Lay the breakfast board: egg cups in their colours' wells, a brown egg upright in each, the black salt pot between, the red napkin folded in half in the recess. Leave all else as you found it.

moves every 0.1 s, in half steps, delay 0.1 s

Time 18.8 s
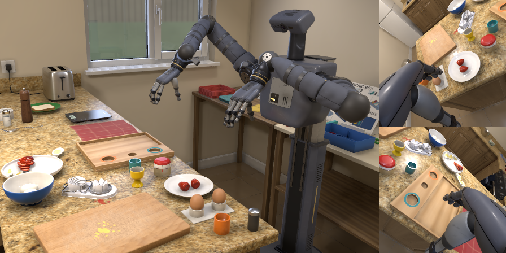C518 R479600644500600500418500442096t515488623i521606624m504606625r487607622l472604602e523526731 L545595560500600500582500558096t515512623i521394624m504394625r487393622l472396602e625573526

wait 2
Li501500500r500511501l500502501
Li502500500m501500500r500542494l502524507
Lm502500500r502564467l506554496
Li502500500r503552448l507562468
Lr502525453l504539454
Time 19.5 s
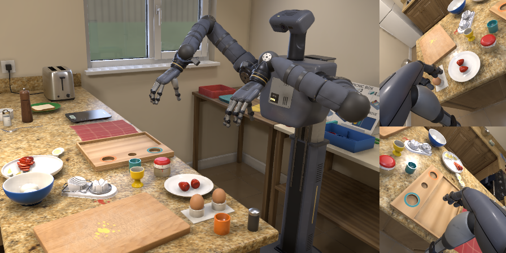C518 R479600644500600500418500442096t515488623i521606624m504606625r487607622l472604602e523526731 L545595560500600500582500558096t515512623i523394624m505394625r488449604l476436606e625573526

hold
Ll500499483
Lr500499497
Lr500500498l501501497 B503500495
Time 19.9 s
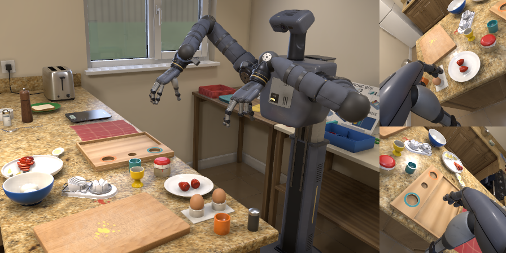C518 R479600644500600500418500442096t515488623i521606624m504606625r487607622l472604602e523526731 L545595560500600500582500558096t515512623i524395624m506394625r490461568l478461562e625573526

Lr500499499l501500499 B511500483
Ll501500499 B522499466
R494504501 L491502500 B532499451
R489506501 B539498440
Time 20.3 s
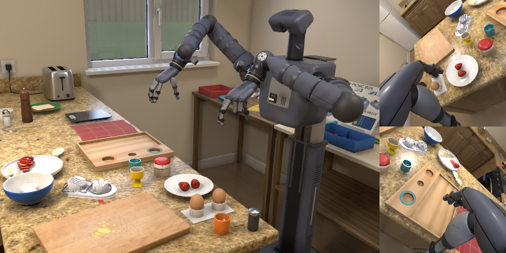C518 R474599651499600500415499448096t515488623i521606624m504606625r487607622l472604602e522526736 L534595563499600500585501552096t515512623i524395624m506394625r490460566l479461560e606573522

B544497432
R497502504 B546497429
L500498504 B544497433
B540498440
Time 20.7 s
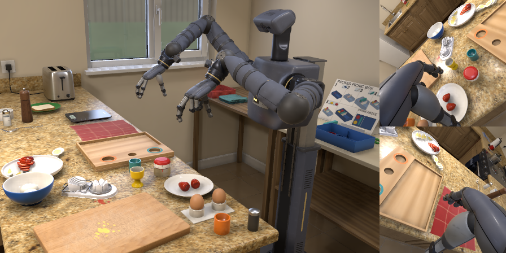C518 R456600672500600500406500466096t515488623i521606624m504606625r487607622l472604602e523526746 L498595573500600500594500534096t515512623i524395624m506394625r490460566l479461560e561573520

L503500501 B533498450
R504496498 B524499464
R505496497 B513499480
L510496497
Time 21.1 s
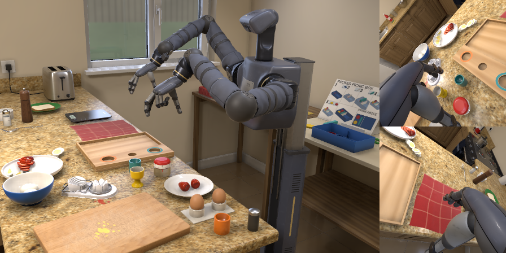C518 R448600688500600500402500479096t515488623i521606624m504606625r487607622l472604602e524526751 L475596585501600500598500521096t515512623i524395624m506394625r490460566l479461560e536573522

R509496495
hold
hold
L496502500
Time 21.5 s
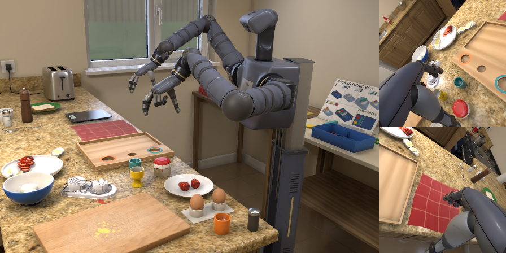C518 R449599688500600500402500479096t515488623i521606624m504606625r487607622l472604602e524526751 L477595585500600500598500521096t515512623i524395624m506394625r490460566l479461560e537573522

hold
hold
hold
hold
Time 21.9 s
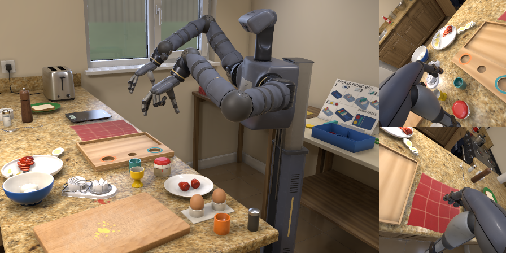C518 R448600688500600500402500479096t515488623i521606624m504606625r487607622l472604602e524526751 L476595585500600500598500521096t515512623i524395624m506394625r490460566l479461560e537573522

R498500501
R498500501 L499504489500498500500t500492501i500511501m500508500
L497508468500494500500t500488501i500515501m500512500
L495516439500488500500t500488501i500513500m500512500
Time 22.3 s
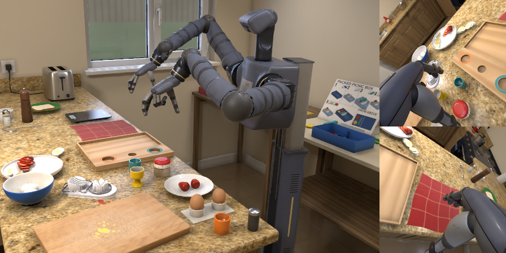C518 R448600688500600500402500479096t515488623i521606624m504606625r487607622l472604602e524526751 L476596583500600500598500522093t515508624i524401626m506398625r490460566l479461560e539574521

L496522414500484500500t500488500i500509500m500512500
L499528399500482500500t500494500m500505500
L504530392500480500500t500494500m500505500
L508530392500478500500m500501500
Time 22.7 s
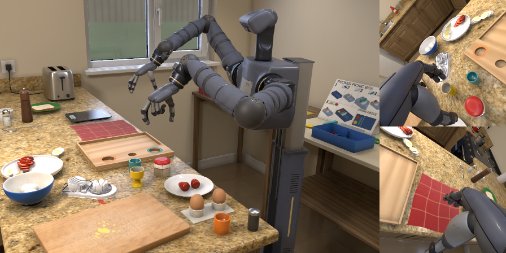C518 R448600688500600500402500479096t515488623i521606624m504606625r487607622l472604602e524526751 L475601565500600500594500533068t515495624i524413626m506410625r490460566l479461560e551578513

L514530393500478500500t500490500i500504500m500505500r500500498l500500498e574508473
L519530395498476501500t500498500i500501500m500501500r500500499l500500499e574504477
L527532397498476501500t500492500i500504500m500505500r500500498l500500499e576504481
L535532400500478500500t500504500i500498500m501500500r500500501l500500501
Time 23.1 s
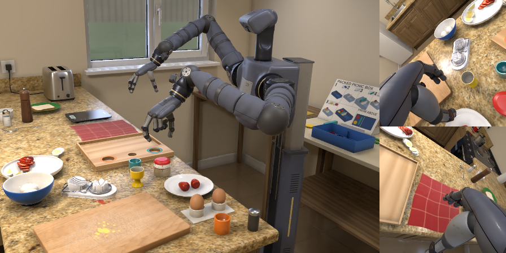C518 R448600688500600500402500479096t515488623i521606624m504606625r487607622l472604602e524526751 L479607542500600500587500549059t515489624i524415626m506414625r490460565l479461559e567579508

L541532402500478500500
L549532404500476500500t500505500m500499500
L556532409500476500500
L563532413500476500500
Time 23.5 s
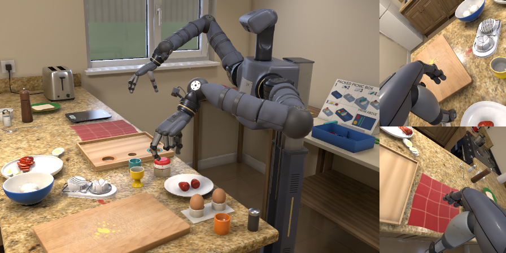C518 R448600688500600500402500479096t515488623i521606624m504606625r487607622l472604602e524526751 L488614521500600501578500563063t515492624i524414626m506414625r490460566l478461560e584579507

L567532417498478501500
L573532421498478501500
L575530424499478498500
L575530424499478498500
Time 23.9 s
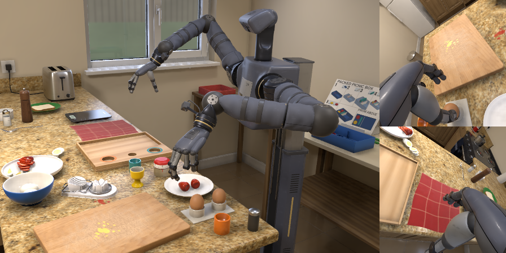C518 R448600688500600500402500479096t515488623i521606624m504606625r487607622l472604602e524526751 L503621503500600500566500575063t515492624i524414626m506414625r490460566l478461560e601577508

L575530424500478500500e566486517
L575532424500478500500e562490519
L573532428500480500500
L560536441500484500500
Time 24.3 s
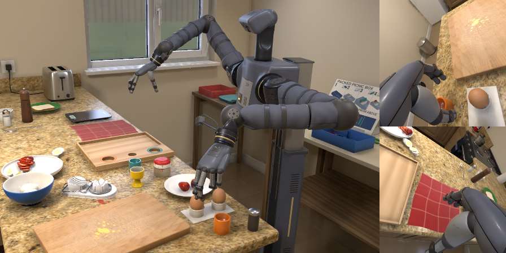C518 R448600688500600500402500479096t515488623i521606624m504606625r487607622l472604602e524526751 L519628487500600500553500585063t515492624i524414626m506414625r490460566l478461560e615574512

L534538466500490500500
L513530486
L503516496
hold
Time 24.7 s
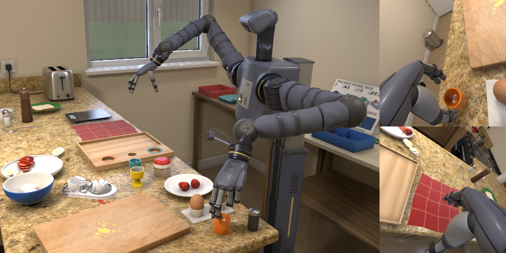C518 R448600688500600500402500479096t515488623i521606624m504606625r487607622l472604602e524526751 L525635480500600500548500588063t515492624i524414626m506414625r490460566l478461560e617573513

hold
hold
L499516503
L499536503
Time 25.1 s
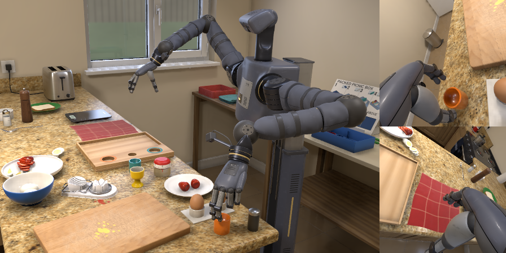C518 R448600688500600500402500479096t515488623i521606624m504606625r487607622l472604602e524526751 L526635480500600500548500588063t515492624i524414626m506414625r490460566l478461560e617573513

L502544504
L501538502
L501522502
hold
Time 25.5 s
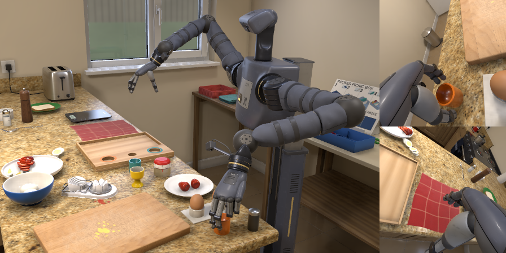C518 R448600688500600500402500479096t515488623i521606624m504606625r487607622l472604602e524526751 L526644481500600500548500588063t515492624i524414626m506414625r490460566l478461560e615573513

hold
Lt500496500i500503500m500504500
Lt500488500i500511500m500512500
Lt500488500i500511500m500512500
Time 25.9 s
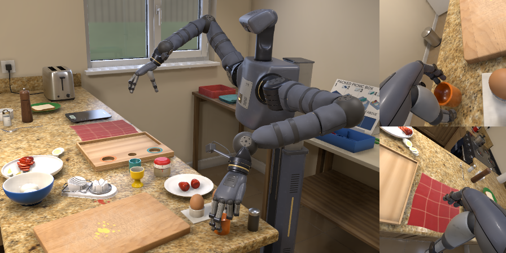C518 R448600688500600500402500479096t515488623i521606624m504606625r487607622l472604602e524526751 L526644481500600500548500588055t515488625i524417626m506418625r490460566l478461560e615573513

L500500500t500489500i500512500m500512500
Lt500499500i500506500m500505500
Lt500501500i500501500m500501500
Lt500495499i499502499m500502499r500500499
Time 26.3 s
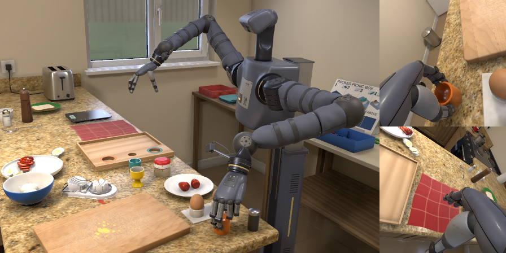C518 R448600688500600500402500479096t515488623i521606624m504606625r487607622l472604602e524526751 L526644481500600500548500588042t515484625i524426626m506427626r490460566l478461560e615573513

Lt501488498i499504499m500504498r500500497l501500497
L500496500t501484497i499506499m500506498
L500478500m500506498r500500497
L498452501t501485497i500508498m500508498r500500497l501500498
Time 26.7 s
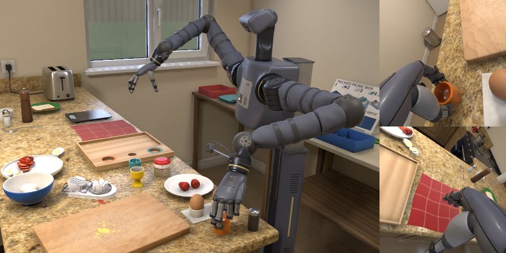C518 R448600688500600500402500479096t515488623i521606624m504606625r487607622l472604602e524526751 L526642481500600500548500588039t515481624i523426626m506427625r490460563l479461557e616573513

L493424508l501500498
L485406519500504500500r500500497l500500498
L466416538500510500500i499508499r500500497l500500498
L447440557499516498500
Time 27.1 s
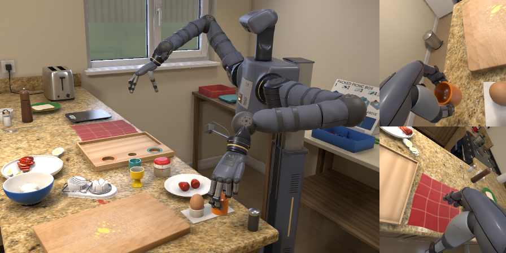C518 R449600688500600500402500479096t515488623i521606624m504606625r487607622l472604602e524526751 L522625485500600500551500586039t516481624i524427625m506428625r490460560l479461554e616572513

L430468573499522498500t500485497r500499497l500499498
L424490579500522500500
L421500582500522500500
L423500581500524500500r500499499l500499499
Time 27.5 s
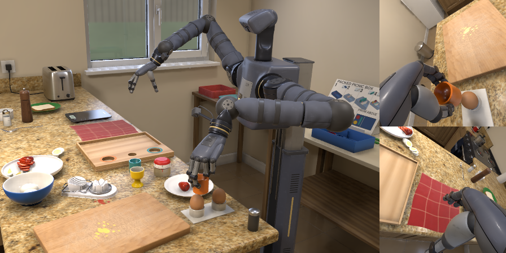C518 R448600688500600500402500479096t515488623i521606624m504606625r487607622l472604602e524526751 L507621501500600499564500577039t515481624i524427625m506427625r490459557l478460552e603576509

L424500583500524500500
L424500583501524502500
L424500583501524502500r499499499l500499499e411516495
L423500581500522500500e410512500
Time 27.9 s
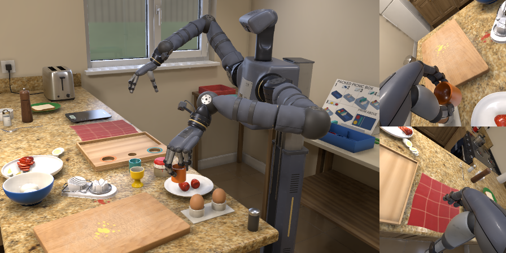C518 R448600688500600500402500479096t515488623i521606624m504606625r487607622l472604602e524526751 L490622519500600500577500564039t515481624i524427625m506427625r490458557l478459552e585581507

L423498581500522500500
L424500583500524500500
L423498581501524502500
L423498581501524502500
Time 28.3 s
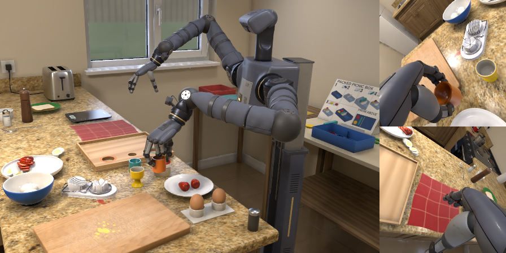C518 R448600688500600500402500479096t515488623i521606624m504606625r487607622l472604602e524526751 L474622536500600500586500550039t515481624i524427625m506427625r490458556l478458551e565584509

L424500583501524502500
L424500583500522500500e410506536
L424500583500522500500e416498538
L426498582501524502500e420498542
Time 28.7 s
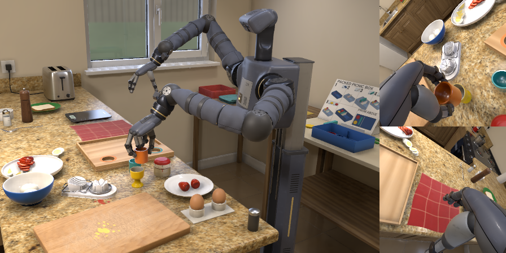C518 R448600688500600500402500479096t515488623i521606624m504606625r487607622l472604602e524526751 L457622554501600500594500535039t515481624i524427625m506427625r490458556l478458551e546585516

L425498580501524502500
L423498581501522502500
L426502582500522500500
L426500582500522500500
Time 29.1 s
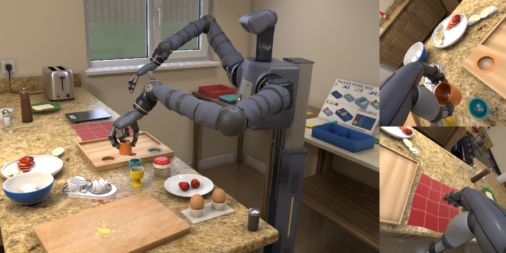C518 R448600688500600500402500479096t515488623i521606624m504606625r487607622l472604602e524526751 L441622572501600500598499518039t515481624i524427625m506427625r490458556l478458551e529586528

L423500581499524503500
L427504579499522503500
L440532566501518502500
L457560547501514502500e471522547
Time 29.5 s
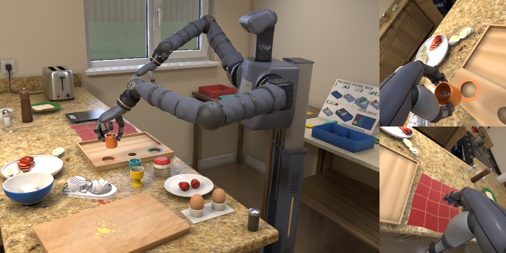C518 R448600688500600500402500479096t515488623i521606624m504606625r487607622l472604602e524526751 L425624588500600500600500502039t515481624i524427625m506427625r490458556l478458551e516587543

L478568523e488524524
L491552505
L501530497500500500500
L502508499
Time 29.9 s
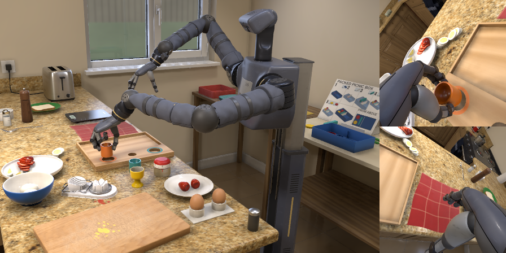C518 R448600688500600500402500479096t515488623i521606624m504606625r487607622l472604602e524526751 L422635591500600500600500499039t515481624i524427625m506427625r490458556l478458551e515591547

hold
hold
L504508498
L506514499
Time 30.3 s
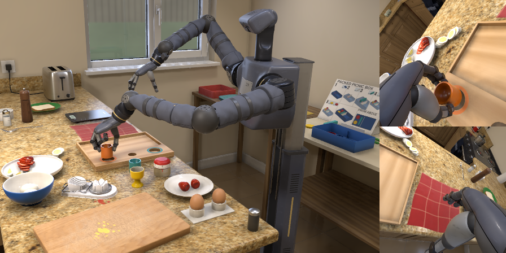C518 R448600688500600500402500479096t515488623i521606624m504606625r487607622l472604602e524526751 L423636591500600500600500499039t515481624i524427625m506427625r490458556l478458551e515592547

R502500499 L506518499
L502518499
L500518500
L500516500
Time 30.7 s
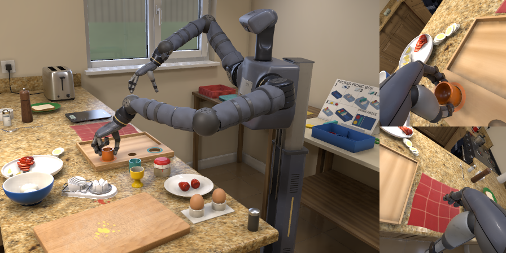C518 R448600688500600500402500479096t515488623i521606624m504606625r487607622l472604602e524526751 L423640591500600500600500499039t515481624i524427625m506427625r490458556l478458551e515594547

hold
hold
hold
hold
Lt501489498i499506499m500506498r500499500
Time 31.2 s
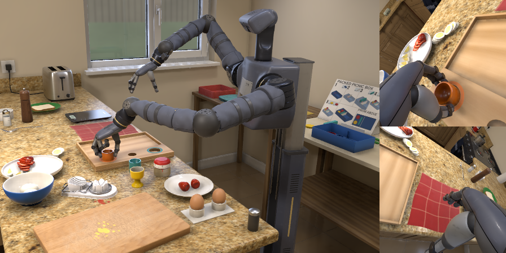C518 R449600688500600500402500479096t515488623i521606624m504606625r487607622l472604602e524526751 L423641591500600500600500499039t515481624i524427625m506427625r490458556l478458551e515594547

Lt500496500i500502500m500502500
L500500500t500501500i500499500m500499500r500501500
Lt500502500i500498500m500498500r500501500
Lt500503500i500496500m500496500
Lt500503500i500495500m500495500
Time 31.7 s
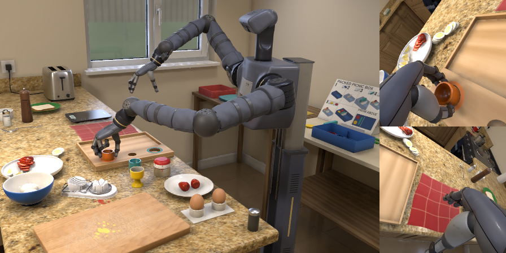C518 R449600688500600500402500479096t515488623i521606624m504606625r487607622l472604602e524526751 L423641591500600500600500499043t515484624i524425625m506426625r490458556l478458551e515594547

Lt500505500i500494500m500494500r500501502l501502502
Lt500503500r500501506l500501503
Ll501502506
Lm500499500l500501503
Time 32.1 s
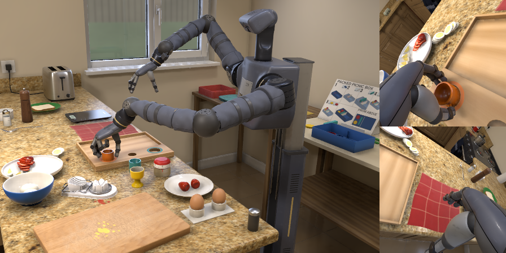C518 R449600688500600500402500479096t515488623i521606624m504606625r487607622l472604602e524526751 L423641591500600500600500499053t515488624i524419626m506420625r490460560l478459553e515594547

L500498500r500500502l500500502
L500480500r500500502l500500502
L505460497t500504500i500496500m500496500
L528450485500496500500t500505500i500495500m500494500r500500502
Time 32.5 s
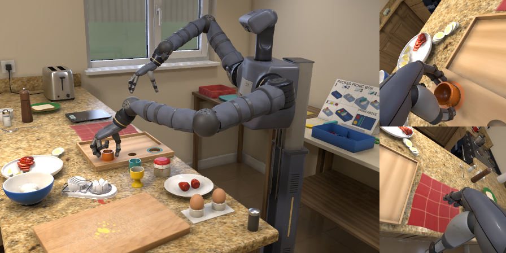C518 R448600688500600500402500479096t515488623i521606624m504606625r487607622l472604602e524526751 L423638591500600500600500499054t515488624i524419625m506419625r490460563l478460557e515593546

L555456471500494500500m500495500r500500502l501500501
L578472459500492500500r500500502l501500501e551488430
L589490451500490500500e561494427
L592502452500490500500l500501501e567500431
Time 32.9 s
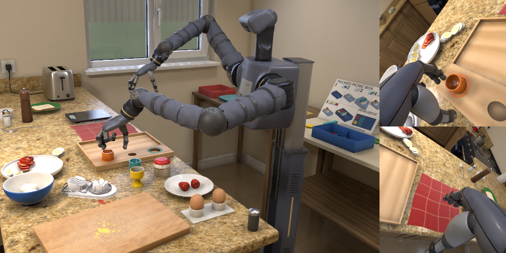C518 R449600688500600500402500479096t515488623i521606624m504606625r487607622l472604602e524526751 L436631585499600500600501504063t515493624i524414625m506414625r490460565l479460558e525590533

L586510457502492499500
L558520469501494497500
L528528485
L508522498
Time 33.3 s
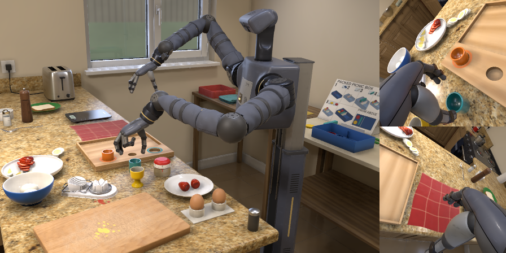C518 R449600688500600500402500479096t515488623i521606624m504606625r487607622l472604602e524526751 L451633577499600500600501509064t515493624i524414625m506414625r490460566l478461559e535592524

hold
L500502500
hold
hold
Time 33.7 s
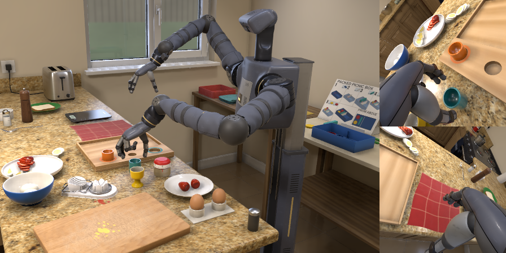C518 R448600688500600500402500479096t515488623i521606624m504606625r487607622l472604602e524526751 L451635577500600500600500509064t515493624i524414625m506414625r490460566l478461559e536592524

hold
L500518500
L503536501
L503542501
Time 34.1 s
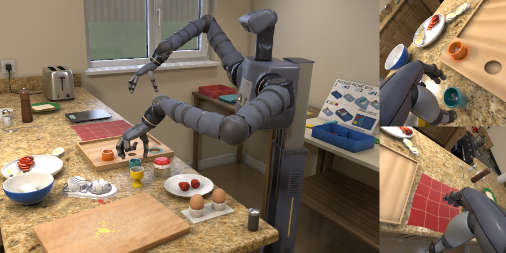C518 R448600688500600500402500479096t515488623i521606624m504606625r487607622l472604602e524526751 L451638577500600500600500509064t515493624i524414625m506414625r490460566l478461559e536594524

L503536501
L503522501
hold
L500500500
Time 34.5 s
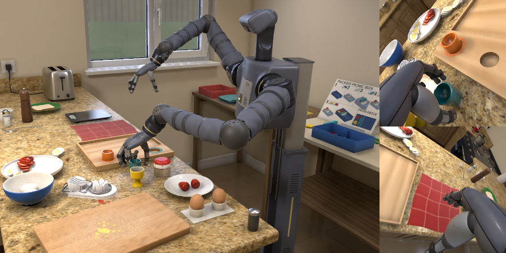C518 R448600688500600500402500479096t515488623i521606624m504606625r487607622l472604602e524526751 L452644577500600500600500509064t515493624i524414625m506414625r490460566l478461559e537597524

Lt500496500i500504500m500504500
Lt500488500i500512500m500512500
Lt500488500m500512500
Lt500489500i500512500m500512500
Lt500491500i500506500m500505500
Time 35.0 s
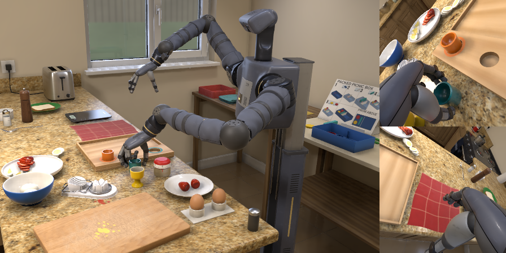C518 R449600688500600500402500479096t515488623i521606624m504606625r487607622l472604602e524526751 L452644577500600500600500509043t515483624i524425626m506425625r490460566l478461559e537597524

Lt500501500i499501500m500501500
Lt501495499i499502499m500502499r500500499l501500499
Lt501490498i499505499m500505498r500500497l501500497
L500496500t501486497i499507498m500506497
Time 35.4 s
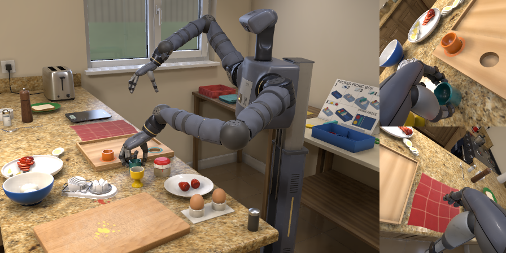C518 R449600688500600500402500479096t515488623i521606624m504606625r487607622l472604602e524526751 L452644577500600500600500509041t515482625i524426625m506426626r490460565l479461559e537597524

L501478502m500506498r500500497
L502458508t501485497i499509498m500508498r500500497l501499497
L510440528500506500500e488472502
L520434555500512500500r500500497e480468508
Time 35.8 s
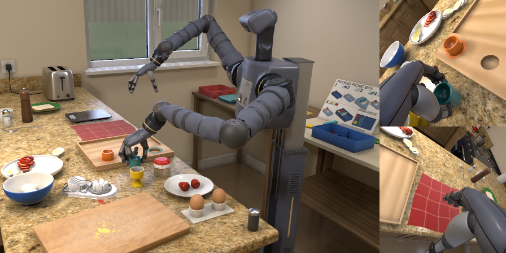C518 R448600688500600500402500479096t515488623i521606624m504606625r487607622l472604602e524526751 L452639578500600500600500509039t515481624i524427625m506427625r490460561l479461555e535593524

L529450577498518501500i499508499r500499497l500500498e474478516
L535472592500522500500
L537490600499524498500
L536496599500524500500r500499498l500499498
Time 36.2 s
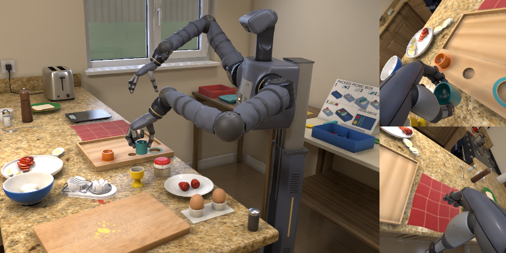C518 R449600688500600500402500479096t515488623i521606624m504606625r487607622l472604602e524526751 L459630595500600500600500495039t515481624i524427625m506427625r490459558l479460553e529591529

L535506597500522500500
L532516587502520499500
L522526559502514499500r500499499l500499499e480512526
L512532527
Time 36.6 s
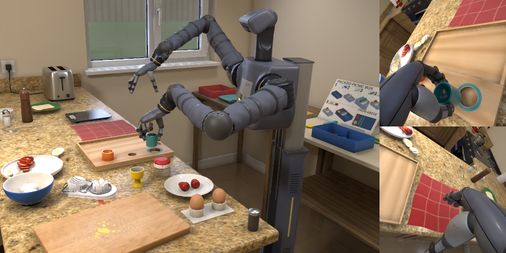C518 R448600688500600500402500479096t515488623i521606624m504606625r487607622l472604602e524526751 L465632614500600500598500479039t515481624i524427625m506427625r490458557l479459551e523594536

L505522509500502500500
hold
hold
hold
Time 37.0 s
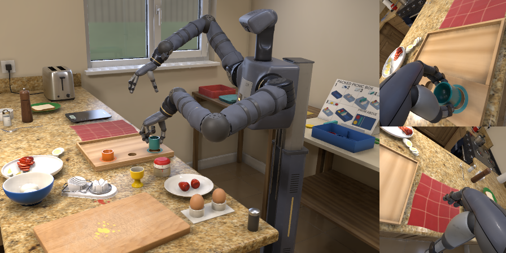C518 R448600688500600500402500479096t515488623i521606624m504606625r487607622l472604602e524526751 L466635616500600500598500478039t515481624i524427625m506427625r490458556l478459551e523595537

L503508501
L503516501
L502520499
L501520497
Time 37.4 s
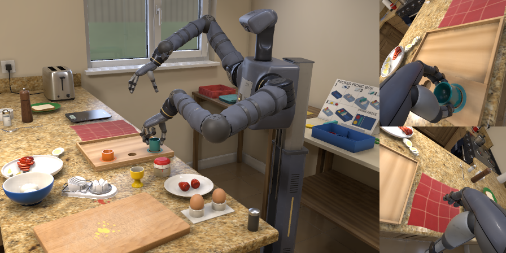C518 R448600688500600500402500479096t515488623i521606624m504606625r487607622l472604602e524526751 L467638616500600500598500478039t515481624i524427625m506427625r490458556l478459551e523596537

L500518500
L500516500
hold
hold
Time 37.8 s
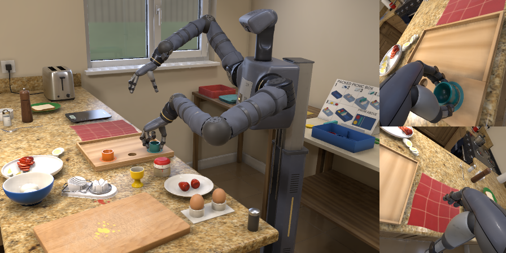C518 R449600688500600500402500479096t515488623i521606624m504606625r487607622l472604602e524526751 L467641616500600500598500478039t515481624i524427625m506427625r490458556l478459551e524598537

hold
L500502500t500489498i500506499m500506499
Lt500496500i500502500m500502500
Lt500501500i500499500m500499500
Lt500502500i500498500m500498500
Lt500503500i500496500m500496500
Lt500504500i500496500m500496500
Lt500505500i500494500m500494500r500501502l500501503
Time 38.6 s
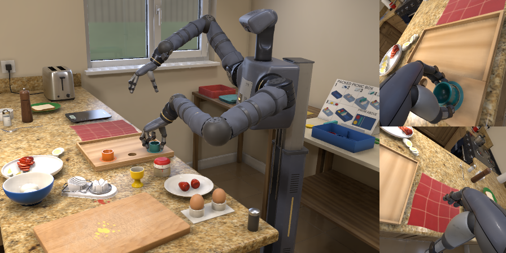C518 R448600688500600500402500479096t515488623i521606624m504606625r487607622l472604602e524526751 L467642616500600500598500478045t515484624i524424625m506424625r490458556l478459551e524598537

Lt500503500r500502506
Lr500500505l501502506
Lr500501503l500501503
L500494500r500500502
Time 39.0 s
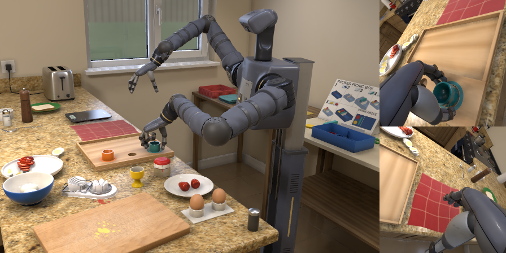C518 R449600688500600500402500479096t515488623i521606624m504606625r487607622l472604602e524526751 L467642616500600500598500478054t515488624i524419625m506419625r490459561l479460555e524598537

L500476500r500500502l500500502
L500454496t500503500i500496500m500496500r500500502
L500436475500494500500r500500502
L502428447500488500500r500500502l500500502e519458467
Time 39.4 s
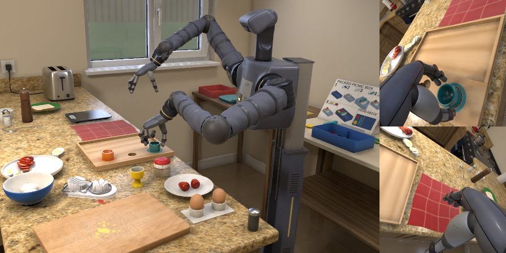C518 R448600688500600500402500479096t515488623i521606624m504606625r487607622l472604602e524526751 L467635616500600500598500478057t515489624i524417625m506417625r490459564l478461557e524594535

L500444419500480500500e535460455
L501468398500476500500r500501502
L499488387500474500500l501500501
L499496387500474500500
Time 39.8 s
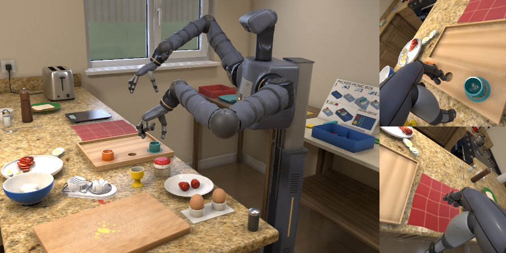C518 R449600688500600500402500479096t515488623i521606624m504606625r487607622l472604602e524526751 L467625597500600500600500493060t515491624i524415625m506415625r490460566l478461559e534589525

L500500389500472500500
L502500388500472500500
L507500388500472500500e563488465
L514500389499472498500e564486466
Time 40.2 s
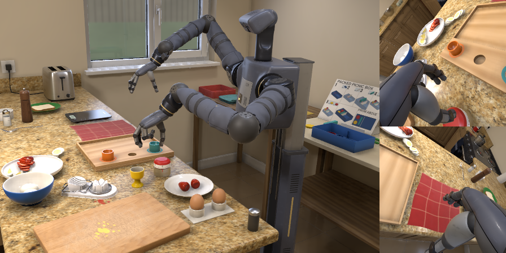C518 R448600688500600500402500479096t515488623i521606624m504606625r487607622l472604602e524525751 L467625573499600500599500514060t515491624i524415625m506415625r491460566l479461560e548588516

L521500390499472498500e566490470
R500500500 L528500390500472500500e573488471
L537500395500472500500
L545500397500472500500
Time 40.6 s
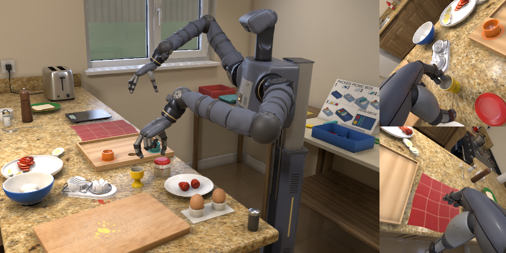C518 R448600688500600500402500479096t515488623i521606624m504606625r487607622l472604602e524526751 L472625549500600501594500534060t515491624i524415625m506415625r491460566l479461560e563585510

L553498402498472501500
L559500406497472499500
L566500411499474498500
L572500414500474500500
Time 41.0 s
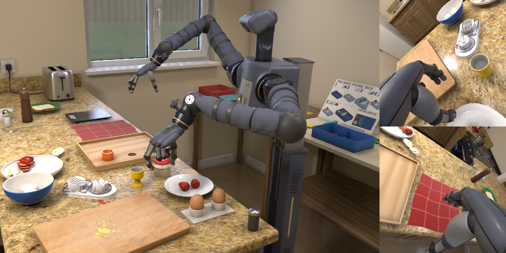C518 R448600688500600500402500479096t515488623i521606624m504606625r487607622l472604602e524526751 L483625528500600500585500553060t515491624i524415625m506415625r491460566l479461560e580582507

L576500417500474500500
L577500419500474500500
L573502421500474500500
L567506426500476500500
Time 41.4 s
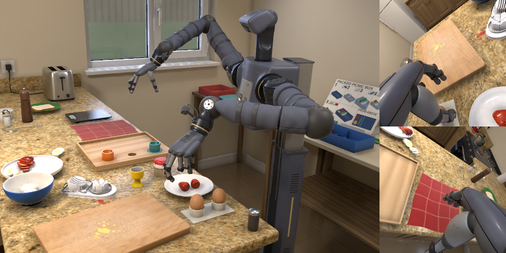C518 R449600688500600500402500479096t515488623i521606624m504606625r487607622l472604602e524526751 L499625511500600500573500568060t515491624i524415625m506415625r491460566l479461560e599578508

L548518450499484498500
L524528474499492498500
L509522491
L501508497500498500500
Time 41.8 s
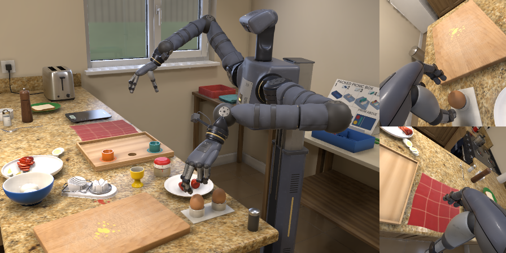C518 R449600688500600500402500479096t515488623i521606624m504606625r487607622l472604602e524526751 L508629501500600500566500575060t515491624i524415625m506415625r491460566l479461560e605576509

hold
hold
hold
hold
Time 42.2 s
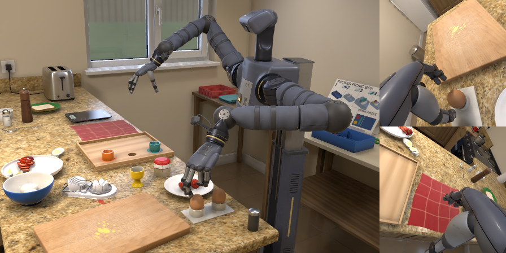C518 R449600688500600500402500479096t515488623i521606624m504606625r487607622l472604602e524526751 L508629501500600500565500576060t515491624i524415625m506415625r491460566l479461560e605576509

L500514500
L501530502
L501542502
L501544502
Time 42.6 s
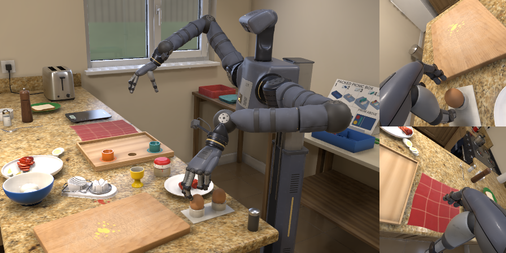C518 R448600688500600500402500479096t515488623i521606624m504606625r487607622l472604602e524526751 L508635501500600500566500576060t515491624i524415625m506415625r491460566l479461560e605576509

L501540502
L501534502
L500518500
hold
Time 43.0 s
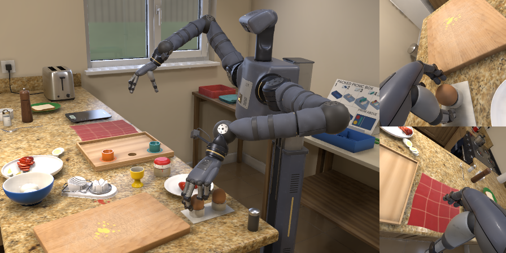C518 R448600688500600500402500479096t515488623i521606624m504606625r487607622l472604602e524526751 L508642502500600500566500576060t515491624i524415625m506415625r491460566l479461560e603576509

hold
L501500502t500495500i499504500m500504500
Lt500488500i499512500m500512500
Lt500488500i500512500m500512500
Lt500489500i500512500m500512500
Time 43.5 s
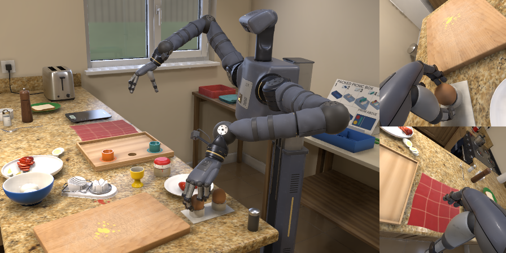C518 R448600688500600500402500479096t515488623i521606624m504606625r487607622l472604602e524526751 L508642502500600500566500576042t515482624i523425626m506425625r491460566l479461560e604576509

Lt500499500i500505500m500505500
Lt500502500i500501500m500501500
Lt501496499i500503499m500502499r500500499l500500499
Lt501490499i499504499m500503499r500500497l500500497
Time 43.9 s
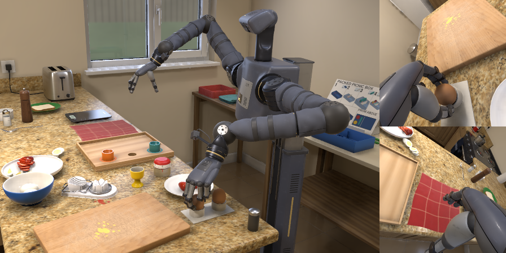C518 R448600688500600500402500479096t515488623i521606624m504606625r487607622l472604602e524526751 L508642502500600500565500576039t515482624i524428626m506428626r491460566l479461560e604576509

L500496500m500503499
L500478500t501490499i499506499m500505499r500500497
L497454504r500500497l501499498
L482436521500506500500l501499498
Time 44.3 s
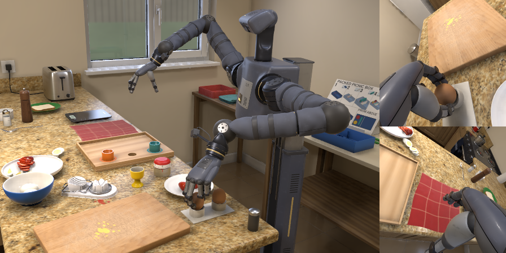C518 R448600688500600500402500479096t515488623i521606624m504606625r487607622l472604602e524526751 L508637502500600500565500576037t515481625i524428626m507429626r491460563l479460556e604576509

L462428540500514500500r500500497l501499498
L441444560500520500500r499500497l500500498
L430466573500524500500
L424484579500526500500r500499497l500500498
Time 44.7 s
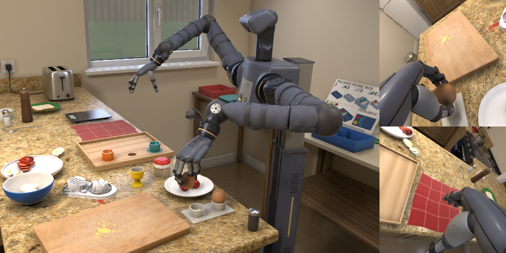C518 R449600688500600500402500479096t515488623i521606624m504606625r487607622l472604602e524526751 L497626513500600500575500566037t515481625i524428626m507429626r490460559l479460554e594579507

L425492580500526500500e411516495
L427498584500526500500
L430498586500526500500t500491498r499499499l500499498
L438502592500528500500
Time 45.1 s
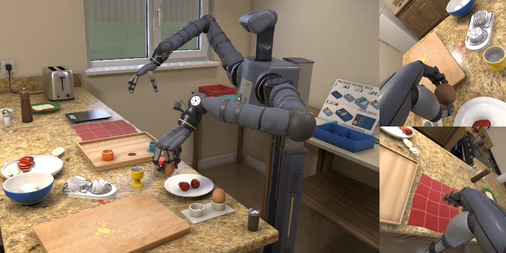C518 R448600688500600500402500479096t515488623i521606624m504606625r487607622l472604602e524526751 L482625531500600500586500550037t515481625i524428625m507429626r490459557l479459552e575583507

L442500596500528500500
L451500600501528502500r500499499
L459498603501528502500e426510523
L470500606500528500500e432504522
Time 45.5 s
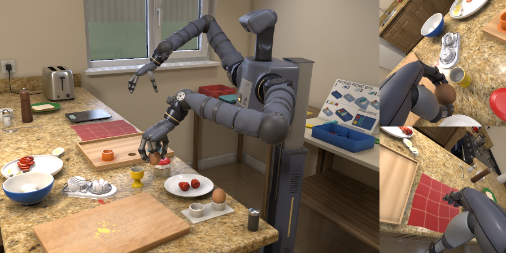C518 R448600688500600500402500479096t515488623i521606624m504606625r487607622l472604602e524526751 L471625552500600500595500531037t514481624i524428625m507429626r490458556l478459551e558586511

L477498607500528500500
L484500610500528500500
L488498610501528502500
L495500611503526501500
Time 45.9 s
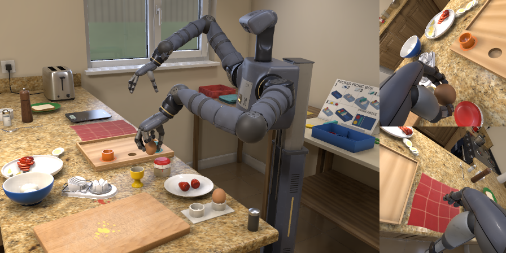C518 R448600688500600500402500479096t515488623i521606624m504606625r487607622l472604602e524526751 L467625576500600500599500511037t514481624i524428625m507429626r490458556l478459551e544588518

L500500611502526499500e441502538
L501500610500526500500
L501498610500526500500
L501502610500526500500
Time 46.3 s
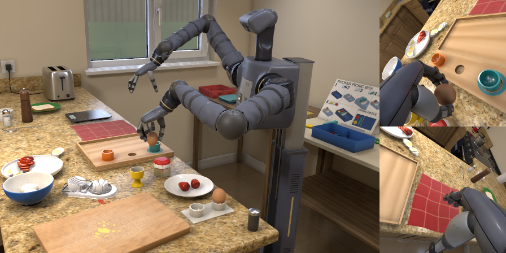C518 R448600688500600500402500479096t515488623i521606624m504606625r487607622l472604602e523525751 L467625600500600500600500492037t514481624i524428625m507429626r490458556l478459551e530589527

L501504601501524502500
L501514572501518502500
L501520540500512500500
L501516515t502491499i500505499r500499500
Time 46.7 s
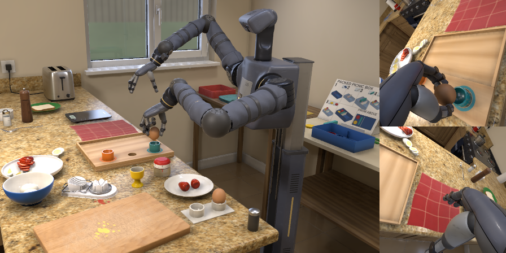C518 R448600688500600500402500479096t515488623i521606624m504606625r487607622l472604602e524525751 L467628616500600499597500478037t514481624i524429625m507429626r490458556l478459551e522591536

hold
L500500500
hold
hold
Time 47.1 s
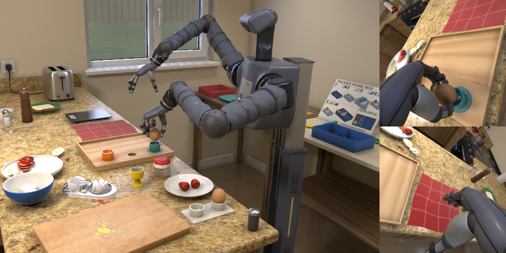C518 R448600688500600500402500479096t515488623i521606624m504606625r487607622l472604602e524525751 L467628616500600500597500477037t515481624i524429625m507429626r490457556l478459551e522592537

hold
L499508498507500496500e504500495
L498516496511500494500
L498520496509500495500
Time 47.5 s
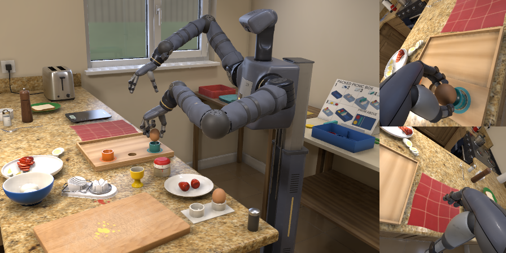C518 R448600688500600500402500479096t515488623i521606624m504606625r487607622l472604602e524526751 L466630616502600504597499477037t515481624i524429625m507429626r490457556l478459551e523593536

L500520500
L501520502
L501518502
hold
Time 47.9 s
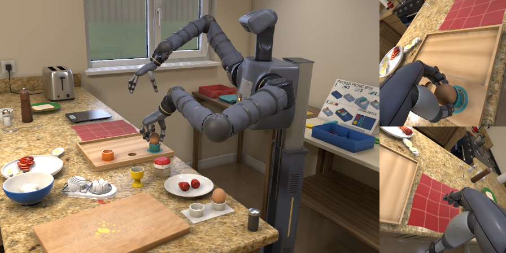C518 R448600688500600500402500479096t515488623i521606624m504606625r487607622l472604602e524526751 L466634616503600505597498477037t515481624i524429625m507429626r490457556l478459551e524595535

hold
L502502499
hold
Lt501493499i499503500m500503499
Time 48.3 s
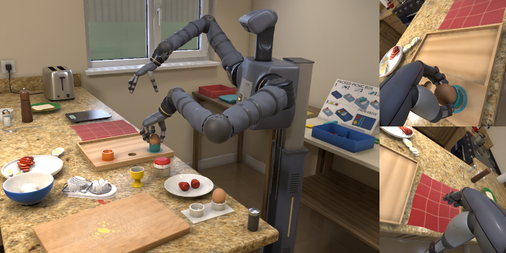C518 R448600688500600500402500479096t515488623i521606624m504606625r487607622l472604602e524526751 L467635616503600505597498477037t515481624i524429625m507429626r490457556l478459551e524595535

Lt500498500i500501500m500501500
Lt500501500i500499500m500499500
Lt500502500i500498500m500498500
Lt500504500i500497500m500497500
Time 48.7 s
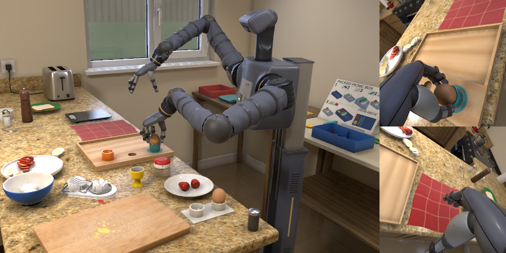C518 R448600688500600500402500479096t515488623i521606624m504606625r487607622l472604602e524526751 L467635616503600505597498477040t515482624i524427626m507428626r490457556l478459551e524595535

Lt500505500i500496500m500496500
Li500494500m500493500r500501502l500500503
Lt500502500r500502506l500501503
Lr500501504l501502506
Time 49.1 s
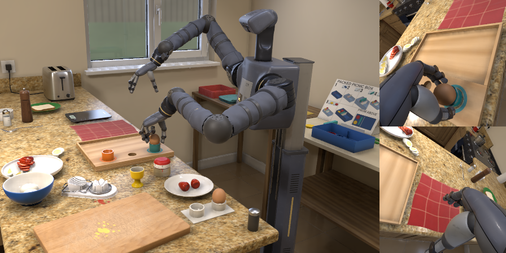C518 R448600688500600500402500479096t515488623i521606624m504606625r487607622l472604602e524526751 L467635616503600505597498477050t515487624i524421626m507421626r490458558l478459553e524595535

Lr500501503l500501504
L500496500r500500502l500500503
L500476500l500500502
L500456496500498500500t500503500i500496500m500496500r500500502
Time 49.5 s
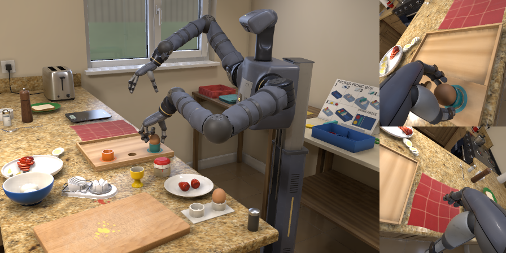C518 R448600688500600500402500479096t515488623i521606624m504606625r487607622l472604602e524526751 L467633616503600505597498477051t515487624i524421626m507420626r490459562l478460557e524595535

L505444475498494501500t500504500i500494500m500495500r500500502l500500502
L513444448498490501500t500504500r500500502l500500501
L520464417500486500500r500500502
L523488398500482500500l501501501e568484437
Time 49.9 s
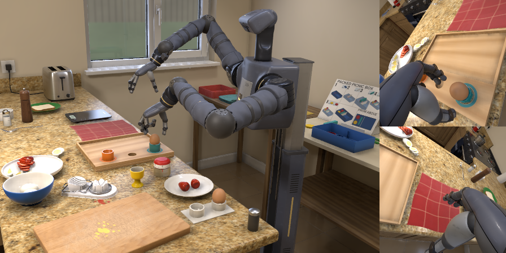C518 R448600688500600500402500479096t515488623i521606624m504606625r487607622l472604602e524526751 L469623606502600505599499484060t515491624i524415626m507415626r490459565l478460559e529590529

L525500389497480499500r500501501
L525500389497478499500
L525502392497478499500
L525500392497480499500
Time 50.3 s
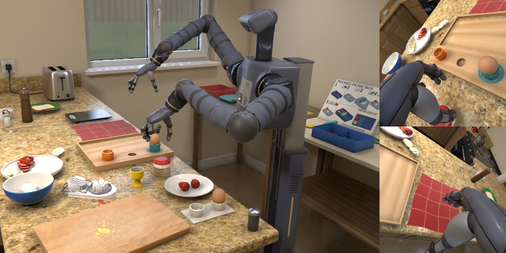C518 R448600688500600500402500479096t515488623i521606624m504606625r487607622l472604602e524526751 L474623583501600504600499500061t515491624i524415626m507415626r490460566l479461560e546588516

L526500391500480500500
L529500392500480500500
L532500393497480499500
L536500393497480499500
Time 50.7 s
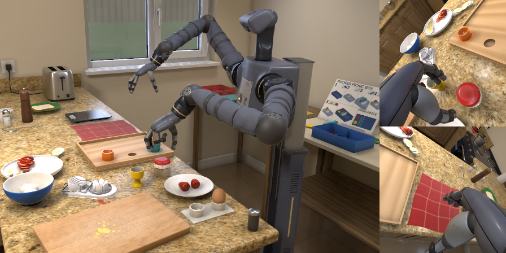C518 R449600688500600500402500479096t515488623i521606624m504606625r487607622l472604602e524526751 L480623559501600503599499514061t515491624i524415626m507415626r490460566l479461560e565586509

L543500396497478499500
L546500399498478501500
L555500403498478501500
L562498408497478499500
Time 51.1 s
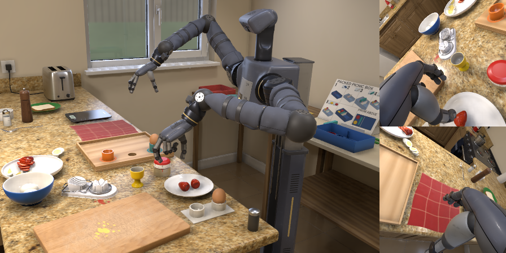C518 R448600688500600500402500479096t515488623i521606624m504606625r487607622l472604602e524526751 L490623537500600503595499530061t515491624i524415626m507415626r490460566l479461560e586581507

L574500418497480499500
L583500427497480499500
L592500438497480499500e610470524
L595500445500482500500e606474534
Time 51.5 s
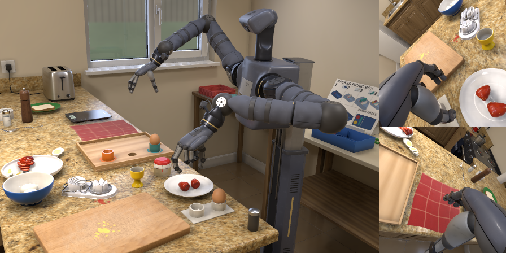C518 R448600688500600500402500479096t515488623i521606624m504606625r487607622l472604602e524526751 L507623521500600501590499544061t515491624i524415626m507415626r490460566l479461560e608574510

L595506448500482500500
L588516453500484500500
L558530469499490498500
L527536486499496498500
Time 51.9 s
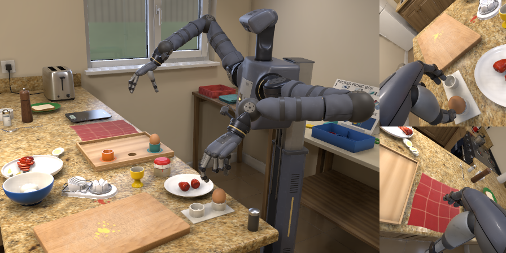C518 R449600688500600500402500479096t515488623i521606624m504606625r487607622l472604602e523525751 L525626512500600501584500554061t515491624i524415626m507415626r490460566l479461560e626569518

L504526495
L500510500
hold
hold
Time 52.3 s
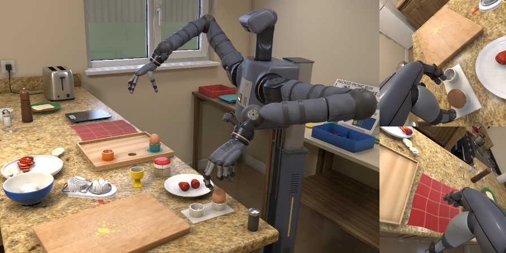C518 R448600688500600500402500479096t515488623i521606624m504606625r487607622l472604602e524525751 L526629511500600500584499554061t515491624i524415626m507415626r490460566l479461560e626569519

hold
hold
L497516499
L499530498
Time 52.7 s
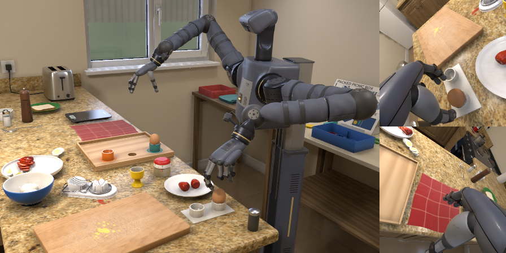C518 R448600688500600500402500479096t515488623i521606624m504606625r487607622l472604602e524525751 L526631511500600500584500554061t515491624i524415626m507415626r490460566l479461560e626569518

L500540500
L501544502
L501542502
L500532500
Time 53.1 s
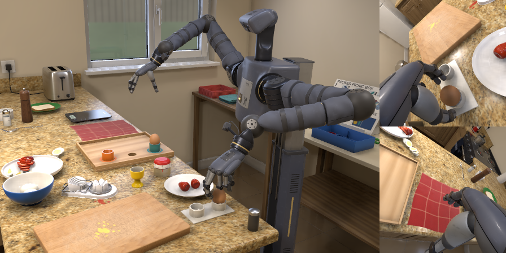C518 R448600688500600500402500479096t515488623i521606624m504606625r487607622l472604602e524525751 L526639511500600500584499554061t515491624i524415626m507415626r490460566l479461560e624569517

L500518500
hold
hold
Lt500496500i500504500m500505500
Lt500488500i500512500m500512500
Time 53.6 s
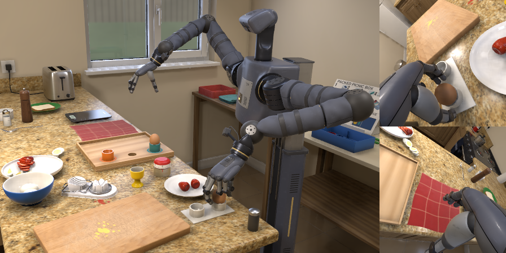C518 R448600688500600500402500479096t515488623i521606624m504606625r487607622l472604602e524525751 L526642511500600500584500554061t515491624i524415626m507415626r490460566l479461560e623569517

Lm500513500
Lt500489500i499512500m500513500
Lt500492500i499506500m500506500
Lt500501500m500502500
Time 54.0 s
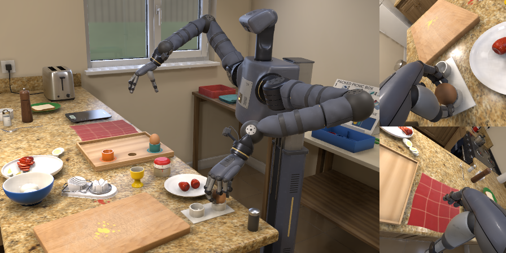C518 R448600688500600500402500479096t515488623i521606624m504606625r487607622l472604602e524525751 L526642511500600500584500554038t515481625i524427626m507429626r490460566l479461560e623569517

Lt501497499i500502499m499503498l500500499
Lt501492498i500504499m499505498r500500497l500500497
L500496500l501500497
L501478502t500490498i500505499m500505498r500500497
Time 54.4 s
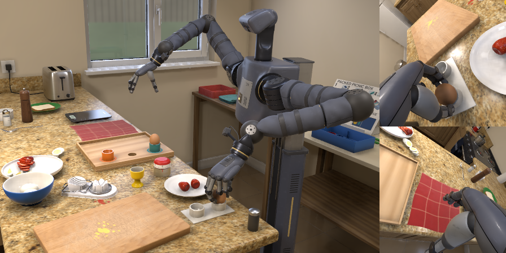C518 R448600688500600500402500479096t515488623i521606624m504606625r487607622l472604602e524525751 L526642511500600500584499554037t515481624i524428626m506430625r490460564l479461558e623569517

L496454505498500501500m500505499r500500497l501499497e512504505
L478436518498502501500
L455428535500506500500t500491499i499505499r500500497
L432444552502512499500r500500497l500500498
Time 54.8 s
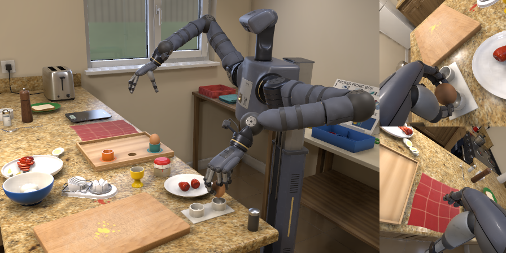C518 R449600688500600500402500479096t515488623i521606624m504606625r487607622l472604602e524526751 L523631514500600500585501553036t515481624i524429625m506430626r491460561l479460555e622571516

L417466562500514500500
L411484567500514500500r500499498l500500498
L412494569500514500500
L412498569500514500500
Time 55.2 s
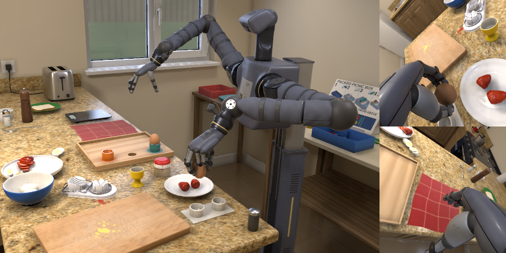C518 R448600688500600500402500479096t515488623i521606624m504606625r487607622l472604602e524525751 L505625527500600500590500545036t515481624i524429625m506430626r491460558l479460553e600577508

L410500570500516500500r499499499l500499499
L409498568501516502500
L412500569501514502500
L412500569498514501500r500499499l500499499e388516514
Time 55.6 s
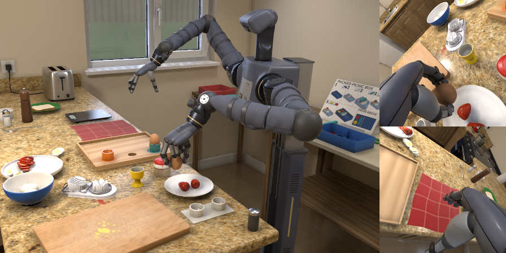C518 R448600688500600500402500479096t515488623i521606624m504606625r487607622l472604602e524525751 L486625542500600500594500534036t515481624i524429625m506430626r490459557l479459552e575584507

L412498569498514501500e391510521
L412496569501514502500e396512530
L412500569501514502500
L412500569500516500500
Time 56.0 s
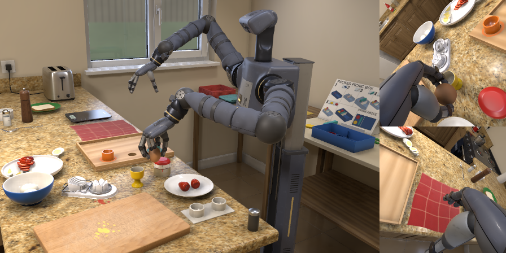C518 R448600688500600500402500479096t515488623i521606624m504606625r487607622l472604602e524526751 L467624557500600500597500524036t515481624i524429625m506430626r490458556l478458551e552587514

L412500569500516500500
L412500569499514503500
L412500569499514503500
L412498569501514502500
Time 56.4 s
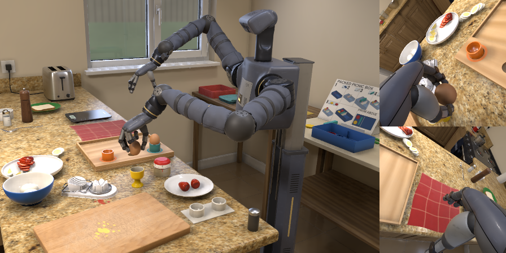C518 R448600688500600500402500479096t515488623i521606624m504606625r487607622l472604602e524526751 L448625571500600500599500513036t515481624i524429625m506430626r490458556l478458551e533588526

L412498569501514502500e425494571
L413500566501514502500e429492576
L419504561499514503500e438496576
L442514544499510503500e461502554
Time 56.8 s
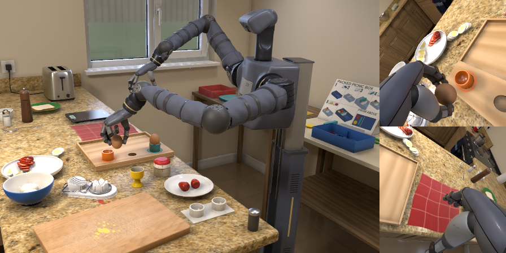C518 R448600688500600500402500479096t515488623i521606624m504606625r487607622l472604602e524526751 L430625586501600500600499502036t515481624i524429625m506430626r490458556l478458551e517587542

L467520524
L488516507501502502500
hold
hold
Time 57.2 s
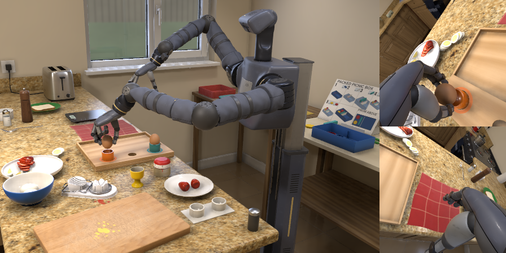C518 R448600688500600500402500479096t515488623i521606624m504606625r487607622l472604602e524526751 L423628591500600500600500499036t515481624i524429625m506430626r490458556l478458551e515588546

hold
L500508500504500500500
L501518497507500501500
L501522497
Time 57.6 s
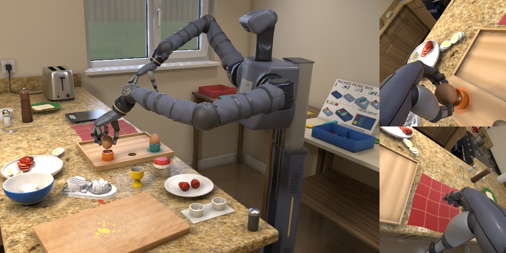C518 R448600688500600500402500479096t515488623i521606624m504606625r487607622l472604602e524526751 L423629591500600502600500499036t515481624i524429625m506430626r490458556l478458551e515590545

L502520499503500501500
L501518502t499491498r500499499
L500518500
L500510500
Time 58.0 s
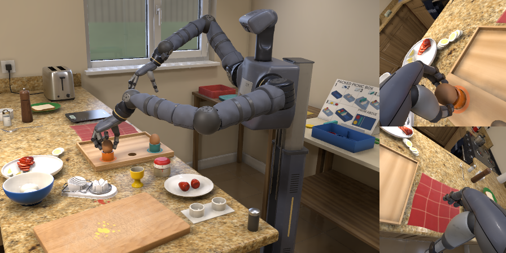C518 R448600688500600500402500479096t515488623i521606624m504606625r487607622l472604602e524526751 L423634591499600504600501499036t514481624i524429625m506430626r490458556l478458551e516592545

hold
hold
hold
hold
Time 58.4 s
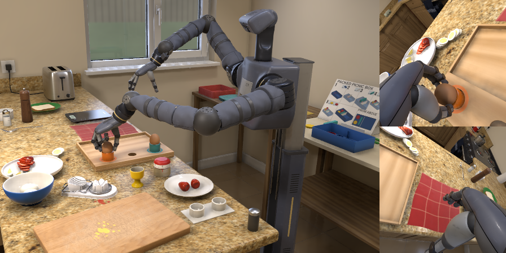C518 R448600688500600500402500479096t515488623i521606624m504606625r487607622l472604602e524526751 L423635591499600504600501499036t514481624i524429625m506430626r490457556l478458551e516592545

Lt500495500i500502500m500503499
Lt500499500i500500501m500501500
Lt500501500i500498500m500498500
Lt500503500i500497500m500497500
Lt500504500i500496500m500496500
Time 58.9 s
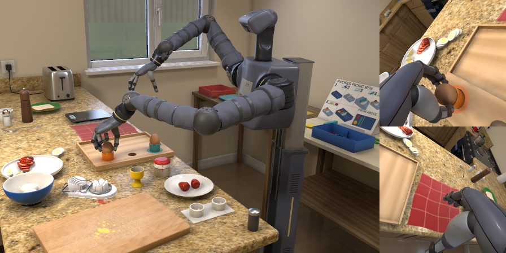C518 R448600688500600500402500479096t515488623i521606624m504606625r487607622l472604602e524526751 L423635591499600504600501499039t514482624i524427626m506428626r490457556l478458551e516592545

Lt500506500i500493500m500491500r500501502l500501501
Lt501503500r500502506l500502505
Lt501501500m500495499r500501504l500501504
Lr500503504l501502504
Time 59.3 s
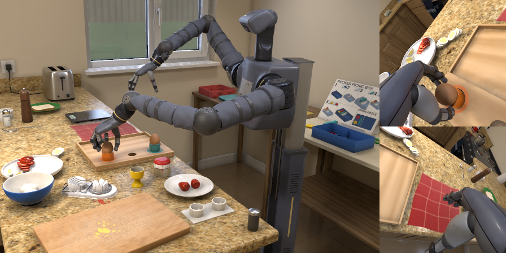C518 R448600688500600500402500479096t515488623i521606624m504606625r487607622l472604602e524526751 L423635591499600504600501499052t514487624i524421626m506420626r490459559l478460553e516592545

Lr500501505l501501504
L500488500l501501504
L500466500
L511448492500496500500t501496500i500502500m500501500r500499502
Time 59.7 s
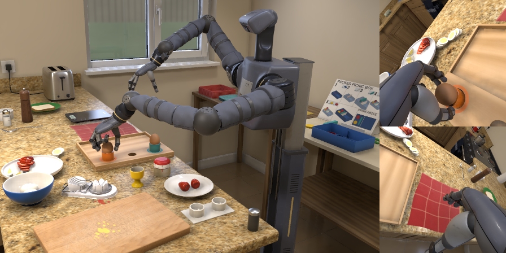C518 R448600688500600500402500479096t515488623i521606624m504606625r487607622l472604602e524526751 L423633591499600504600501499052t514487624i524420626m506420625r490460564l479461558e516591545

L533444473500490500500t501492500i499504500m500503500r500499499l500499499
L556454452500484500500t501497500i500502500m500501500r500500501l500500501
L575476436499480498500t500502500i500499500l500500501e551488435
L583496427499476498500i500498500e566492427
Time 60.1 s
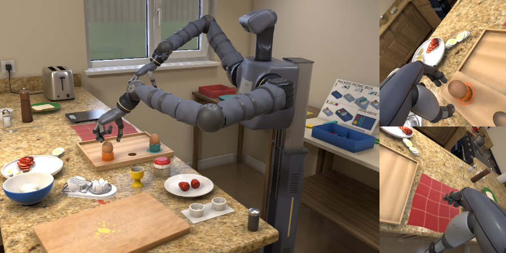C518 R448600688500600500402500479096t515488623i521606624m504606625r487607622l472604602e524525751 L431622584498600504600501507044t515482624i524423626m506421625r490460565l479461559e523587535

L587502425501474497500
L588502427501476497500
L588500427499476498500
L588502427499474498500
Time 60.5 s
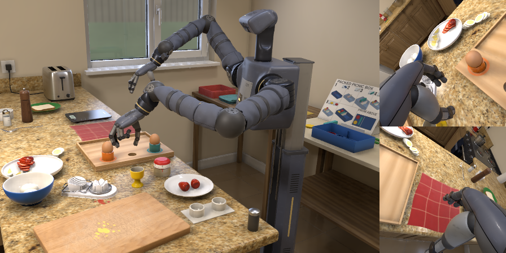C518 R448600688500600500402500479096t515488623i521606624m504606625r487607622l472604602e524526751 L450622568498600503597501525049t515485624i524421626m506421625r490460566l479461560e539587521

L588502427499474498500
L587502425501476497500
L587502425501476497500
L588502427498474496500e593480467
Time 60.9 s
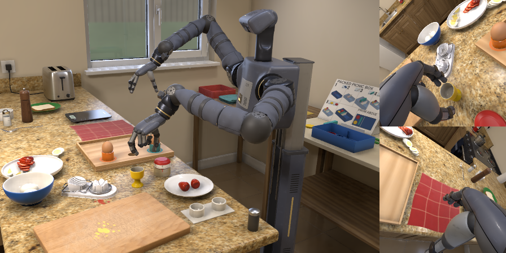C518 R448600688500600500402500479096t515488623i521606624m504606625r487607622l472604602e524526751 L468622552498600503591501542049t515485624i524421626m506421625r490460566l479461560e558586511

L586500428499474498500
L586498428499476498500
L586500428499476498500
L585500426499476498500
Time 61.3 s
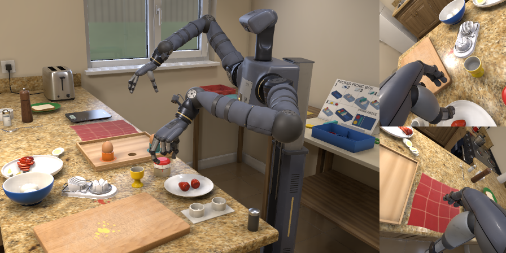C518 R448600688500600500402500479096t515488623i521606624m504606625r487607622l472604602e524526751 L487623537499600502581500559049t515485624i524421626m506421625r490460566l479461560e579582507

L585500426499476498500
L586500428499474498500
L586500428499474498500
L586500428499476498500
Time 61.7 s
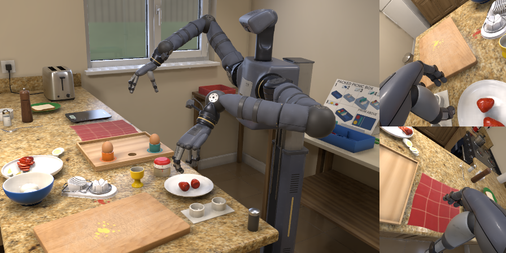C518 R448600688500600500402500479096t515488623i521606624m504606625r487607622l472604602e524526751 L505623521499600501569500573049t515485624i524421626m506421625r490460566l479461560e601577508

L586500428499476498500
L586500428499476498500e589480532
L586500428499476498500
L585500426500474500500
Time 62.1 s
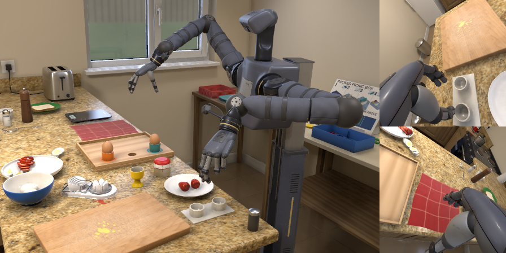C518 R448600688500600500402500479096t515488623i521606624m504606625r487607622l472604602e524526751 L524623505499600500555500584049t515485624i524421626m506421625r490460566l479461560e621572515

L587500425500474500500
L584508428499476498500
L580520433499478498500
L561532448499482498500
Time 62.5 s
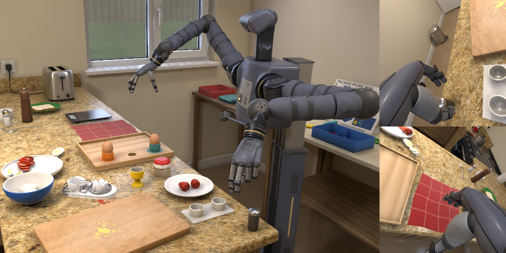C518 R449600688500600500402500479096t515488623i521606624m504606625r487607622l472604602e524526751 L542624490500600500538500592049t515485624i524421626m506421625r490460566l479461560e633567523

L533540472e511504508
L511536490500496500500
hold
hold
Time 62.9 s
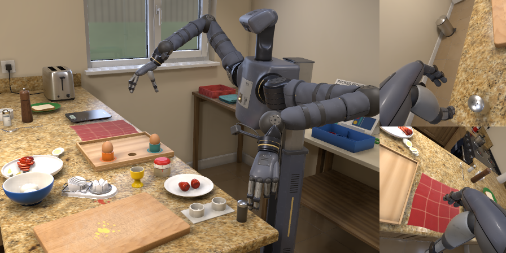C518 R448600688500600500402500479096t515488623i521606624m504606625r487607622l472604602e524525751 L549631484500600501532500595049t515485624i524421626m506421625r490460566l479461560e635568524

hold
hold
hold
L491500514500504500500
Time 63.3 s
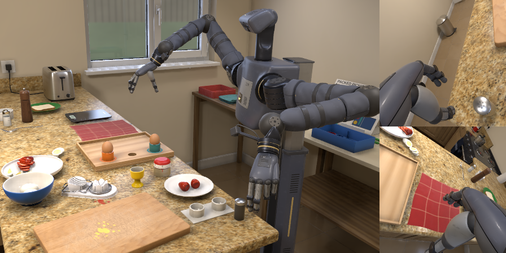C518 R449600688500600500402500479096t515488623i521606624m504606625r487607622l472604602e524525751 L549631484500600500532500595049t515485624i524421626m506421625r490460566l479461560e635568524

L481500533500508500500
L472500551498512501500
L468500560498514501500
L471500552500512500500
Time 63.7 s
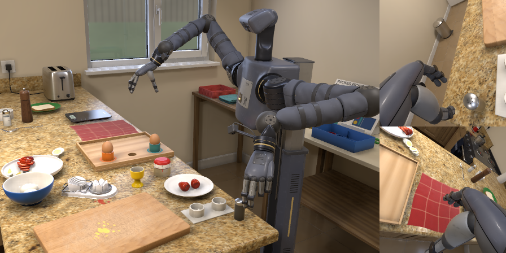C518 R448600688500600500402500479096t515488623i521606624m504606625r487607622l472604602e524525751 L544631492500600499538501592049t515485624i524421626m506421625r490460566l479461560e633568523

L478502536502510499500
L489500517
L497500506500502500500
hold
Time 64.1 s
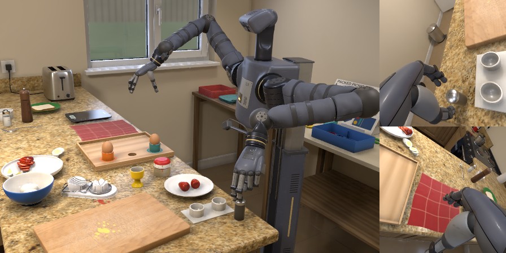C518 R448600688500600500402500479096t515488623i521606624m504606625r487607622l472604602e524525751 L540631498500600500543500590049t515485624i524421626m506421625r490460566l479461560e631568522

hold
L500520500
L499540498
L499548498
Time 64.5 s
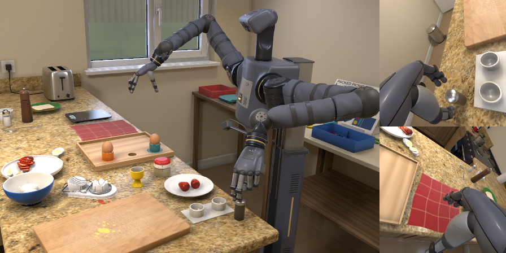C518 R449600688500600500402500479096t515488623i521606624m504606625r487607622l472604602e524525751 L540634498500600500544500590049t515485624i524421626m506421625r490460566l479461560e630568521

L502542499
L502526499
hold
hold
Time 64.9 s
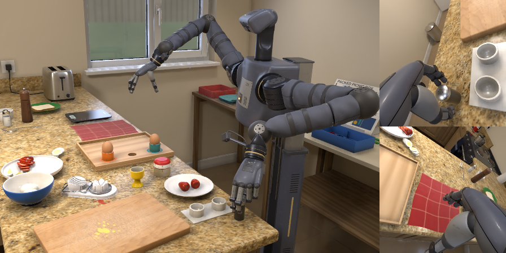C518 R448600688500600500402500479096t515488623i521606624m504606625r487607622l472604602e524525751 L540641498500600500544500590049t515485624i524421626m506421625r490460566l479461560e629568520

Lt500495500i500505500m500504500
Lt500488500i500512500m500512500
Lt500488500i500513500
Lt500489500i500513499m500512500
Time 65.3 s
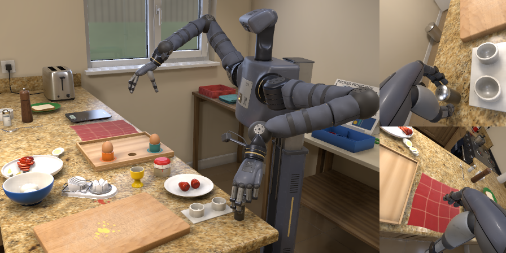C518 R448600688500600500402500479096t515488623i521606624m504606625r487607622l472604602e524525751 L540641498500600500544500590031t515476624i524431626m506430625r490460566l479461560e629568520

Lt500492500i500507499m500505500
Lt500502500i500501499m500505500
Lt501496499i499503499m500501499
Lt501490497i499506498m500503498r500500498l500499498
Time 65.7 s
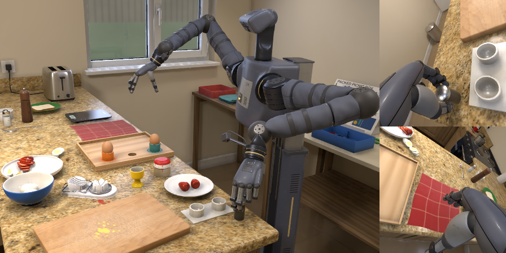C518 R448600688500600500402500479096t515488623i521606624m504606625r487607622l472604602e524525751 L540641498500600500544500590027t515477625i524434625m506435626r490460566l479461560e629568520

Lt502483496i499508499m500504498r500500497l501500497
Li499508498m500505498
L501496502i499509498m500506498r500500497l501500497
L499478503r500500497e505506504
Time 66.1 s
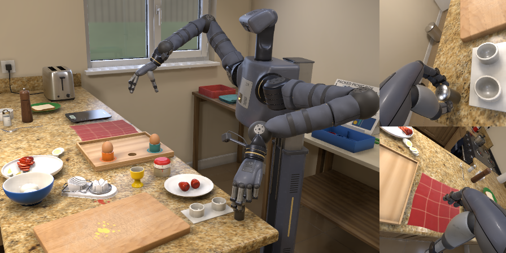C518 R448600688500600500402500479096t515488623i521606624m504606625r487607622l472604602e524525751 L540641498500600500544500590025t515474624i524434626m506435625r491460563l479461557e629568520

L496456502l500500498e513506507
L488428504500502500500r500500497l500500498
L477412508500506500500
L448426518500514500500r499500497l500499498
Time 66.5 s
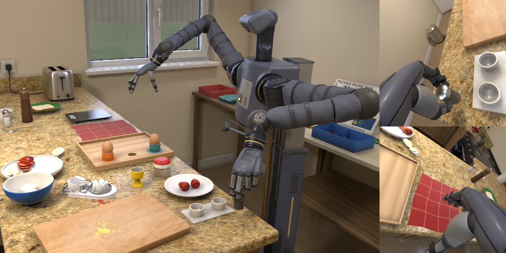C518 R449600688500600500402500479096t515488623i521606624m504606625r487607622l472604602e524526751 L538627499500600500545500589025t515474624i524434626m506435625r491460559l479461554e630569521

L421452526500520500500
L403480531500524500500
L399496535500526500500r500499499l500499498
L400500541500526500500
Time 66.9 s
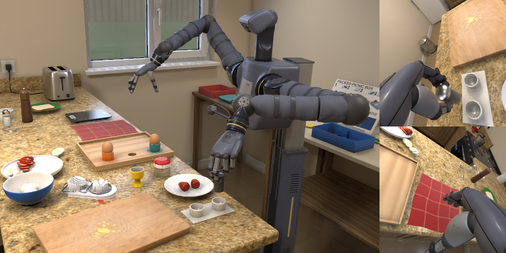C518 R448600688500600500402500479096t515488623i521606624m504606625r487607622l472604602e524526751 L519621505500600500560500580025t515474624i524434626m506435625r490460558l478460552e614573512

L403498547500528500500
L408498557500528500500r500498499l500499499
L415500565500530500500
L420500571500530500500
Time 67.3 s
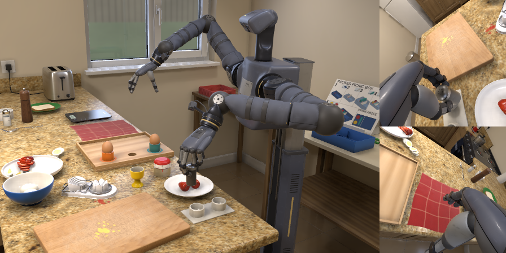C518 R448600688500600500402500479096t515488623i521606624m504606625r487607622l472604602e524526751 L499621517501600500575500566025t515474624i524434626m506435625r490458556l478458551e594579507

L426500578500530500500
L428498583499530503500e416512499
L433498587499532503500
L438498589501530502500
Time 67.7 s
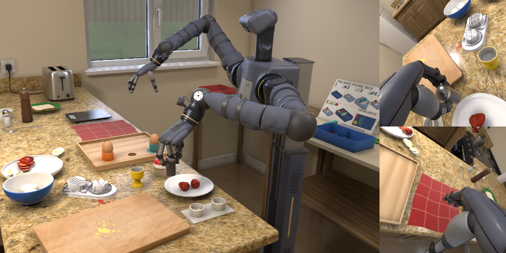C518 R448600688500600500402500479096t515488623i521606624m504606625r487607622l472604602e524526751 L484621535500600499588500547025t515474624i524434626m506435625r490458556l478458550e576582507

L441502590500530500500
L442500592500530500500
L445500592500530500500
L448500595501530502500
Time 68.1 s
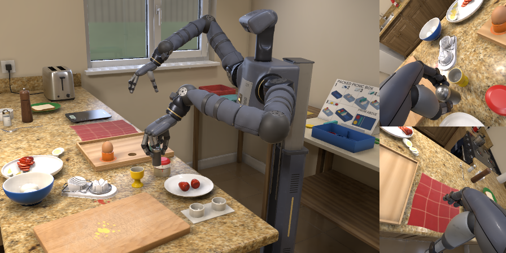C518 R448600688500600500402500479096t515488623i521606624m504606625r487607622l472604602e524526751 L471621554501600499596500527025t515474624i524434626m506435625r490458556l478458550e558585511

L449500597501530502500
L449498597500530500500e421506539
L448498595500530500500e423498543
L448500595501530502500
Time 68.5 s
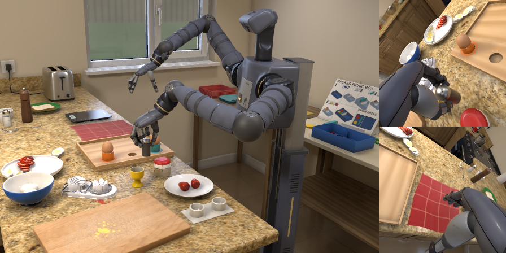C518 R448600688500600500402500479096t515488623i521606624m504606625r487607622l472604602e524525751 L460621575500600499600500504025t515474624i524434626m506435625r490458556l478458550e541587519

L450500594501530502500
L450498594500530500500
L452504593500530500500
L457526581501526502500
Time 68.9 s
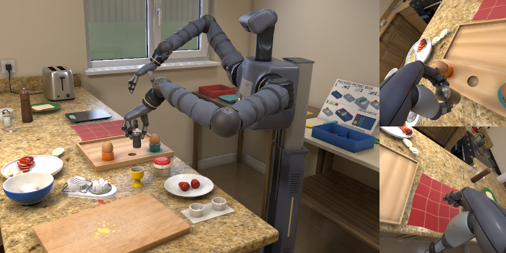C518 R448600688500600500402500479096t515488623i521606624m504606625r487607622l472604602e524526751 L449622595501600499598499482025t515474624i524434626m506435625r490458556l478458550e526588531

L467546562501520502500
L482552534e484518522
L494546510502504499500e496516509
L500526500
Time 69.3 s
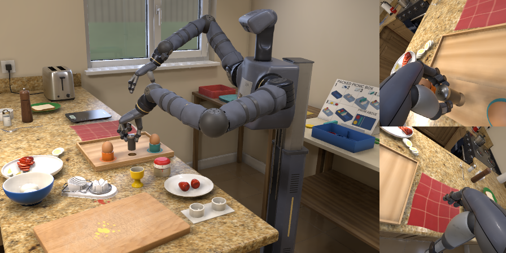C518 R448600688500600500402500479096t515488623i521606624m504606625r487607622l472604602e524526751 L444632604501600499596499473025t515474624i524434626m506435625r490458556l478458550e521592538

L502508499501500502500
hold
hold
L502508499504500503500
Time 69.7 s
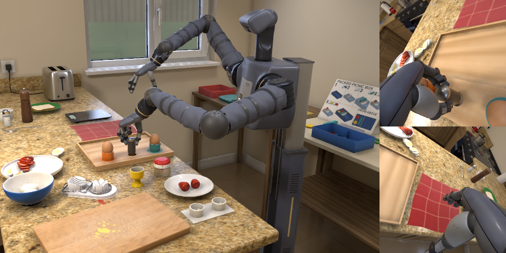C518 R448600688500600500402500479096t515488623i521606624m504606625r487607622l472604602e524526751 L445633604500600500596500472025t515474624i524434626m506435625r490458556l478458550e522593537

L504516498507500505500
L504518498
L501516497
L500518500
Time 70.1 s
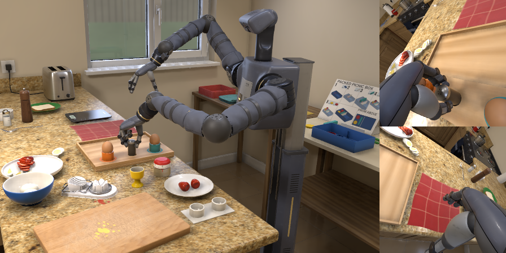C518 R449600688500600500402500479096t515488623i521606624m504606625r487607622l472604602e524526751 L445636604498600503596503473025t515474624i524434626m506435625r490458556l478458550e524596536

L500516500
hold
L502502499
hold
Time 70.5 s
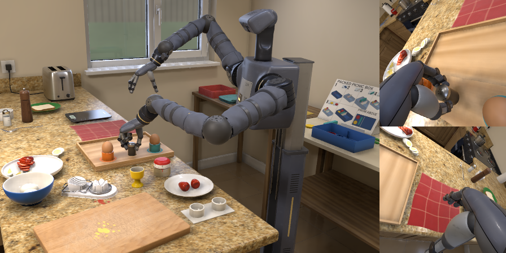C518 R448600688500600500402500479096t515488623i521606624m504606625r487607622l472604602e524526751 L445638604498600503596503473025t515474624i524434626m506435625r490458556l478458550e524597536

hold
Lt502489497i498507498m500504499
L500502500t501496499i499502499m500501499
Lt500501500i500499500m500499500
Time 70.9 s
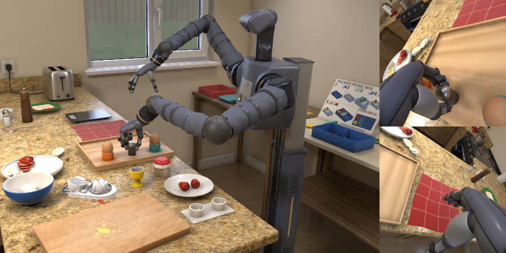C518 R448600688500600500402500479096t515488623i521606624m504606625r487607622l472604602e524526751 L445638604498600503596503473025t515475624i524434626m506434625r490458556l478458550e524597536

Lt500502500i501498500m500498500
Lt500503500i500497500m500497500
Lt500504500i500496500m500496500
Lt500504500i499494500m500494500r500500503l500502504
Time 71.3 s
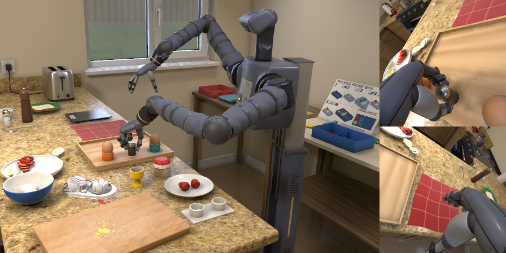C518 R448600688500600500402500479096t515488623i521606624m504606625r487607622l472604602e524526751 L445639604498600503596503473032t515478624i524430626m506431625r490458556l478458550e524597536

Lr500501504l500501503
Lr500500505l501502506
Lr500500504l501501503
L500496500i500501500r500500504l500500502
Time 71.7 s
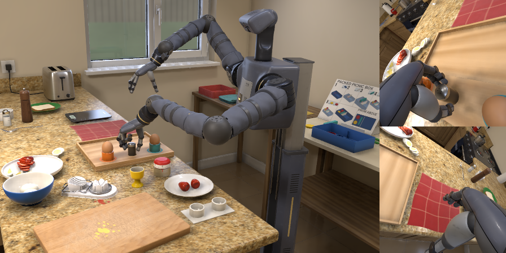C518 R448600688500600500402500479096t515488623i521606624m504606625r487607622l472604602e524526751 L445639604498600503596503473039t515480624i524425626m506426625r490458561l479460556e524597536

L500484500r500500502l500500502
L500468500r500500502
L500448500
L500430500r500501501l500500502
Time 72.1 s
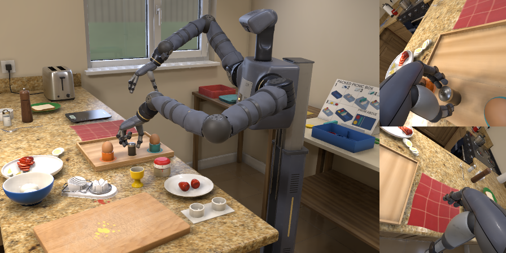C518 R448600688500600500402500479096t515488623i521606624m504606625r487607622l472604602e524526751 L445632604498600503596503473039t515480624i524427626m506426625r490458564l478460558e523594536

L501424502r500501501
L501428502e493458499
L500444500r500501501l501500501
L499464498
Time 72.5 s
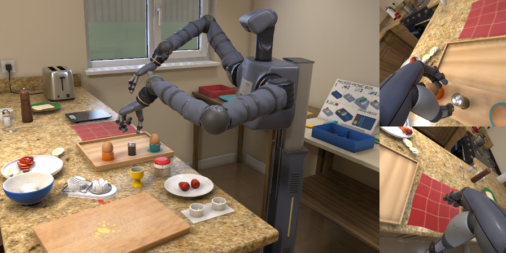C518 R448600688500600500402500479096t515488623i521606624m504606625r487607622l472604602e524526751 L445618604497600503596503473039t515480624i524427626m506426625r490459565l478460559e522586536

L500482500
hold
hold
hold
B502500497
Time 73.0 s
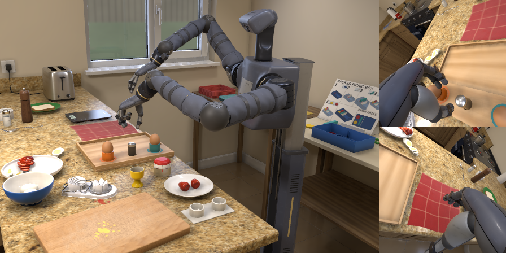C518 R448600688500600500402500479096t515488623i521606624m504606625r487607622l472604602e524526751 L445615604498600503596503473039t515480624i524427626m506426625r490460566l479461560e521585536

B508500486
B517500471
R496502505 L496502505 B526499459
L492504506 B532499452
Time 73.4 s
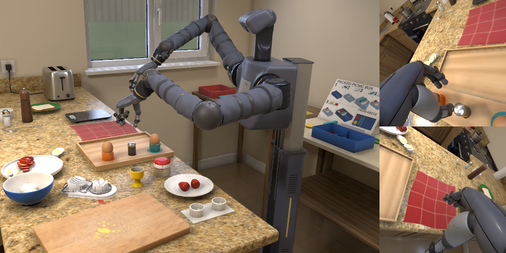C518 R448599697500600500401500487096t515488623i521606624m504606625r487607622l472604602e527526755 L438615614497600503594504466039t515480624i524427626m506426625r490460566l479461560e505585542

B537499445
R500502500 B540498438
R503500501 B542498432
B540498433
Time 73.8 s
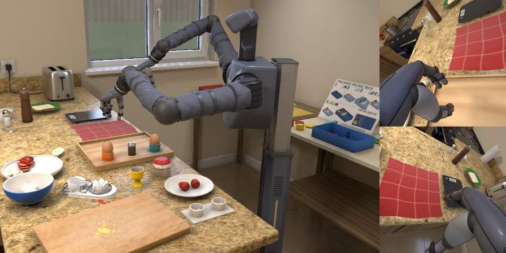C518 R443600722500600500400500505096t515488623i521606624m504606625r487607622l472604602e533526764 L417616641499600504586503449039t515480624i524427626m506426625r490460566l479461560e469585559

L500500504 B537499438
B532499446
B526500457
B518500470
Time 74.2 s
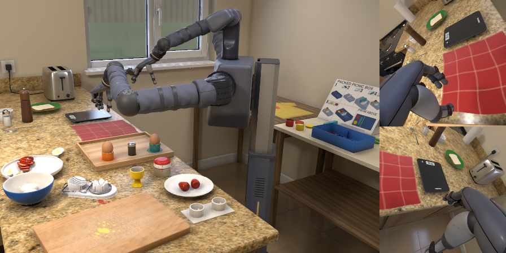C518 R443600746500600500403500523096t515488623i521606624m504606625r487607622l472604602e539526770 L403616672499600503575503434039t515480624i524427626m506426625r490460566l479461560e442585579

R502496495 L503496494 B509500484
R501496493 L503498492
hold
hold
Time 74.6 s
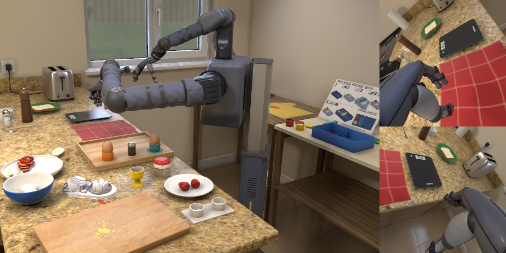C518 R443600751500600500404500527096t515488623i521606624m504606625r487607622l472604602e539526771 L401616677499600503573503431039t515480624i524427626m506426625r490460566l479461560e438585582

hold
hold
L499500503
hold
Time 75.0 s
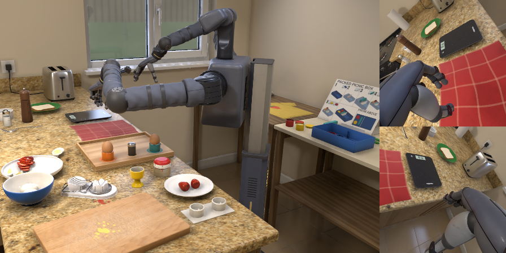C518 R444600751500600500404500527096t515488623i521606624m504606625r487607622l472604602e539526771 L401616678499600504572503431039t515480624i524427626m506426625r490460566l479461560e438585582

hold
hold
hold
hold
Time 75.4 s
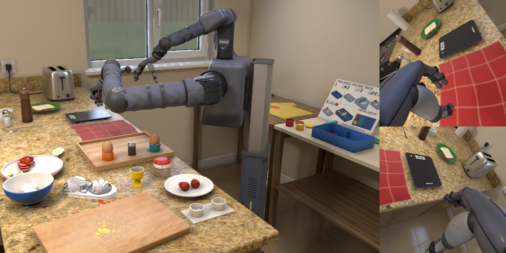C518 R444600751500600500404500527096t515488623i521606624m504606625r487607622l472604602e539526771 L401615678499600504572503431039t515480624i524427626m506426625r490460566l479461560e438585582

Ri501500500r500489501l500498501
Ri502500500m501500500r500458494l502476507
Rm502500500r502436467l506446496
Ri502500500m502500500r503448447l507438468
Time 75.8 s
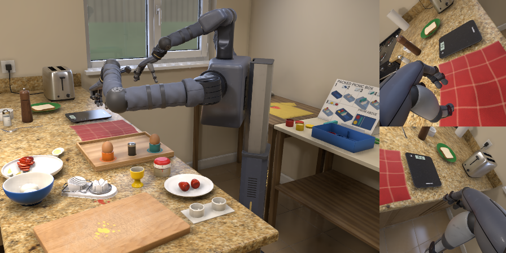C518 R444600751500600500404500527096t515488623i522605624m504606625r487579621l473590608e539526771 L401615678499600504572503431039t515480624i524427626m506426625r490460566l479461560e438585582

Rr502477454l504461454
Rr501497475l502488462
Rr500500493
Rr500500498
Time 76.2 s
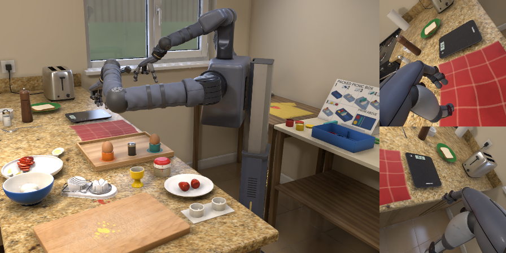C518 R444600751500600500404500527096t515488623i524605624m506606625r490541568l478539563e539526771 L401615678499600504572503431039t515480624i524427626m506426625r490460566l479461560e438585582

R501500502r500500498l500500498
R504498507500502500500
R508494519501506502500
R515490533501512502500
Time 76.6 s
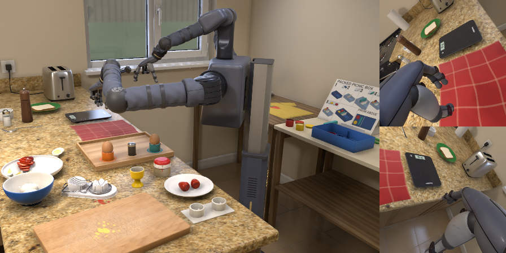C518 R444599752500600500404500528096t515488623i524605624m506606625r490540566l478539560e541526772 L401616678499600504572503431039t515480624i524427626m506426625r490460566l479461560e438585582

R522488542499516503500
R528486553499520503500
R534486561497522504500
R542486566497524504500
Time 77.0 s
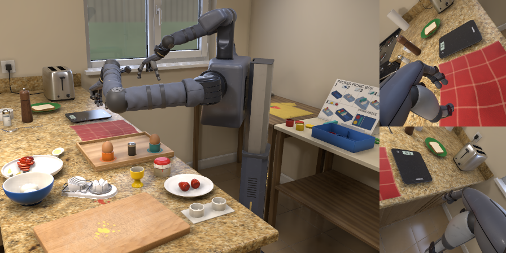C518 R449597762498600500408498540096t515488623i524605624m506606625r490540566l478539560e550529774 L401615678499600504572503431039t515480624i524427626m506426625r490460566l479461560e438585582

R547490568497526504500e560538523
R549496567496528505500e560546523
R550504564493528504500e558554524
R549510558490526503500e555562523
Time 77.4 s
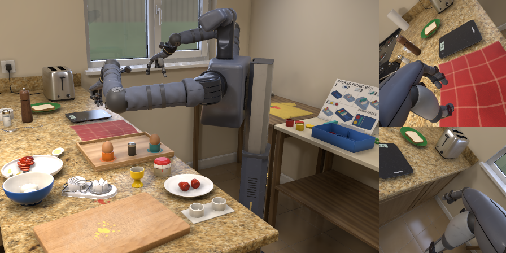C518 R459595776494600497418497557096t515488623i524605624m506606625r490540566l478539560e563539779 L401616678499600504572503431039t515480624i524427626m506426625r490460566l479461560e438585582

R546518548490524503500e548570522
R540526538489520501500e539578522
R529532525488514502500e526584523
R516538514487510500500e509588522
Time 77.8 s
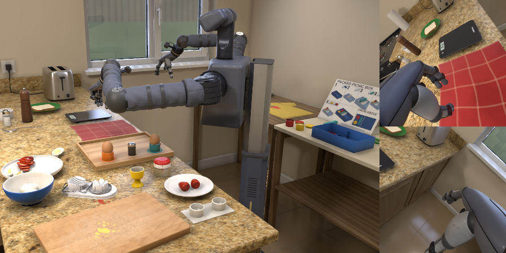C518 R468600785490599489428501570096t515488623i524605624m506606625r490540566l478539560e572556784 L401615678499600504572503431039t515480624i524427626m506426625r490460566l479461560e438585582

R504540500488504499500e495592521
R492540484490498498500e481590519
R478534471490494498500e466586518
R470530459492490497500e452582516
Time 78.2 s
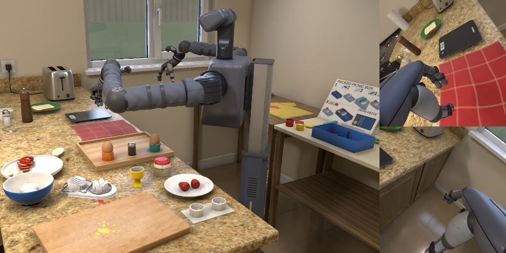C518 R468608784490598481430507571096t515488623i524605624m506606625r490540566l478539560e568574788 L401615678499600504572503431039t515480624i524427626m506426625r490460566l479461560e438585582

R460522451496486497500e439574512
R454512443499484498500e429558508
R450502436502482499500e423544504
R449496434505480497500e420532502
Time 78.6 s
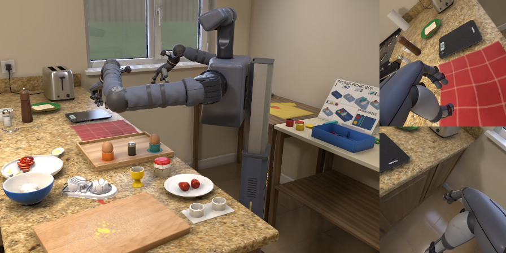C518 R459612773494597477423510563096t515488623i524605624m506606625r490540566l478539560e554588790 L401616678499600504572503431039t515480624i524427626m506426625r490460566l479461560e438585582

R452488435508480498500e417520496
R456482437511482499500e423510495
R461480439512482501500e428500493
R466476443513482500500e432494491
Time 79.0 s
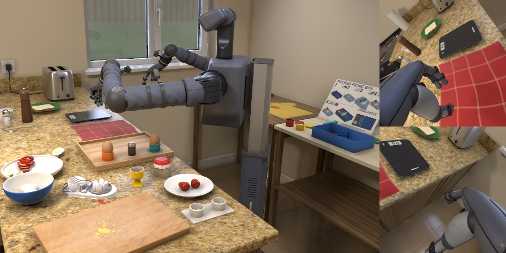C518 R449609759498599483415507552096t515488623i524605624m506606625r490540566l478539560e537590789 L401616678499600504572503431039t515480624i524427626m506426625r490460566l479461560e438585582

R470474448513484500500e438488490
R476476454514488501500e447484489
R481478460514490501500e451484488
R486480469512490501500e463484490
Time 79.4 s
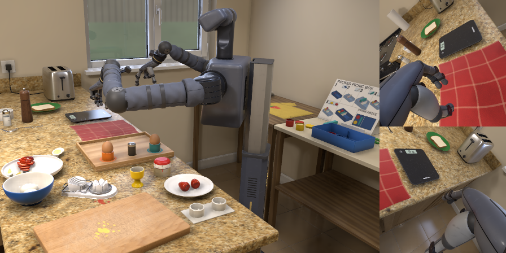C518 R443604749499600494410502543096t515488623i524605624m506606625r490540566l478539560e524587787 L401615678499600504572503431039t515480624i524427626m506426625r490460566l479461560e438585582

R488486477507492501500e473488492
R493490486504496500500e481492494
R498494492503498501500e488494495
R498496496
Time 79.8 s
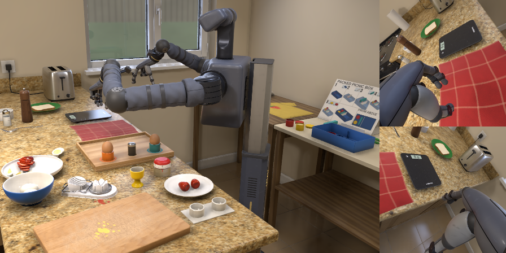C518 R441602745499600499408500538096t515488623i524605624m506606625r490540566l478539560e520585785 L401616678499600504572503431039t515480624i524427626m506426625r490460566l479461560e438585582

R500500500500500500500
hold
hold
R494514485500508500500t500505501i500492501m500495500 L489510501500504500500t500505500i500495500m500495500
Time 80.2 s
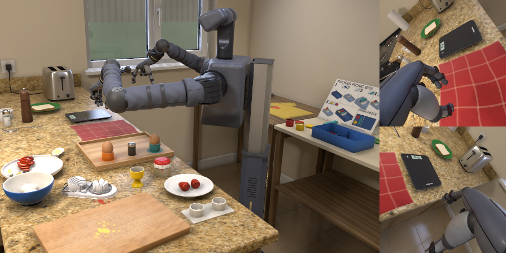C518 R441601745499600499408500538096t515488623i524605624m506606625r490540566l478539560e520585785 L401615678499600504572503431039t515480624i524427626m506426625r490460566l479461560e438585582

R486532469499516503500t500512501i500485501m500488500 L477520503500508500500t500508500i500491500m500491500
R476552450499526503500i500486501m500488500 L462534504501510497500
R472566438499534503500t500513500i500489500m500488500 L450542508501514497500
R468574431499536503500t500513500i500490500m500488500 L444548509500516500500
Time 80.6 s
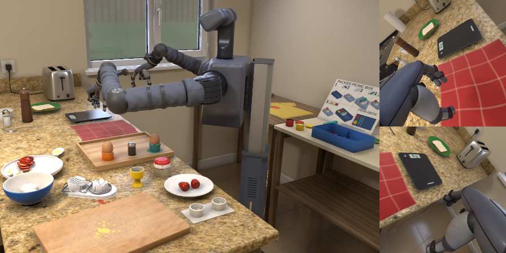C518 R438609737498600499414499551079t515499624i524591626m506595625r490540566l478539560e510590780 L396621679501600504568502427054t515487624i524418626m506418625r490460566l479461560e437589585

R468576431499538503500t500507500i500496500m500489500e426524449 L441550508500518500500
R470574430496538502500t500506500i500496500m500495500e426502446 L441550508502518499500
R470572430497538504500i500499500e427484443 L443550507502516499500
R471574432499538503500t500511500i500495500m500497500r500500498l501500498e429482438 L447546507500516500500
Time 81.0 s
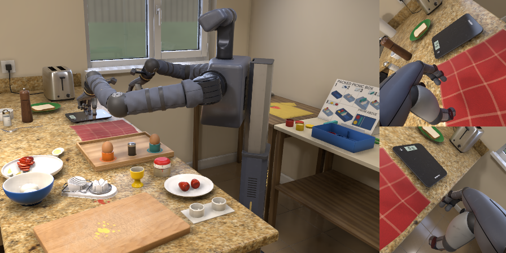C518 R431626722496600498432498573060t515509624i524584626m506584625r490540566l478539560e494592768 L383632681502600504558502418055t515488624i524418626m506417625r490460566l479461560e437593593

R472570438499536503500t500503500i500499500m500498500r500499500l501500500e433482433 L456544507500514500500
R478560455499526503500t500509499i500495499m500494499r500500499l501500498e451488446 L469538505500510500500
R488544473499516503500t500496500i500501500m501500500r500500501l500500501e472500465 L481528503
R496524488m500501500e489508483 L492514502501502502500
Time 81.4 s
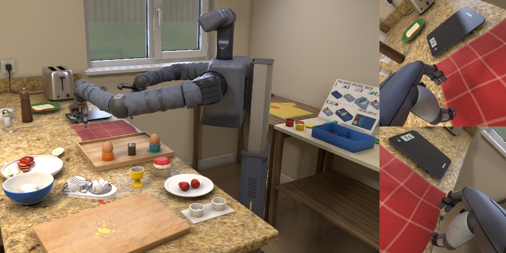C518 R425640711494600500450497586048t515517624i524580625m506580625r490540565l479539559e483590757 L375641682504600504550501414055t515488624i524418626m506417625r490460566l479461560e437596601

hold
Rm500501500
hold
R502500499 L499502498
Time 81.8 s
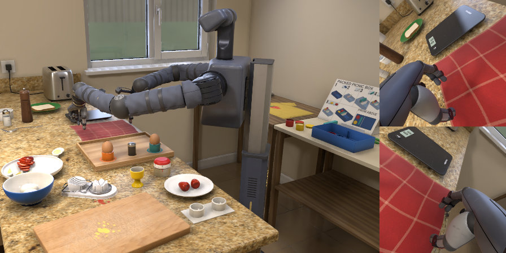C518 R425642710493600499451497587055t515512624i524582626m506582625r490540566l479539560e483590757 L374642683503600504550502413055t515488624i524418626m506417625r490460566l479461560e437597601

R502510499 L500510500
R500522500 L502522499
R500530500 L500528500
R500530500 L500528500
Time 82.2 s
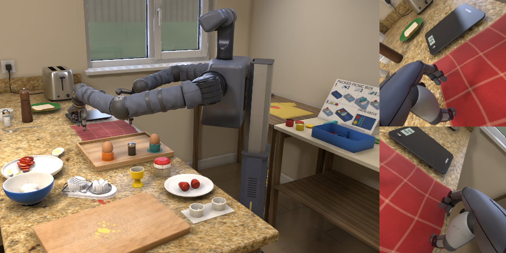C518 R425645710493600499451497587056t515511624i524582626m506582625r490540566l479539560e483592756 L374645682503600504550502413055t515488624i524418626m506417625r490460566l479461560e438599602

R500528500 L500528500
R502524499497500499500 L501526497498500501500
R502514499 L500514500
R500506500500500500500
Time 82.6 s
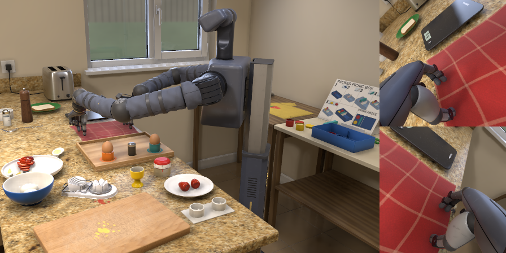C518 R425650710493600498451498587055t515512624i524582626m506582625r490540566l479539560e484595756 L374650682503600503550502413055t515488624i524418626m506417625r490460566l479461560e438600602

Lt501501500
hold
Rt500505500i500496499m500496500 Lt501495500i500504499m500504500
Ri500495500m500495500 Lm500505500
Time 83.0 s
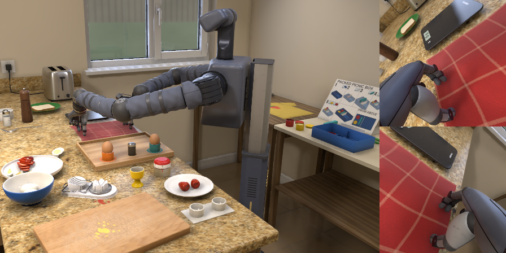C518 R425650710493600498451498587055t515512624i524581625m506582625r490540566l479539560e484595756 L374650682502600503550501413055t514488624i524418626m506418625r490460566l479461560e438600603

Ri500495500 Li500505500
Rt500505500i500495500m500495500 Lt501495500i500505500m500505500
Ri500495500m500495500 Lm500505500
Rt500504500i500495500 Lt500496500i500505500
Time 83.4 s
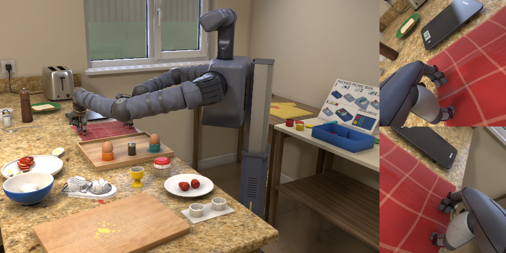C518 R425650710493600498451498587044t515516624i524574625m506575625r490540566l479539560e484595756 L374650682503600503550501413045t515484624i524425625m506424625r490460566l479461560e438600603

Rt500504500i500495500m500496500 Lt500496500i500504500m500505500
Rt500504500i500495500m500496500 Lt500496500i500504500m500505500
Rt500505500i500495500m500496500 Lt500496500i500504500
Ri500495500m500496500 Lt500495500i500504500m500505500
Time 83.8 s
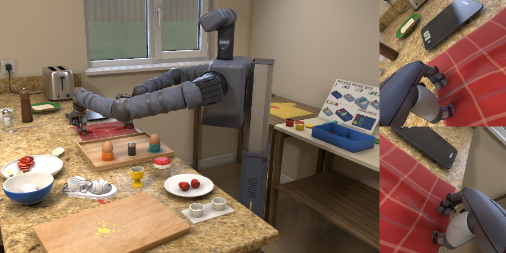C518 R425650710493600498451498587036t515518624i524568625m506571625r490540566l479539560e484595756 L374650682503600503550501413037t515482624i524430625m506430625r490460566l479461560e438600603

Rt500505500i500495500m500496500 Li500504500m500505500
Rt500505500i500495500m500496500 Lt500495500i500504500
Rt500505500i500495500m500496500 Li500504500m500505500
Rt500505500i500495500m500496500 Lt500495500i500504500m500505500
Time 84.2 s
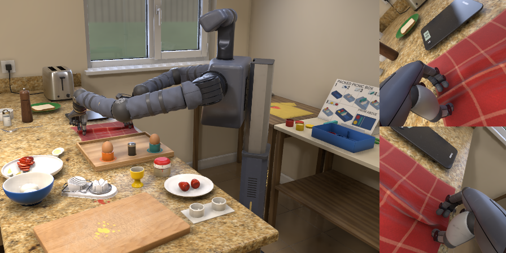C518 R425650710493600498451498587026t515523624i524562625m506566625r490540566l479539560e484595756 L374650682502600503550501413028t515478624i524435625m506435625r490460566l479461560e438600603

Rt500505500i500495500m500496500 Li500504500
Rt500505500i500495500m500496500 Lt501495500i500504500m500505500
Rt500505500i500494500m500496500 Lt501495500i500504500m500505500
Rt499505500i500494500m500496500 Lt500495500i500504500m500505500
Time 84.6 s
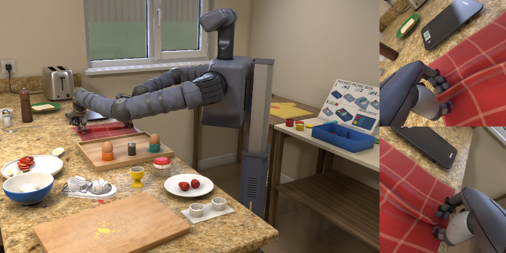C518 R425650710493600498451498587016t516527624i524556626m506561625r490540566l479539560e484595756 L374650682502600503550501413019t515474624i524439625m506441625r490460566l479461560e438600603

Rt499505500i500494500m500496500 Lt500495500i500504500m500505500
Rt499505500i500494499m500496500 Lt500495500i500505500m500505500
Rt500505500i500494498m500496500 Lt500495500i500505500m500505500
Rt500506500m500496500 Lt500495500i500505500m500505500
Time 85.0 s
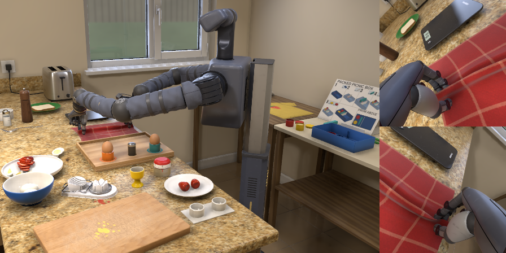C518 R425650710493600498451498587005t515533625i524549625m506556625r490540566l479539560e484595756 L374650682502600503550502413008t515469624i524445625m506448625r490460566l479461560e438600602

Rt500506500m500496501 Lt500495500i500505500m500505500
Rt500506500m500495500 Lt500495500i500505500m500505500
Rt500507500i499499500m500495500 Lt500495500i500505499
Rt500508499m500495500 Lt500494500i500505499
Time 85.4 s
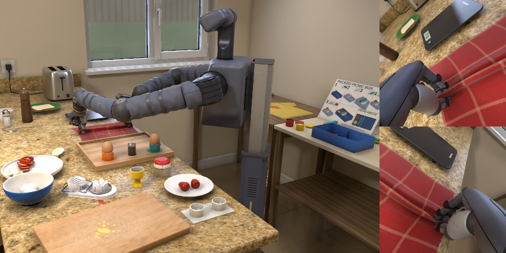C518 R425649710493600498451498587000t515536625i525549625m507551626r490540566l479539560e484595756 L374649682502600503550502413000t515466625i524450625m506452626r490460566l479461560e438600602

Rt500506498i499500500m500498499 Lt500492499
Rt500511497i498496499m499495498r500500499l500500498 Lt500494499i499501500m500503499
Rt501514495i498495498m499494497r500500497l501500497 Lt501488497i498504499m499505498r500500498l500500498
Lt501486496i498505498m499506497r500500497
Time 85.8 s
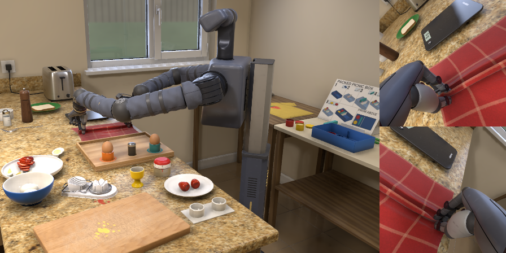C518 R425649710493600498451498587000t515537625i524549625m506550626r490540565l479539558e484595756 L374649682502600503550502413000t515465626i524452625m507452626r490460565l479460559e438600602

R501504502r500500497l501501497 L499506498l501500497
R500488500r500500497 L499488498r500500497
R498466501l500500498 L500468500r500500497l501500498
R498452501r500500497l500500498e497472504 L500452500l500500498
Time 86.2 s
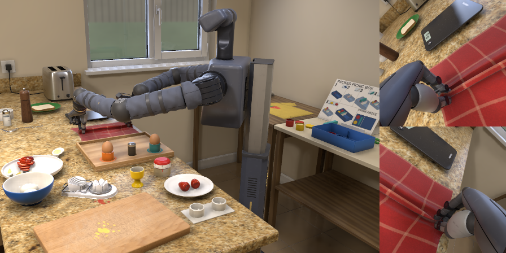C518 R425647710493600498451498587000t515538625i524549625m506550625r490540561l479540555e483594756 L374647682503600503550501413000t515465626i524453625m506452626r490460562l479460556e438599602

R500454500l500500498e494460501 L503454501r500500497l500500498
R502472499r500501497l500501498e496472502 L503472501l500500498
Rl500501498e496488497 L502490499r500499497l500500498
Rr500501498l500501498 Ll500499498
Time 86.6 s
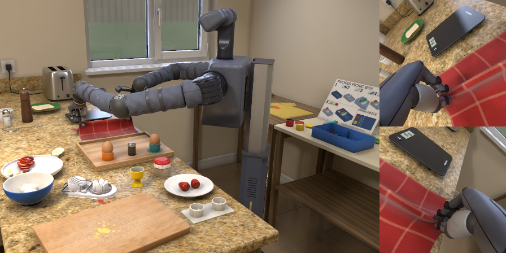C518 R425640710493600498451498587000t515538625i524549625m506550625r490541558l478541553e483588757 L375640682502600503550502413000t515465626i524453625m507452626r491460559l479460554e437596601

Rr500501498 Ll500499498
R500500500l500501499 L501500502r499499499
Rr499501499 Lr499499499l500499499
R501490497r499502499 L501492497l500499499
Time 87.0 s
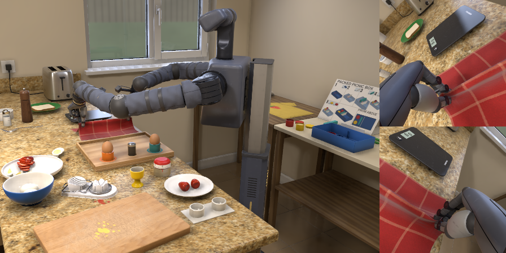C518 R425640710493600498451498587000t515538625i524549625m506550625r490542556l478542551e483588757 L375640682502600503550502413000t515465626i524453625m507452626r490459557l479459552e437596601

R502472490496500497500e494468497 L503472492497500499500r500499499
R503448480494498497500e494438497 L506448481494500497500r500499499e493464488
R506424472490498494500e494414492 L512424471489498492500e496470493
R511410460485498492500e495408487 L515410460484498491500e495440487
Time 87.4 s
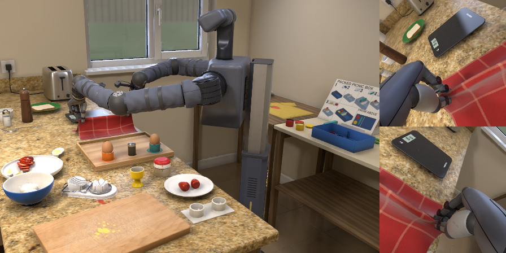C518 R425630706496600494450503587000t515538625i524549625m506550625r490543556l478542551e481576756 L376630679505600499550497414000t515465626i524453625m506452626r490458556l478458551e436591599

R514412450481498490500e498414483 L519412450480500488500r500499500
R515426438476498488500e496438480 L518424436475498486500
R518454427472496485500 L523456424471498484500
R522480421471496484500 L525482419471498484500
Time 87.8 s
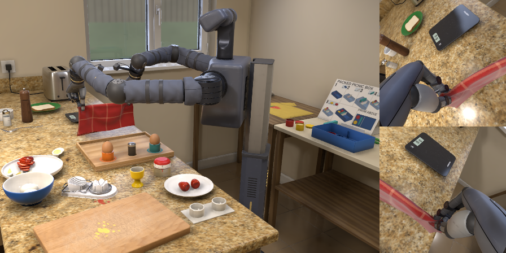C518 R429615692504597477450522584000t515538625i524549625m506550625r490543556l478542551e480564752 L380615665514597482550477417000t515465626i524453625m506452626r490457556l478458551e436579595

R529502417474496484500 L530502416474498484500
R533512421478498489500 L535512416479498486500
R540522425485498492500 L538520421485500490500
R540526429491500496500 L539528428490500494500
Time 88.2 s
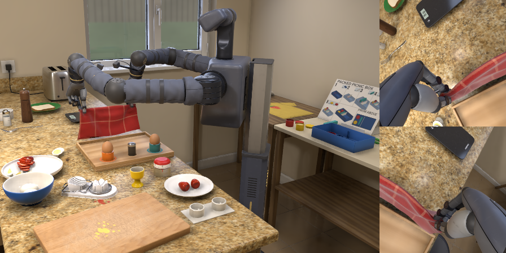C518 R436617675513592462451539578000t515538625i524549625m506550625r490543556l478542551e476568746 L388617647523592468548460422000t515465626i524453625m506452626r490457556l478458551e437579585

R540532434494500497500 L537534433494500497500e517514430
R536534440 L534536437496500497500
R535538446497498499500 L532536445496500497500
R530538450e485514463 L530538450
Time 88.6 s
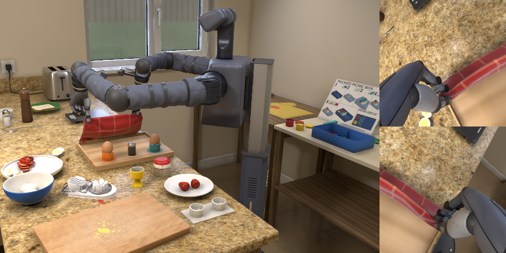C518 R444624661515590460451542576000t515538625i524549625m506550625r490543556l478542551e472573738 L395624633525590464547456423000t515465626i524453625m506452626r490457556l478458551e441583570

R529542453 L528540451
R528542454 L528544454
R525544457 L523544458
R523544463 L521544462
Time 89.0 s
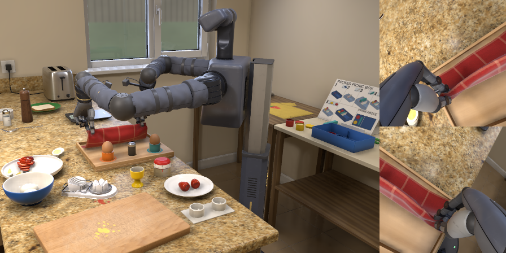C518 R450633652515590459451542576000t515538625i524549625m506550625r490543556l478542551e469577730 L401633623525590464547456424000t515465626i524453625m506452626r490457556l478458551e447587559

R521544466 L520544465
R520540469 L517542468
R516536475 L516536474
R513526482e498524483 L510526481
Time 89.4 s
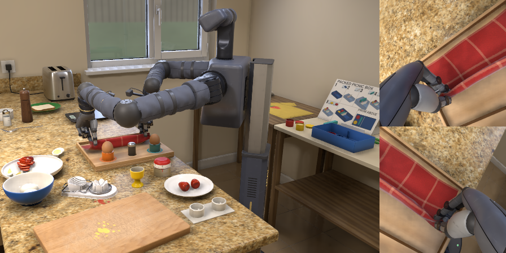C518 R454642645515590459451542576000t515538625i524549625m506550625r490543556l478542551e468582724 L405642617525590464547456424000t515465626i524453625m506452626r490457556l478458551e451590553

R505512493e500520491 L504512491
Re501508502
hold
hold
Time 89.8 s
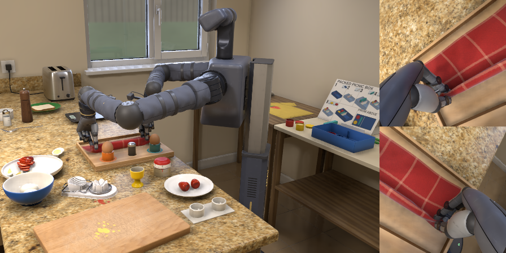C518 R455643644515590459451543576000t515538625i524549625m506550625r490543556l478542551e468585723 L405643615525590464547456424000t515465626i524453625m506452626r490457556l478458551e452590552

hold
R506500490 L506500490
R511500483 L511500483
R514502479 L514500479
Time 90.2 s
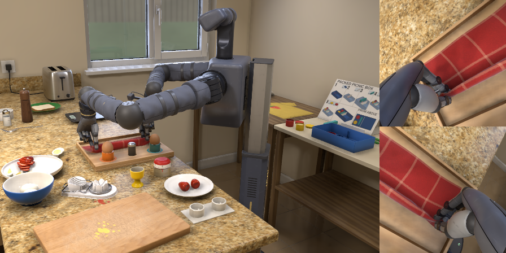C518 R456643642515590459451543576000t515538625i524549625m506550625r490543556l478542551e468585721 L406644614525590464547456424000t515465626i524453625m506452626r490457556l478458551e453590550

R512502480500502500500 L512498480
R507500487 L507500487
L503500496
hold
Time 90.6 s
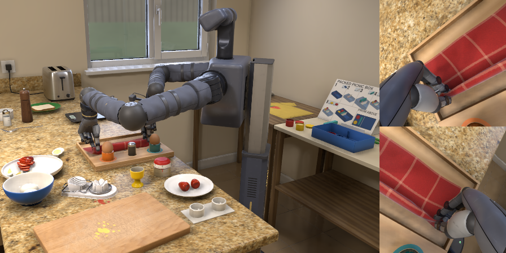C518 R457643639515590459452542577000t515538625i524549625m506550625r490543556l478542551e467585719 L408644611525590464547456424000t515465626i524453625m506452626r490457556l478458551e455590548

R501500502
hold
hold
R496500509 L496500509
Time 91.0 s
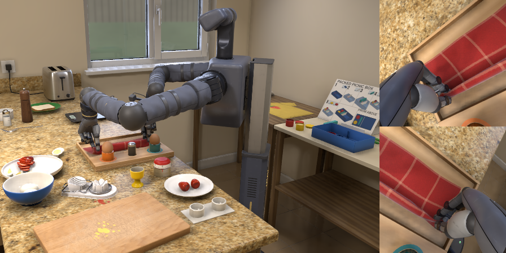C518 R457643639515590459452542577000t515538625i524549625m506550625r490543556l478542551e467585719 L408643611525590464547456424000t515465626i524453625m506452626r490457556l478458551e455590548

R490500519 L490500519
R485500524 L485500524
R485500524 L487500523
R487500523 L487500523
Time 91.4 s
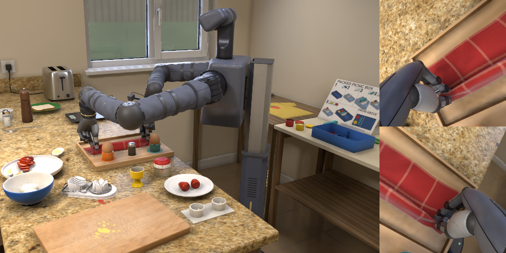C518 R455644644515590459452543576000t515538625i524549625m506550625r490543556l478542551e468585723 L406644615525590464547456424000t515465626i524453625m506452626r490457556l478458551e452590551

R489500522 L487498523
R489500522 L487498523
R488500524 L487500523
R487498523 L489500522
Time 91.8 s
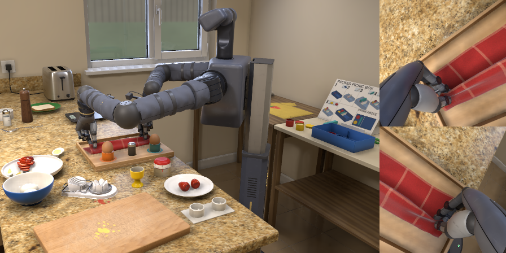C518 R452644648515590459452543576000t515538625i524549625m506550625r490543556l478542551e469585727 L403644620526590464547456424000t515465626i524453625m506452626r490457556l478458551e449591556

R490498519 L490500519
R495500512 L495500512
hold
R500500500 L500498500
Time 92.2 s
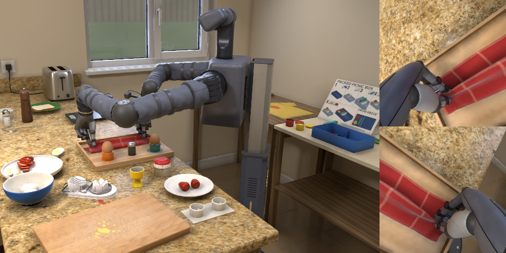C518 R451643651515590459452543576000t515538625i524549625m506550625r490543556l478542551e469585730 L401644623525590464547456424000t515465626i524453625m506452626r490457556l478458551e448591559

hold
hold
hold
R499478503507498505500 L499478503509500504500e503488489
R497456506516498509500 L497456506518500509500e510480477
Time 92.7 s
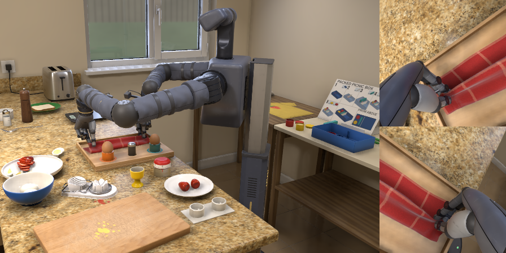C518 R451643651514590460451542577000t515538625i524549625m506550625r490543556l478542551e469584729 L401643623525590464547456423000t515465626i524453625m506452626r490457556l478458551e448590558

R494438510521500514500e492440477 L494438510524500515500e515484472
R492430515524500515500e496418475 L492430515526500516500e514488475
R489428522525500516500e504398478 L489428522526498516500
R486430525524500515500e509404479 L486428525524500515500
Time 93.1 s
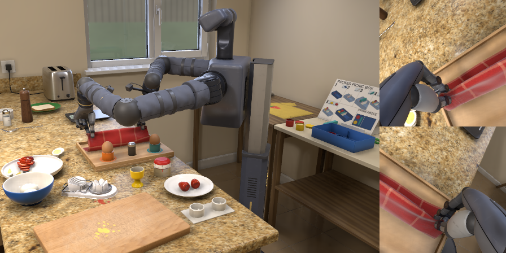C518 R449630655505597475447524582000t515538625i524549625m506550625r490543556l478542551e469567724 L399630626516597481551475417000t515465626i524453625m506452626r490457556l478458551e451587553

R484432529523500513500e513424486 L484432529524500515500
R483436532521500514500e517432493 L483436532523500513500
R484448529517500511500e517442493 L484448529519500510500
R487460523514500509500e516450496 L485460524514500509500
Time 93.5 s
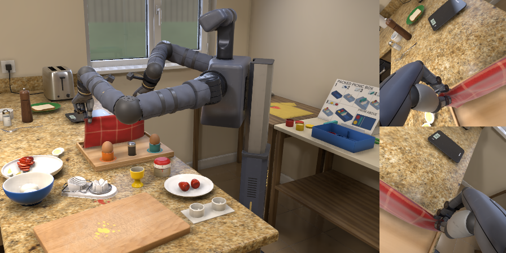C518 R445616661494599490446505584000t515538625i524549625m506550625r490543556l478542551e472552722 L395616633506600497552495415000t515465626i524453625m506452626r490457556l478458551e451585552

R493478513e511470494 L491478514
R498492505503500501500
L500500500
hold
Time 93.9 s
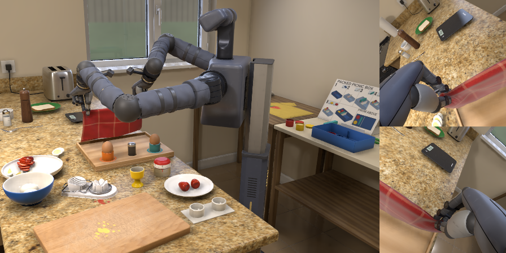C518 R443612664492600495446500584000t515538625i524549625m506550625r490543556l478542551e473548722 L394612636503600502552500415000t515465626i524453625m506452626r490457556l478458551e450585553

hold
hold
hold
hold
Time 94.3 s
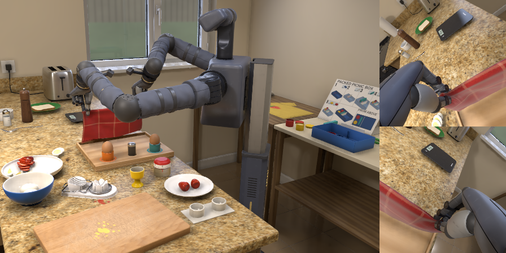C518 R443612664492600495446500584000t515538625i524549625m506550625r490543556l478542551e473548722 L394612635503600502552500415000t515465626i524453625m506452626r490457556l478458551e450585553

hold
R500500500
hold
hold
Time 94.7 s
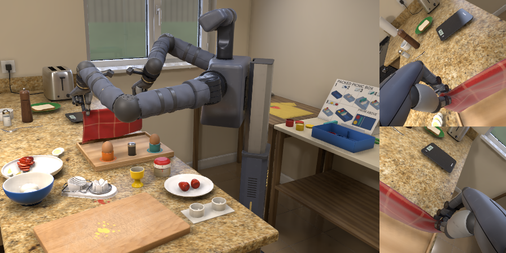C518 R443612664492600495446500584000t515538625i524549625m506550625r490543556l478542551e473548722 L394612635503600501552500415000t515465626i524453625m506452626r490457556l478458551e450585553

hold
hold
hold
hold
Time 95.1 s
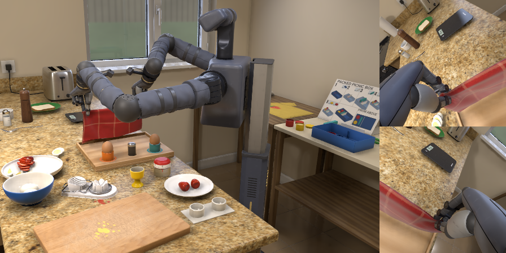C518 R443612664492600495446500584000t515538625i524549625m506550625r490543556l478542551e473548722 L394612635503600501552500415000t515465626i524453625m506452626r490457556l478458551e450585553

hold
R491498516505500504500e508482503 L491498518506500503500
R478498536510500506500e515466508 L479498538510500506500
R470496554514500509500e517470516 L470498554514500509500
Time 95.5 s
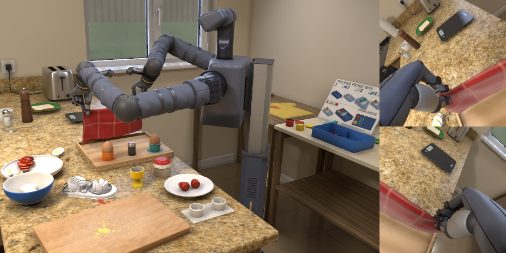C518 R442612666490599497446497584000t515538625i524549625m506550625r490543556l478542551e475544723 L392612638501600504552503415000t515465626i524453625m506452626r490457556l478458551e449585555

R466498563515500510500e512484523 L465498562515500510500
R464502564517500511500e509492522 L465502562517500511500
R469506553517500511500 L470508554517500511500
R488524520517500511500 L487526523517500511500
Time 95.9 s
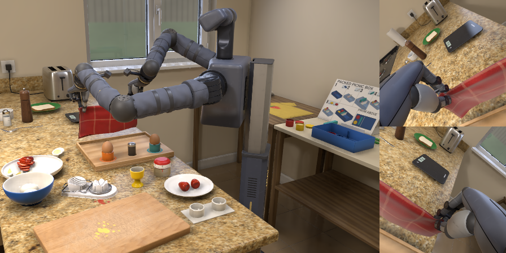C518 R434612680483598509447484583000t515538625i524549625m506550625r490543556l478542551e477542727 L385612651494599515552516416000t515465626i524453625m506452626r490457556l478458551e445589562

R507538487517500511500e477532465 L507536487517500511500
R524538460514500509500e468554456 L522536457516498509500
R530526446510500506500e469562453 L530526446513498507500
R533518442507500505500e475556448 L534518444507500505500
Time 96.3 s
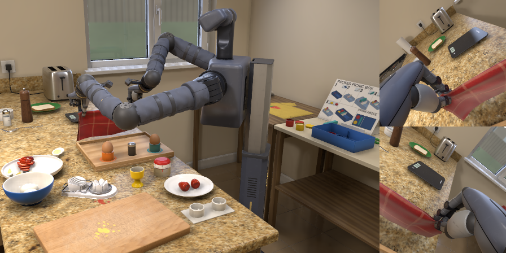C518 R436619677477595519448471581000t515538625i524549625m506550625r490543556l478542551e471552718 L386619648487596526551529419000t515465626i524453625m506452626r490457556l478458551e453594552

R535516446507500505500e485532438 L535516446506502503500
R534520448e494510433 L534520448
R530524450504500503500e500504435 L530524450503500501500
R528528454500500500500e500512444 L528528454
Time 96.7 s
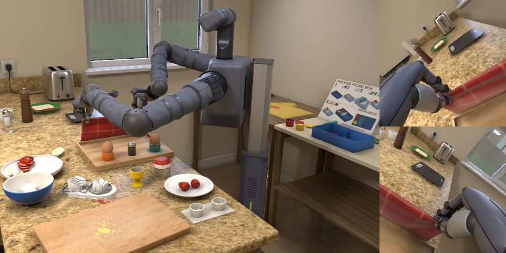C518 R443623665474594523449466579000t515538625i524549625m506550625r490543556l478542551e469556705 L393623637485594530549534420000t515465626i524453625m506452626r490457556l478458551e463594540

R523532458496500497500 L525532457496500497500
R522534464490500494500 L522534464490500494500
R521536466484500491500e491546491 L521536466484500491500
R519534467476500485500e488556515 L518536470476500485500
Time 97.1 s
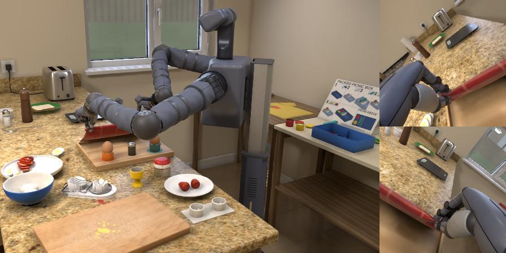C518 R448630656476595519448471580000t515538625i524549625m506550625r490543556l478542551e468562699 L398630627487596526550529419000t515465626i524453625m506452626r490457556l478458551e469593535

R516532474472500481500e488560533 L516534474472500481500
R512530480469500480500e490564546 L513530477469500480500
R509526484466500479500e494564548 L511524483467500481500
R509522486466500479500e497550547 L509520486466500479500
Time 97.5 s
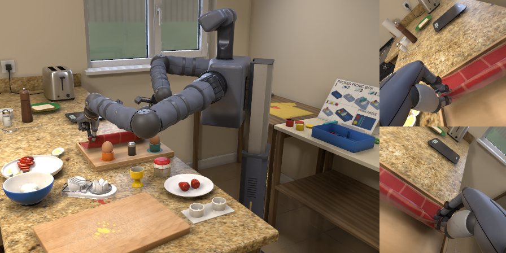C518 R452637649489599499446495584000t515538625i524549625m506550625r490543556l478542551e466576707 L402637621500600506553505415000t515465626i524453625m506452626r490457556l478458551e465592538

R507520487469500480500e501542545 L507518487468500478500
R508520489469500480500e504536541 L508520489469500480500
R508518489469500480500 L506520490467500481500
R507516492470500482500 L504516491470502482500
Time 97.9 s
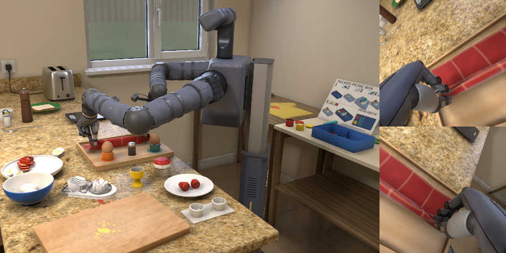C518 R454641646504597476448523582000t515538625i524549625m506550625r490543556l478542551e467584717 L404641617515597483551478417000t515465626i524453625m506452626r490457556l478458551e458592545

R503514494474500484500 L503512494475502486500
R503508496 L503506496485500492500
R501502497
R501500497500500500500
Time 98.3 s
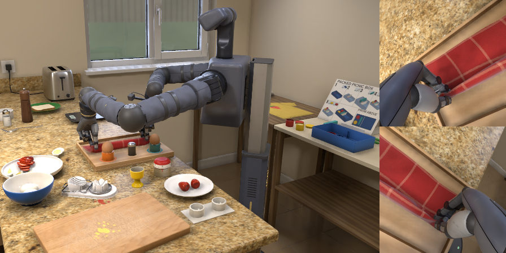C518 R455643644513592462451539578000t515538625i524549625m506550626r490543556l478542551e468588721 L405643616523592468548461422000t515465626i524453625m506452626r490457556l478458551e454592550

hold
hold
Rt500512496 Lm499505497
R501500502t500507498i499500500m500500499r500499502l500499501 Lt501491497i499499500m500500498r500501502l500501501
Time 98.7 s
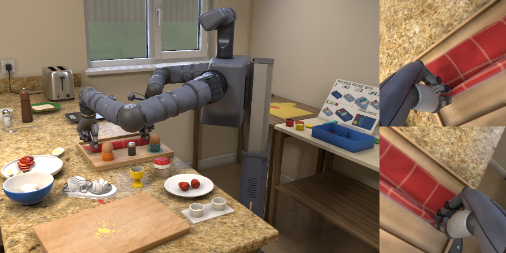C518 R455643644513592462451539578000t515538625i524549625m506550626r490543556l478542551e468588721 L405643615523592468548461422000t515465626i524453625m506452626r490457556l478458551e454592550

Rt500497499i501511502m500509500r500498506l501499503 Lt500500498i501489501m500490499r500504504l501503503
Rt500491500i501514501m500515500r500499506l501498507 Lt500506499i501484502m500483500r500502508l501502505
Rt500488500i500514500m500515500r500498508l501498506 Lt500509499i501484500m500483500r500501507
Rt500491500i499509499m500509500r500499505 Lt500508500i500487500m500490500r500500505l500500503
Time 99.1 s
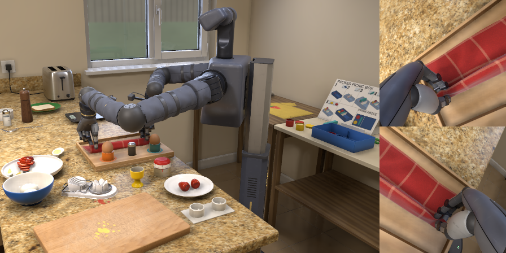C518 R455643644513592462451539578011t515534624i525560627m506560625r490541561l479540556e468588721 L405643615523592469548461422010t515466624i524442626m506441625r490460562l479461555e454592549

Ri499504499m500503500l500499502 Li499495499m500497500
Rt500499500r500500501l500500502 Lr500500502l500500502
R501500497r500500501 L504500498
R509500486499500498500 L509502486497500499500l500500502
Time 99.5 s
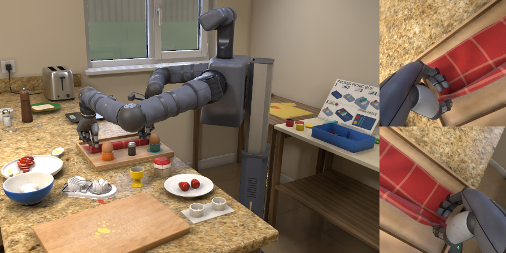C518 R455643644513592462451539578023t515528624i524566625m506566625r490540566l478539559e468588721 L405643615523592469548461422022t515472624i524435625m506434625r490460566l479461558e454592549

R516500475496498497500 L515502476496500497500
R520498469496498497500 L517500468494500497500
R518492470496500497500 L518492470494500497500t500499500
R509470484 L509470484
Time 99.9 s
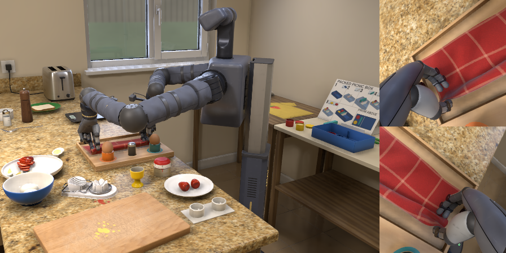C518 R458643639514591460451541577023t515528625i524566625m506566625r490540566l478539560e467589717 L408643610525591465548458423023t515472624i524435625m506435625r490460566l478461559e457591546

R502448504e496458505 L502446504499500498500
R502434521e496422522 L504432520
R510430536e503400537 L512430536
R526428554e515396553 L526430554e477480526
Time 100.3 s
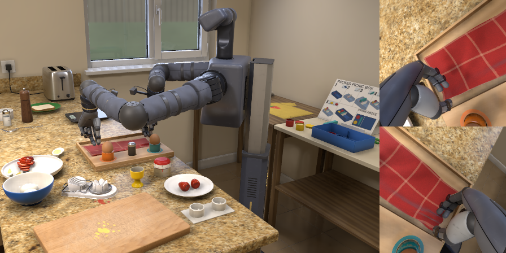C518 R459632640515590460451542576023t515528625i524566625m506566625r490540566l478539560e467575720 L410632611525590465547457423022t515472624i524435625m506435625r490460566l478461559e455588548

R540430567e522420568 L538432568e471474535
R545434573e527442572 L544434574
R543442572e535438570 L544440570
R532452556e532444553 L533452555
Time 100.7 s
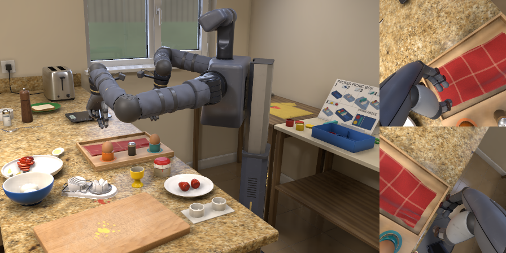C518 R467618654514590459451542576023t515528625i524566625m506566625r490540566l478539560e473559735 L418618625525590465547456423022t515471624i524435625m506435625r490460566l478461559e449583555

R521468536e523468535 L521466536
R511484517 L511482517
hold
hold
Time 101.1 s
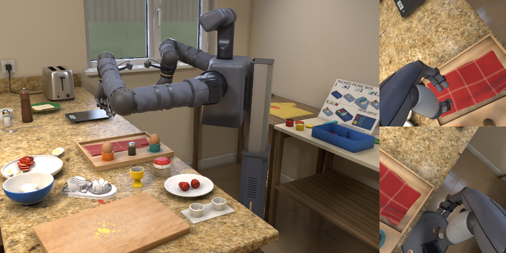C518 R471612661515590460451542576023t515528625i524566625m506566625r490540566l478539560e476555740 L422611632525590464547456424022t515471624i524435625m506435625r490460566l478461559e446581559

hold
hold
hold
hold
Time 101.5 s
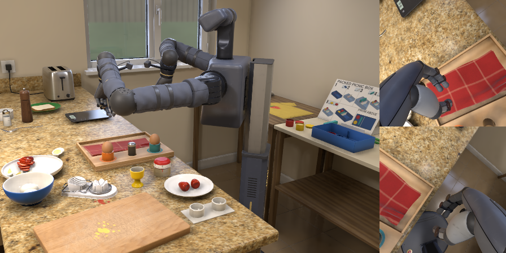C518 R471612661515590460451542576023t515528625i524566625m506566625r490540566l478539560e476555740 L422612632526590465547456423022t515471624i524435625m506435625r490460566l478461559e446581559

hold
hold
hold
hold
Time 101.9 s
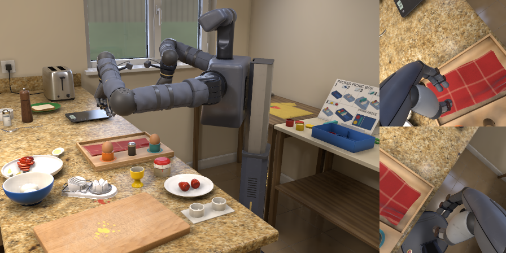C518 R471612661515590460451542576023t515528625i524566625m506566625r490540566l478539560e476555740 L422612632526590465547456423022t515471624i524435625m506435625r490460566l478461559e446581559

hold
hold
hold
hold
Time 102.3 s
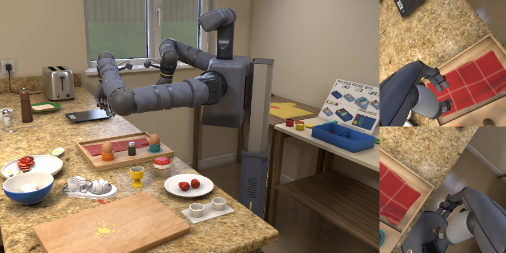C518 R471612661515590460451542576023t515528625i524566625m506566625r490540566l478539560e476555740 L422612632526590465547456423022t515471624i524435625m506435625r490460566l478461559e446581559

done
